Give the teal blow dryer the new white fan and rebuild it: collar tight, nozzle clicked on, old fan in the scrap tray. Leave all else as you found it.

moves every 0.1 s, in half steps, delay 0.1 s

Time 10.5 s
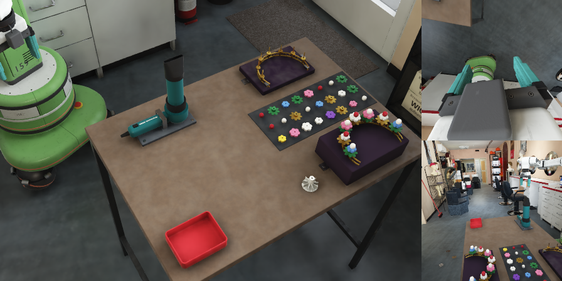C551 R375705479500600500437500422094e298658516

hold
B503500500
B511500500
B520500500
B525500500
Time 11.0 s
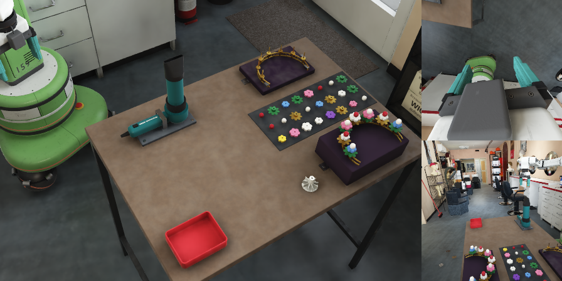C551 R378705476500600500437500422094e302658514

B523500500
B516500500
hold
hold
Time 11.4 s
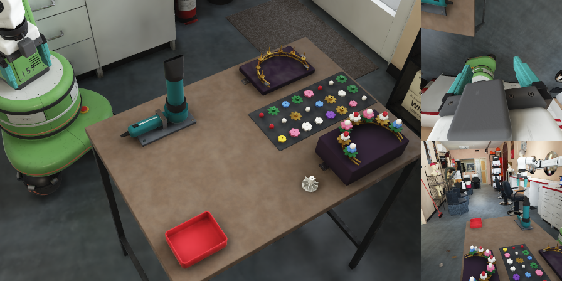C551 R384705471500600500437500422094e307658509

hold
hold
hold
hold
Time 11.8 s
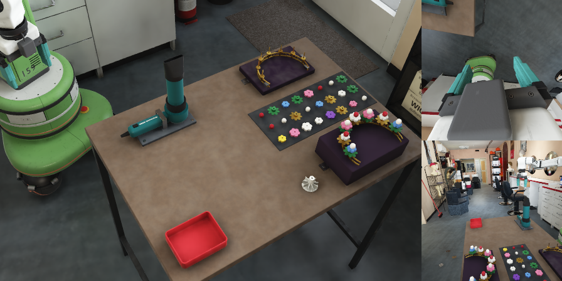C551 R384705472500600500437500422094e307658509

R502502500
R506506499500498498500
R511508498499496496500e504520499
R515512497497494495500e506532499
R517516498497494495500e509534498
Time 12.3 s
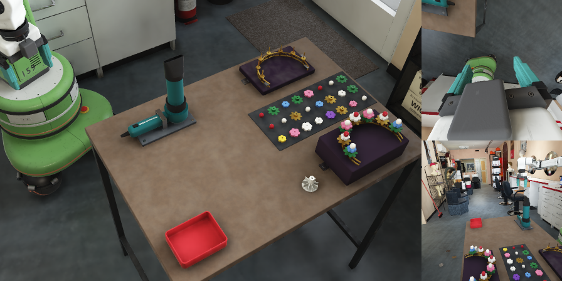C551 R385707471502600500439501421094e308661509

R521520499497492493500e511538498
R527522500498492491500e513544499
R531524501498490491500e516552500
R534528502496490491500e520558500
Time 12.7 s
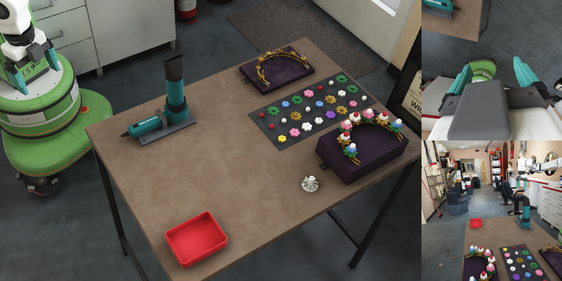C551 R390711471507600498443502418094e311671509

R539530501496488489500e522564503
R542532503494488488500e527570506
R546534504494488488500e531574509
R552534508495488487500e534576512
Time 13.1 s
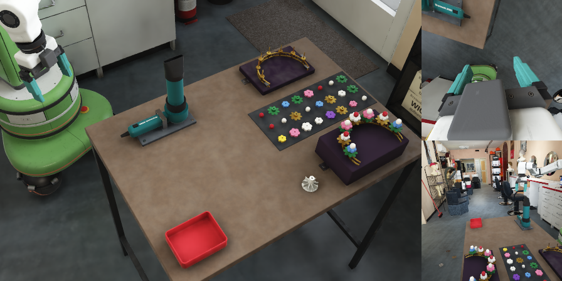C551 R399717472515599496451504413094e316685510

R555534510495488487500e540578515
R559534513493486486500e545582520
R562536518493486484500e550582526
R563536520493488484500e552584532
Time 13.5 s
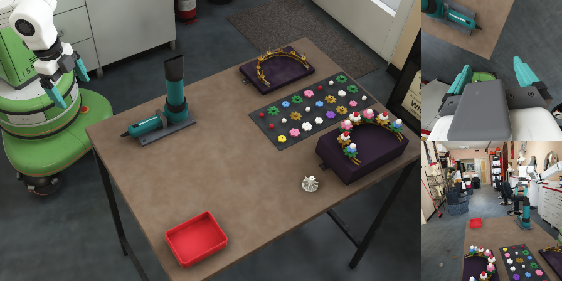C551 R410725474525597494460505408094e325702514

R566532525493490484500e558582536
R567530529493490486500e563580541
R569530532493490486500e568576546
R570526536493490486500e571572551
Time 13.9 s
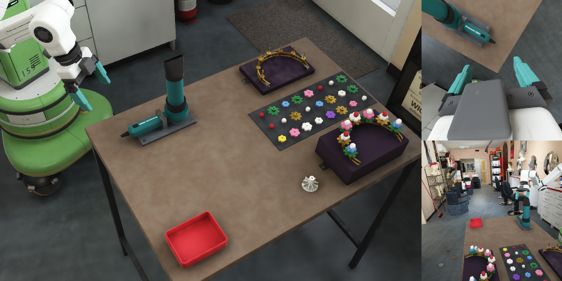C551 R424732479536593492468504405094e338718522

R571522541495492487500e571570557
R570520544495492487500e574564562
R570518546495494487500e575558568
R567514550495494487500e576552572
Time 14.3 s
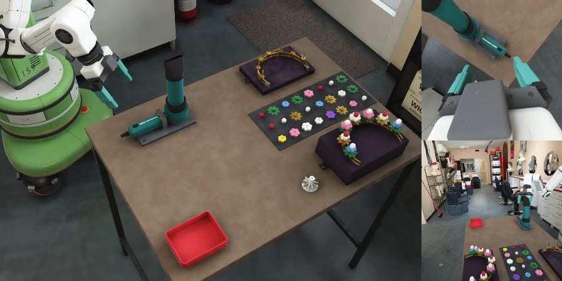C551 R439737488546589491474504403094e354732535

R564510553494496488500e575544576
R559508556496496489500e574538580
R556506560498498491500e572530582
R552504559498498491500e569524583
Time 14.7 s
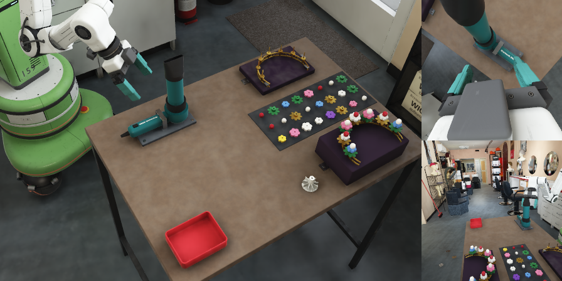C551 R452739499553584490478503403094e369740551

R548500558498500491500e567516585
R543494555500506492500e563510586
R536488549499512494500e557504585
R524488532498522491500e547498582
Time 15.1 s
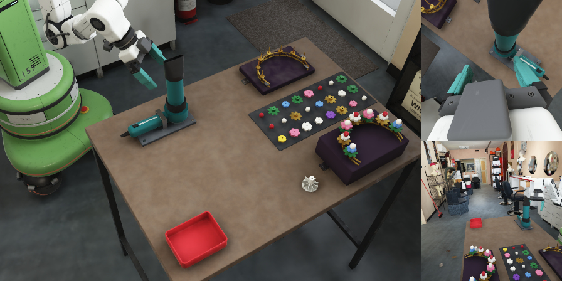C551 R462738511558581488475504403094e382742569

R505488503498532489500e539496581
R482494478498542489500e530492576
R460498452496548491500e522490568
R444506447493546494500e514490558
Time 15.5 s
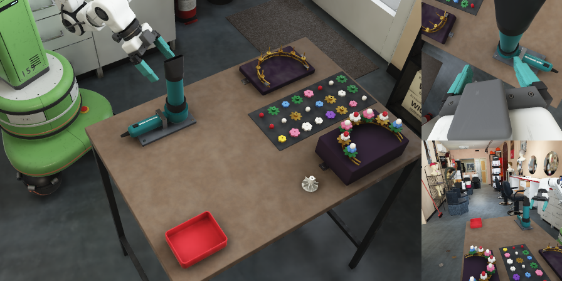C551 R461737510559576472452505412094e389741585

R438512449492542498500e509492551
R436514457494538501500e506492546
R436516465493534503500e503490542
R439516472493530503500e502490537
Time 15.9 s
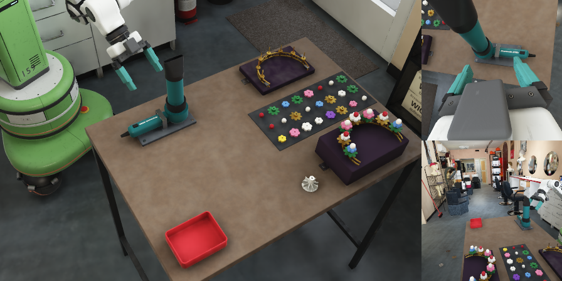C551 R448739500549574453429502430094e390739595

R445514479495524505500e501492531
R450510485495520505500e501492525
R459510489497516505500e500494520
R469508493497512503500e498494516
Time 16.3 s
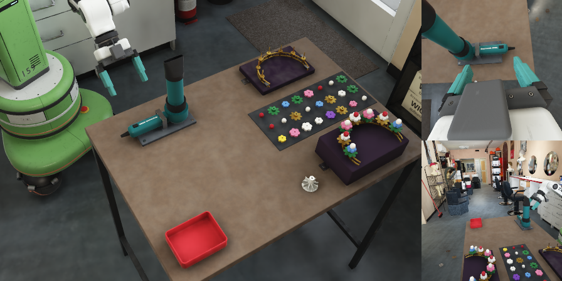C551 R437742496538573443418497442094e390737600

R479506495498508502500
R486502497
R496500499500502502500
hold
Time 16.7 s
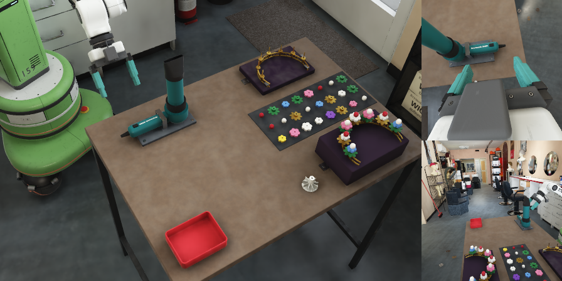C551 R433743495534572440416495446094e390737602

hold
hold
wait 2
R503500505
R506502510e489502504
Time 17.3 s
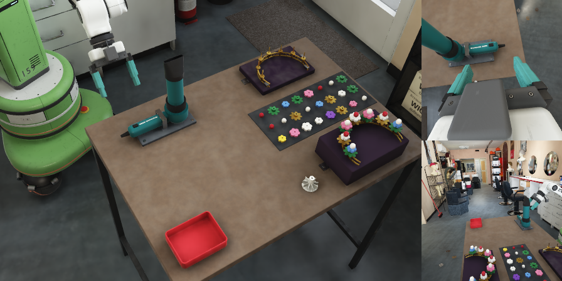C551 R434743496533573440416495447094e390737602

R511504515e483502504
R512504519502502500500e479502503
R515504524e476502505
R517504526e472502506
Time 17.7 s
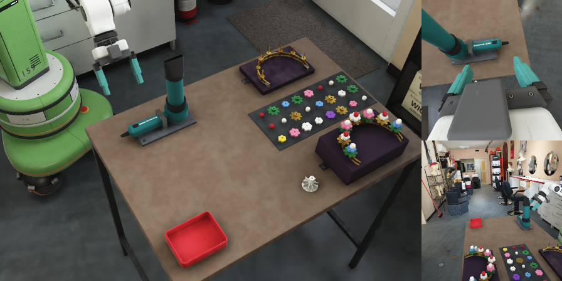C551 R436744499533573440415495447094e386737603

R520504529e468502505
R522504532498502500500e465502502
R523502534e463504502
R525500536497500497500e461504499
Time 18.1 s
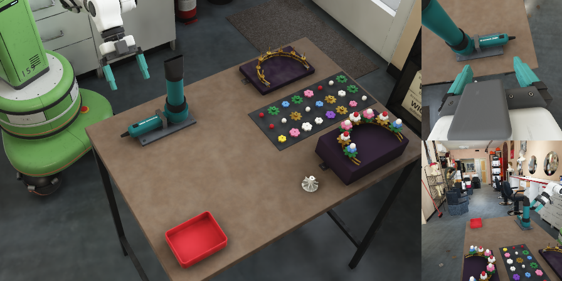C551 R441745506532573439415495448094e379737604

R525500536497500497500e460502495
R524498538497500497500e461502493
R525496536495500495500e461502489
R525496536495498495500e461502489
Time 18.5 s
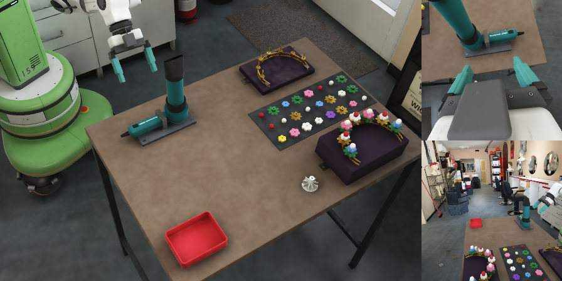C551 R446744514534570437414496448094e371738603

R525494536495498495500e466502486
R523492536495498495500e469502485
R519492533494498492500e471502485
R518492531494498492500e474502486
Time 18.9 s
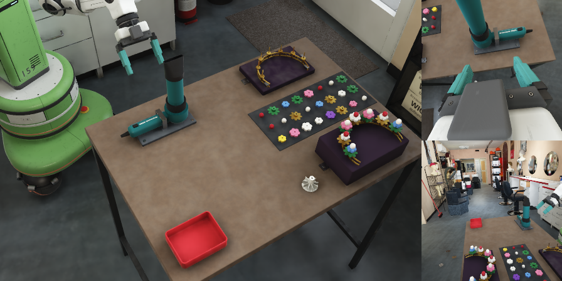C551 R451743521538566435415497447094e364738600

R516492528495498493500e479502485
R515492524497498495500e485500486
R512494519497498495500e488500489
R509494514497498495500e490500492
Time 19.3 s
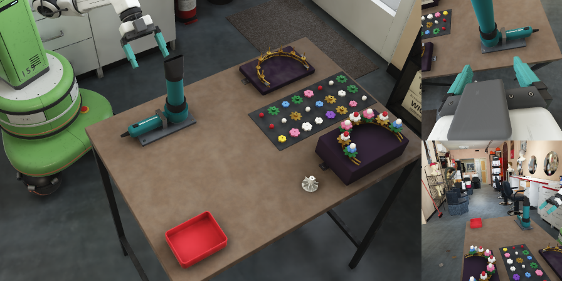C551 R454741526542562434416499446094e360738597

R506496510e493500494
Re497500497
hold
hold
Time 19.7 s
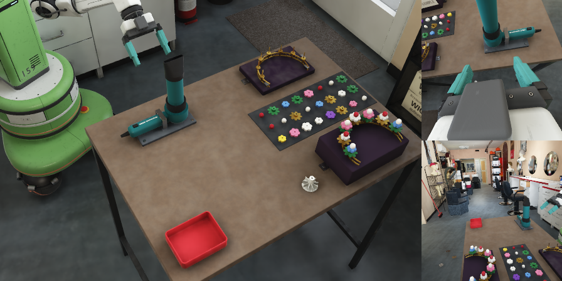C551 R454741528543561433416500446094e359739596

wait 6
R515502505500512500487
R531506507500524500500
R552512497500538500500
R564514482500550500500
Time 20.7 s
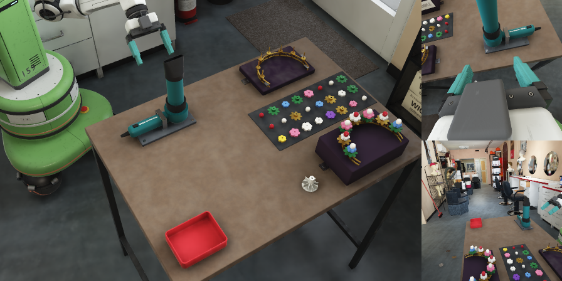C551 R459742528535561429410500456094e369741589

R565514457498558500500
R560514434496560499500e636488371
R550514413498564500500e633470393
R537516400498570500500e630456412
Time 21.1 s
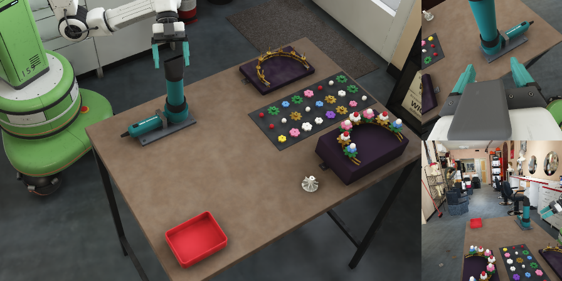C551 R472745518503559419400500496081e396739564

R514516401498570500500e609452432
R495514415498562500500e586458466
R484512433500556500500e575464496
R483514455500552500500e572466516
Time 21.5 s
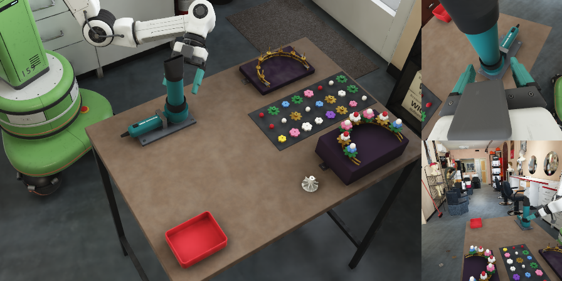C551 R474748499465557426410500543081e417730555

R485514474500548500500e572464524
R487512487500546500500e571458522
R490512492500548500500e575446515
R492514498500552500500e581432504
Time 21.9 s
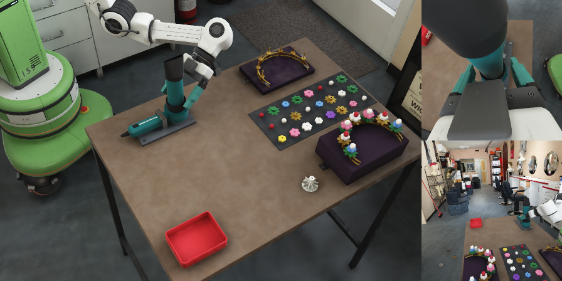C551 R471751493441557444431500572081e432721559

R497514503500546500500e571432493
R499510504500536500460e551442485
R498506502500520500460e530466486
R498502502500508500460
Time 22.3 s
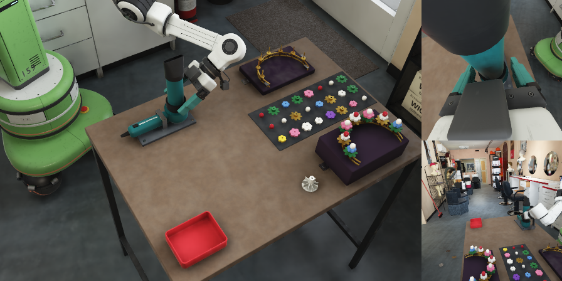C551 R471753494426557464456500590081e444709557

hold
R500498500500500498460
R500500500500500500460
R500498502500500500490
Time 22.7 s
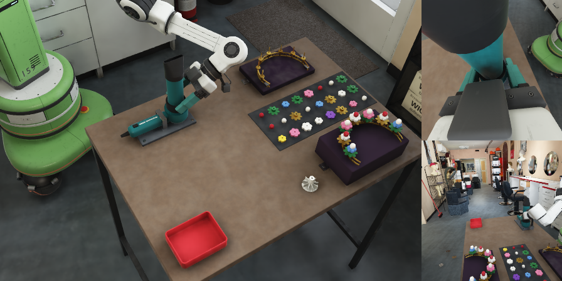C551 R471754494426558465457500590059e444709557

R498498500500500500490
R498498500500500500490
hold
hold
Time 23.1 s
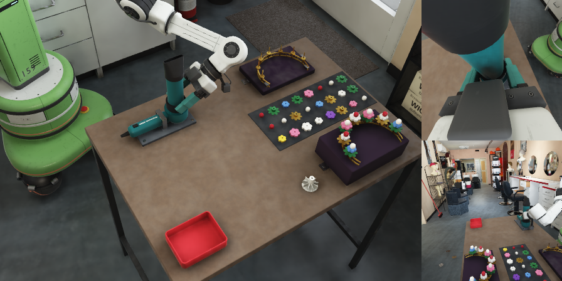C551 R471754494426557465457500590059e444709557

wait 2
R500500500500486500500
R500500498500470500500
R501500496500450500500
R503500497500434500500
R503500497500416500500e388592559
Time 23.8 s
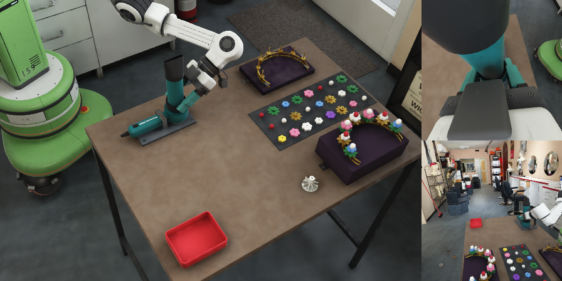C551 R471754493437557448436500577059e432722565

R505500495500402500500
R505500495500396500500
R507500497500394500500
R507500497500394500500
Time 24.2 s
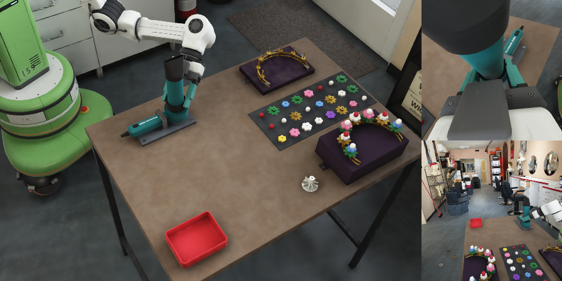C551 R472754493486558419402500518059e402738571

R508500500500394502500
R506500501500400502500
R505500503500406500500
R503500503500418500500
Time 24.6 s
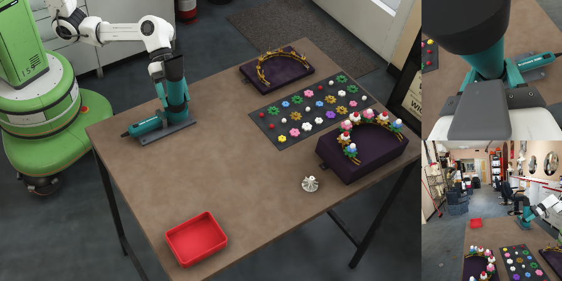C551 R474754493544558431416500446059e375742571

R503500503500428502500
R501500504500434500500
R501500504500436500500
R501500504500436502500
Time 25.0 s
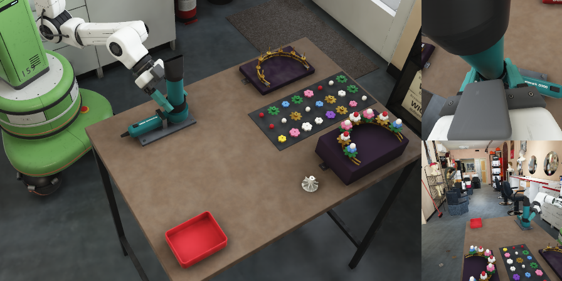C551 R475754494573558463454500411059e371742569

R501502504500432500500
R501502506500424500500
R501502506500414500500
R500502508500406500500
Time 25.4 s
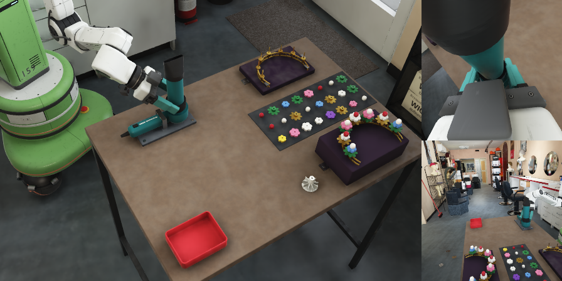C551 R475753495582558504504500400059e391740563

R500500508500404500500
R499498506500424500500e581452414
R499498504498450498500e516474430
R500498502498466498500e477490439
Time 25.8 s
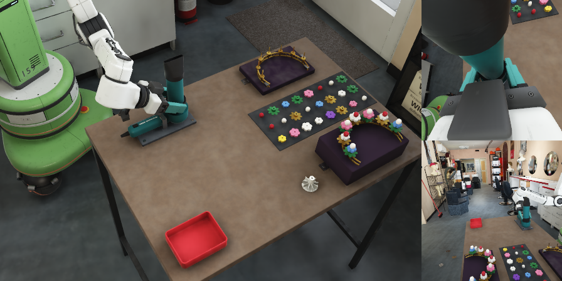C551 R474753496566558549559500419059e408732546

R500498502500468498500e465490437
R499498504500468498500e464484432
R499498504500466498500e468476431
R499498504500458498500e477466421
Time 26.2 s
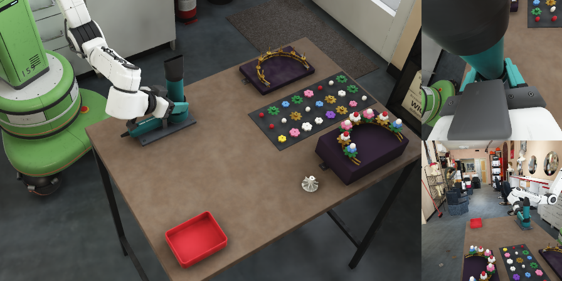C551 R474753496553558563576500436059e401728532

R499498504500452498500e487454413
R497498503500454498500e495446421
R497498503500460498513e504446435
R498498502500472498500e506460454
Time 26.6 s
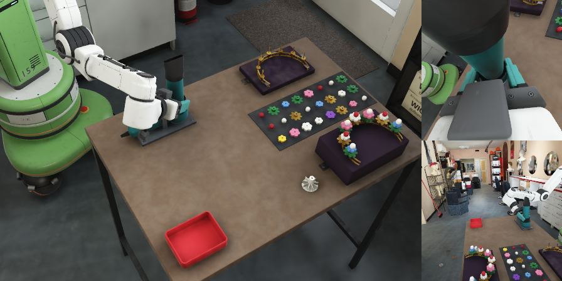C551 R473753497530557576593500463059e400718516

hold
Re496494491
hold
R500500500500500500500
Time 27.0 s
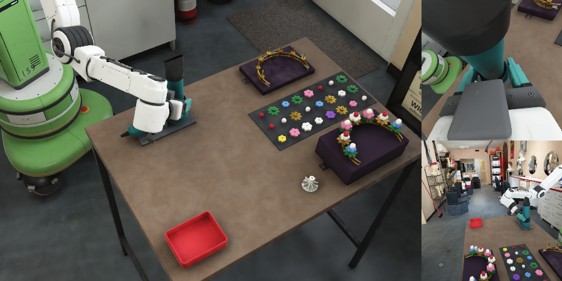C551 R473753497523557579596500472072e400715513

hold
hold
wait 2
R502498500500514500500e478516507
R502498500498530500500
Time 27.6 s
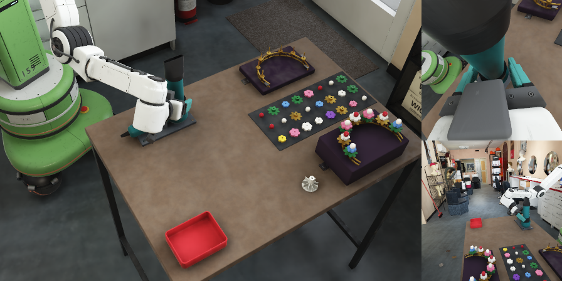C551 R473753497524557578596500471072e399716513

R502500500498550500500
R504500499500566500500
R505500497502582498500
R505500495500596498500
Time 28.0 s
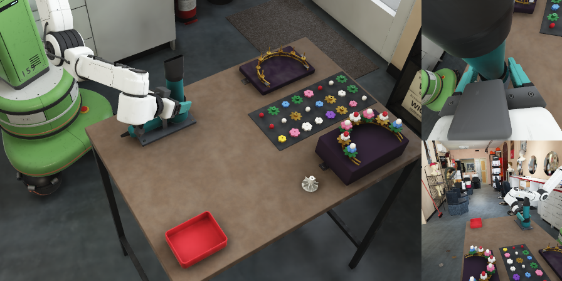C551 R474753497552558563577500436072e387730529

R506500493500604500500
R506498493500606500500
R502500492500602500500
R499500494500598500500
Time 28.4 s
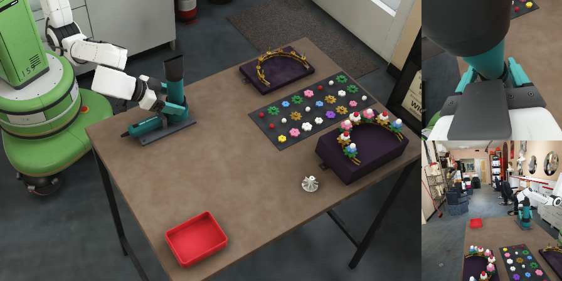C551 R475753495581558511513500401072e381742562

R499500494500590500500
R501500496498582500500
R501500496498574500500
R500500498498568500500
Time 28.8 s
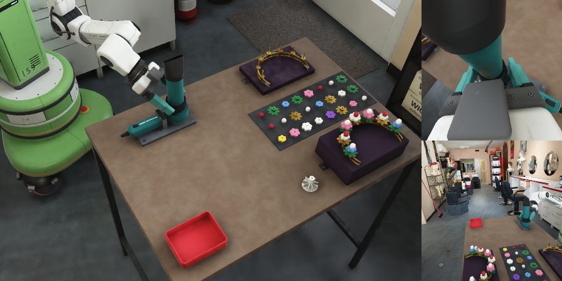C551 R474753494572558461452501412072e379742579

R500500498498564500500
R502500500500562500500
R500500498500566502500
R497500495500572502500
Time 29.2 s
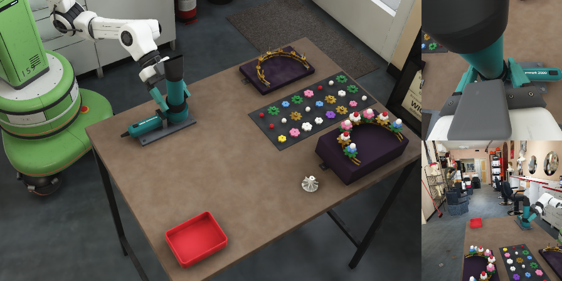C551 R474753493547558433418501443072e381742576

R495500497498580500500
R493500496498586500500e572474371
R491498496498594500500
R489496495500600500500
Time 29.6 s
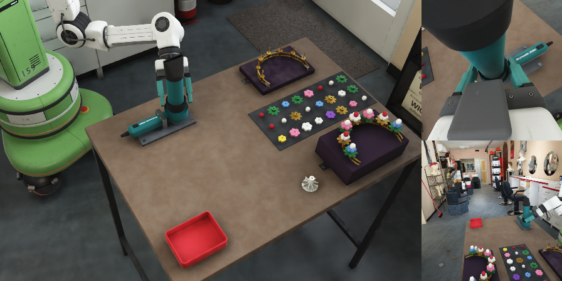C551 R473754493502557418400500498072e395738552

R495494503500582498500e615450454
R499494504500554498500e583470506
R497500503502536498500e559484538
R498500502502532500500e557482546
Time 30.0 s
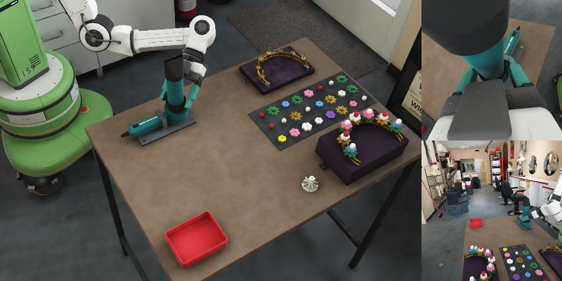C551 R472753493461557427412501548072e415730550

R496502501502532500500e560478542
R496500501500534500500e562472536
R496500501500540500500e571460530
R497500503500546500500e581444522
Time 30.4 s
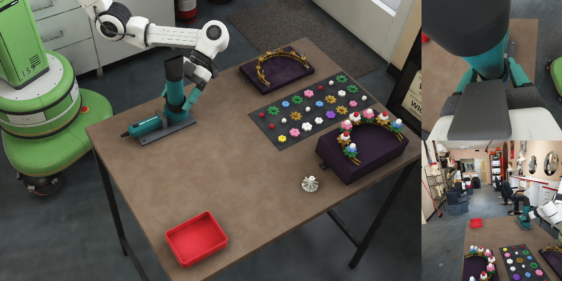C551 R471753493445557439426501568072e428724558

R497500503500546500500e580436510
R497500503500542498500e568436497
R497500503502532498460
R499500504502518500460
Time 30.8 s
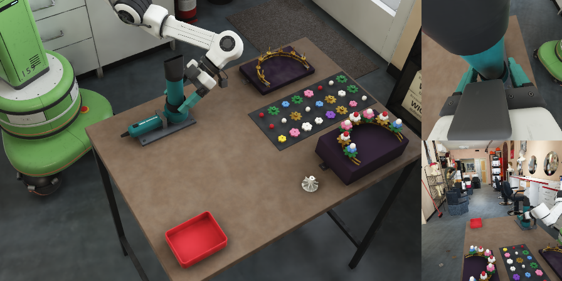C551 R471753494429557460451501587072e442711558

R498500500500508500460
R498500500500504500460e508492502
R498500500500496500460
R498500500500480500490
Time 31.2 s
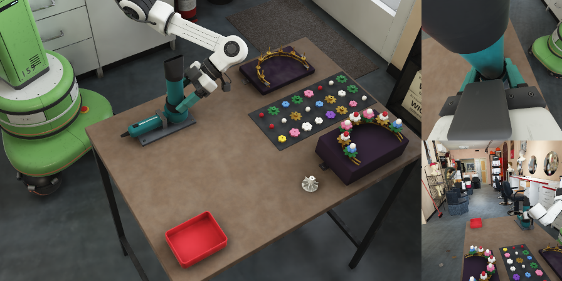C551 R471753494426557464456500590059e443710558

R498500498500460500490
R499500496500444500490
R501500496500426500500e403588556
R503500495500410500500
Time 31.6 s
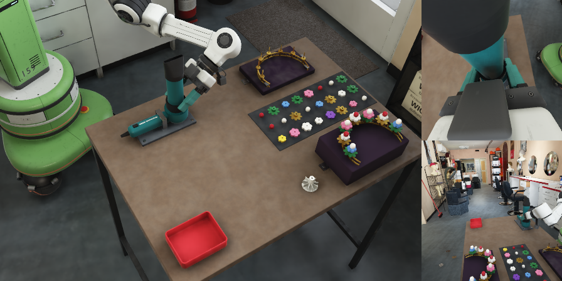C551 R471753493441557443431500572058e430724567

R503500495500398500500
R505500495500394500500
R507500495500392500500
R507500497500392500500
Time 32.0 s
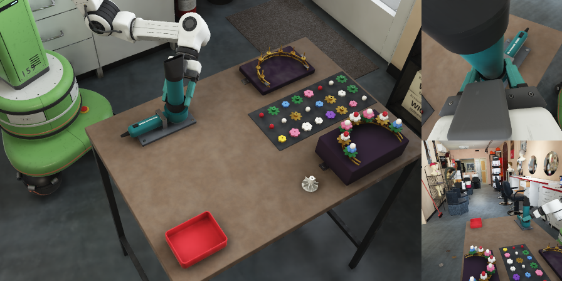C551 R473753493494558418400500508058e397740571

R506500499500396500500
R506500501500404500500
R506500501500412500500
R505500503500422500500
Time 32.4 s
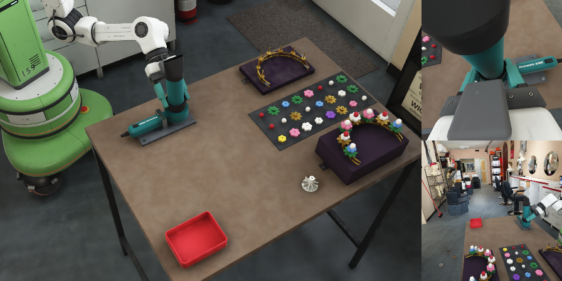C551 R474753493550558435420500439058e373743571

R503500503500430500500
R503500503500436500500
R503500503500436500500
R503500503500434500500
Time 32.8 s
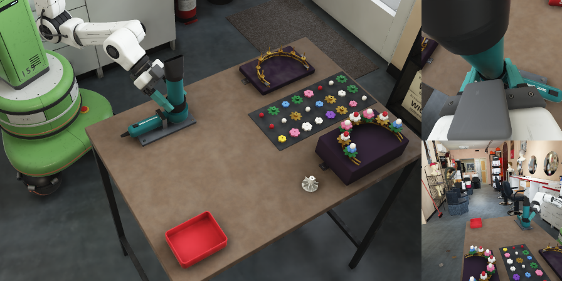C551 R474753494575558467460500409058e372742569

R503502505500426500500
R503502507500418500500
R502502509500410500500
R502502509500402500500
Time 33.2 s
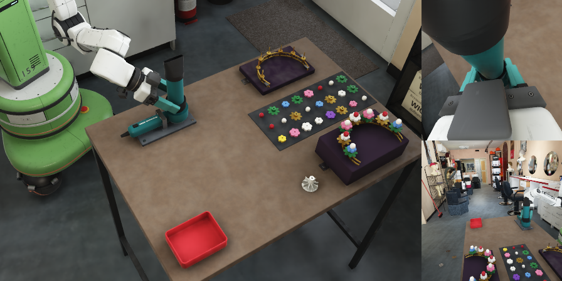C551 R475753495581558511514500401058e395739561

R502500509500412500500
R501498506500438500500e542464421
R501498504500460498500e484486435
R501498504500468498500e463490436
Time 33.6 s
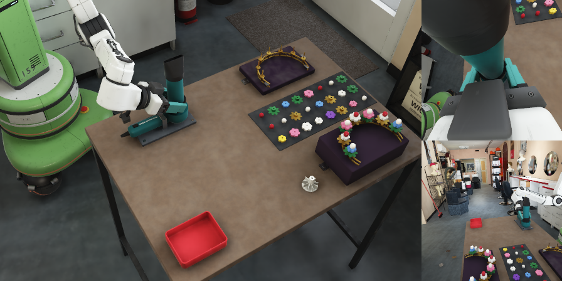C551 R474753496564558551562500422058e407732544

R501498504500466500500e463486434
R501498504500466498500e470478432
R501498506500460498500e476470425
R501498506500454500500e482456416
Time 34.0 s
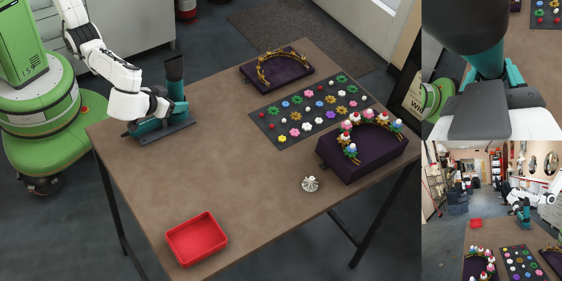C551 R474753496550558565579500439058e400727529

R499498506500452500500e492448416
R499498506500458500500e502446429
R499498506500468500513e506454446
R499498504500482500500
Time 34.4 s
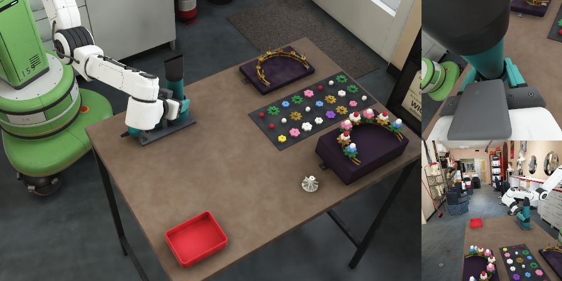C551 R473753496527558577594500467058e400717514

R501500504500492500500
Re497496495
hold
hold
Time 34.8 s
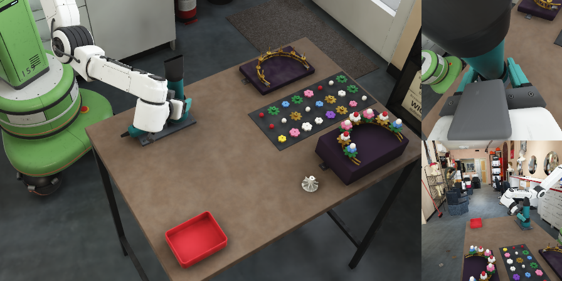C551 R473753497523558578596500472071e400715513

R500498500
hold
hold
R500498500500514500500
R502498500500532498500e459536526
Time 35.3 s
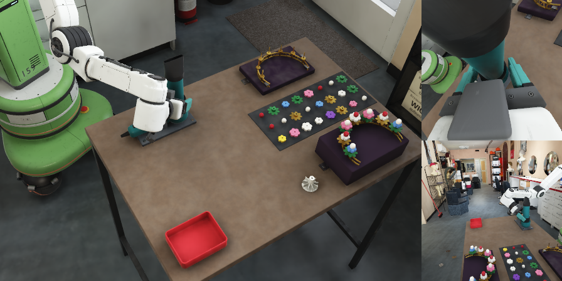C551 R473753497525558578595500469071e399716513

R502500498500550498500
R504500499500566500500
R505500497502584500500
R505500495502596500500
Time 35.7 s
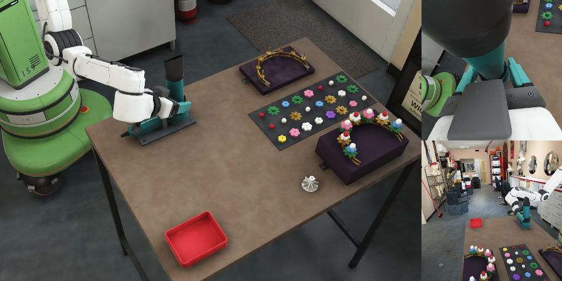C551 R474753496558558558571500429071e387730529

R505500495500602500500
R504500493500606500500
R502498492500604498500
R500500492500600500500
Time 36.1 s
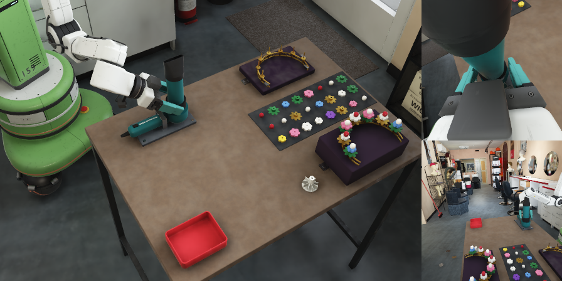C551 R475753495582557503504501400071e381741562

R499500494500590500500
R501500496498580500500
R501500496498572500500
R500500498498568502500
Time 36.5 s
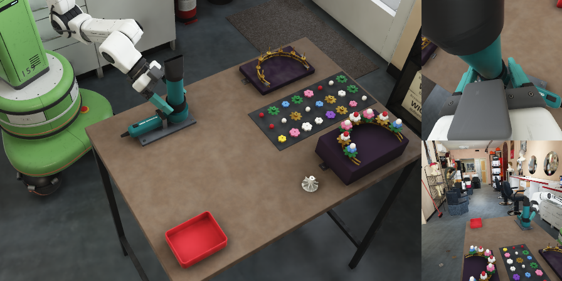C551 R474753493569558457446501416071e379742579

R500500498500566502500
R500502500500564500500
R498500498500566500500
R497500497500570500500
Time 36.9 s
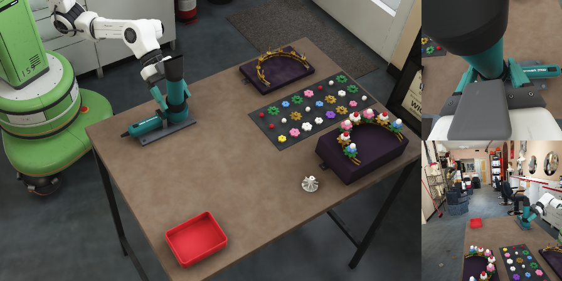C551 R474753493542558430414501449071e381742576

R495500495498578502500
R493500496498588500500e575476367
R491498496500596500500
R490496498500600500500
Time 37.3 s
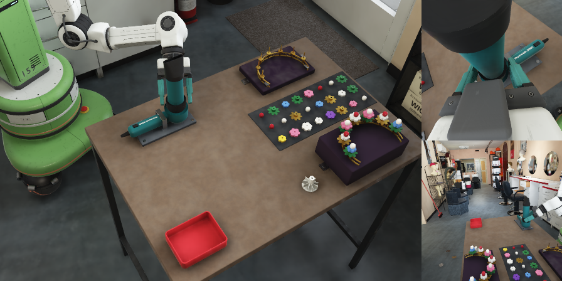C551 R472754492494557418400500508071e395738552

R495494503500580500500e616448456
R499494504500554498500e584470511
R497500503502536498500e561484538
R498500502502532500500e558484544
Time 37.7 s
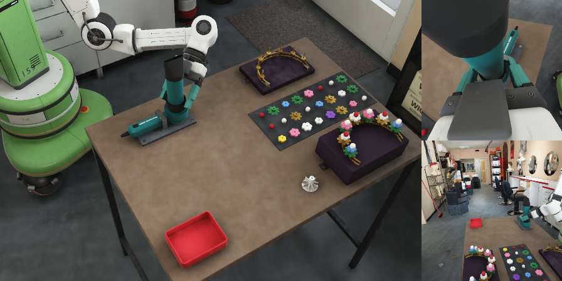C551 R472753493459557429414501551071e415730550

R496500501502534500500e560478542
R496500501500536500500e565470537
R496500501500540500500e573456531
R497500503500546500500e581442522
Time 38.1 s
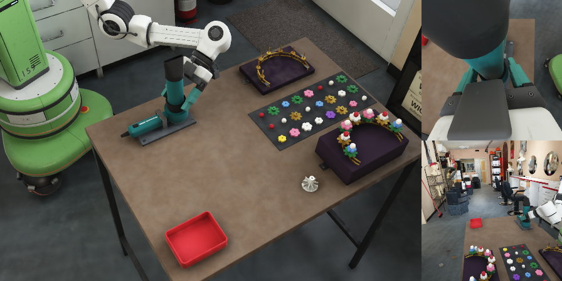C551 R471753493442557442430501571071e428724558

R497502503502546500500e578436509
R497502503502540500460e566438496
R497500503500530498460
R499498504500518498460
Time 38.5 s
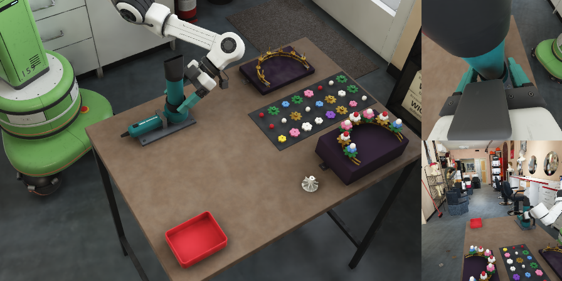C551 R471753494428558462453500588070e442711558

R498500500500508500460
R498500500500504500460
R498500500500494500490e495508513
R498500500500478500490
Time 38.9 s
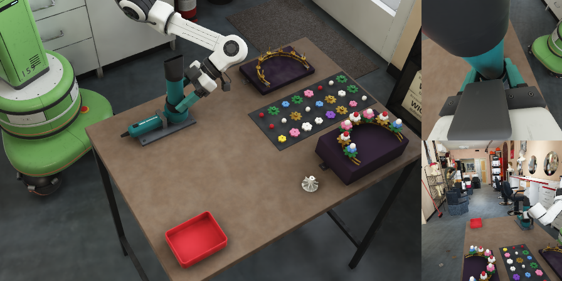C551 R471753494427558463455500589058e443710558

R500500498500458500490
R501500496500442500500
R503502497500424500500e399588555
R503500497500408500500
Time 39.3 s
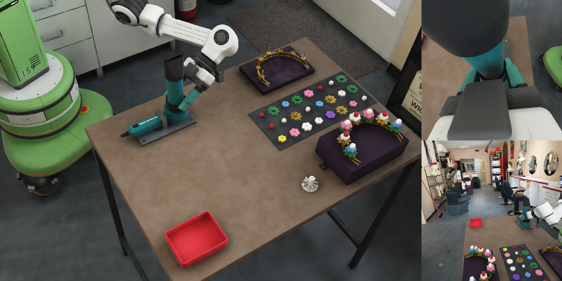C551 R471753493447558438424500565058e429724567

R505500495500398500500
R505500495500394500500
R507502497500392500500
R506502499500392500500
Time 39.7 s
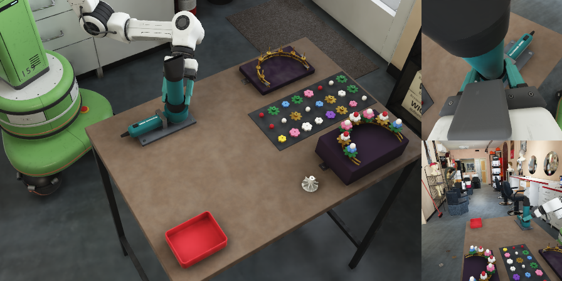C551 R473753493503558418400500496058e397740572

R506502501500396500500
R505502503500404500500
R505502503500414500500
R503502503500424500500
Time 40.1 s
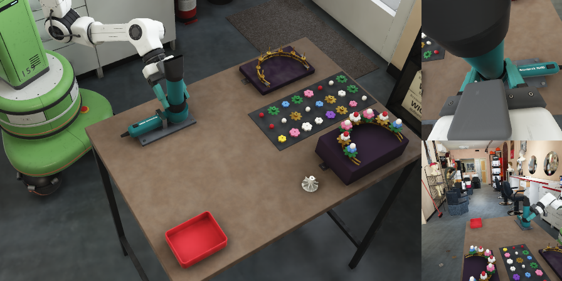C551 R474753493555558440426500433058e373743570

R503502503500430500500
R502502502500434500500
R501502504500434500500
R501502504500434500500
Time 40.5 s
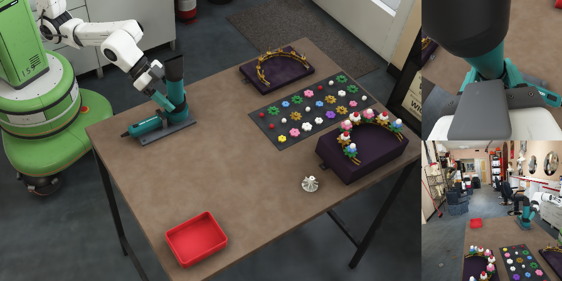C551 R475753494577558473467500406058e373743569

R501502504500428500500
R501502506500418500500
R500504508500408500500
R500502510500402500500
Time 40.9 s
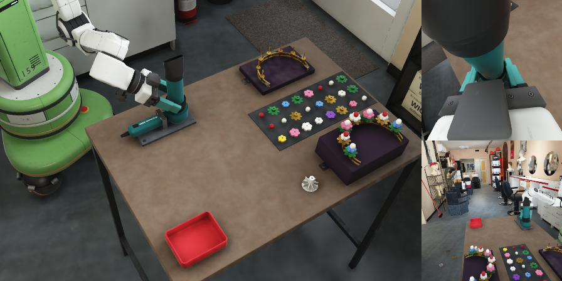C551 R475753495579558519524500403058e396739561

R500500508500416498500
R499498504500442498500e532466423
R499498504500460498500e478486432
R499498504500466498500e460490434
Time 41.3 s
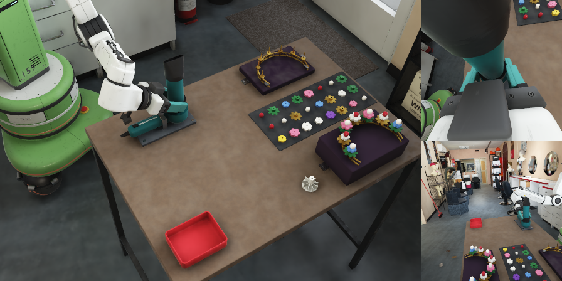C551 R474753496562557553565500424058e406732544

R499498504500466498500e464486432
R499498504500466498500e468478431
R499498504500460498500e474468424
R499498504500454498500e484454416
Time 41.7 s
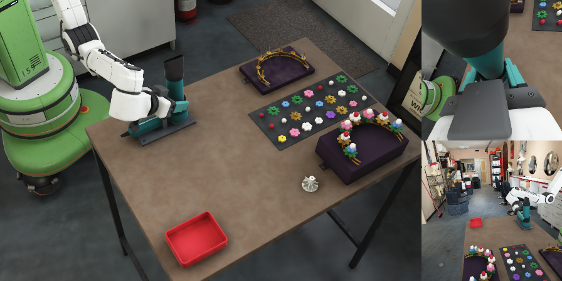C551 R474753496546557567582500443058e400727529

R499500504500454498500e494448419
R497500503500458498500e501446431
R497500503500468498514e505456450
hold
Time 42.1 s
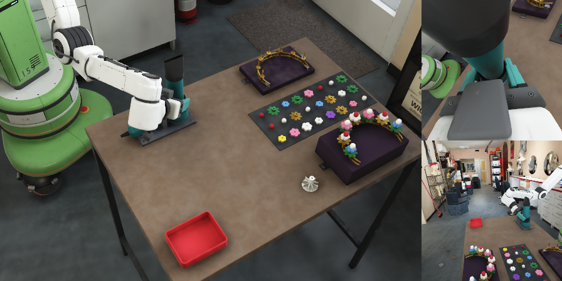C551 R473752497525557578595500470058e400716514

R499500504500494498500e496492489
hold
hold
hold
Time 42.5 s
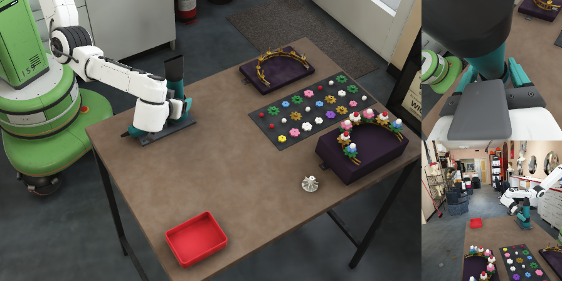C551 R473753497523557579596499472072e400715512

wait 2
R502500498500516502500
R502500498500532502500e460534524
R502500498500550502500
R504500499500566500500
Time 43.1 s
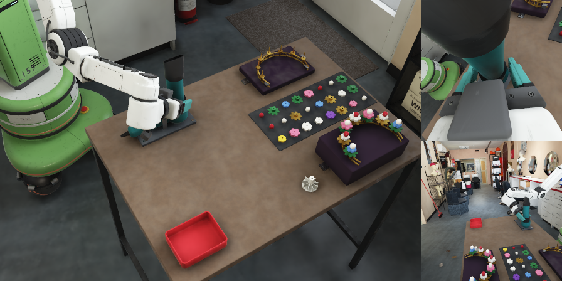C551 R474753497538558572588500453072e393721517

R507500497500584500500
R505500495500596500500
R506500493500602500500
R504500493500606498500
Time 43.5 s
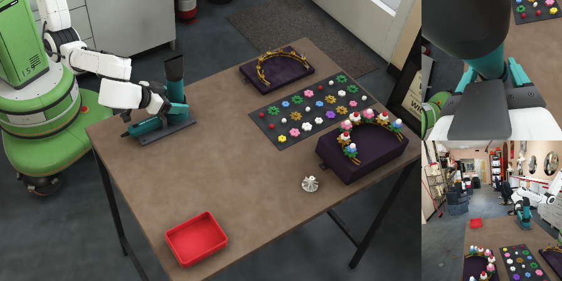C551 R475753496574558533541501409072e383738545

R504498493498604500500
R499498494498600500500
R499498494498590500500
R499500496498580500500
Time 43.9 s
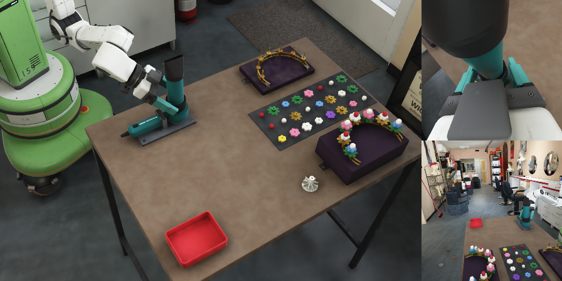C551 R474753494578558476470500404072e380742573

R501500496498572500500
R500502498500568500500
R502502498500566502500
R502500498498564502500
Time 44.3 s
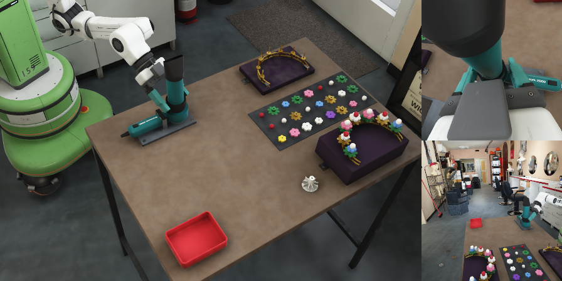C551 R474753493556558442428500431072e379742579

R498500498498566500500
R497500497500570500500
R495500495500578500500
R493498496498586500500e575474369
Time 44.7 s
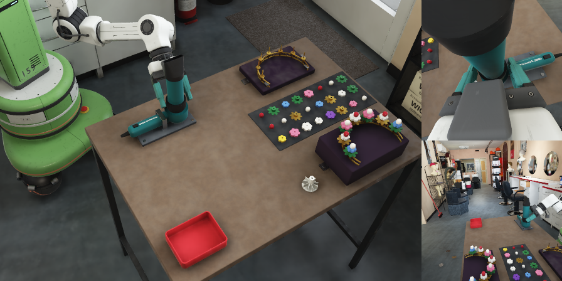C551 R473753493521558421403499474072e386742566

R491498496498594500500
R488498497500598500500
R495496503500580500500e612450458
R497494503500552500500e582470508
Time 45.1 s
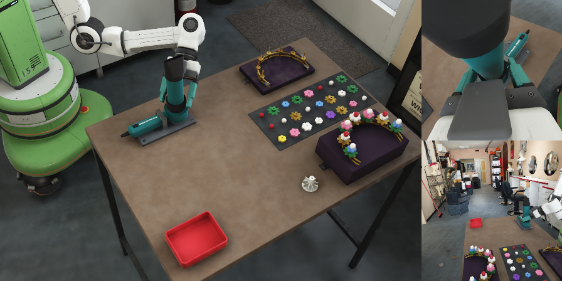C551 R472753492469556423407500537072e408732546

R497498503502536498500e559484538
R498500502502532498500e556484543
R498502502500534500500e560478542
R496500501500536500500e563470539
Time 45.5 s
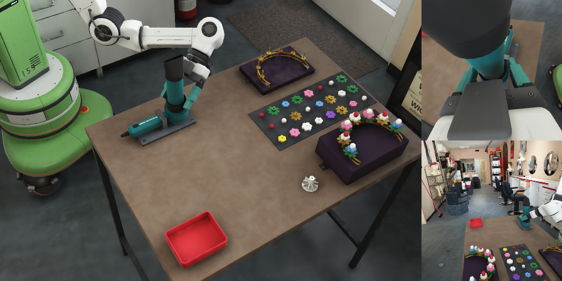C551 R472752493451557434420500560072e421728554

R496500501500540500500e573458533
R496500501500546500500e579446522
R497502503500546500500e579438512
R497500503502542500500e568436499
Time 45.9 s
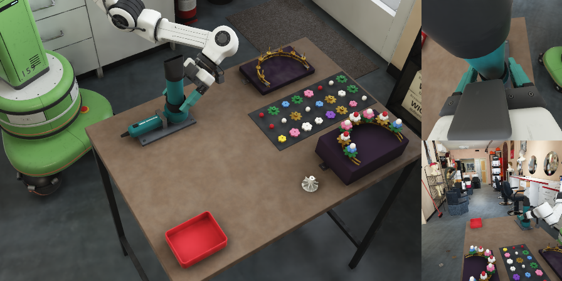C551 R471753493433557452442500582072e437717559

R499500504502532500460
R499500504500520500460
R498500502500510498460e513484497
R498498500500504498500
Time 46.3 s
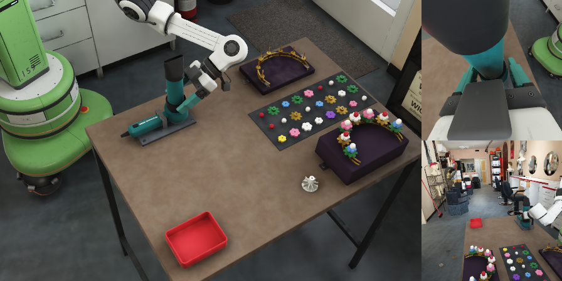C551 R471753494426557465457500590071e444709557

R500498498500496500460
R500500498500480500460
R500500498500462500490
R501500496500444500490
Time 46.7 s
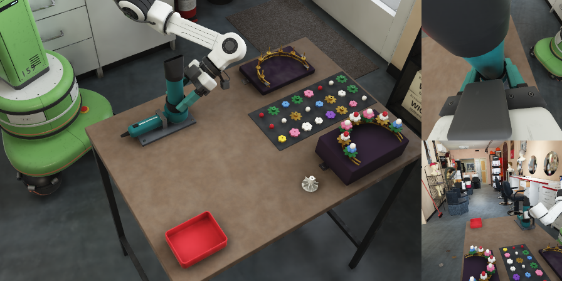C551 R471753494431557455445500584058e440715561

R503502497500428500490e407586557
R503502495500412500500
R505500495500402500500
R505500495500396500500
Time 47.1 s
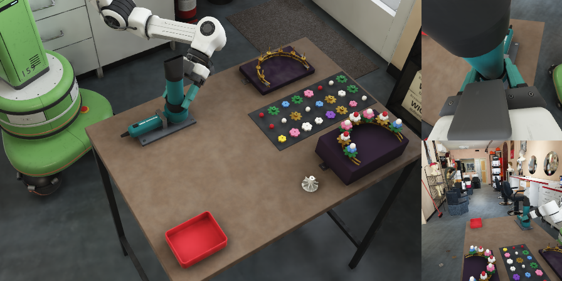C551 R472752493469558424408500538058e416733571

R507502495500392500500
R507502497500392500500
R508502500500396500500
R506502501500402500500
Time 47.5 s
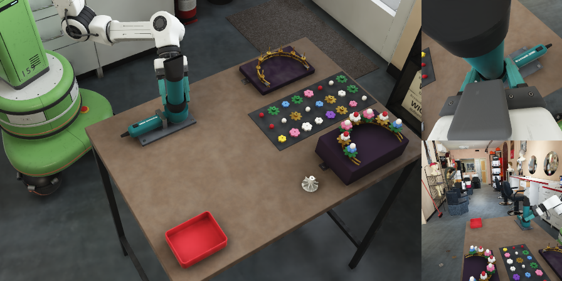C551 R473752493530557424407500463058e383742571

R506502501500412500500
R503502503500424502500
R503502503500430502500
R503502503500434500500
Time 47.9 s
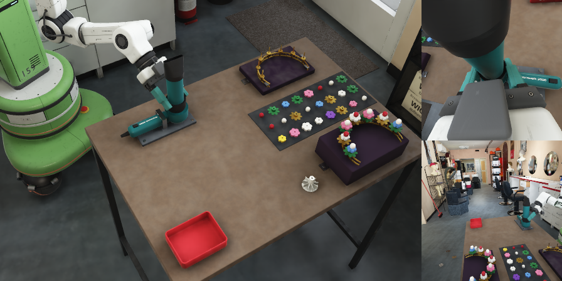C551 R474752494567558454443500418058e371743570

R502502502500436502500
R502502502500434502500
R501502504500428502500
R501504504500420502500
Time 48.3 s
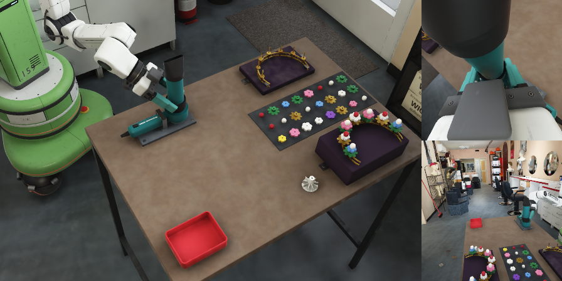C551 R475752494581558491489500401058e380742567

R503504507500412502500
R500504508500404500500e654448418
R500500508500412500500e615444407
R501498504500436500500e543462417
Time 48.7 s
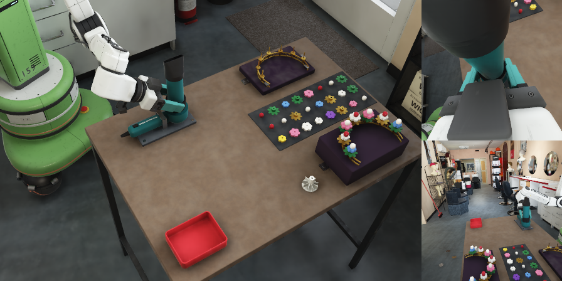C551 R474752496570558542551500414058e408734552

R500498502500458500500e487484431
R500498502500468500500e465490437
R500498502500468500500e463486434
R499498504500466500500e467478429
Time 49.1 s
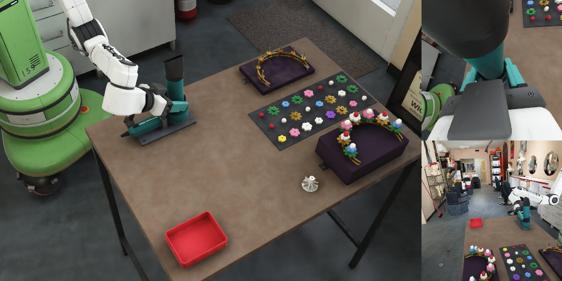C551 R474752496556558559572500431058e403730538

R499498504500460500500e474468422
R499498504500454500500e482456414
R499500504500452500500e493448414
R499500504500458500500e500446426
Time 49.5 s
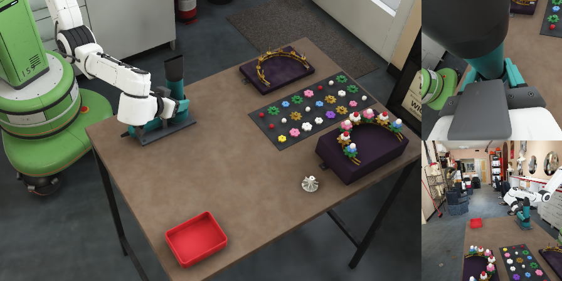C551 R474752497535558574590500457058e399722520

R498500502500466500514e506452444
R500500502500480500500
R500500502e499488487
Re495496495
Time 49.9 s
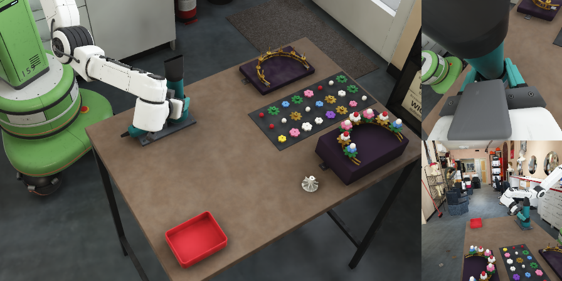C551 R473752497523557579596500472059e400715513

hold
hold
hold
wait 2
R500500500500514500500e477516509
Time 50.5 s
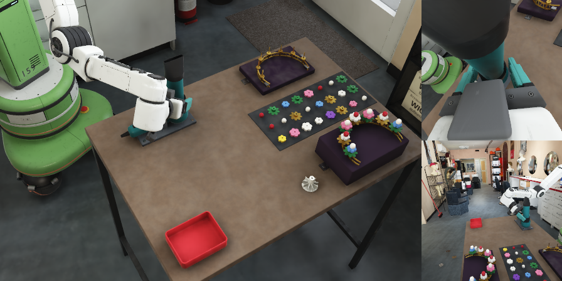C551 R473752497523558579596500472072e400715512

R502500500500532500500
R502500498500550498500
R505500497500566498500
R505500497500584500500
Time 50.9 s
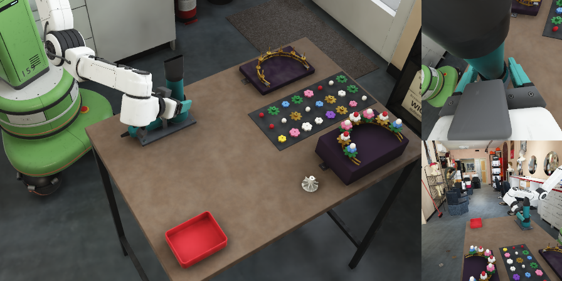C551 R474753496548557567581500442072e390726522

R507500497500596500500
R507500495500602500500
R504498493500606500500
R502498492500604500500
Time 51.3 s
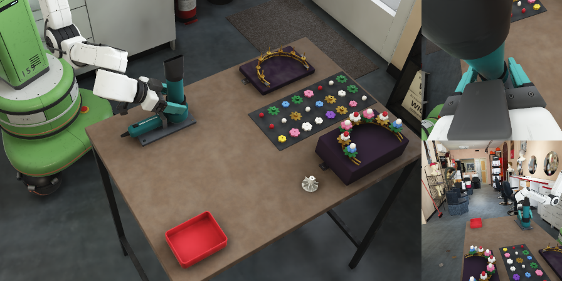C551 R475753495579558518522500402072e382740554

R500500492500598500500
R499500494498590500500
R499498496498582500500
R501498496498572500500
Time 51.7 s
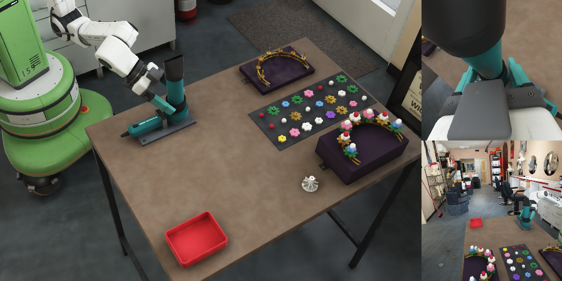C551 R474752494574558465457501410072e379742577

R503500497498568500500
R502502498498564500500
R500502500500564500500
R497500497500566502500
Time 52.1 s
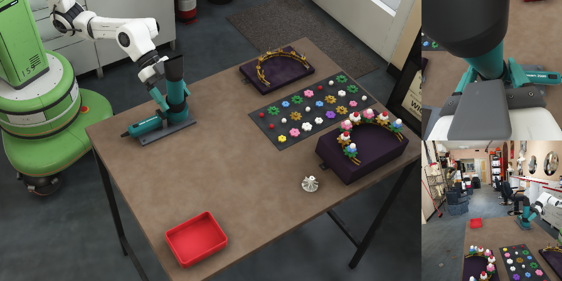C551 R474753493550558436421501439072e380742578

R497500497500570502500
R495500497500578500500e549488392
R493500496498588500500
R487498493498596500500
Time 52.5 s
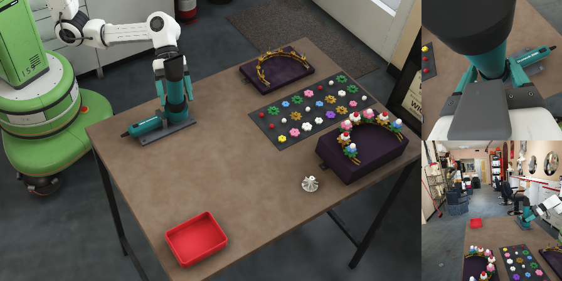C551 R473753493508558419400500490072e390740558

R492496498500598500500
R496494501500578500500e612450458
R499494504500552498500e580472510
R497500505502536498500e559486540
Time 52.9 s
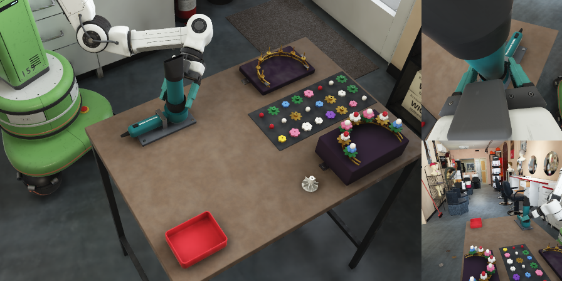C551 R472752493464557426410501544072e411731548

R496500501502532500500e557484546
R498500502502532500500e560478542
R498500502500536500500e565470537
R496500501500542500500e573458533
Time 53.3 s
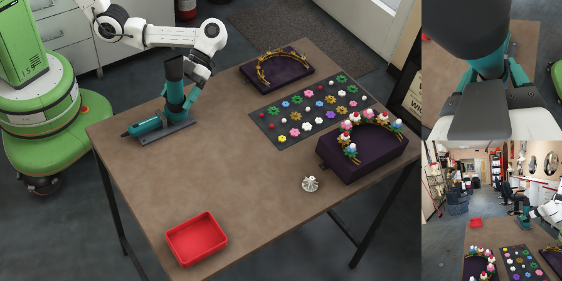C551 R471752493447557437424500565072e424726556

R496500501500546500500e579444524
R497500503500546500500e577438511
R497502503500542500500e568438499
R497500503502532500460
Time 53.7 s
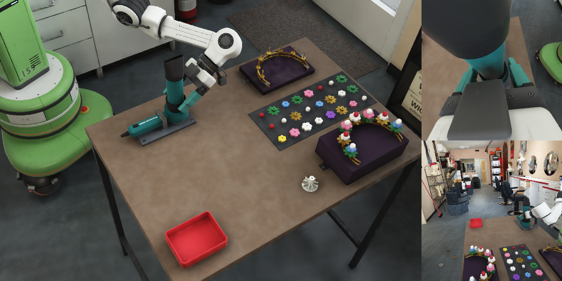C551 R471752493430557457448500586072e440714559

R499500504502520498460e528466492
R500500500500510498460
R500500500
R498498498500496500460
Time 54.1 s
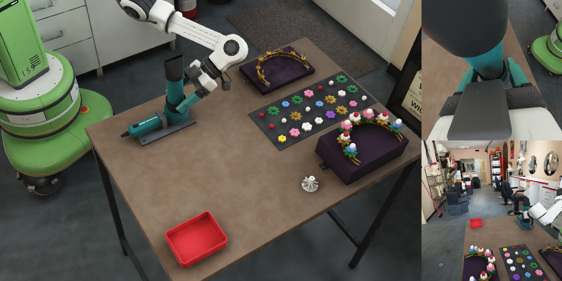C551 R471752494426558465457500590060e444709558

R498500498500482500460
R498500498500462500490
R501500496500444500490
R503500497500428500490e409582557
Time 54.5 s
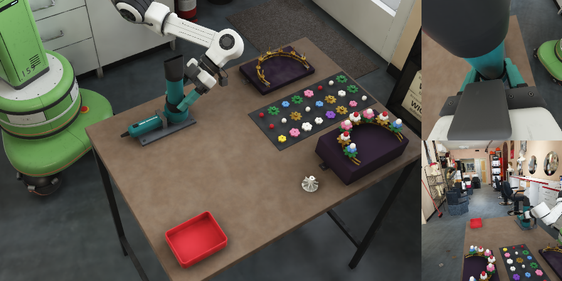C551 R471752494437558448436500577059e436719564

R503500495500412500500
R503500495500402500500
R505500495500396500500
R507500495500394500500
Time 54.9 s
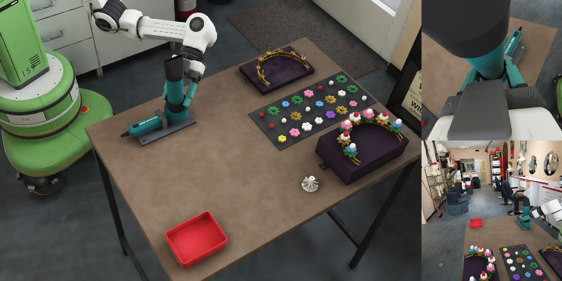C551 R472752493484558420402500520059e407736572

R507502497500392500500
R506502499500396500500
R506502501500402500500
R506500501500412500500
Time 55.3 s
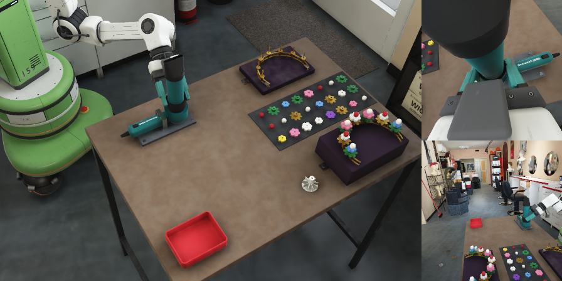C551 R474752493543558431415500447059e378742571

R504500501500422500500
R503500503500432500500
R503500503500436500500
R502502502500436500500
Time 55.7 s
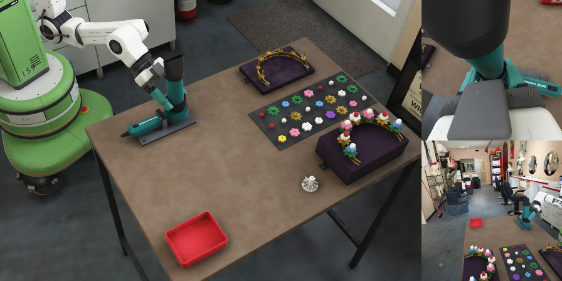C551 R474752494572558462453500412059e371742569

R502502502500434500500
R501502504500428500500
R503502505500420500500
R503502507500412500500
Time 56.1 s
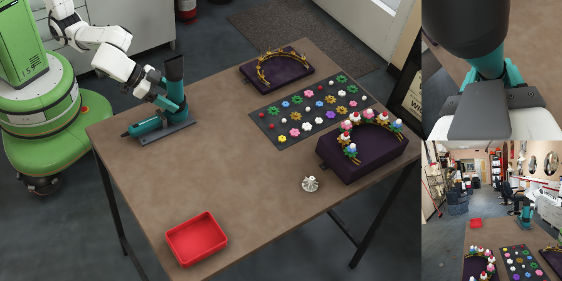C551 R475752495582558503504500400059e387741565

R502502509500404500500e654450418
R500500508500412498500e613444407
R499498506500436498500e541464417
R500496502500458498500e485484429
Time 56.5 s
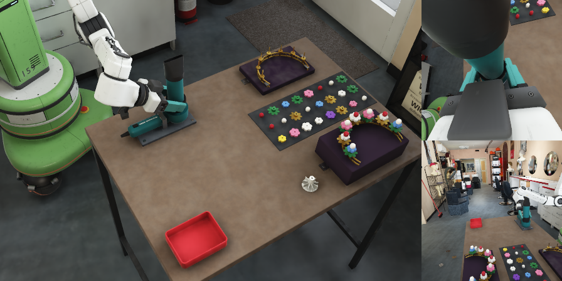C551 R474752496566557548558500419059e408732548

R500496502500466500500e463490434
R499498504500466500500e462486432
R499498504500466500500e466480431
R499498504500462498500e474470424
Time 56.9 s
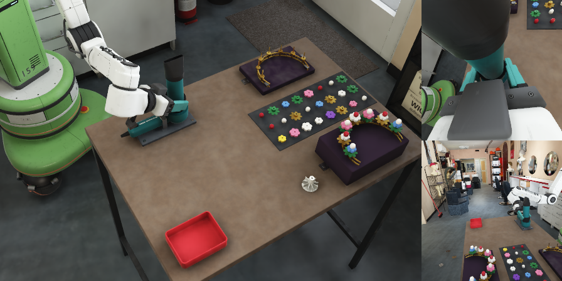C551 R474752496552557563577500436059e401729534

R499498504500454500500e480456416
R497500503500452500500e491446414
R497500503500456500500e500444426
R497498503500466500500e506452446
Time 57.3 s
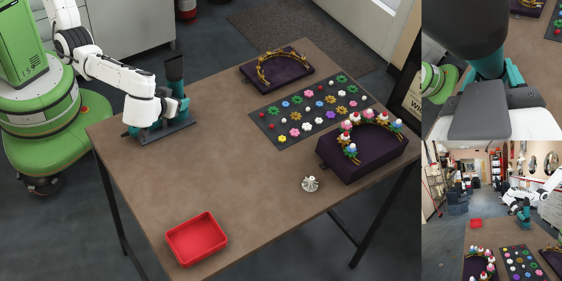C551 R473752497530557577593500464059e399719517

R498498502
hold
hold
R500500502500498500515
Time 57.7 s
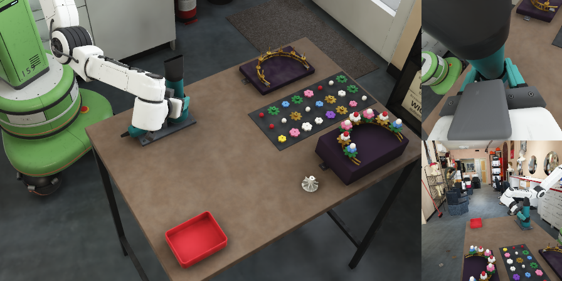C551 R473751497524557578596500471059e400716513

hold
hold
hold
hold
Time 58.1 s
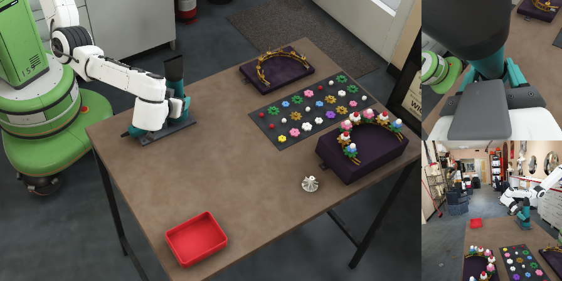C551 R473751497523557579596500472072e400716513

hold
R500498500500502500500
R500498498500510500500e483508502
R502498498500522500500e463520508
R502496498500540500500e440536521
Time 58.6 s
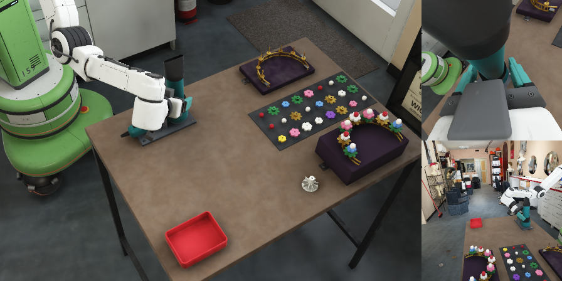C551 R473751497527557577594500467074e396717514

R502490498502554498500
R504484499503568497500e436566576
R505480497503578497500
R505474497505584495500
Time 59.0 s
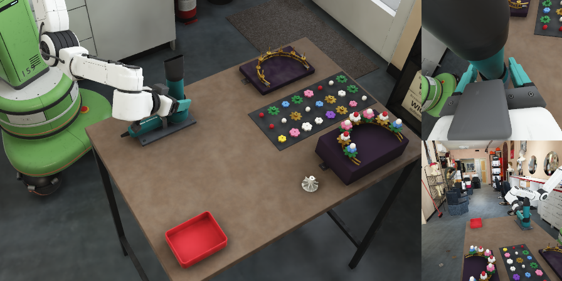C551 R474749496557556560573500431074e383730528

R503470495506586493500
R503470495504586493500
R501472494501588494500
R499480494501586496500
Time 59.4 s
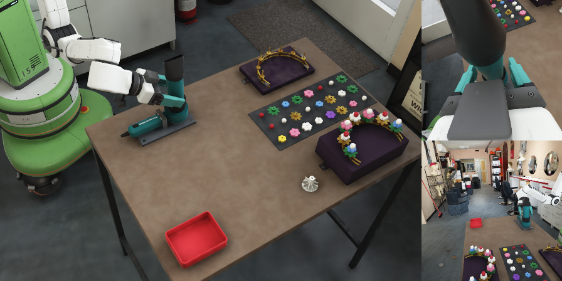C551 R475743495584552516519500402074e381741557

R499488494498584498500
R499494494498578498500
R500496498498570500500
R500498500498556500500
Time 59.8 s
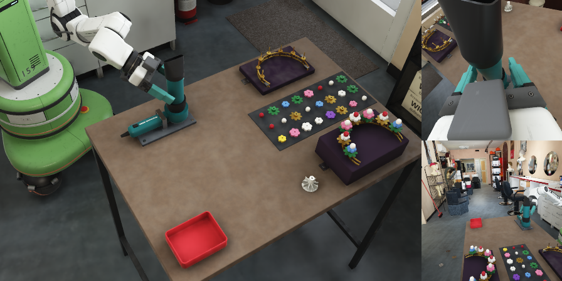C551 R474741494580550466461501408074e380742578

R502500500498542500460
R504502501500526500460
R502500498500512502460
hold
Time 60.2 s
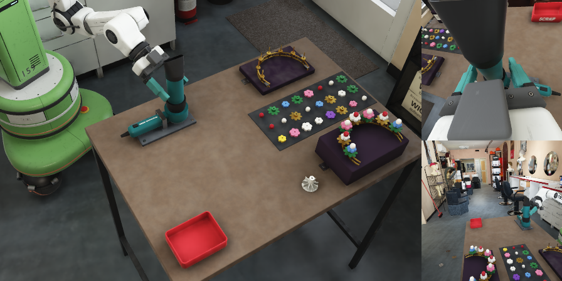C551 R474741494568550446438501422070e380742581

R500502500500500500460
R500502502500500500460
R500500500500500500460
R500500500500500500490
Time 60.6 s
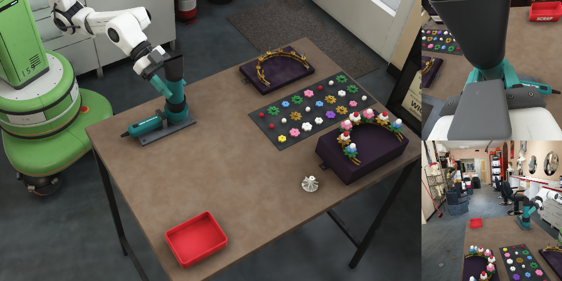C551 R474741494567550445437500422047e380742581

R500500500500500500490
R500496500500500500490
R500492500
R500484500
R500482500
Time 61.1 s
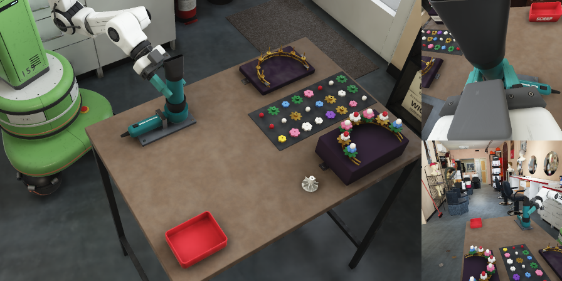C551 R474740494567550446437500422047e380742581

R500486500
hold
hold
R500494500
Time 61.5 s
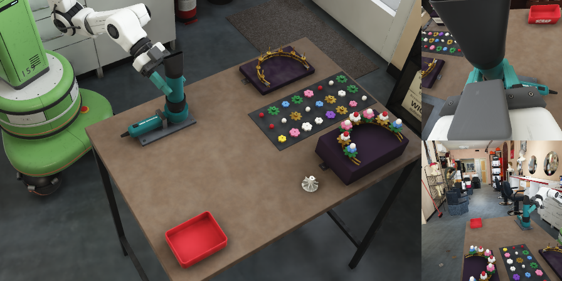C551 R474738494567550446437500422047e380742580

R500474500
R500450500
R500432500
R500424500
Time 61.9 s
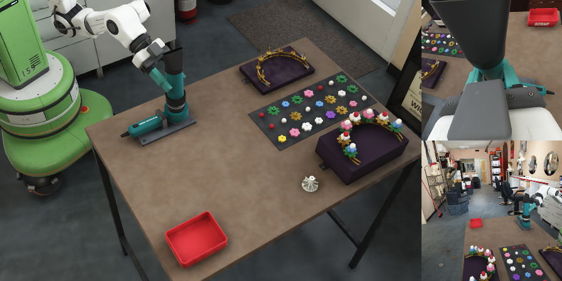C551 R474731494567550446437500422047e381742574

R500420500
R500422500
R500426500
R500434500
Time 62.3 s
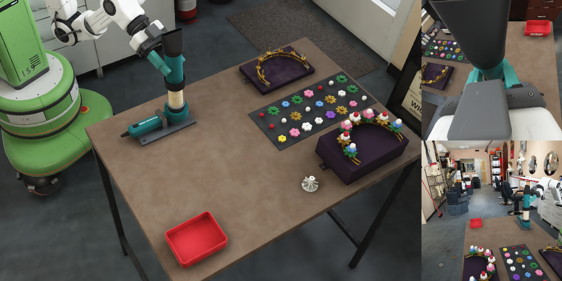C551 R474715494567550445437500422047e385741561

R500450502
R500468500
R500486500
R500494500
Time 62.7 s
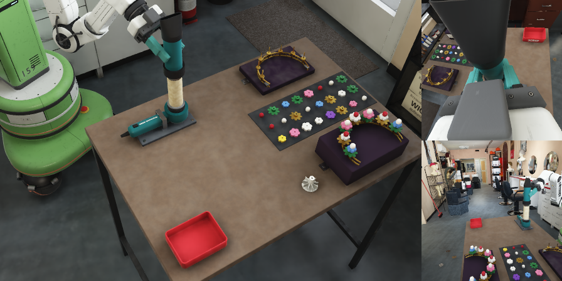C551 R474705494567550446437500422047e388739554

hold
hold
hold
R519488517500498500500e507494479
R540480534
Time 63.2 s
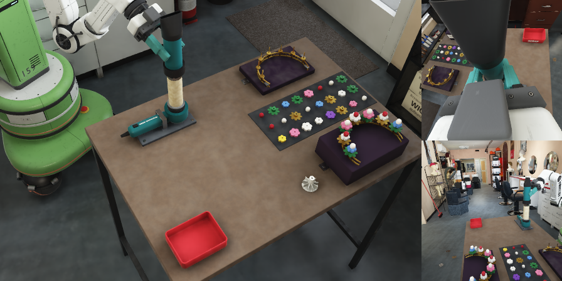C551 R475704495568550446438500422047e388739553

R557498546500498500500
R566528554500496500500
R562560553
R553582545500496500500
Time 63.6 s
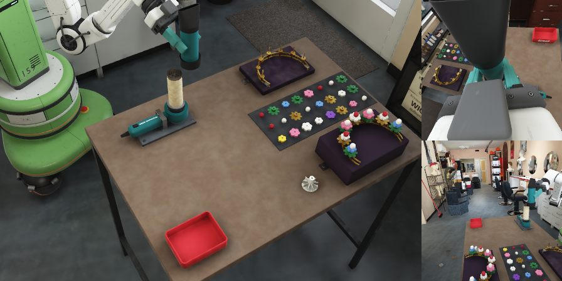C551 R488709505568550447439500421047e391739553

R550592542
R548594540
R548594542498496500500
R546594541
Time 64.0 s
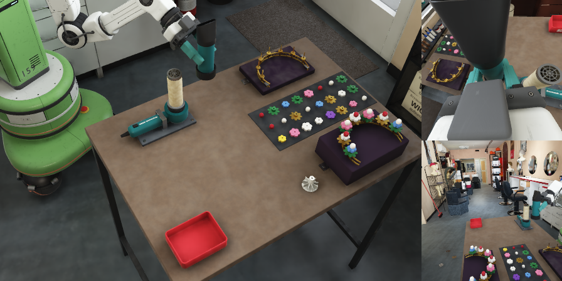C551 R499729513569550448441500420047e388741563

R546594541500496498500
R547592539
R540584534500498500500
R531572525500498500500
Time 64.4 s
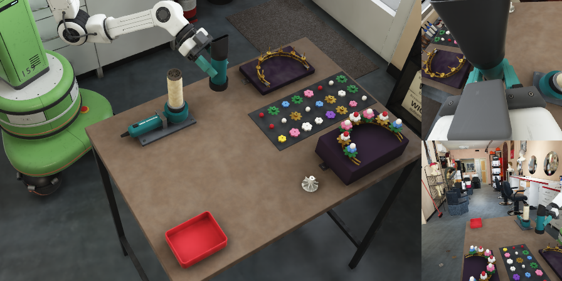C551 R508748521571550450442500419047e388741566

R515560514500498500500
R505550505
R500536502
R500524500
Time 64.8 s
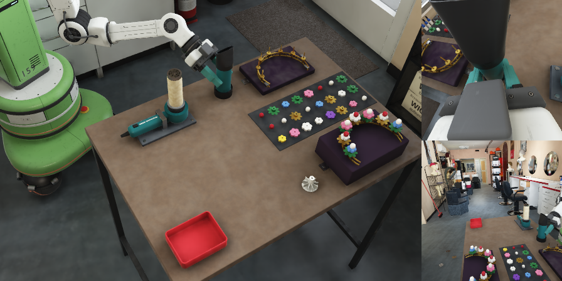C551 R510759523571550450443500418047e387741567

hold
hold
R500500500
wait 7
R500500500500500500528
hold
hold
hold
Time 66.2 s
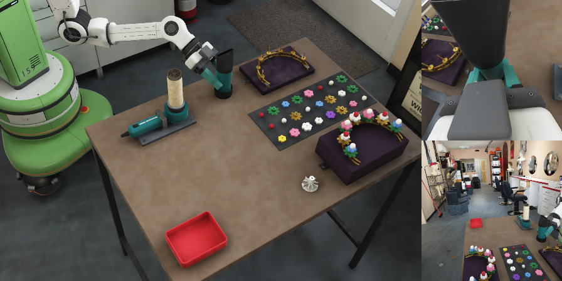C551 R510760523571550450443500418047e387741567

hold
hold
hold
hold
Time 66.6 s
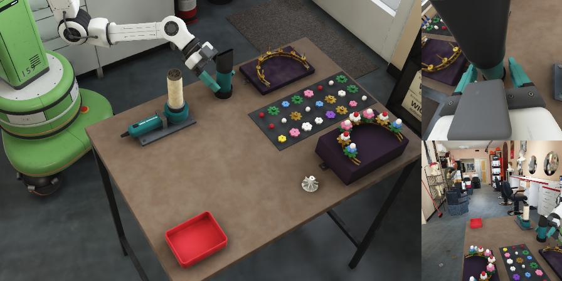C551 R510760523571550450443500418075e387741567

hold
R488500508
R469502520
R452502530
R445500535
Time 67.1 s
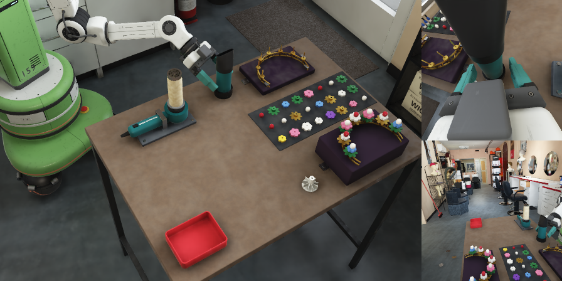C551 R506760526571550450443500418075e383742575

R438492521
R431480499502502502500
R427472471503504505500
R427466453505504505500
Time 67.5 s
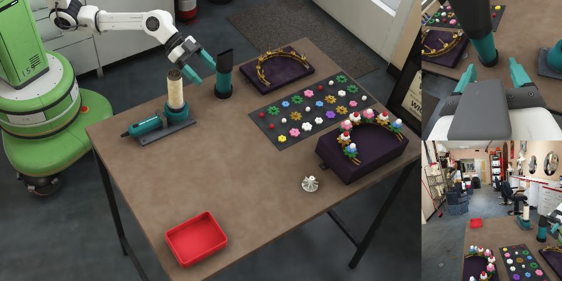C551 R493758528570551450442500418075e374741589

R427466443503504505500
R425470440503504505500
R426480438503506507500
R424490436505506507500
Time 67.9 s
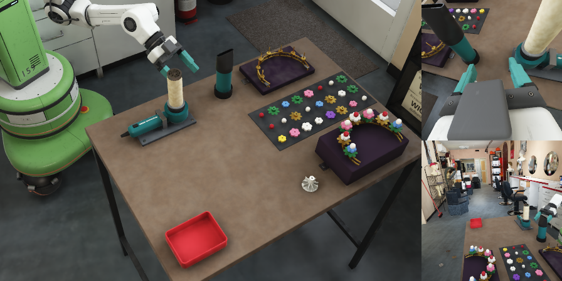C551 R477752517567555450440500420075e371741592

R431496441
R443498454503502503500
R460500468503502503500
R476498480502502502500
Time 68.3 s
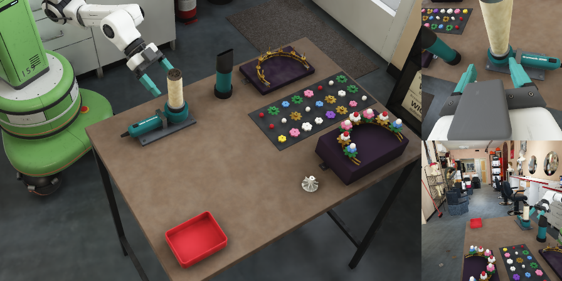C551 R464751506564558450438500421075e370740592

R488500489500502502500
R495500497
hold
hold
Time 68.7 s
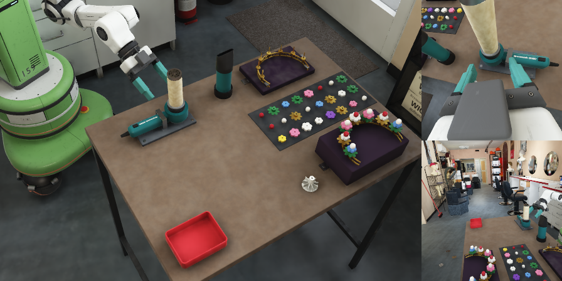C551 R462751504563559449438500422075e370740592

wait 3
R515500489
R528500476
R538500468
R540498468
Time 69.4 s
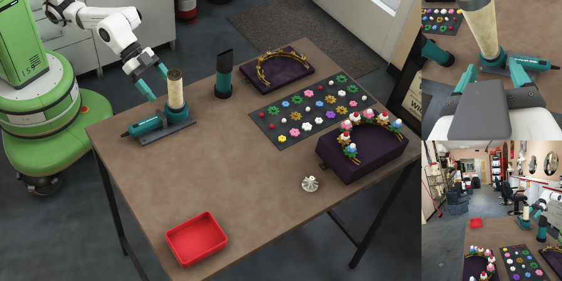C551 R465751500563559449438500422075e373742586

R540498470
R532500474
R523500481
R515498487
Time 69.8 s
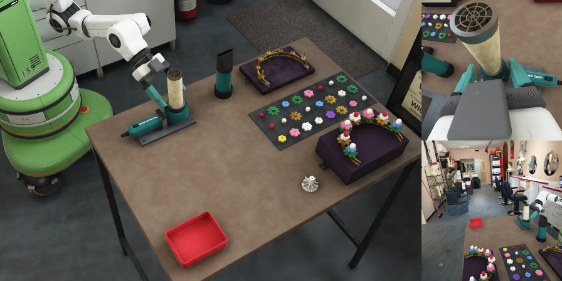C551 R473751494563559449438500422075e378742578

R508498494
hold
hold
R500500502500500500460
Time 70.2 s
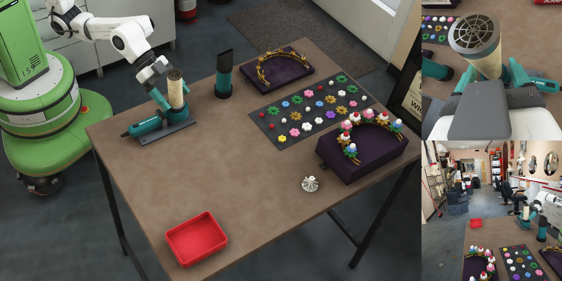C551 R474751493563559449438500422075e378742577

R500500500500500500460
R500500500500500500460
R500498500500500500460
R500498500500500500460
R500500500500500500460
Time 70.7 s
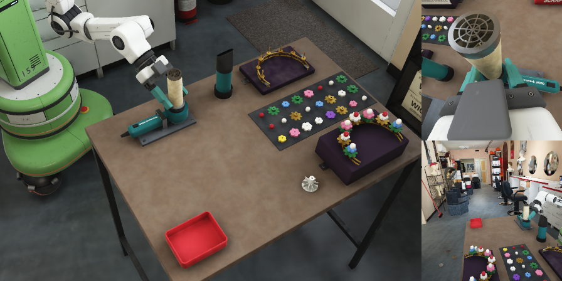C551 R474751493563559449438500422051e378742577

R500500500500500500490
R500500500500500500490
R500500500500500500490
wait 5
R500482500
R500468500
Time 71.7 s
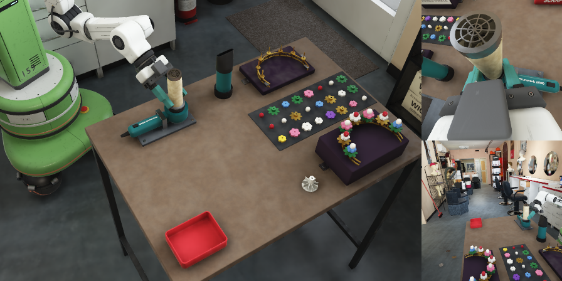C551 R474750493563559449438500422049e378742576

R500464500
R500472500
R500484500
hold
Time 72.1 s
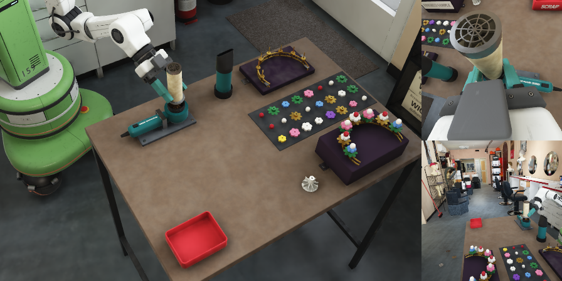C551 R474744493563559449438500422049e379742574

R500498500
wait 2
R504492491500496500500
R512490476500492500500
R523502452500484500500
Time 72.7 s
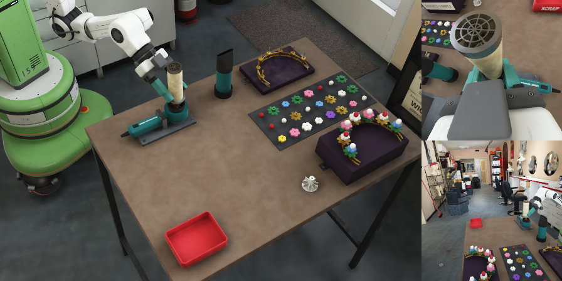C551 R476743491564559451440500420049e381742572

R534516432500476498500
R541524419500470498500
R542528415500468500500
R542530415500466500500e525474399
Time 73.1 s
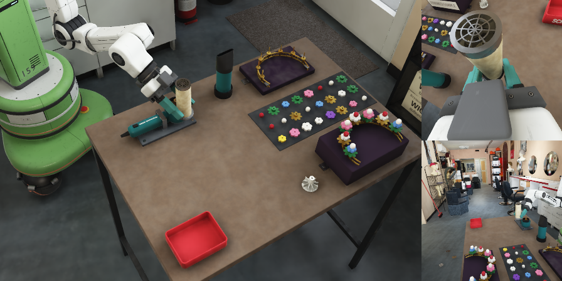C551 R484748476573559465457500410049e387740556

R542528413500466500500
R540528413500468500500
R542528415500468500500
R539528417500468500500
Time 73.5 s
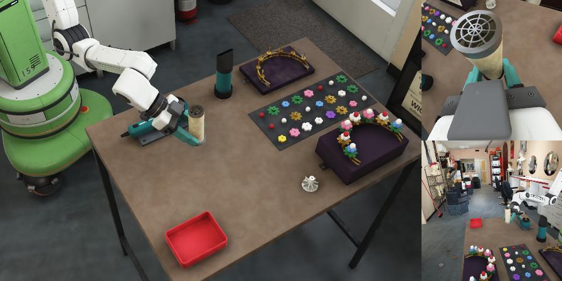C551 R493755458579559483479500402049e393731533

R536528420500470500500
R528528439498478500500
R518530457498486500500
R509536479500492500500
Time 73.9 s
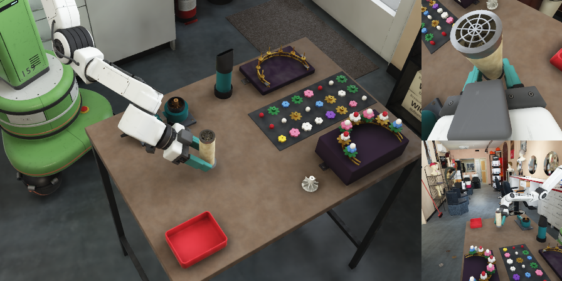C551 R499761445581559497496500400049e401717515

R502538492
R500532500
R500518500
R500508500
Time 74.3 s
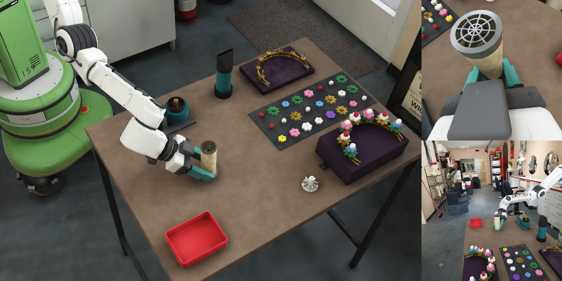C551 R499768444581559498497500400049e404714513

hold
hold
R500502502500500500526
hold
hold
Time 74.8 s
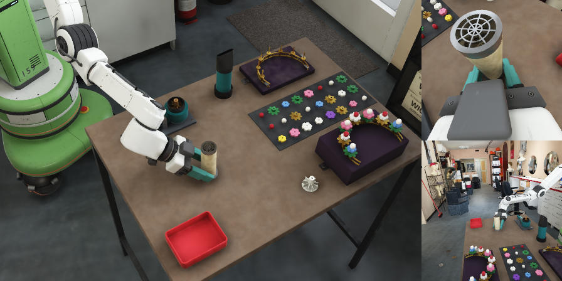C551 R500768443581559498497500400050e404714513

hold
hold
hold
R496500501
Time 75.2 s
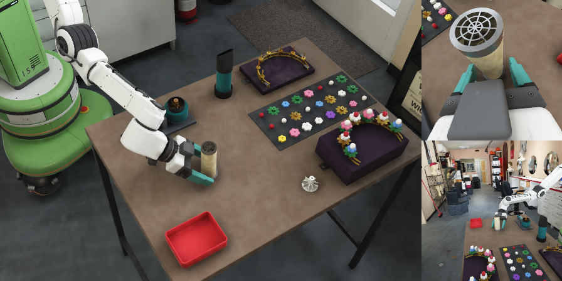C551 R500768444581559498497500400075e404714513

R475500501
R452498502
R436494504
R434488512500502500460
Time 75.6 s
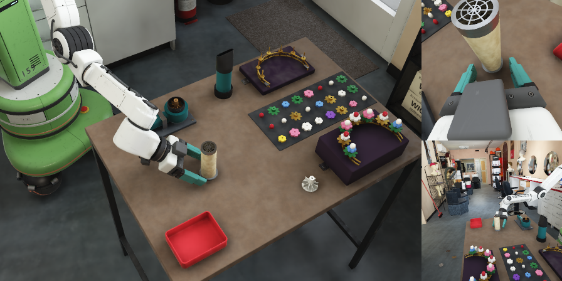C551 R491768444581559498497500400075e397719516

R457468527502512502460
R486448546503522505460
R506436565503530507500
R508434576503532507460
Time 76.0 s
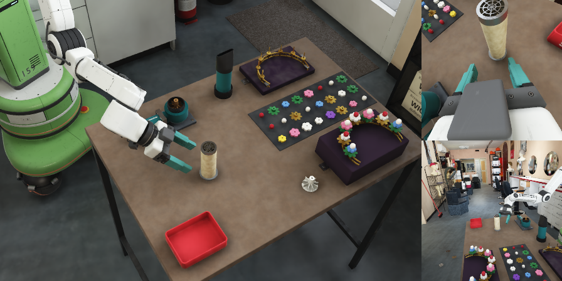C551 R486759453578562487483501401062e391730530

R497444585503532507460
R482458590503534507468
R473468594503534507500
R466474595503532507500
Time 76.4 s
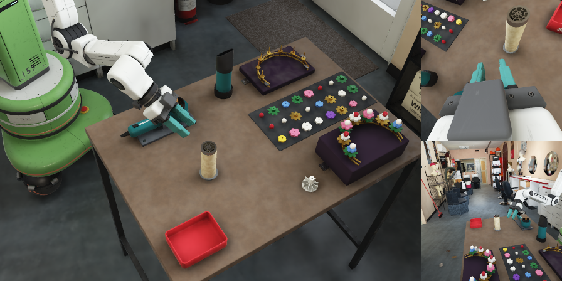C551 R482749471569566471460501408026e388738549

R464478596505530507500
R464482594505530507500
R471488582503526507500
R480500561501522506500
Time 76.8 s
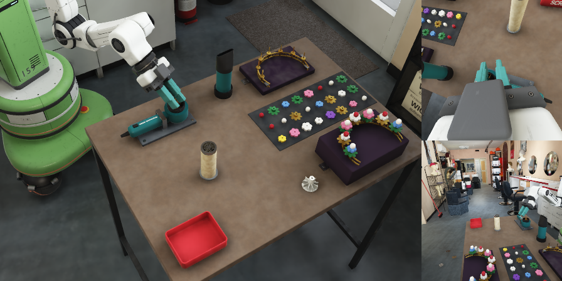C551 R475745489559570459442501419021e384741565

R493518533
R504532511
R509532498
R507524495500500500500
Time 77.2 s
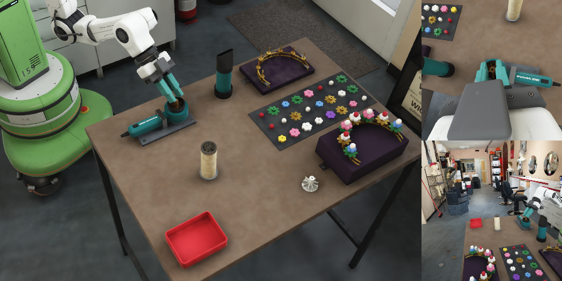C551 R474750493555571456438500422021e383742569

R502512498
hold
hold
R500500500500500500479
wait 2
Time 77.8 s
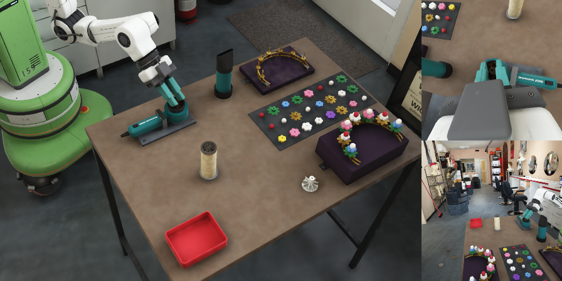C551 R475752493555571456437500422021e382742569

R500498500
hold
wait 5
R500496498
hold
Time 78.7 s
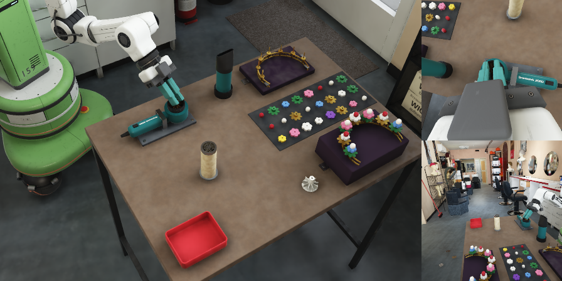C551 R475752493555571456438500422012e382742569

hold
R500484498
R500470498
R500458500
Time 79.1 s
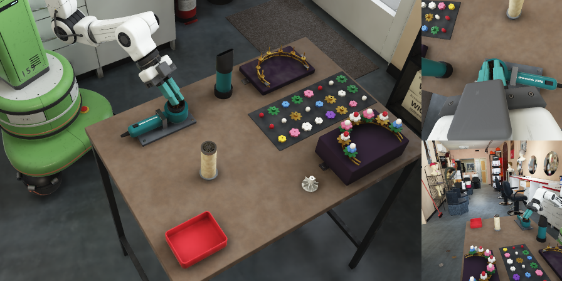C551 R475750493555571456437500422012e383742568

R500456500
R500462502
R497454495
R487466475500502500500
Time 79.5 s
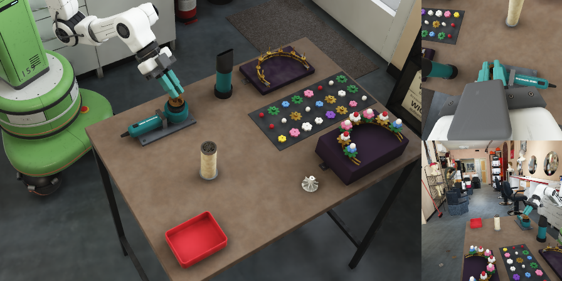C551 R475741493555570455437500422012e385741565

R479480446502506500500
R471496420502508500500
R466510406500508500500
R463518399500508500500
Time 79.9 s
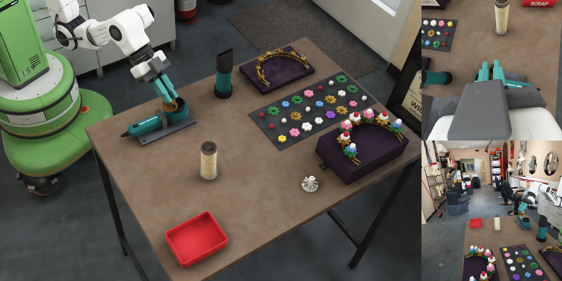C551 R469740478553571453434500425012e387740557

R463520399500510500500e498492454
R462518397500510500500
R462518397500510500500
R463518399500510500500
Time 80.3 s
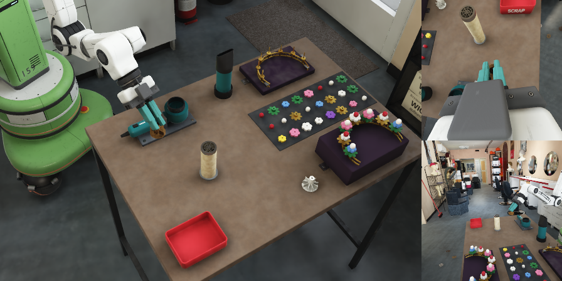C551 R462744456550571450429501430012e387738547

R463518399500510500500
R462516397498510500500
R463516399498510500500
R468516415500508500500
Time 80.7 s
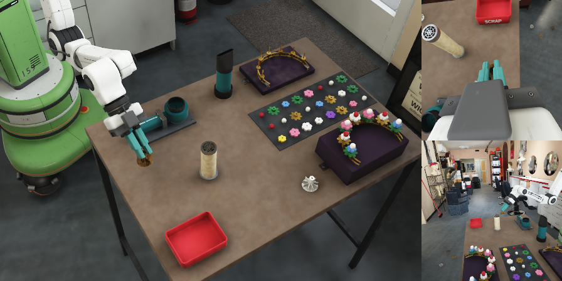C551 R454748435546571446424500435012e388734536

R475512431500506500500
R482506453500504500500
R490502473
R496502489500502500500
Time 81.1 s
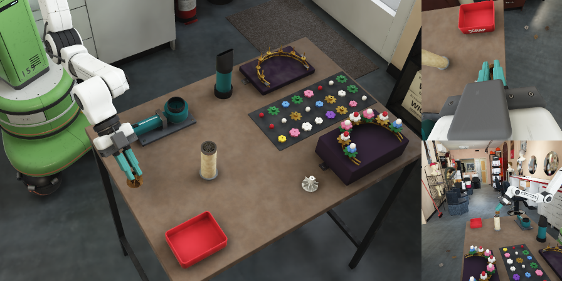C551 R450750424545571445422501437012e388730530

hold
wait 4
R500500502
hold
hold
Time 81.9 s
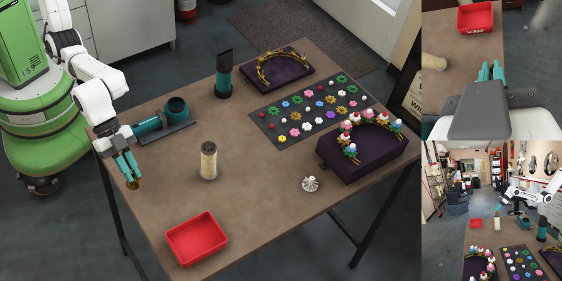C551 R450750423544571445422501438012e388730529

hold
B501500500
B505500500
B511500500
B516500500
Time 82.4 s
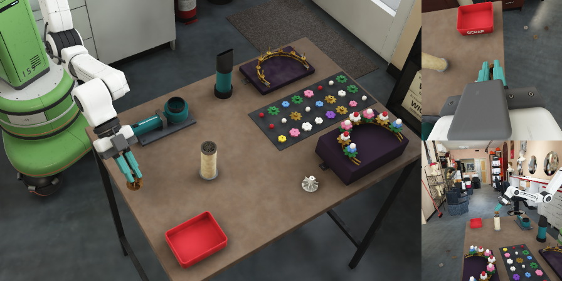C551 R452750422544571445422501438012e390730528

B521500500
B525500500
B530500500
B533500500
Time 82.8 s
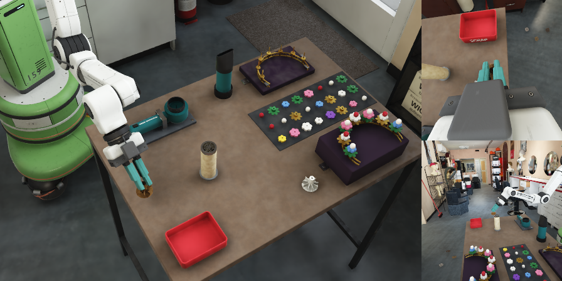C551 R460750415544571445422501438012e398730521

B535500500
B537500500
B538500500
B537500500
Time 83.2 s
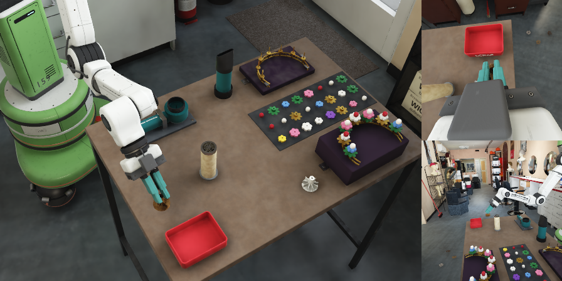C551 R473750405544571445422501438012e411730511

B536500500
B534500500
B532500500
B529500500
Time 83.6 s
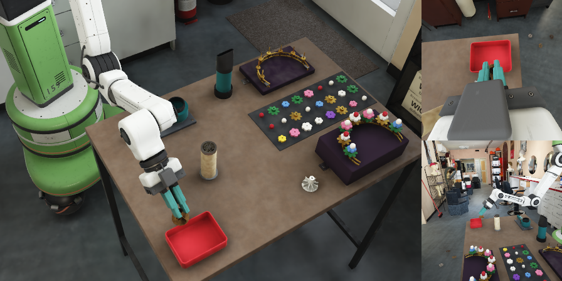C551 R484750396544571445422501438012e423730502

B525500500
B520500500
B514500500
B509500500
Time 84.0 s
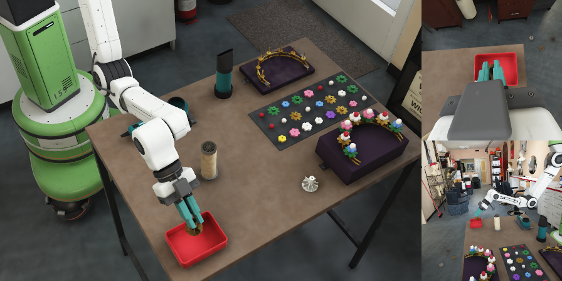C551 R491750390544571445422501438012e430730496

hold
hold
hold
hold
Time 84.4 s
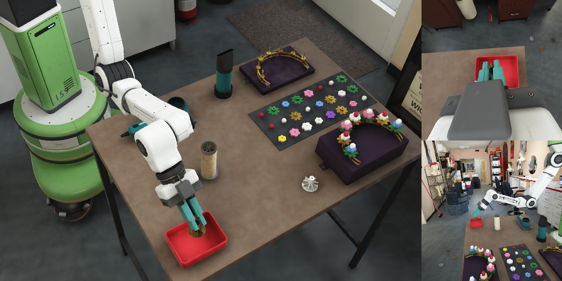C551 R492750390544571445422501438012e430730496

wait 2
R500520500
R500542500
R500554502
R500552502
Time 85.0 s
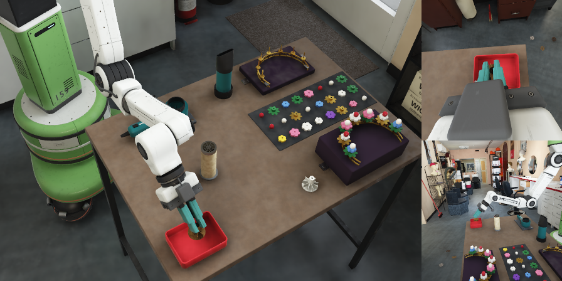C551 R492756389544571445422501438012e430731497

R500542502
R500528500
R498512500
hold
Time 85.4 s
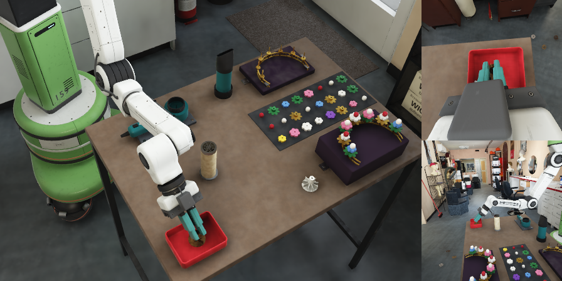C551 R492763390544571445422501438012e430732498

hold
hold
R500500500500500502516
hold
hold
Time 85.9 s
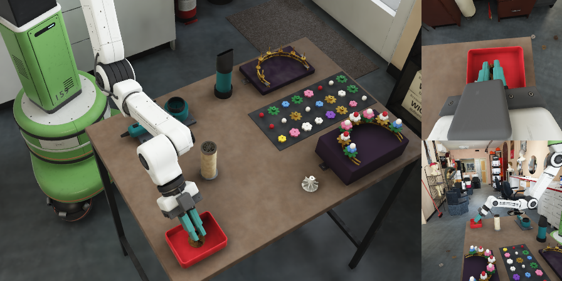C551 R492763390544571445422500438012e430732498

hold
hold
hold
R500486500
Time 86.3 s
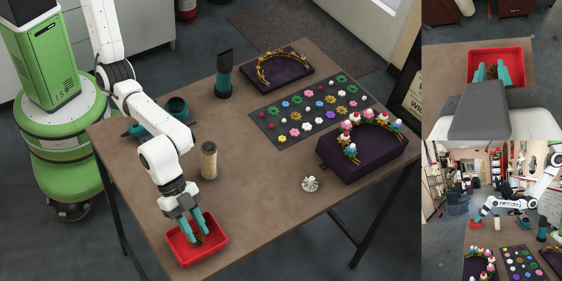C551 R492764390544571445422500438028e430732498

R500464500
R514448501500498500511
R540448503500494500500
R569458503500490500500
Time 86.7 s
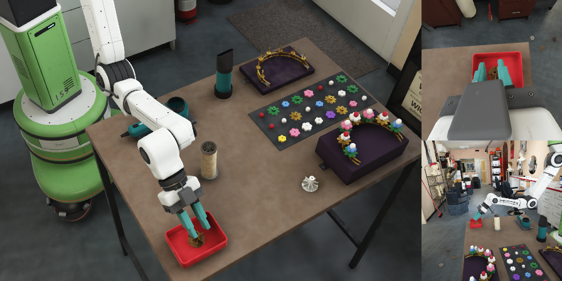C551 R495755390545571445423500436028e432730496

R591470504500488500500
R605480507500486500500
R611482509500486500500
R608482510500486498500
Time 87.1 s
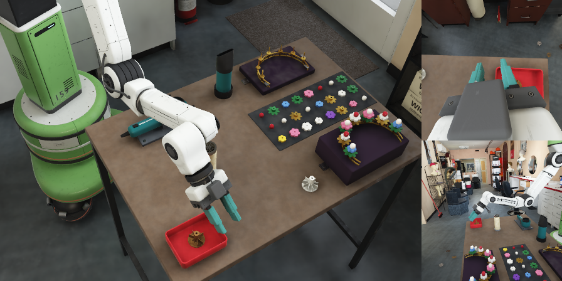C551 R516750391550571450429500429039e440724489

R608484514500484500500
R604490528500484500500
R599496543500482500500
R586504562500482498500
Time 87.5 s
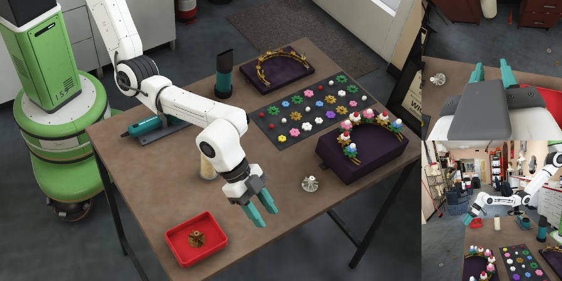C551 R538748396555571456438500422039e450717485

R573514578500484500500e514506518
R560520589500484500500
R551524593500484500500
R548526597500486500500
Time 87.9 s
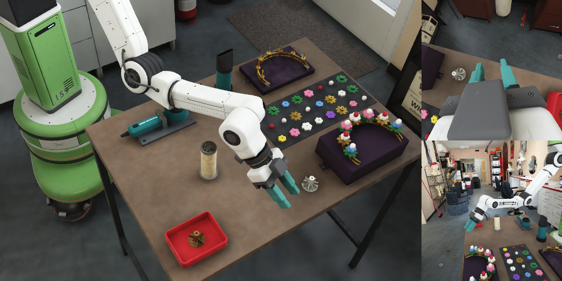C551 R552752414560571463448500415039e453720491

R548524597500486500500
R541522589500486498500
R534520575500488500500
R527514555500492500500
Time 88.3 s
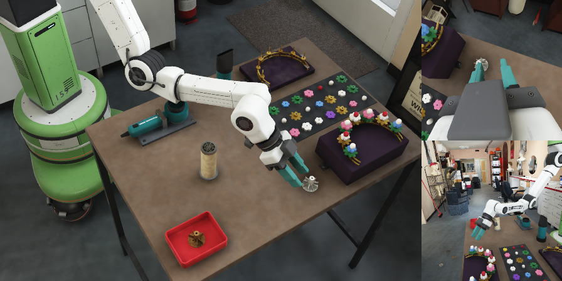C551 R560757432563571469456500410039e453724498

R519510535500494500500
R508504518
R503500507
hold
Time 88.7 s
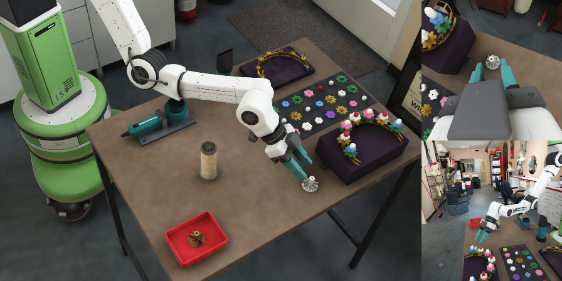C551 R563758437564571470458500409039e454725500

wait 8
R498500500
hold
hold
hold
R512510494500500500493
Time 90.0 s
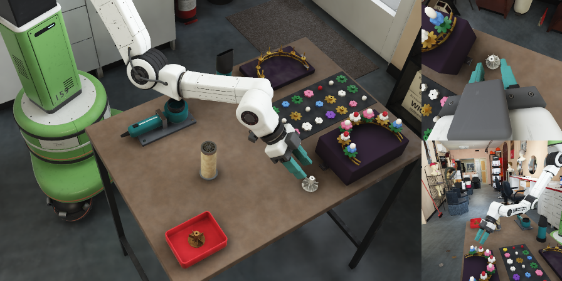C551 R563758437564571470458500409039e454725500

R525520489
R532524487
R527522488
R521516488
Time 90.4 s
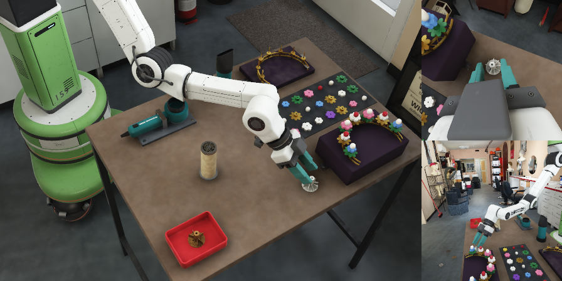C551 R568763435564571470458500409032e459720497

R514510493
R507506497
hold
hold
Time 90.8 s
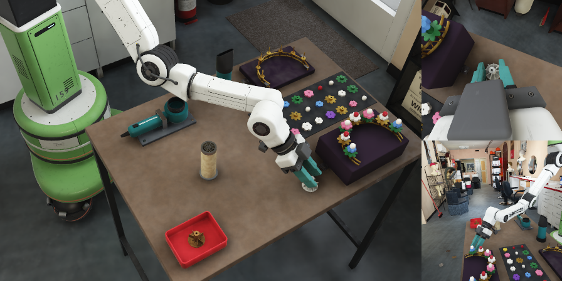C551 R570764434564571470458500409032e461719497

R498498500500500500468
hold
hold
R500500500
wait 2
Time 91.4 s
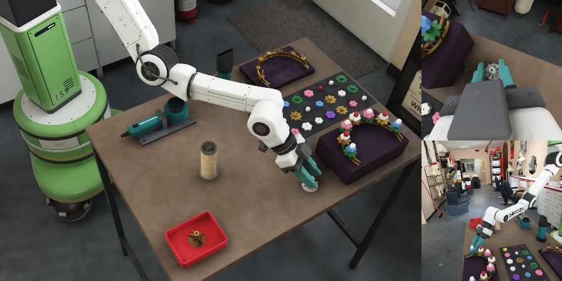C551 R570764434564571470458500409023e461719497

hold
hold
hold
hold
R500472500
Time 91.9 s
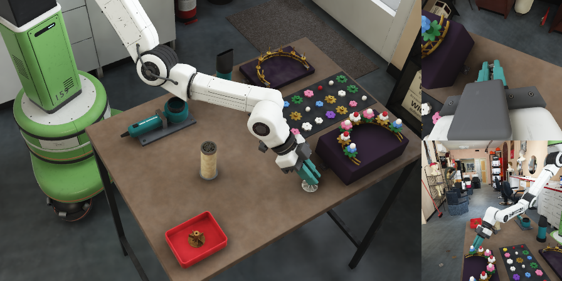C551 R570764434564571470458500409013e461719497

R500444500
R500426500
R500428500
R500444500
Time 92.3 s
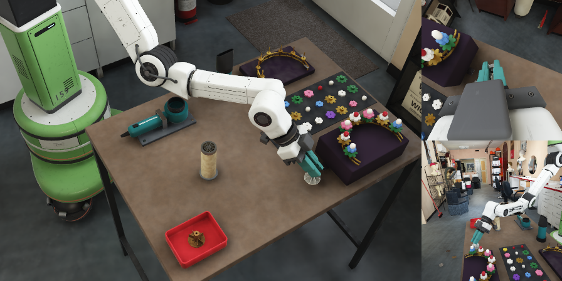C551 R570751434564571470458500409013e461718495

R500466500
R500486500
hold
hold
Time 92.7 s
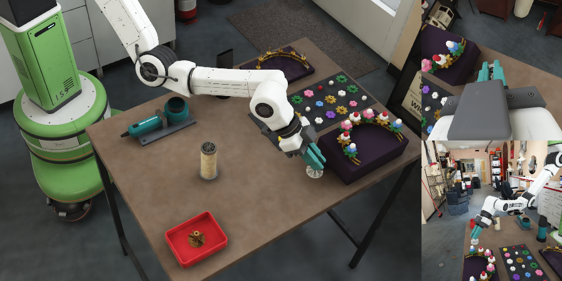C551 R570747434564571470458500409013e461717495

hold
B493500500
B480500500
B466500500
B455500499
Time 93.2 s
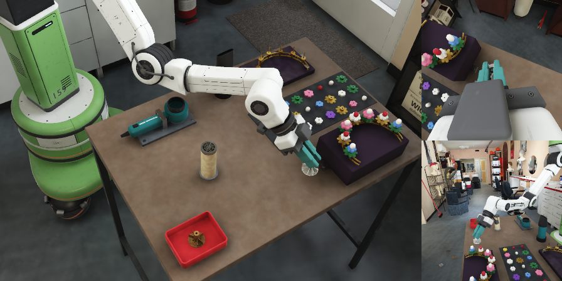C551 R564747439564571470458500409013e455717500

B446500499
B441500499
B440500500
B442500500
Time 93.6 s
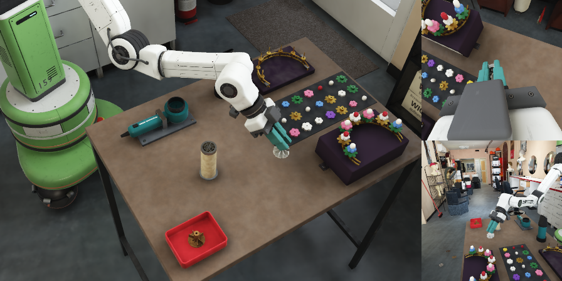C551 R544747454564571470458500409013e435717515

B448500499
B457500499
B468500500
B481500500
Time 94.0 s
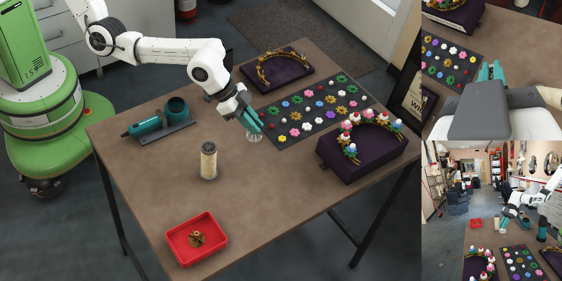C551 R529747466564571470458500409013e420718527

hold
hold
hold
hold
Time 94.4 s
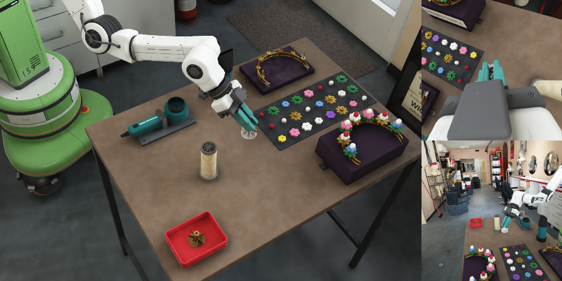C551 R528747466564571470458500409013e419717528

hold
hold
R477496511500504500500
R449494526500506500500
R424490539500510500500
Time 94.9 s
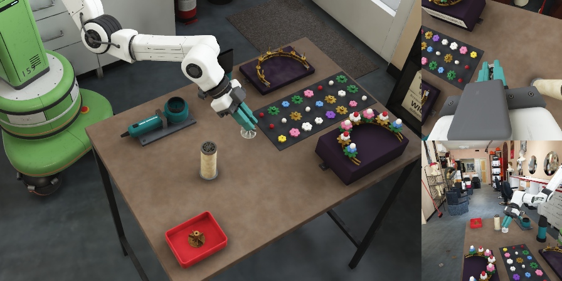C551 R525747468563571469456500410013e415721531

R410488544500512500500
R404488546500512500500
R401488548500512500500
R401488548500514500500
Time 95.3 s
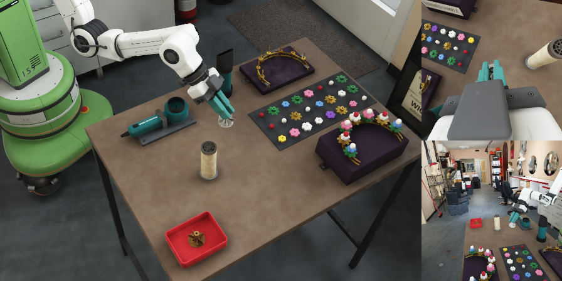C551 R506744477561571464450500414013e402733543

R401488550500514500500
R401486548500512500500
R403488548500512500500
R417494541500512500500
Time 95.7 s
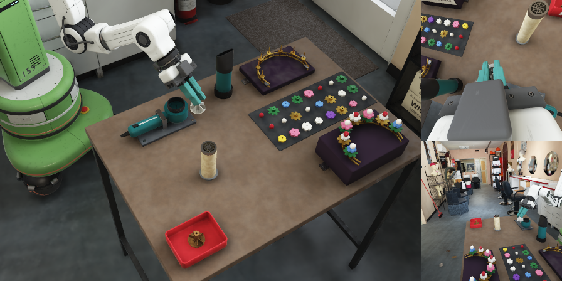C551 R486741487558570459442500419013e390740558

R436502531500510502500
R464510517
R484516507
R498514502
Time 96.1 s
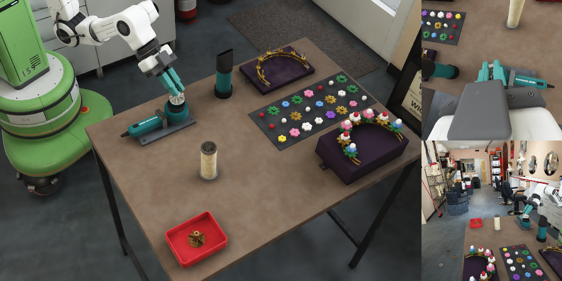C551 R475742493555571456438500422013e385742566

hold
hold
hold
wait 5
R498506500
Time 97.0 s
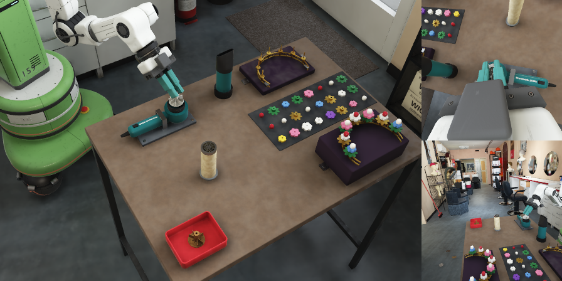C551 R475744493555571456438500422013e385742566

R498514500
R498520500
R500520500
R500520500
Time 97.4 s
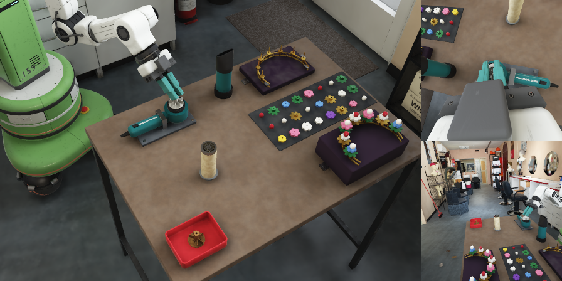C551 R475746493556570455438500422013e384742567

R500528500502500500500
R500528500
R500528500
R500530500
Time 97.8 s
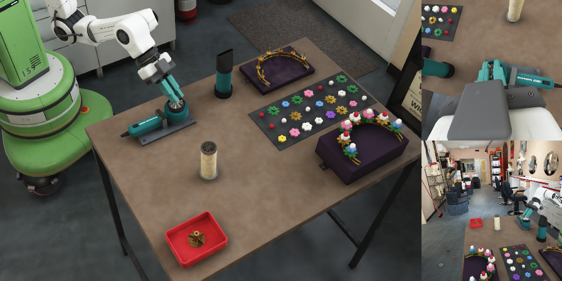C551 R475750493556570456438500422013e382742569

R500530500
R500530500
R500528500
R500530500
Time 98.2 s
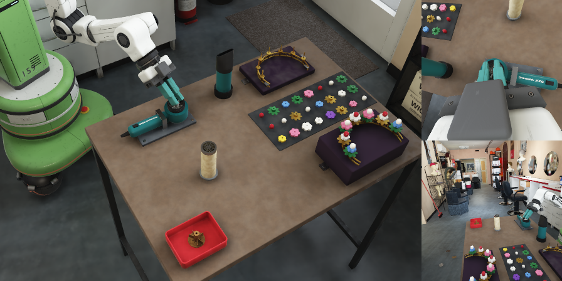C551 R475752493556569455437500422013e382742570

hold
hold
R500522500
R500514500
R500508500
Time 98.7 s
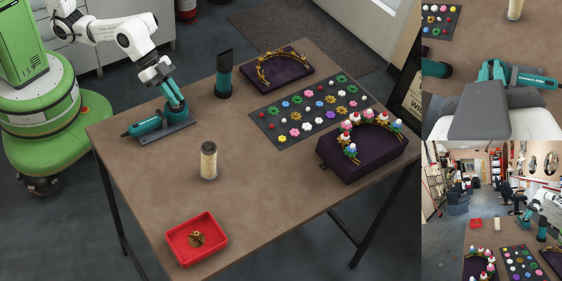C551 R475752493556569455437500422013e382742570

R500504500503500505510
R500502500503500503508
hold
hold
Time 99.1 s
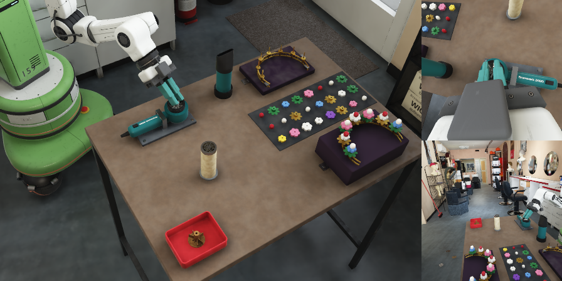C551 R475752493556570456437500422016e382742569

hold
hold
R498496500
R494478501
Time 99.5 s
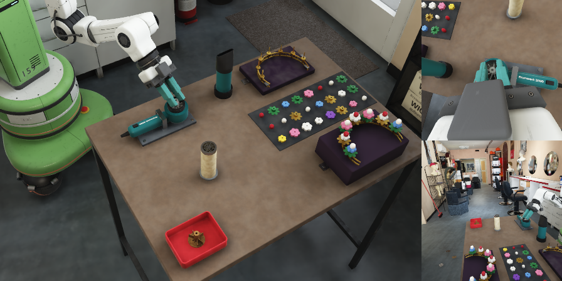C551 R475752493555571456437500422023e382742569

R492462498500498500540
R500472471498488498540
R510492437497478495540
R517506414497472493540
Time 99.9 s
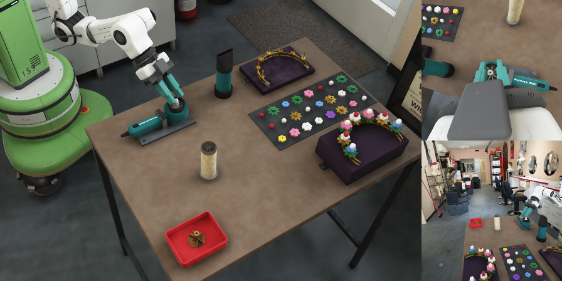C551 R475747487560569460444500417033e385741564

R518512408498468491540
R519514406498468491533
R517516405497468493500
R518522408497468493500e514472409
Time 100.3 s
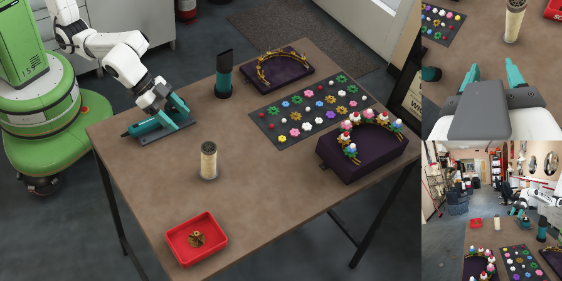C551 R479750468571566474464501407069e389738548

R517530412498468491500e510466408
R514546419498468491500
R513558431497470493500
R510558447497474495500
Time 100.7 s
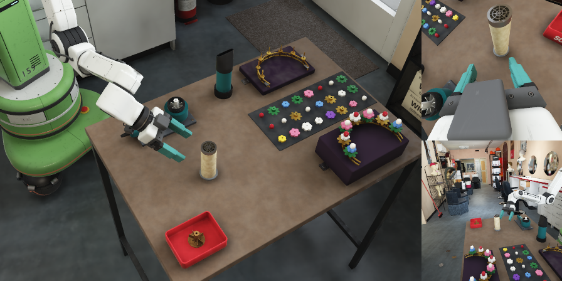C551 R482759451579561490486501401075e392730530

R507546461497480495500
R504532474499488496500
R501520486500494498500
R501510494500496500500
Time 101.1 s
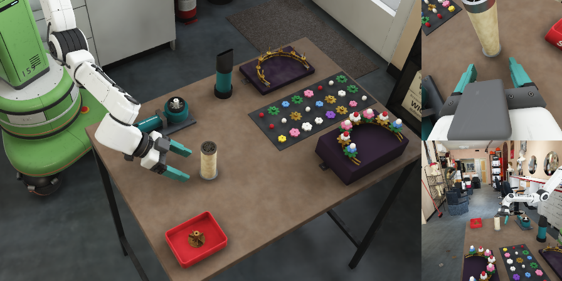C551 R483766444581558498497501400075e394724521

hold
hold
hold
hold
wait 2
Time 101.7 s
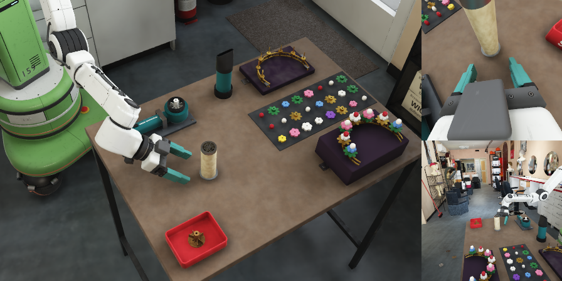C551 R483767444581559498498500400075e395723520

hold
hold
R500500502
hold
hold
R500500500
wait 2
R518500500
R537502498
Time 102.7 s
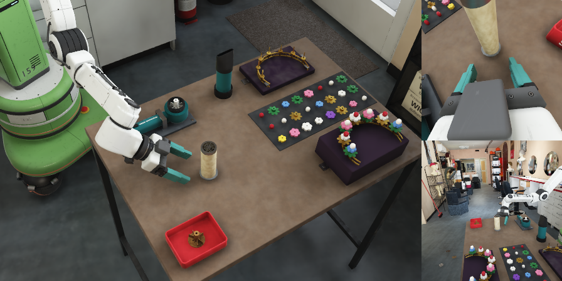C551 R484767444581559498497500400075e395723520

R549502499
R552500497
R549502499
R544502497
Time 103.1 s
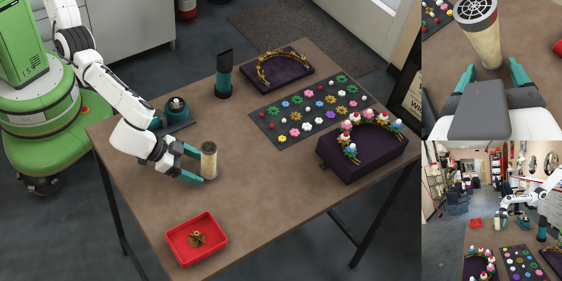C551 R495768444581559499498501400075e402717516

R531500499
R521498498
R508500500
hold
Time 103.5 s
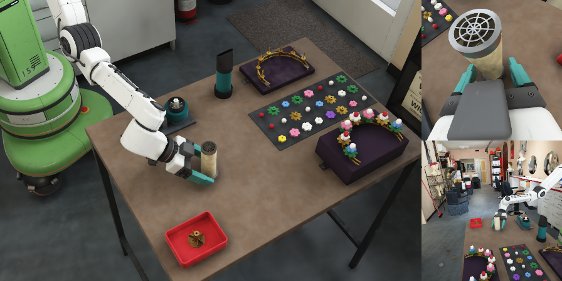C551 R500768443581559498498501400075e406714514

hold
R500500500498500500460
R500500500498500500460
R500500500500500500460
R500498500
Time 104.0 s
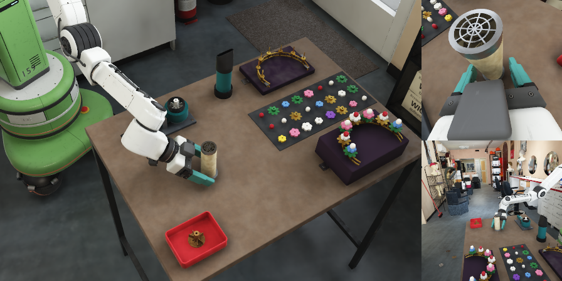C551 R500768444581558498498500400075e406714515

hold
R500498500500500500460
R500500500500500500460
R500500500500500500460
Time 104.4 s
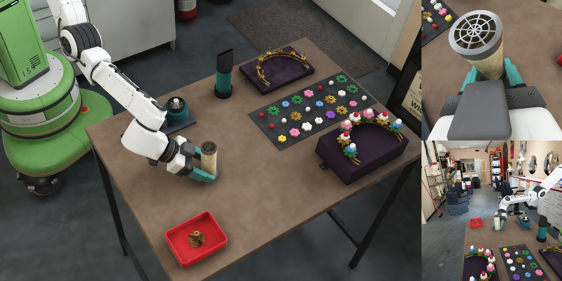C551 R500768443581559498498500400050e406714514

R500500500500500500490
R500500500500500500490
R500500502500500500490
hold
hold
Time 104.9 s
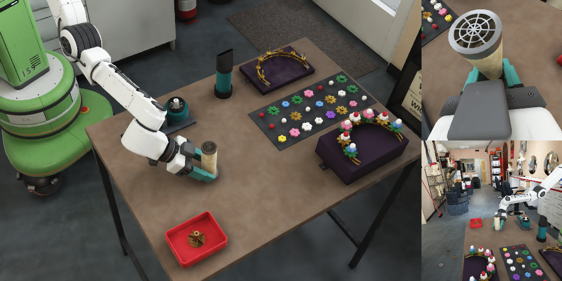C551 R500768444581559498498500400049e406714515

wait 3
R500482500
R500468500
R500462498
R498474500
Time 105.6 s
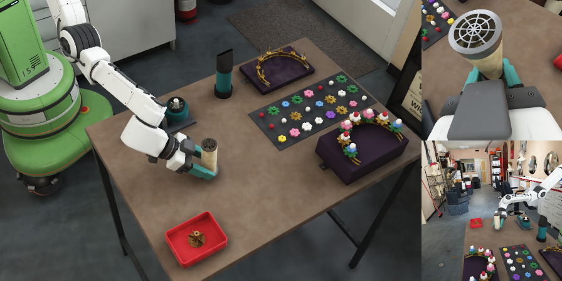C551 R500763444581559498498500400049e405715515

R498484500
hold
R500498500
hold
hold
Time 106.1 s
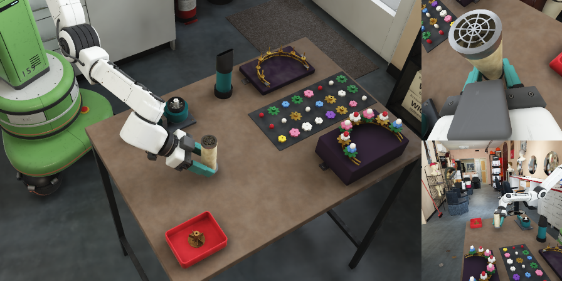C551 R500762443581559498498500400049e405716515

R493490515500506500500
R484480533500514500500
R476470554500520500500
R469462565500524500500
R463456574500528500500
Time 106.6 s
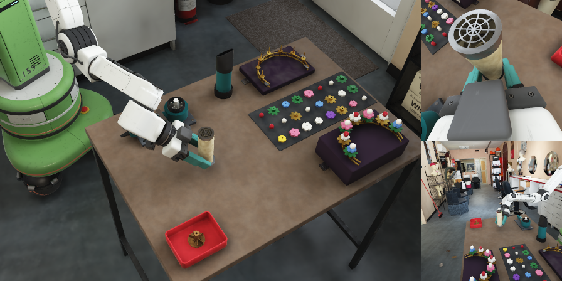C551 R496757451580559490487500401049e398728529

R462454578500530500500
R460458581500532498500
R459464583498532498500
R459472585500530500500
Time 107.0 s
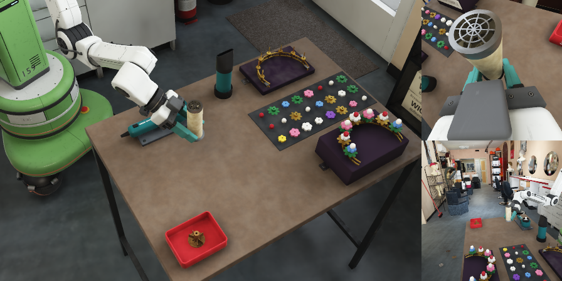C551 R488748468576559472465500406049e390738550

R458476587500530500500
R459480585500530500500
R460486581500528500500
R467496564500522500500
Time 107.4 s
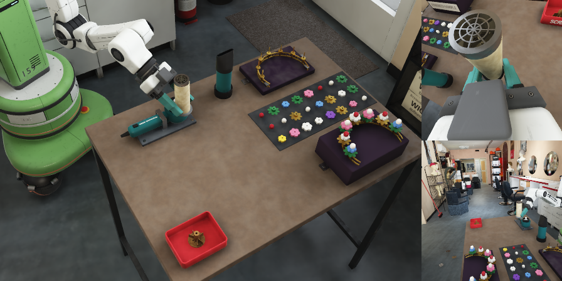C551 R479743485568559456446500416049e382742568

R478506546500516500500
R490514525
R498518510500502502500
R500514500
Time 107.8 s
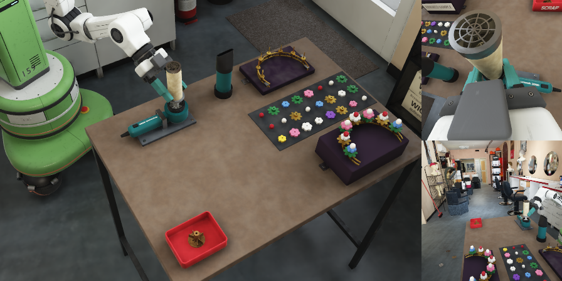C551 R475745493564559450438501422049e379742574

hold
hold
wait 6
R500502500
R500506500
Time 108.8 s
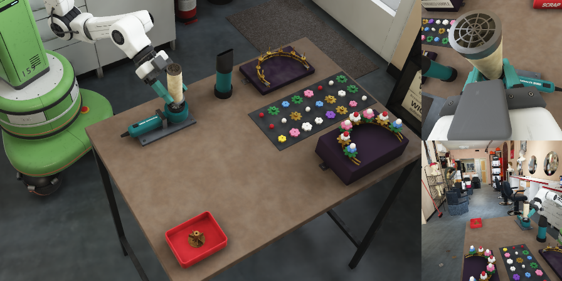C551 R475746493563559450438500422049e379742574

R498510500502500502500
R498510500505500505500
R500508500507500508500
R500508500508500510500
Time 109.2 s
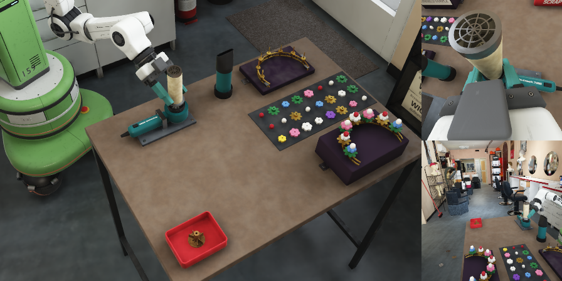C551 R474748493562562451438500422049e379742573

R502506500508500510500
hold
R500502500
R500500498
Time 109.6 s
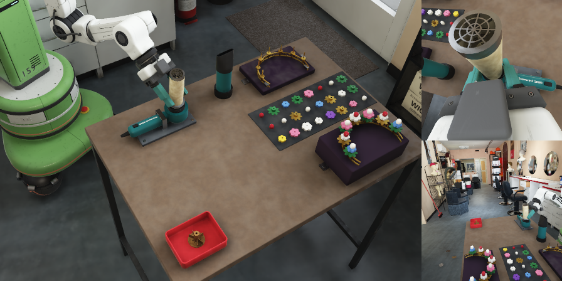C551 R475750493558567454438500422049e381742571

R502500498
R500500498497500497500
R500502500493500492500
R500504500493500492500
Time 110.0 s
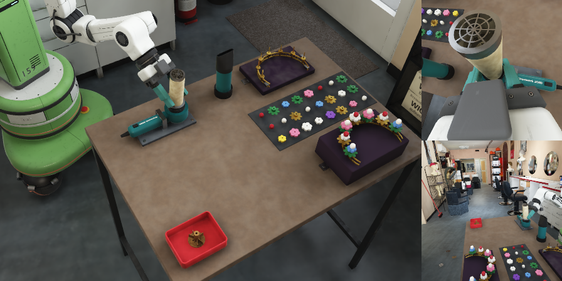C551 R475750493559565453438500422049e380742572

R500504502493500492500
R498502502493500492500
R498504502495500493500
hold
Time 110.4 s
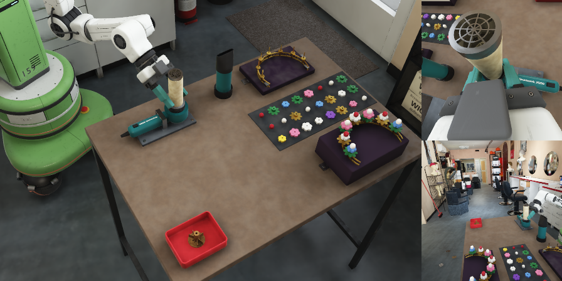C551 R475751493563560450438500422049e378742575

R500502500
hold
R500502500500500500500
hold
hold
R500498500500500500500
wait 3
R500500500500500500526
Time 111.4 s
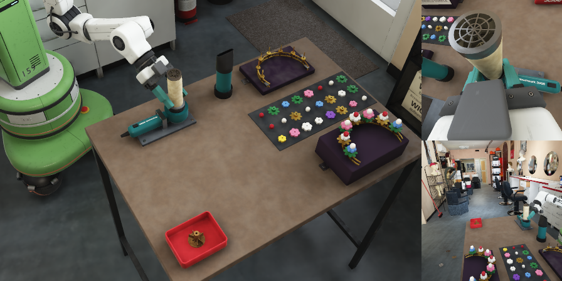C551 R475751493563559450438500422049e377742576

hold
hold
hold
hold
hold
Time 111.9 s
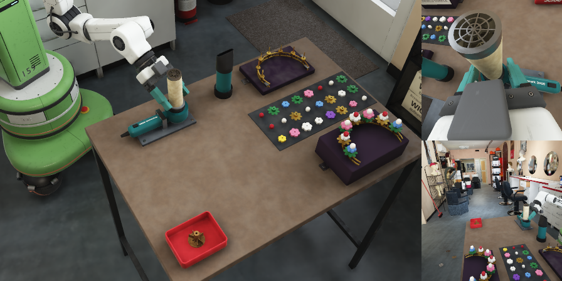C551 R475751493563559450438500422075e377742576

R495500503
R480500516
R462502533
R453502547
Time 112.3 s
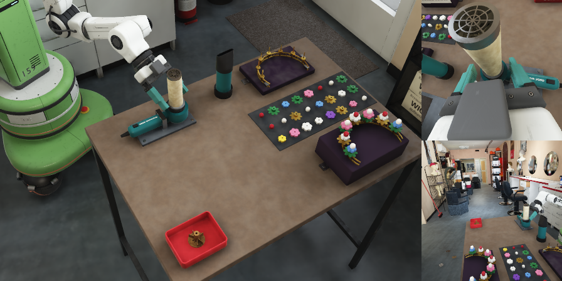C551 R471751496563559450438500422075e374742580

R459500556
R499498567498498498500
R547500574495496495500
R575506576495496495500
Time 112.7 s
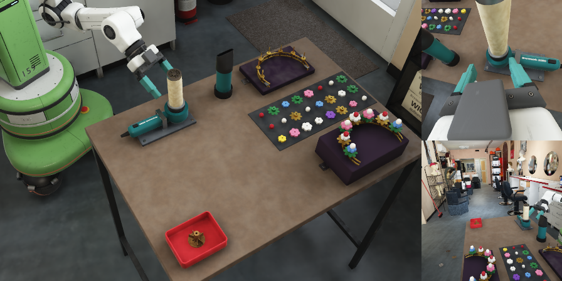C551 R470752510565557450439500421075e368741589

R584510574495496495500
R585520572495496493500
R581530567495494493500
R571532559497494495500
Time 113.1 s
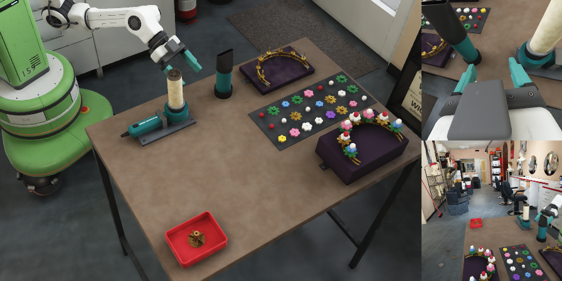C551 R487756525569552450441500419075e372742586

R559528548497496495500
R540520533
R522514519498498498500
R508504508
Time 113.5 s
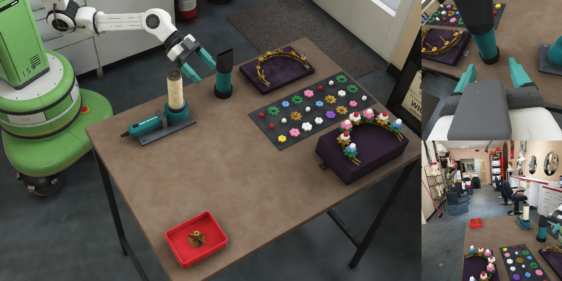C551 R497760532571550450442500418075e375742582

hold
hold
R500500500
hold
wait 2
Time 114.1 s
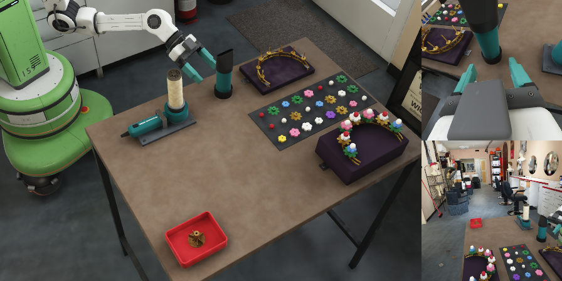C551 R497760533571550450443500418075e375742582

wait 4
R515498489
R529498478
R539498470
R541500470
R541500472
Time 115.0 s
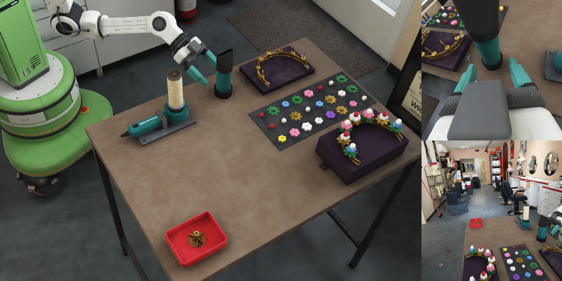C551 R503760528571549450443500418075e382742574

R534500475
R524498483
R517498489
hold
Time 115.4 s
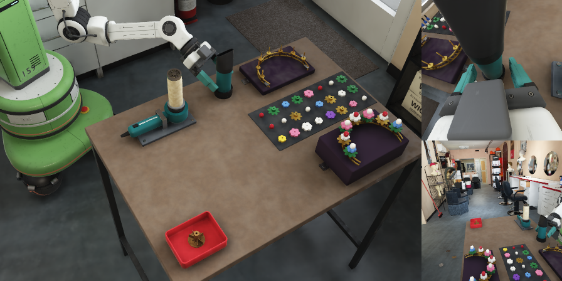C551 R510760523571550450443500418075e387742569

R502500498
hold
R498500500502500500460
R498500500500500500460
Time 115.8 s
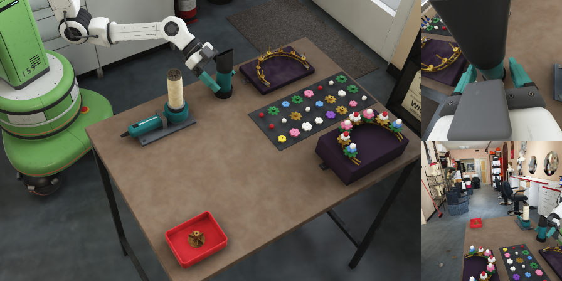C551 R511760523571550450443500418075e388741568

R500500500500500500460
R500500500500500500460
R500498500500500500460
R500498500500500500460
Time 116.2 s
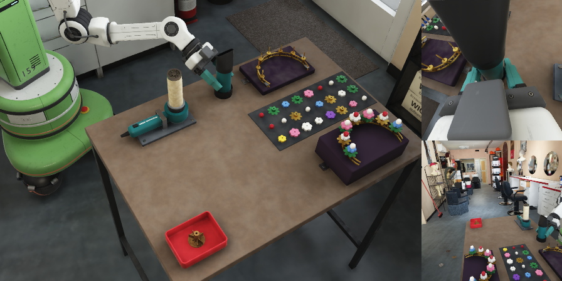C551 R510760523571550450443500418048e388741568

R500500500500500500460
R500500500500500500490
R500500500500500500490
R500498500500500500490
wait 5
R498482500
R498464500
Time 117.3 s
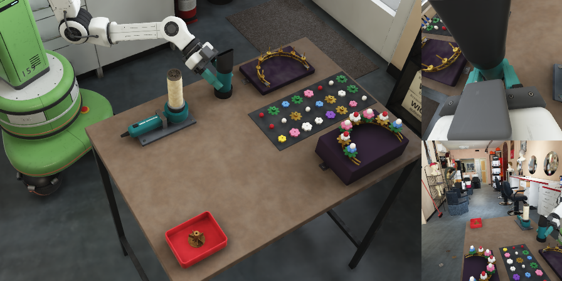C551 R511760523571550450443500418047e388741568

R500462500
R500474500
R500486500
hold
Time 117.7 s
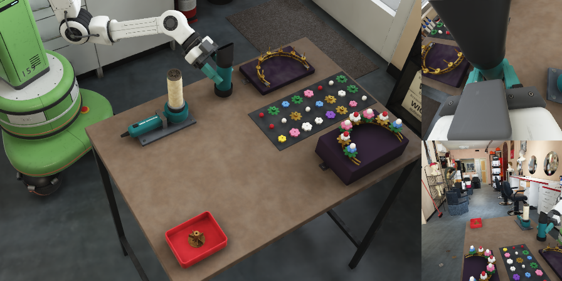C551 R510754523571550450443500418047e389741568

hold
hold
R490480492
R476460480500502500500
R462440469500504500500
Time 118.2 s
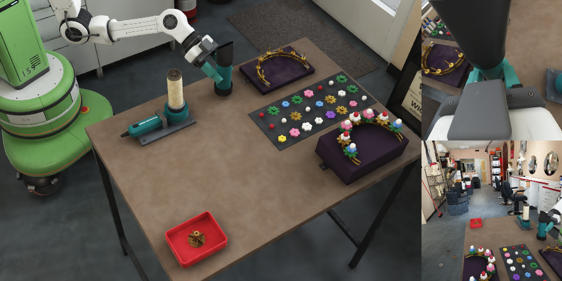C551 R509751522571550450443500418047e388741568

R455430463500504500500
R451422461500504500500
R449422460500506500500
R450422458
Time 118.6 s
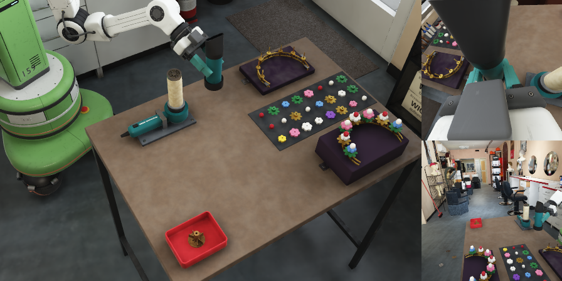C551 R500736514570550448440500420047e387742568

R453424461500504500500
R460434467500504500500
R469450475
R479466483500502500500
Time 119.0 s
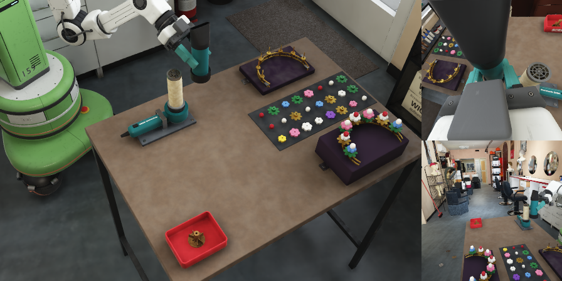C551 R490722507568550447438500421047e388741565

R486478489
hold
R498498498
hold
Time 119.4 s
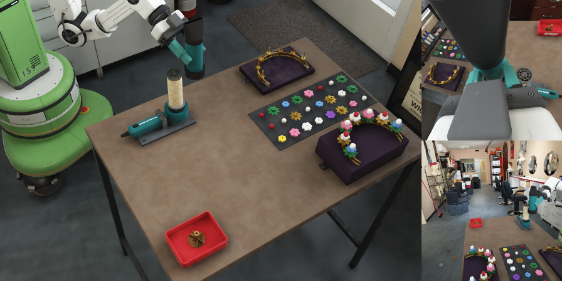C551 R488718505568550446438500422047e389741564

hold
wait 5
R498466500
R493434494
R481428484e527488453
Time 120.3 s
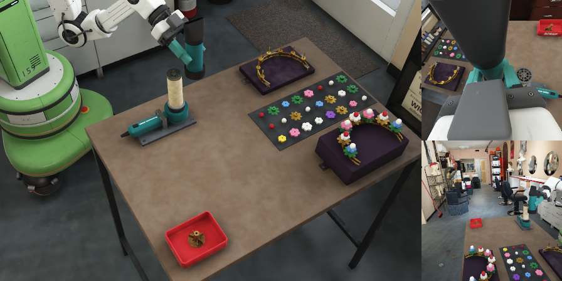C551 R488714505568550446438500422047e392740560

R467446474e513492462
R453472461e493498484
R448492458e481504502
R453504463
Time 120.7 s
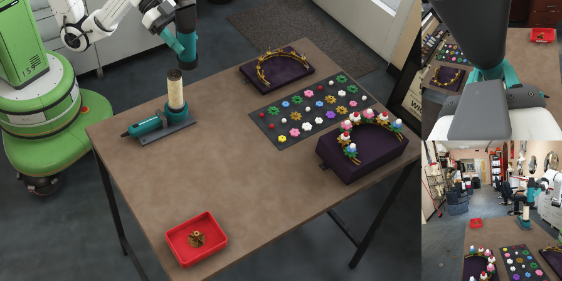C551 R480705498568550446438500422047e392739556

R465508472500502502500
R483516482503502505500
R498524491506502510500
R505524495510500512500
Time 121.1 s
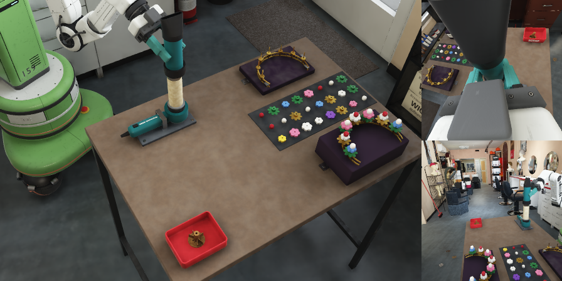C551 R474707493566552446437500422047e390740556

R507518495512500513500
R505514495510500512500
R505512497506500510500
R502506500503500505500
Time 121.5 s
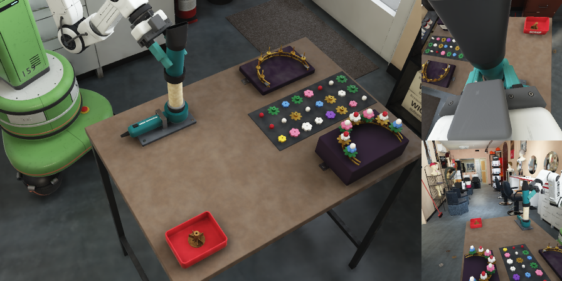C551 R476711492561562450437500422047e393738551

R498502502
hold
R496500501
R495500503497500495500
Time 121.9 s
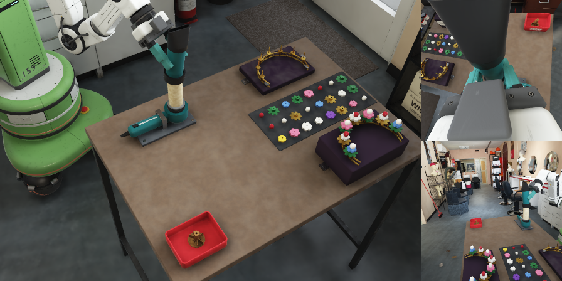C551 R476712492560563451437499422047e393738552

R495500505494500490500
R495502505492500488500
R497502503490500488500
R498500502492500490500
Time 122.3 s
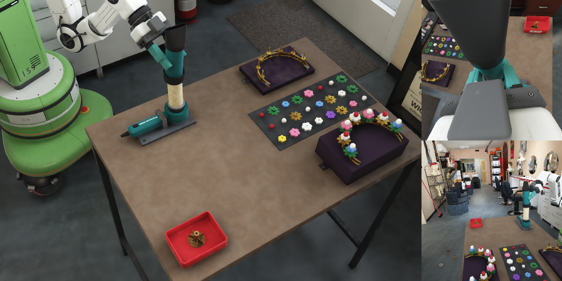C551 R475713493564557448437500422047e389740558

R498500502493500494500
R498504502495500495500
R498506502495500495500
R498510500
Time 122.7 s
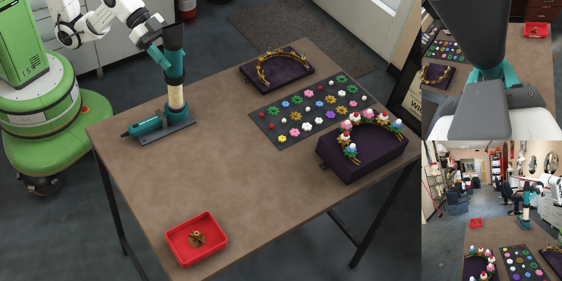C551 R474713493567551446437500422047e386741563

R500512500
R500508500
hold
hold
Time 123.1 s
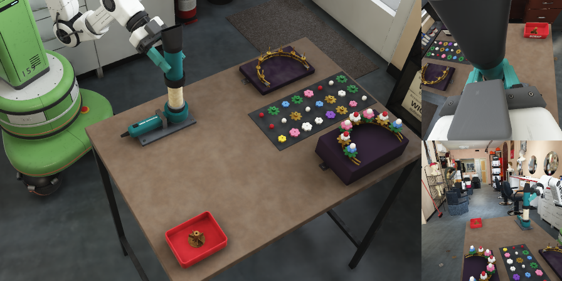C551 R474715493567550445437499422047e385741564

R500520500
R500542500
R500558502
R500562502
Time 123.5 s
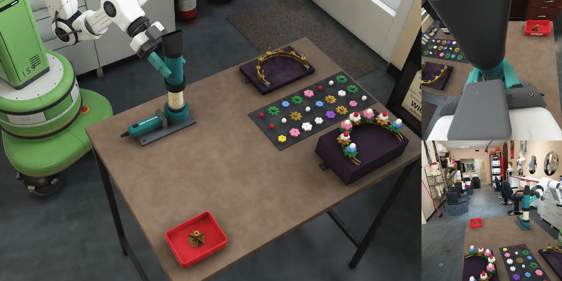C551 R474723493567550446437500422047e383742569

R498562500
R498560500
R500552502
R500540502
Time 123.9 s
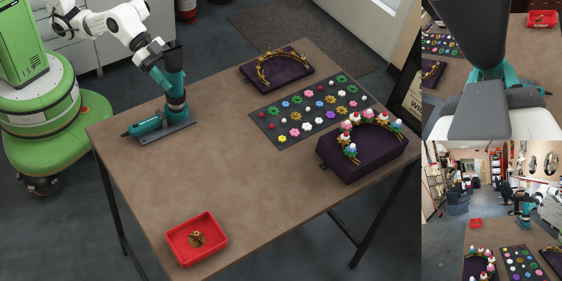C551 R474735493567550445437500422047e379742576

R500526500
R500518500
R500514500
R500510500
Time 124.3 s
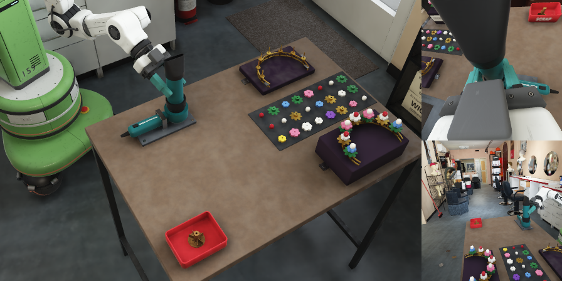C551 R474740493567550445437499422047e378742578

R500508500
R500502500
hold
hold
R500502500502500500528
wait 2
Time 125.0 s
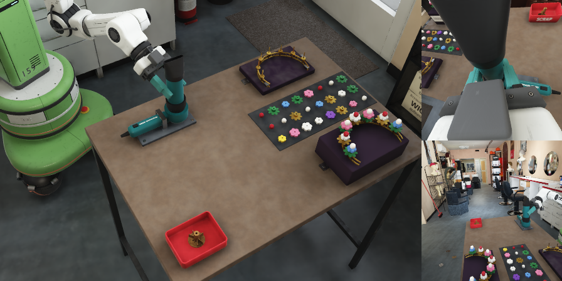C551 R474741493568550445437500422047e377742579

hold
hold
hold
hold
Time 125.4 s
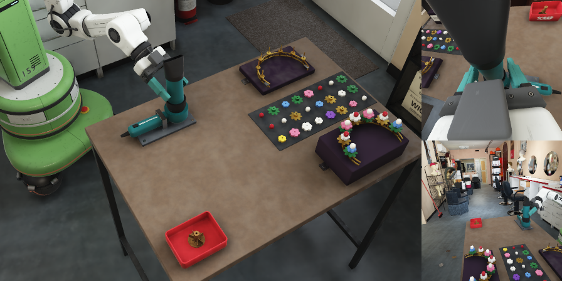C551 R474741493567550446437500422075e377742578

hold
R500500500500492500500
R500504502500480500500
R500508502500466500500
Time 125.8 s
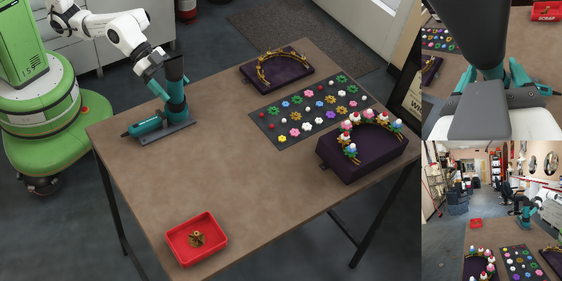C551 R474741493571550450442500418075e377742578

R502510502502450502500
R503512503501436504500
R503512505501424504500
R500514508501416504500
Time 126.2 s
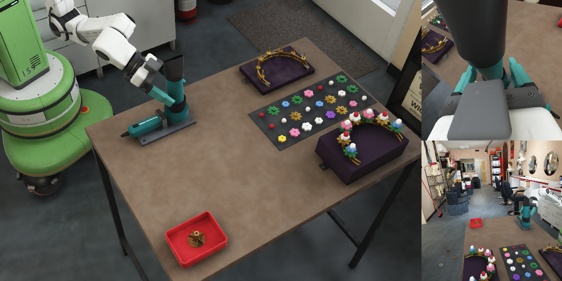C551 R475744494584552484482500402075e380742569

R498514508501414506500
R498516508500412508500
R497516505498412508500e531462368
R495516503499412506500
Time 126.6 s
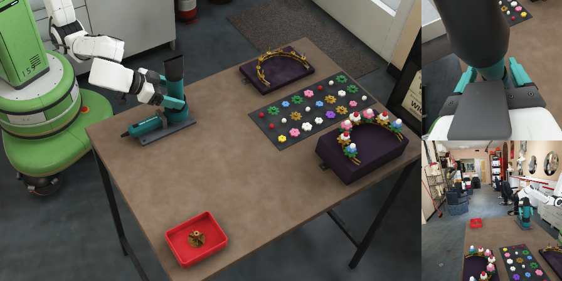C551 R475748496575556535543499410075e387737545

R493516505499412504500
R494514507500416502500e538432382
R495512505500426502500e528426390
R494510499500440502500e525426405
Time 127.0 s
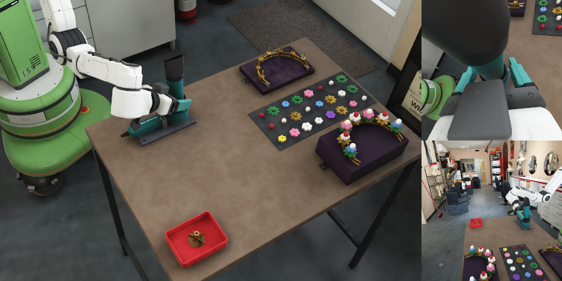C551 R474751497542557571586500449075e394724520

R494508499498454500500e521438431
R496508501498470500460e517458459
R498504500500488500460e508480481
R500500500500498500460
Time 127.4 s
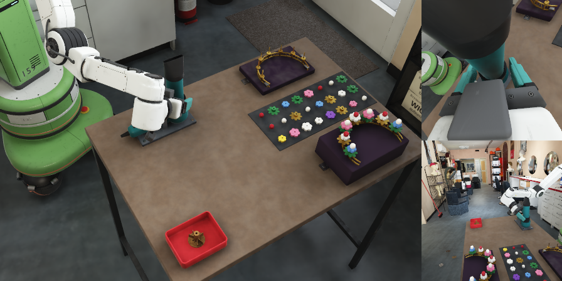C551 R473752497524557579596500471075e397714510

hold
R500500502500500500460
R500500500500500500460
R500500500500500502490
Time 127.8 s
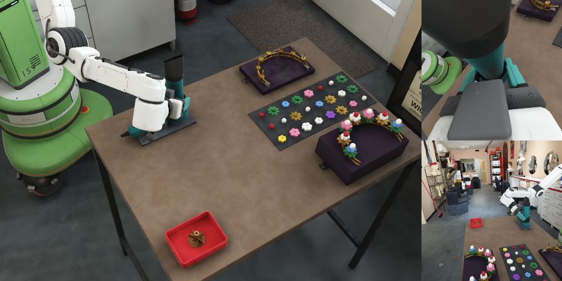C551 R473752497524557578596500471059e397714510

R500500500500500502490
R500500500500500500490
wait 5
R500502500500514502500e476514507
R502504500500530502500e453530516
R502506498500548500500
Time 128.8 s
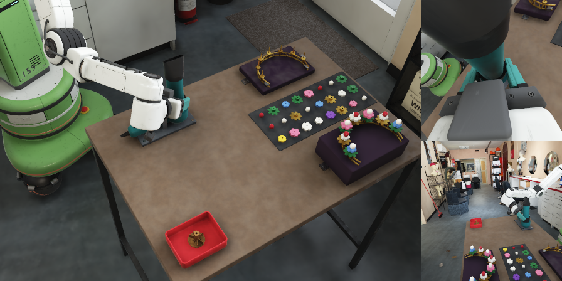C551 R474752497532557576592500462059e393717512

R504508499500562500500
R505508497500580502500
R505510497500592502500
R507508495500602500500
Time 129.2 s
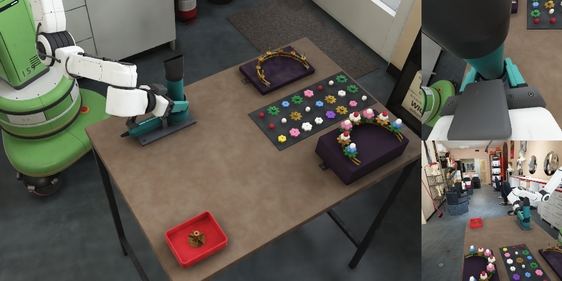C551 R474752496566557548560499420059e381733532

R505508495500604500500
R504510493502604500500
R502510492502600500500
R500510492502594500500
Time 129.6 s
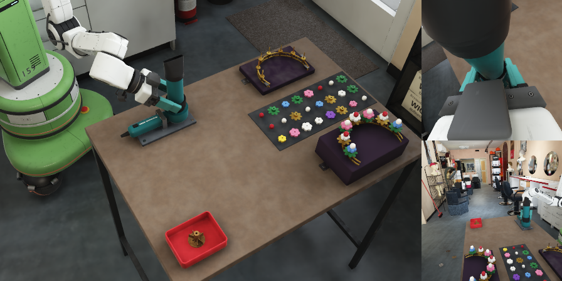C551 R475752494582557491489500401059e381742567

R497510493502584500500
R497510495502574500500
R497508495502568500500
R497508495502564500500
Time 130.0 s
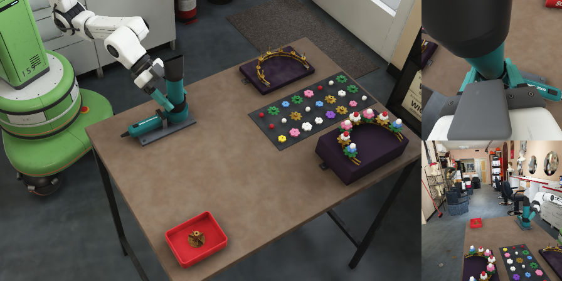C551 R474752493564557449438500422059e381742582

R497508497502562500500
R497508497502560500500
R497508497502562500500
R497510497502568500500
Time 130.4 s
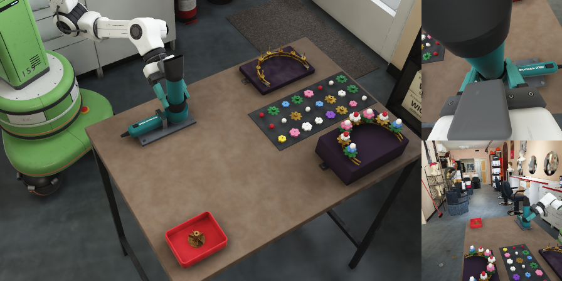C551 R474752493536557426410500456059e383742574

R495510497502572500500e539482353
R493510496502578500500
R493510496502582500500
R494508499500570500500
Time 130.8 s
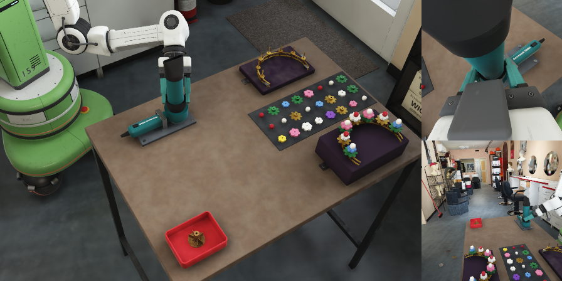C551 R472752493491557418401500510059e396736547

R496506499500548498500
R496504499500534498500
R496504499500530498500e546488516
R498502500500530498500e550494544
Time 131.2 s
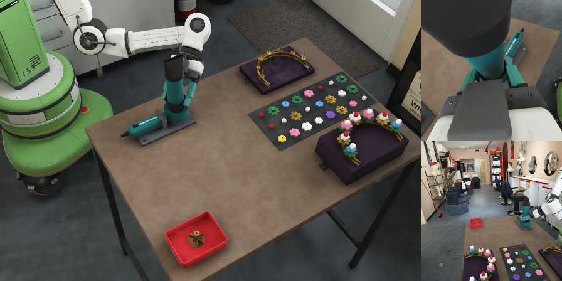C551 R472752493468557424408500539059e408731544

R498502500500530498500e552492552
R498502500500532498500e555486549
R496502499500534498500e560480544
R496502499500536498500e563472539
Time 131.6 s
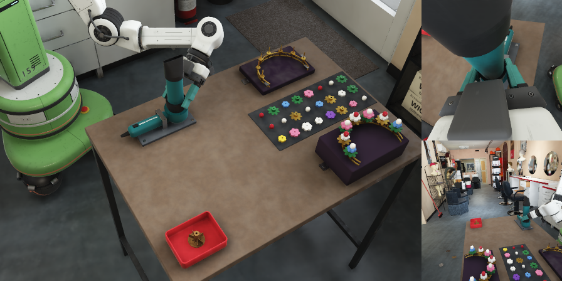C551 R471752493451557434419500559059e420728554

R496500499500538498500e568462534
R496500499498544498500e576450525
R496500501498550498500e583436514
R496500501500546498500e576432500
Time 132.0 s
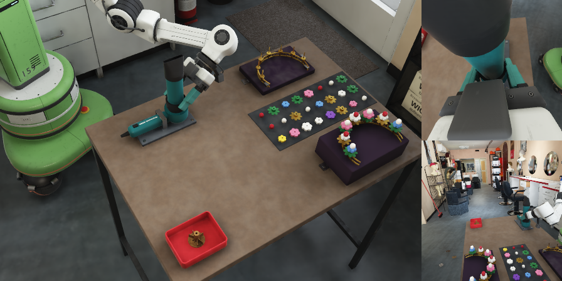C551 R471752493433557452441500581059e436718559

R496500501500538498513
R498500502498524500500e535460489
R498500500500512500500
hold
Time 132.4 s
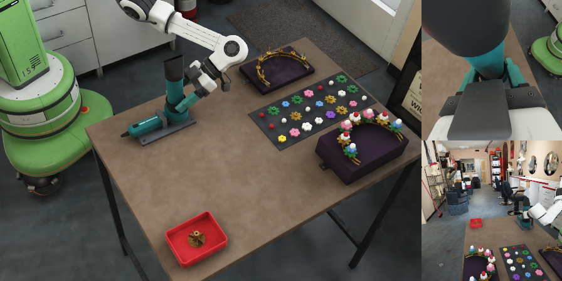C551 R471753494425557465458500591071e444708557

hold
hold
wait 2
R500500500498486498500
R500500498498468498500
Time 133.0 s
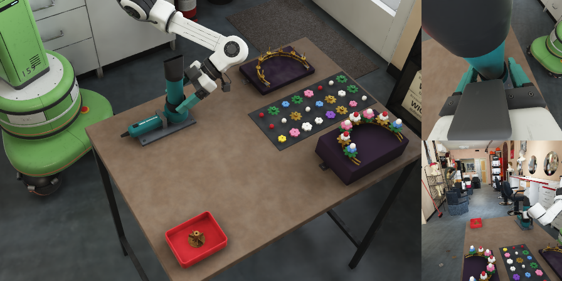C551 R471752494426557465457500590072e443710558

R500500498500450500500
R505500497500436500500
R505500497500418500500e393588558
R505500495498404502500
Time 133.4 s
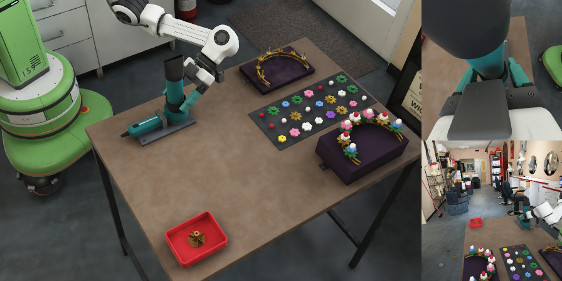C551 R471753493446558439426501567072e427726569

R504496493498398502500
R507498495500394500500
R508498500500394500500
R508500502498394500500
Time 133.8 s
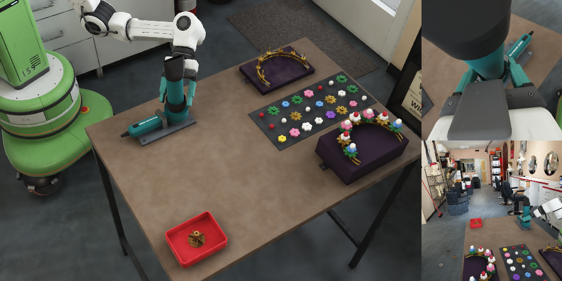C551 R473753492502558419400500498072e394741571

R507498504498398500500
R505498503500406500500
R505498503500418500500
R503498503500426498500
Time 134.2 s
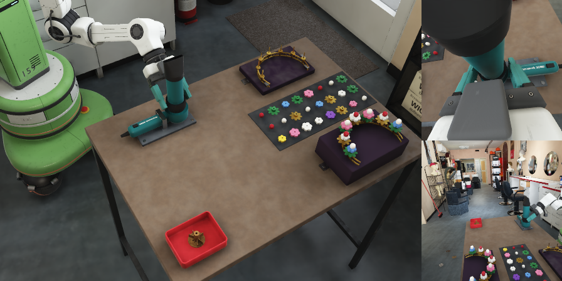C551 R474753493554558439425500434072e372742570

R502498502500432498500
R502498502500436500500
R503500503500434502500
R503502507500430500500
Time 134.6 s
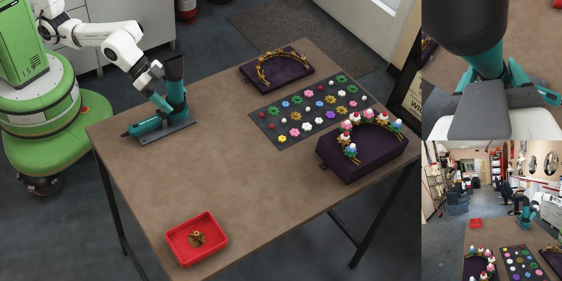C551 R475753494577557471464500407072e373742568

R502500509500424500500
R502500509500416500500
R502498511500406500500
R500496510500404500500
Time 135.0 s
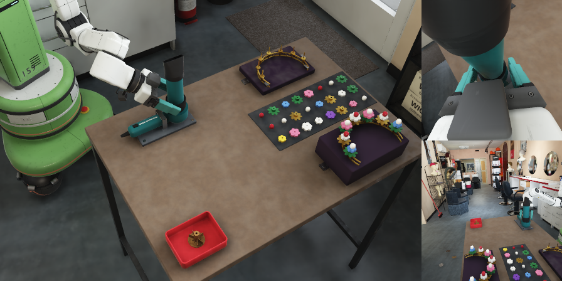C551 R475753495580557516520499402072e399738560

R497494505500424500500e583452412
R498494502500450502500e514474425
R496500501500466502500e471490434
R498500502500470502500e461490436
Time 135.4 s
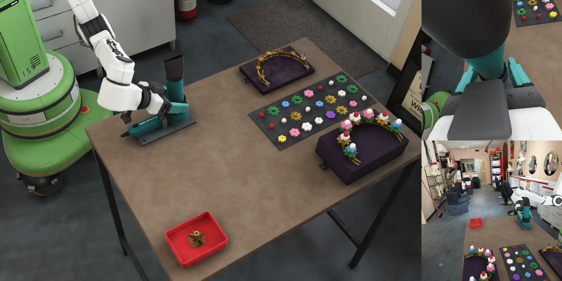C551 R475752496564557552564499423072e406732543

R498502502500468500500e465486435
R500500502500466500500e470478430
R497500503500462500500e476468423
R497498503500458500500e483458418
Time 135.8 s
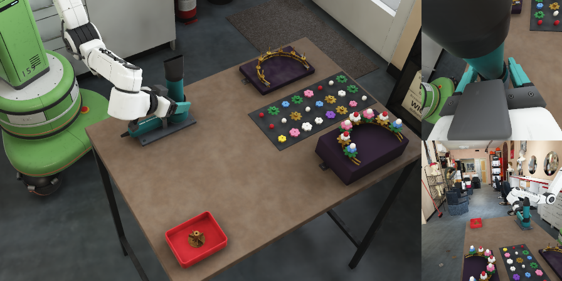C551 R474752496549557565580499440072e400727529

R495500503500458500500e493452423
R496502501500460502460e503450433
R496500501500472502460
R498500500500484500460e504478474
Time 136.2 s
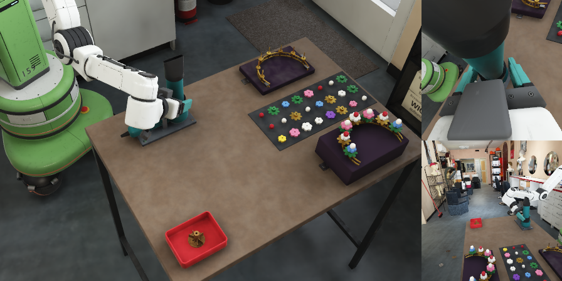C551 R473753497528557577594500466072e400718515

R500498502500492500500
R500498500500496500460e494490490
R500498502500508500490
R502498500500526500490
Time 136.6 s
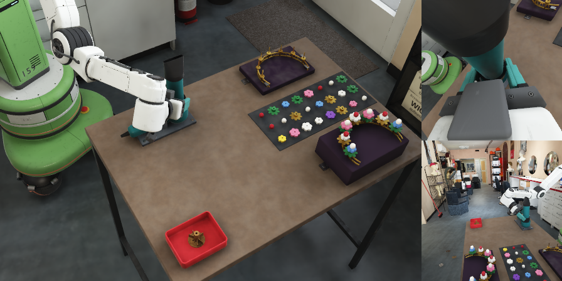C551 R473753497524557578596500471059e399716513

R502500500500544500490
R504500499500562500500
R504500499500580500500
R507500497500594500500
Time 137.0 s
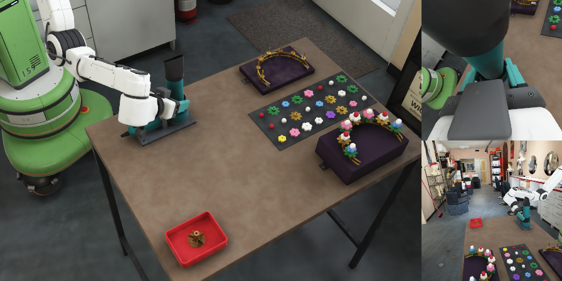C551 R474753496550557565579500439059e389729528

R507500495500602500500
R505500495500606500500
R504500493500604500500
R502502492500598500500
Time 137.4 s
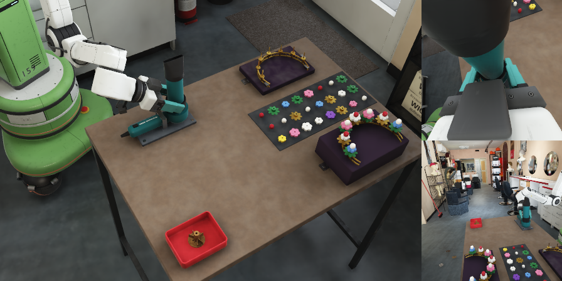C551 R475753495581558514517500401059e382741560

R499500494500590500500
R499500494500582500500
R497500493500576500500
R497500495500570500500
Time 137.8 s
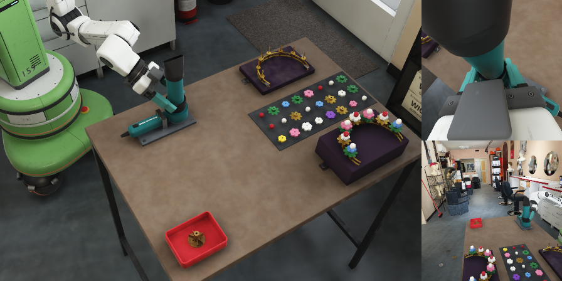C551 R475753494573558463455500411059e379742578

R497500495500566500500
R497500495500564500500
R497500497500566500500
R497500497500570500500
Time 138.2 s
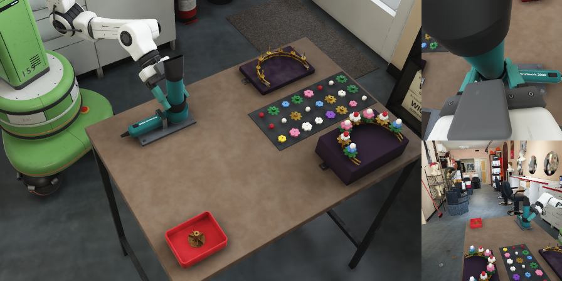C551 R474753493548557433419500442059e380742576

R495502497500576500500
R495502497500584498500e570480378
R493502496500594498500
R491502496500600498500
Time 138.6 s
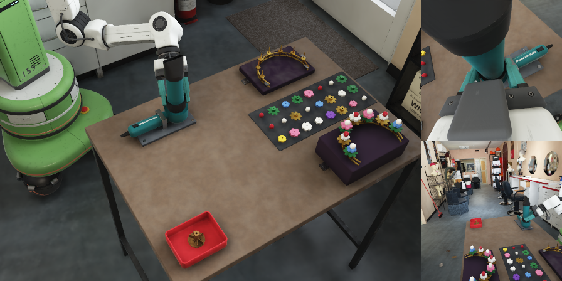C551 R473753493504557418400500496059e395738553

R492498498500588498500e620446447
R496498499498562498500e591464506
R496498499498540498500e566480537
R496498499498534498500e558482545
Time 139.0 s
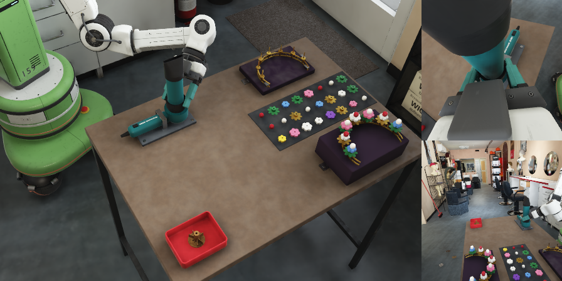C551 R472753493460557428412500548059e415730550

R496498499498536498500e562476542
R496498499498538498500e566470537
R496498499498542498500e571458530
R496498499498548500500e580442520
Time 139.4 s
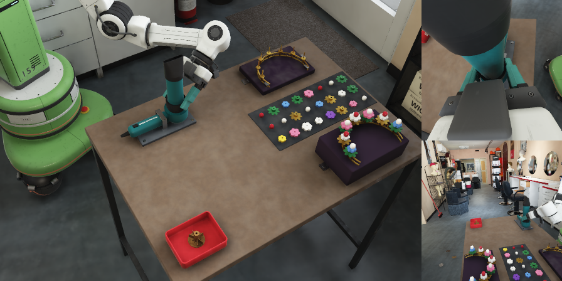C551 R471753493443557441428500569059e429723558

R496498501498548500500e578434507
R496498501498542498500e567436494
R496498501498532500513
hold
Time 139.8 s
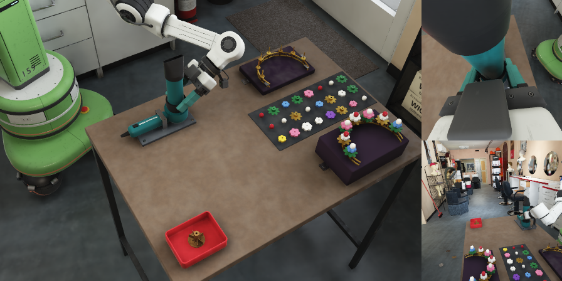C551 R471753494427557462453500589059e443710557

R498498500498506498500
hold
R500500500500500500500
hold
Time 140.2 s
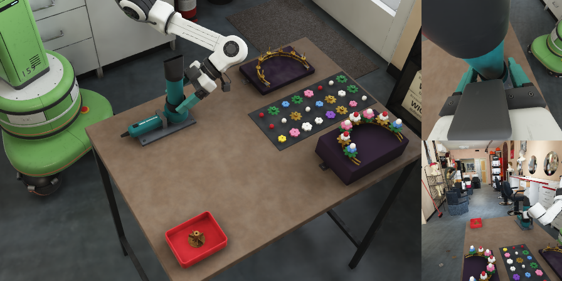C551 R471753494426558465458501591072e444709557

hold
hold
hold
R498500498500486500500
R501500496500470500500
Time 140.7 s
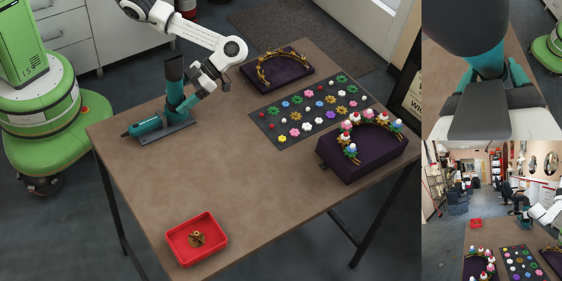C551 R471753494427558463455500589072e443711558

R501500496500450500500e444566549
R503498497500436500500
R503498497500420500500
R505498495498406500500
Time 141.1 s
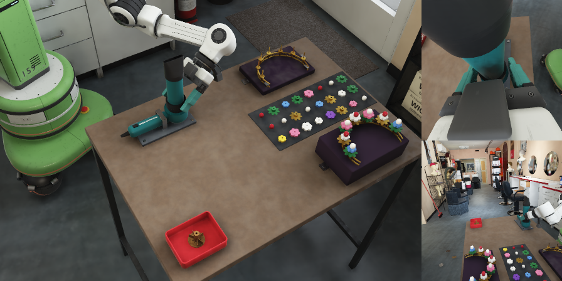C551 R471753493451558435421500561072e427726568

R505500497498398502500
R506498499498396502500
R509498498500394500500
R510498500500394500500
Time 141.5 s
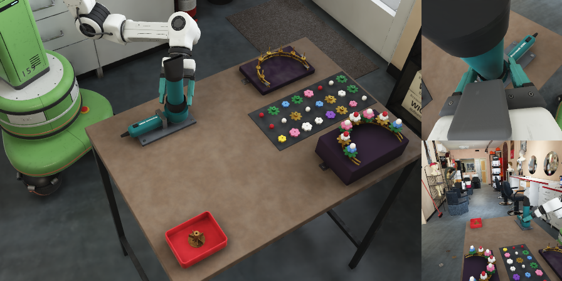C551 R473753492508558419401500490072e394740571

R508498502500400500500
R505498503500408500500
R503498503500418498500
R503498503500426498500
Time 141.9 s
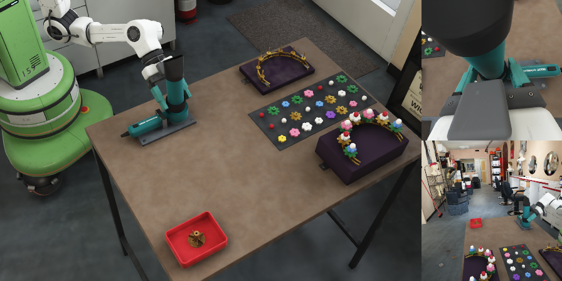C551 R474753493557558442429500430072e373742570

R502498500500432498500
R502498502500436500500
R501500504500434500500
R503500507500430500500
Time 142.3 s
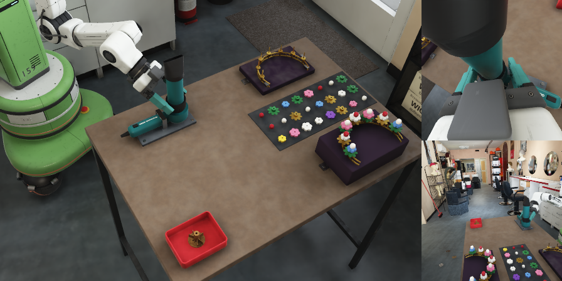C551 R474753494578558474468500405072e373742569

R503500507500424500500
R502500509500416500500
R502500511500406500500
R500496510500404500500
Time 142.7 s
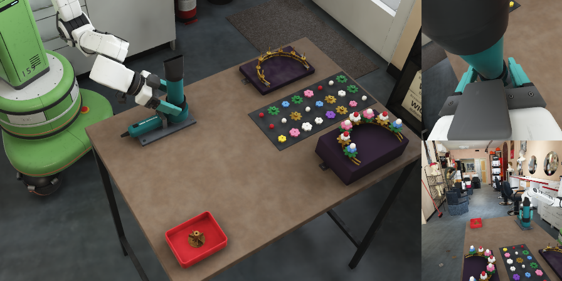C551 R475754495579557522527500404072e396739560

R499494506500424500500
R498494502500450500500e537468434
R498498502500466502500e489486440
R498500502500470502500e467490437
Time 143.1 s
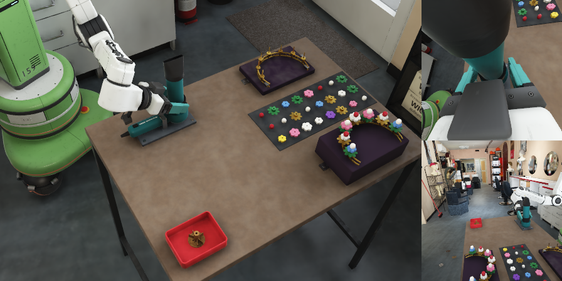C551 R475752496563557552564499423072e407732544

R497500503500468500500e465488435
R497500503500466500500e470480432
R497502503500462500500e474472425
R498500502500458500500e481460418
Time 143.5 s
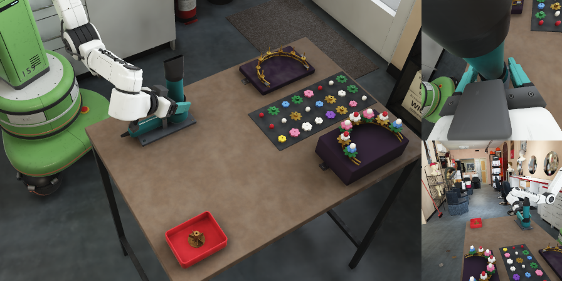C551 R474753497548557567581499442072e400728530

R496500501500458502500e491454422
R496500501500460502500e499450430
R498500502500468500460e503456449
R498500502500482500460
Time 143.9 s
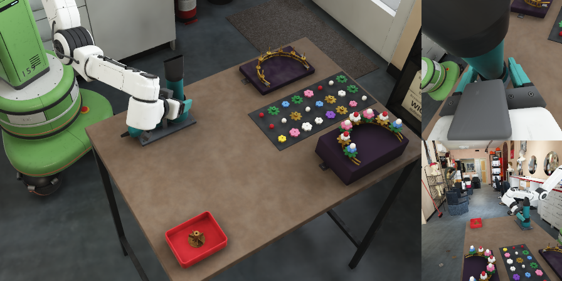C551 R473753497527557577594500467072e400718515

R498498502500490500460
Re498492489
R502498500498504500500
R502500498498520500460
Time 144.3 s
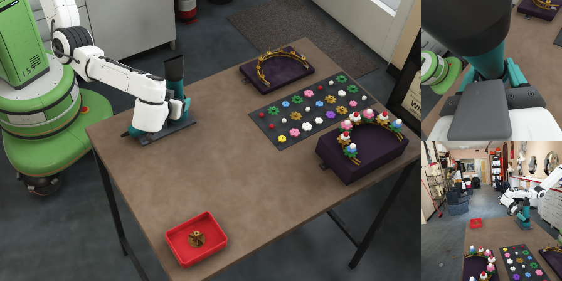C551 R473753497525557578595500470060e399716513

R502500500500538500490
R504502501500556500490
R504502499500574500490
R507502497500590500500
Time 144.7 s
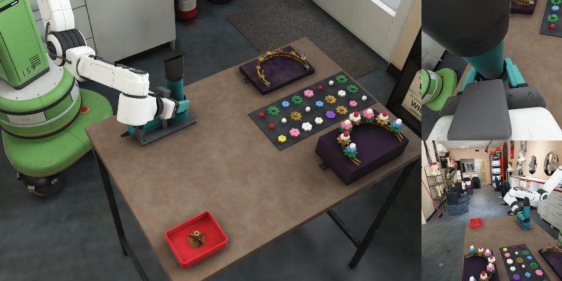C551 R474753496552558563577500437059e390728526

R507502495500602500500
R505502495500608500500
R504502493500606500500
R502502492500600500500
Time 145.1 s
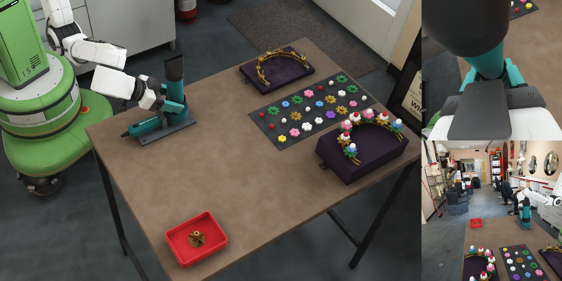C551 R475753495581558511513500401059e382741558

R500502492500592500500
R499502494500584500500
R497502493500578500500
R497502493500572500500
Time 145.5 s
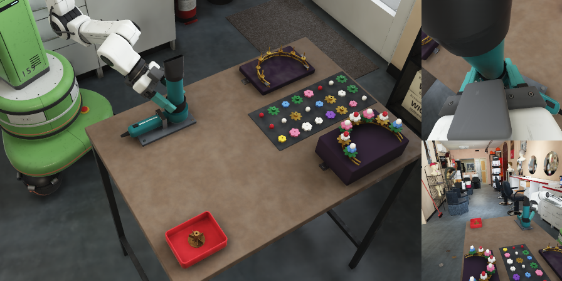C551 R474753494572558461453500412059e378742577

R497502495500566500500
R497502495500564500500
R497502495500564500500
R497502495500568500500
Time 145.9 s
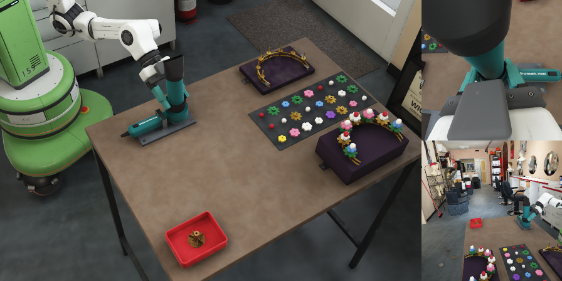C551 R474753493546557433418500443059e380742577

R495504497500576500500
R495504497502584500500e565484383
R493504496500592500500
R491504496500598500500
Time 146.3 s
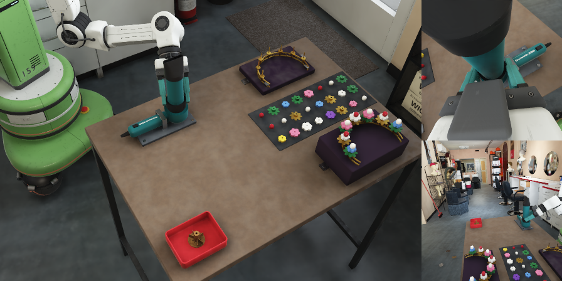C551 R473753493501558418400500499059e393739556

R492502498500594500500
R494500499498572500500e600458485
R496500499498546500500e571478530
R496500499498534500500e558484545
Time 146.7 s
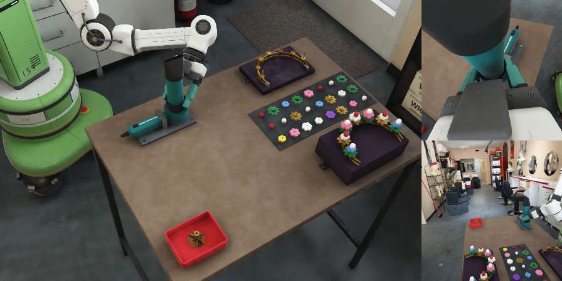C551 R472753493459557429413500550059e414730550

R496500499498534500500e560478544
R496500499498536500500e563470539
R496500499498540500500e571460532
R494500499498546500500e579446524
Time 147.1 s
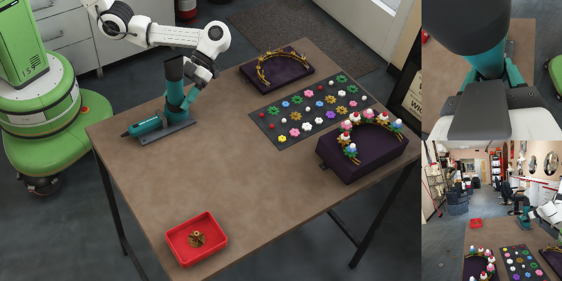C551 R471753493442557442429500570059e428724557

R494500501498550500500e581436512
R496500501498546500500e570434497
R496500501500536500513e554442487
R496500499500520500500
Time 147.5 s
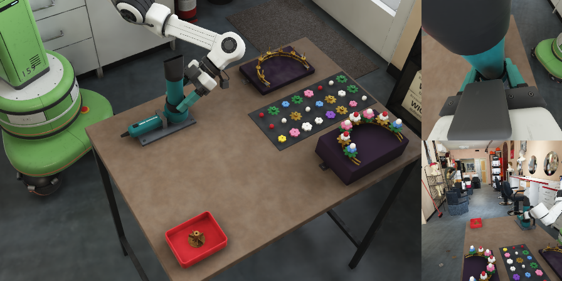C551 R471753494427557463454500589059e443711558

R496500499498508500500
hold
hold
hold
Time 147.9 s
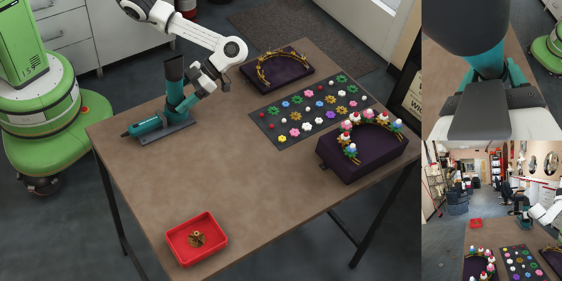C551 R470753494426557465458500591072e444709557

hold
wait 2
R500500498500486500500
R502500498500470500500
R502500498500452500500
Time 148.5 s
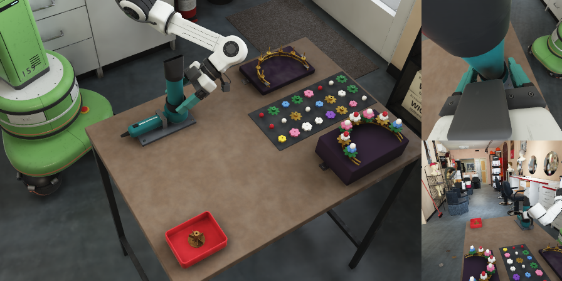C551 R471753494428557460452500588072e441714560

R505500497500436500500
R503500497500418500500e393588558
R505500495500404500500
R505496495498398502500
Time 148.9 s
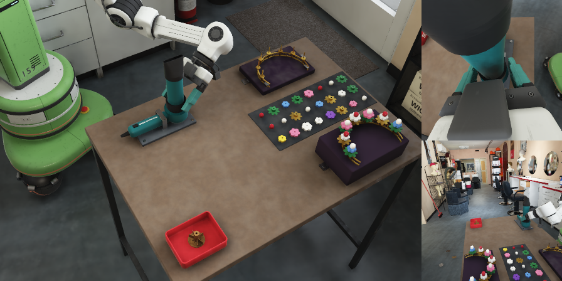C551 R472754493457558431415500553072e419731571

R507498495500396500500
R508498500500394500500
R508498502500394500500
R507498504500400500500
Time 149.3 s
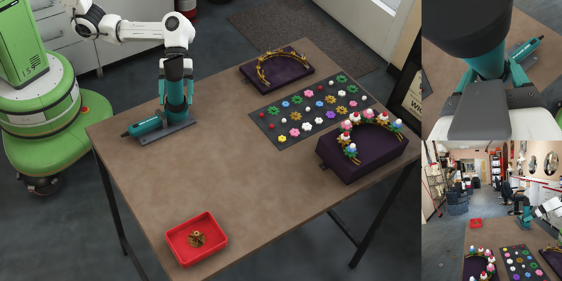C551 R473754492516558420402500480072e386742571

R505498503500406498500
R503498503498418498500
R504498501498426498500
R504498501500432500500
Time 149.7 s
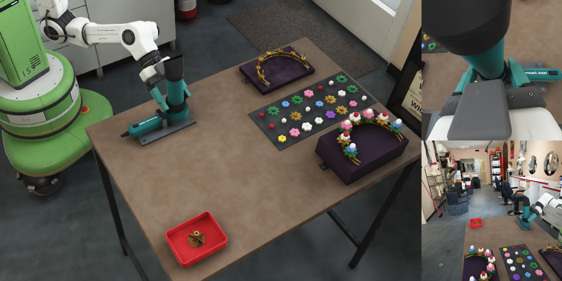C551 R474753494561558446434500425072e370742570

R502498502500436500500
R503500505500434500500
R503502507502430500500
R502500509502424500500
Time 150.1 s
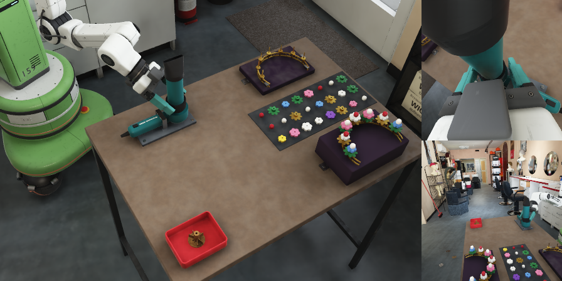C551 R475753494579558480475500403072e377742567

R502498511500416500500
R502498511500406500500
R500498508500404500500
R497494503500424500500
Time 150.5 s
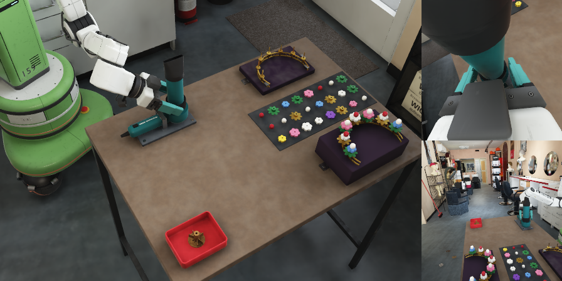C551 R475754496577557529536500407072e405735555

R498494502500450500500e524472429
R497498503500464500500e473490435
R495502503500468502500e459492436
R497500503500468502500e465486435
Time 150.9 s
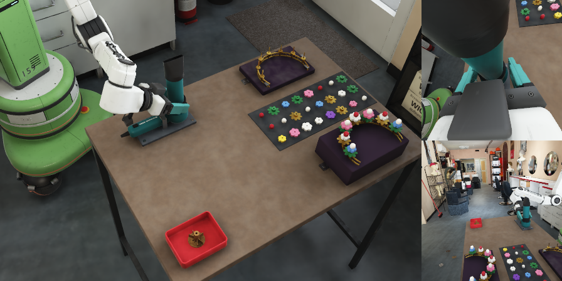C551 R474753496561557555567500426072e405731540

R499500504500466500500e470480432
R498500502500462500500e474470425
R498500502500458500500e481458418
R496500501500458500500e491452422
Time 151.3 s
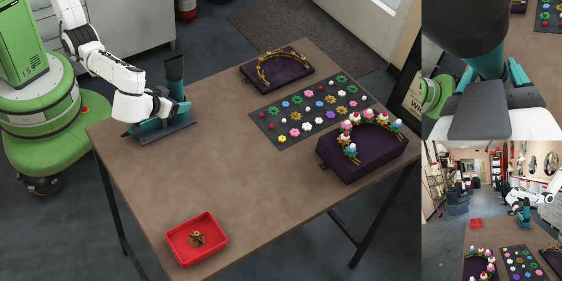C551 R474753497544557569584500446072e400725525

R495502503500462500460e500452434
R496500501500470500460
R498500500500482500460e506474473
R500498502500492500460
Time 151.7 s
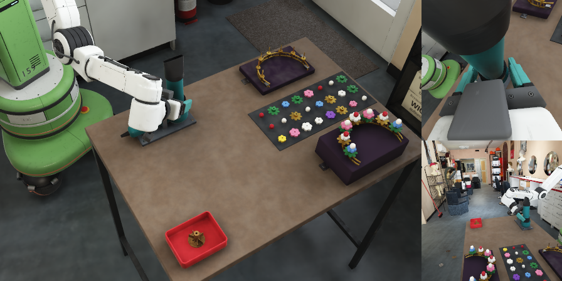C551 R473753497526557578595500469065e401717514

R500498502500498500460e494494490
R500498502500508500490e485506501
R502498500500522500490
R502500500500542502490
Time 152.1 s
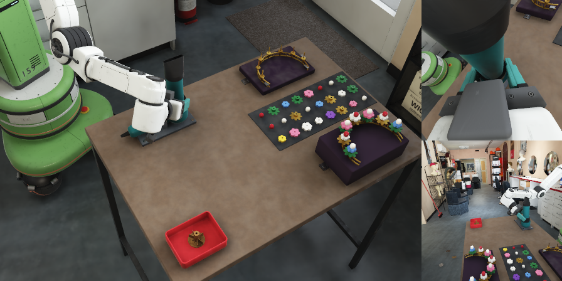C551 R473753497527557578594500467059e397718515

R504500499500560502500
R504500499500578500500
R507500497500592502500
R507500495500602502500
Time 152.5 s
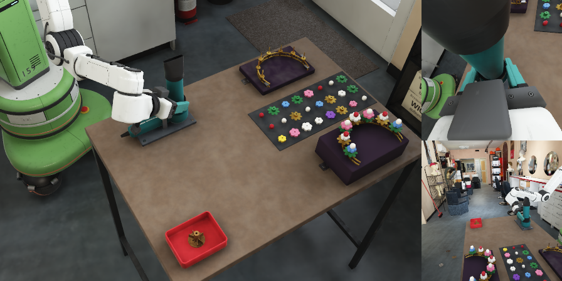C551 R474753496559557557569500428059e386733534

R505502495500608500500
R504502493500606500500
R502502492502600500500
R499502494502590500500
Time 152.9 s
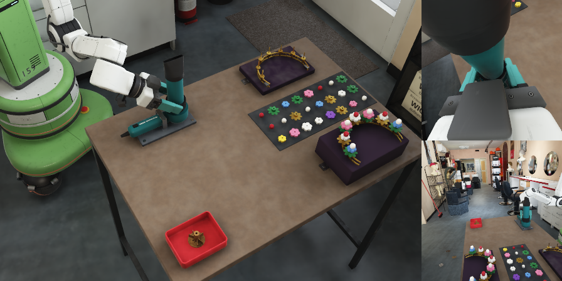C551 R475753495582557501501500400059e381742567

R499502494502582500500
R497500495502576500500
R497500495500570500500
R497500495500566500500
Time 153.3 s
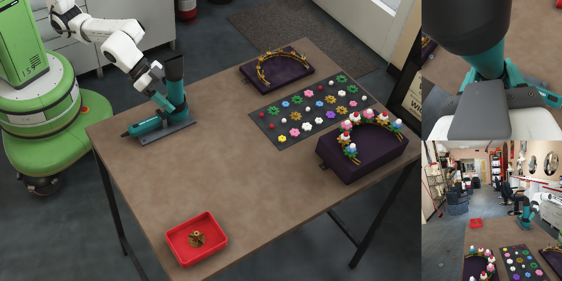C551 R474753494568558455445500416059e378742579

R497500497502564500500
R497500497502566500500
R497502497500570500500
R495502497502576500500
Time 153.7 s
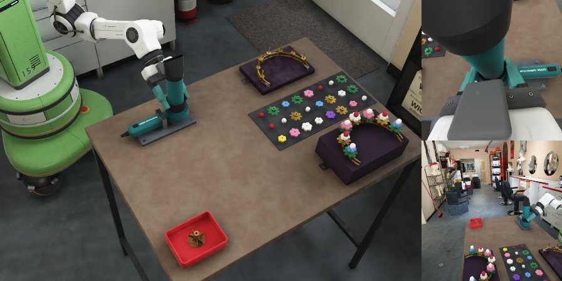C551 R474753493540558429413500451059e382742573

R495502497502584500500e569482380
R492502498500594500500
R490502498500598500500
R492500498498590500500
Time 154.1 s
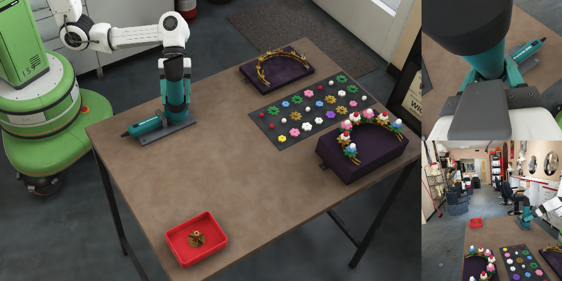C551 R472753493490558419401500512059e401735550

R496498499498566500500e595462494
R496498499498544500500e570478534
R498498500498534500500e560482546
R496498499498534500500e560476542
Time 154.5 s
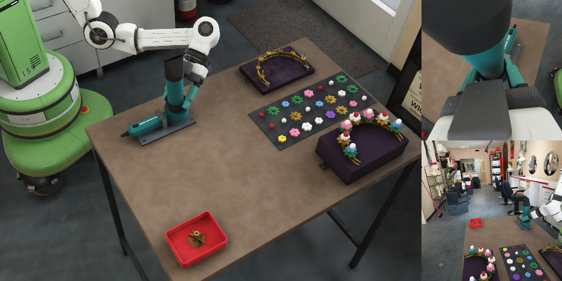C551 R472754493456558431415500553059e418729552

R496498501498536500500e564470537
R496498499498542500500e573458530
R496498501498548500500e583442522
R496498501498548500500e580432509
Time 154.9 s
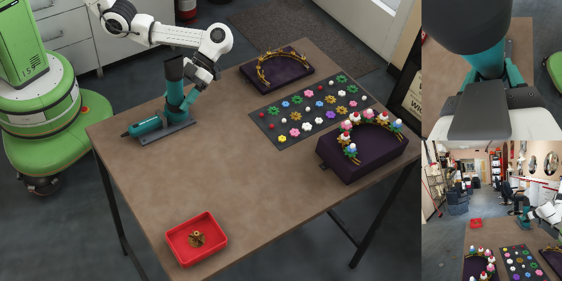C551 R471754493439558446434500575059e433720559

R496498501498544500500e569432495
R498498502498534500513
R498498502498518500500
hold
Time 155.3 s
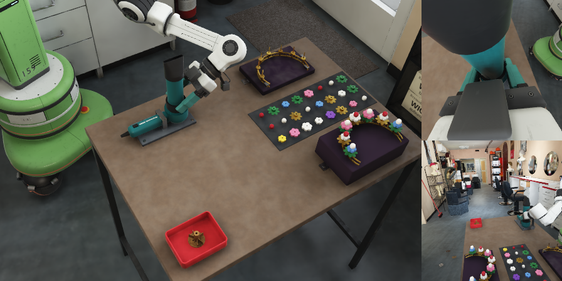C551 R471754494426558465457500590059e444709556

hold
hold
hold
R500500500500500500500
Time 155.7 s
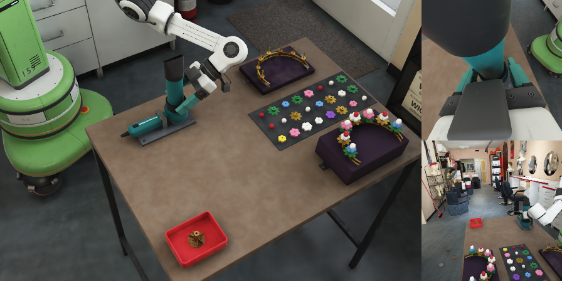C551 R471753494426558465458500591072e443709556

hold
hold
R500500500500486500500
R500500498500470500500e470542534
R503502497500450500500
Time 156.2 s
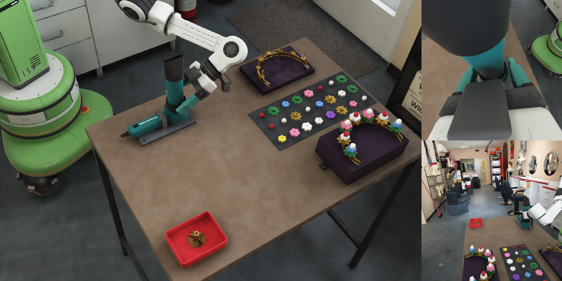C551 R471754494428558461452500588072e441714560

R503500497500434500500
R503500497500418502500e391590558
R505498497498406502500
R506496493498398500500
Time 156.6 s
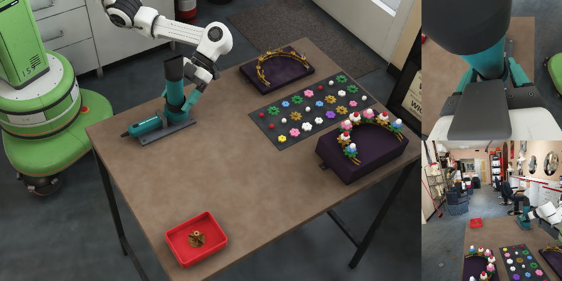C551 R472754493457558431415500553072e419731571

R507498495500394500500
R508498500500392500500
R510500502500394500500
R507498504500400500500
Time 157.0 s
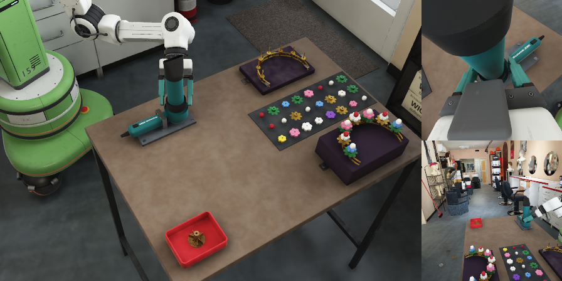C551 R473754493517558420402500479072e386742571

R505498503500408500500
R503498503500418498500
R504498501500426498500
R504498501500432498500
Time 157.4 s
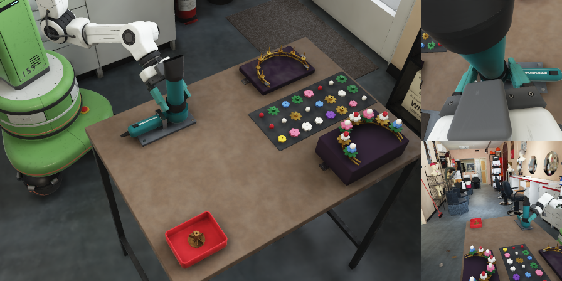C551 R474754493561558446434500425072e371743570

R502500502500436500500
R501500504500434500500
R503500507500430500500
R504500509502422500500
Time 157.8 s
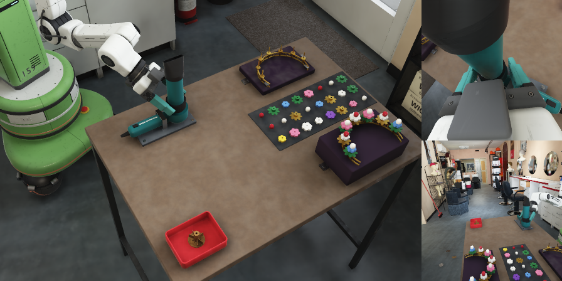C551 R475754494579558480476500403072e377742567

R502500511502414500500
R502498511500404500500
R500496508500402500500
R497492503500422500500e583450410
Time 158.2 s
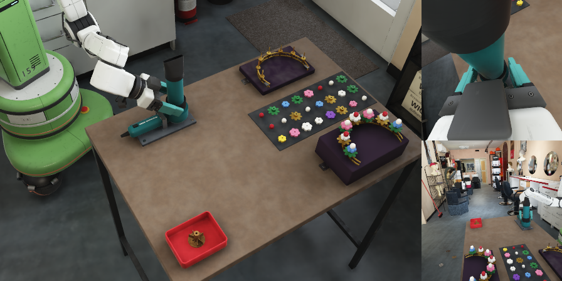C551 R475754496576557531538500407072e406735554

R496494501500450500500e514472425
R495500503500466502500e473488437
R499500504500468502500e463490435
R500500502500468500500e466484433
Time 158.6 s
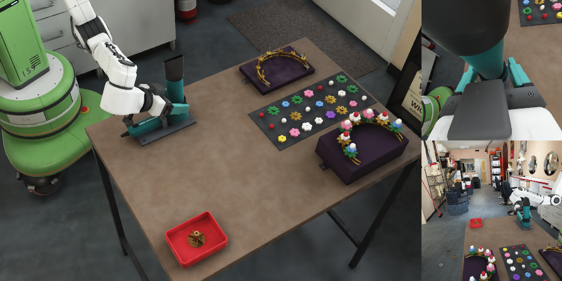C551 R474753496560558556569500427072e404731539

R498500502500466500500e470476430
R497500503500458500500e478464422
R495500503500454500460e486454413
R496500501500456500460e495448419
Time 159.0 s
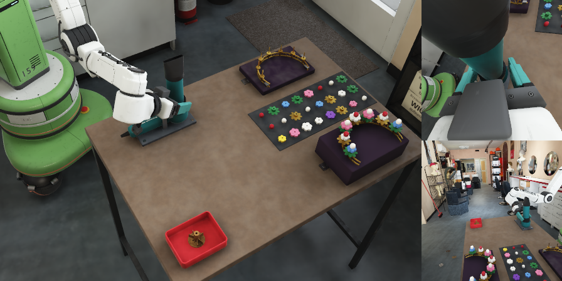C551 R474753497542557571586500449072e400724523

R496500501500460500460e504448433
R498500502500474502500
hold
R500498502500498500460
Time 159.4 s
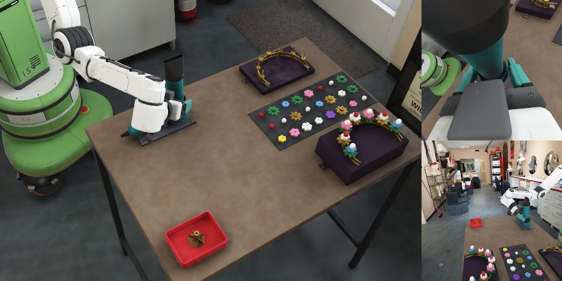C551 R473754497524558578596500471062e401716514

R500500502500500500490
R500500502500500500490
R500500502500500500490
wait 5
R502500500500514500500e474512505
R502500500500530500500
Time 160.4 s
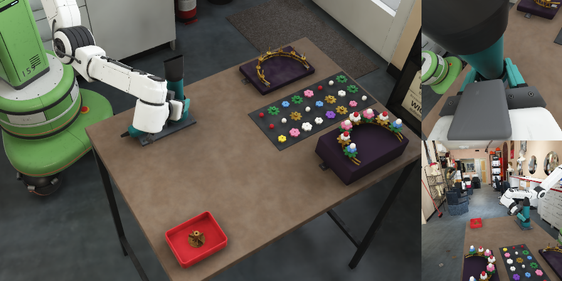C551 R473754497524558578595501470059e399717514

R504500501500550500500
R504500499500564500500
R506500499498582500500
R507502497498596500500
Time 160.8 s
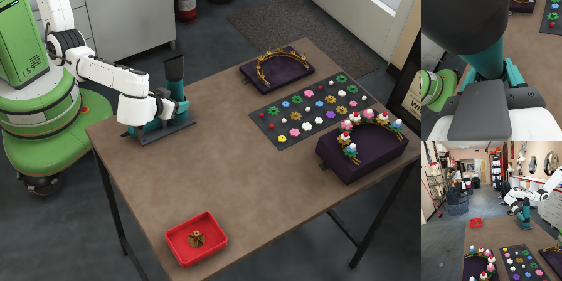C551 R474754496552558563577501436059e388730529

R507502495498604500500
R505502495498604500500
R504502493498602500500
R502502492498598500500
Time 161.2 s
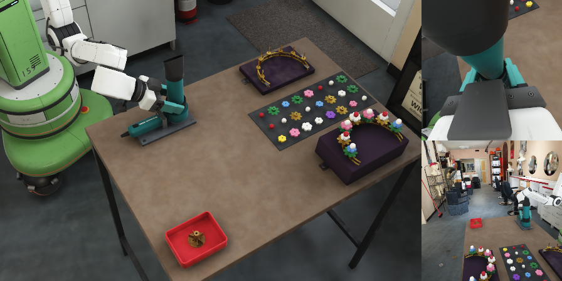C551 R475754495581558511513501401059e382742562

R499502494498590500500
R499502494498580500500
R499502496498572500500
R497502495498566502500
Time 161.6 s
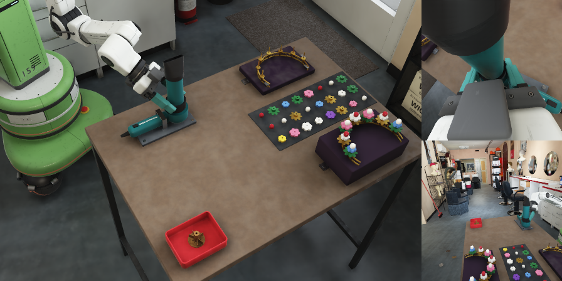C551 R475754494572558461452501412059e378742578

R497502495500562502500
R497502497500562502500
R497502497500564502500
R497502497500564502500
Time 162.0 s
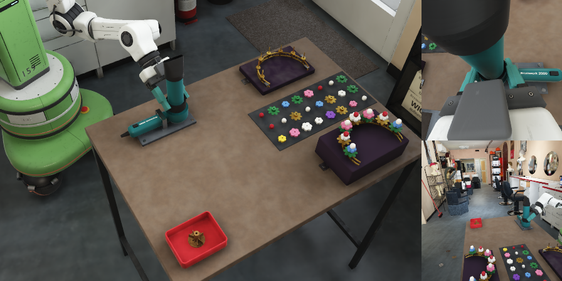C551 R474754493547558433418501443059e381742576

R497502497500558502500
R497500497500552502500
R496500499500542502500e537488432
R498500500500536502500
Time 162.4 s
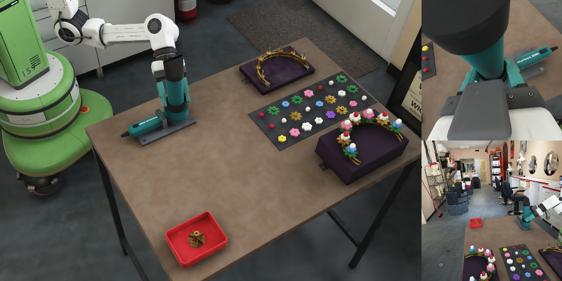C551 R473754493517558420402501480059e388741563

R496500499500534502500
R496500499500534502500
R496500499500534502500
R496500499500534502500
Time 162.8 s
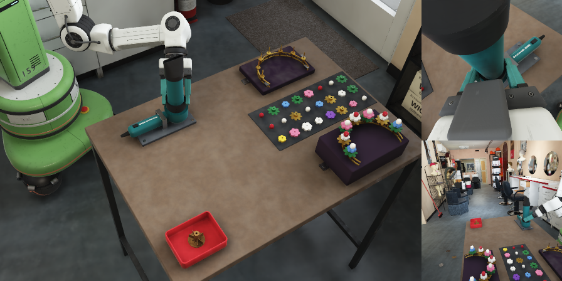C551 R473754493497558418400501504059e395738553

R496500499500534502500
R498500500500532502500
R496500501500538502500
R497500503500540500500
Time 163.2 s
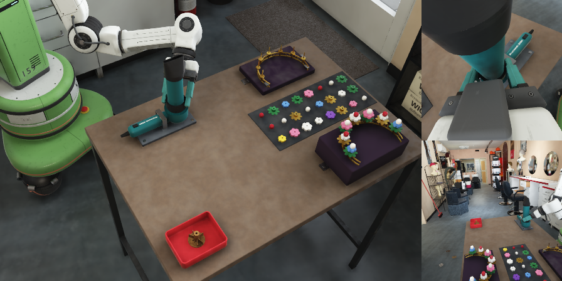C551 R472754492480557420403500524060e403734548

R500500498500494500500
hold
hold
hold
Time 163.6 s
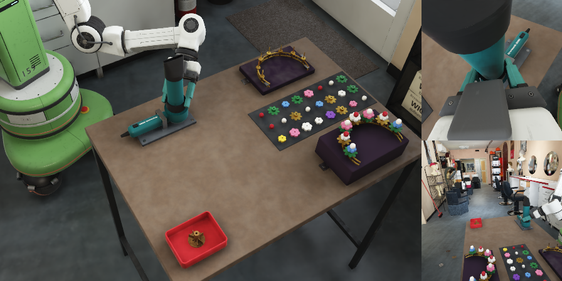C551 R472754492480557420403500524059e402735549

hold
R500500500500498500522
hold
hold
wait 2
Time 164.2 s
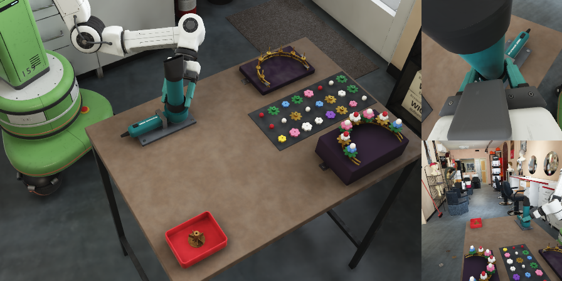C551 R472754492480557420403500524070e402735549

hold
R503498505
R507494526
R510488547
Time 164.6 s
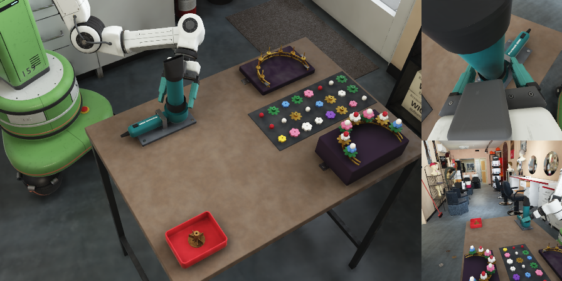C551 R472754493481557420403500523081e403735549

R513486562
R511482564502498500514
R502476558502490500500
R491472549504480499500
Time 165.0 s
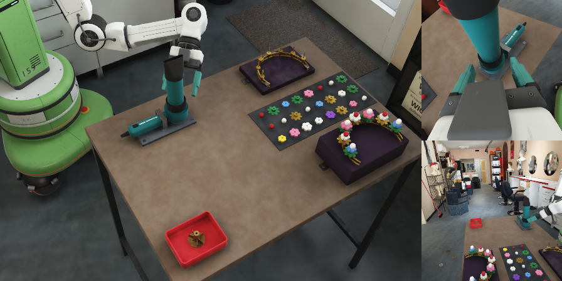C551 R475750506482558420402500522081e403735553

R481466541504472499500
R476464536504466501500
R472462535506464501500
R472460535506466501500
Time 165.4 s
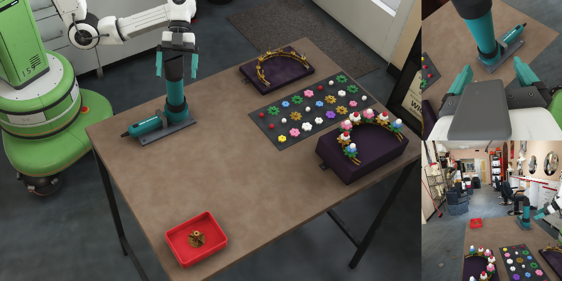C551 R471744514499560420400499500094e393740562

R472460535504466499500
R472462533504468499500
R474468527504472501500
R481476520502478500500
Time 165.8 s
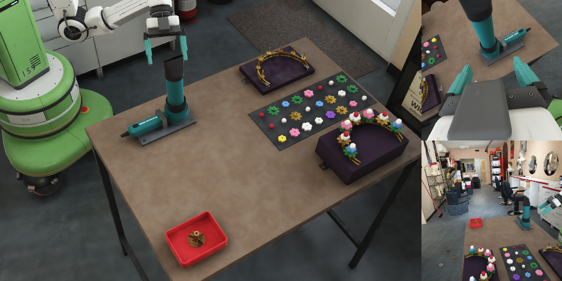C551 R465735521518564425403500476094e383742574

R488484516502486500500
R494490509500492500500
R497496503
R498500502500500500500
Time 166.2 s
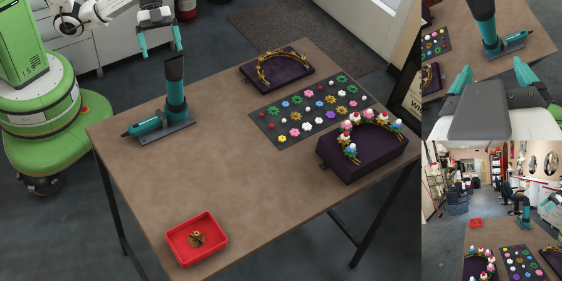C551 R463732524526564428406500467094e380742578

hold
hold
hold
hold
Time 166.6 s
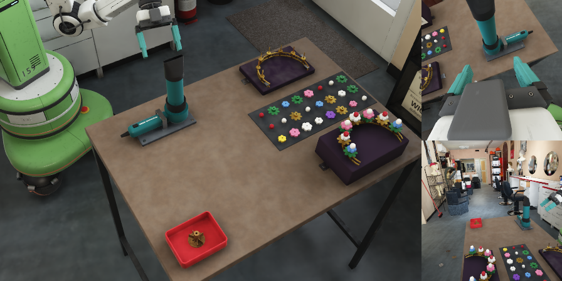C551 R462732524525564428406500467094e380742578

hold
hold
hold
hold
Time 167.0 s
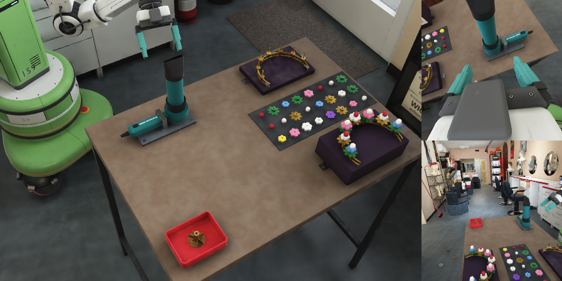C551 R462732524525564428406500467094e380742578

done
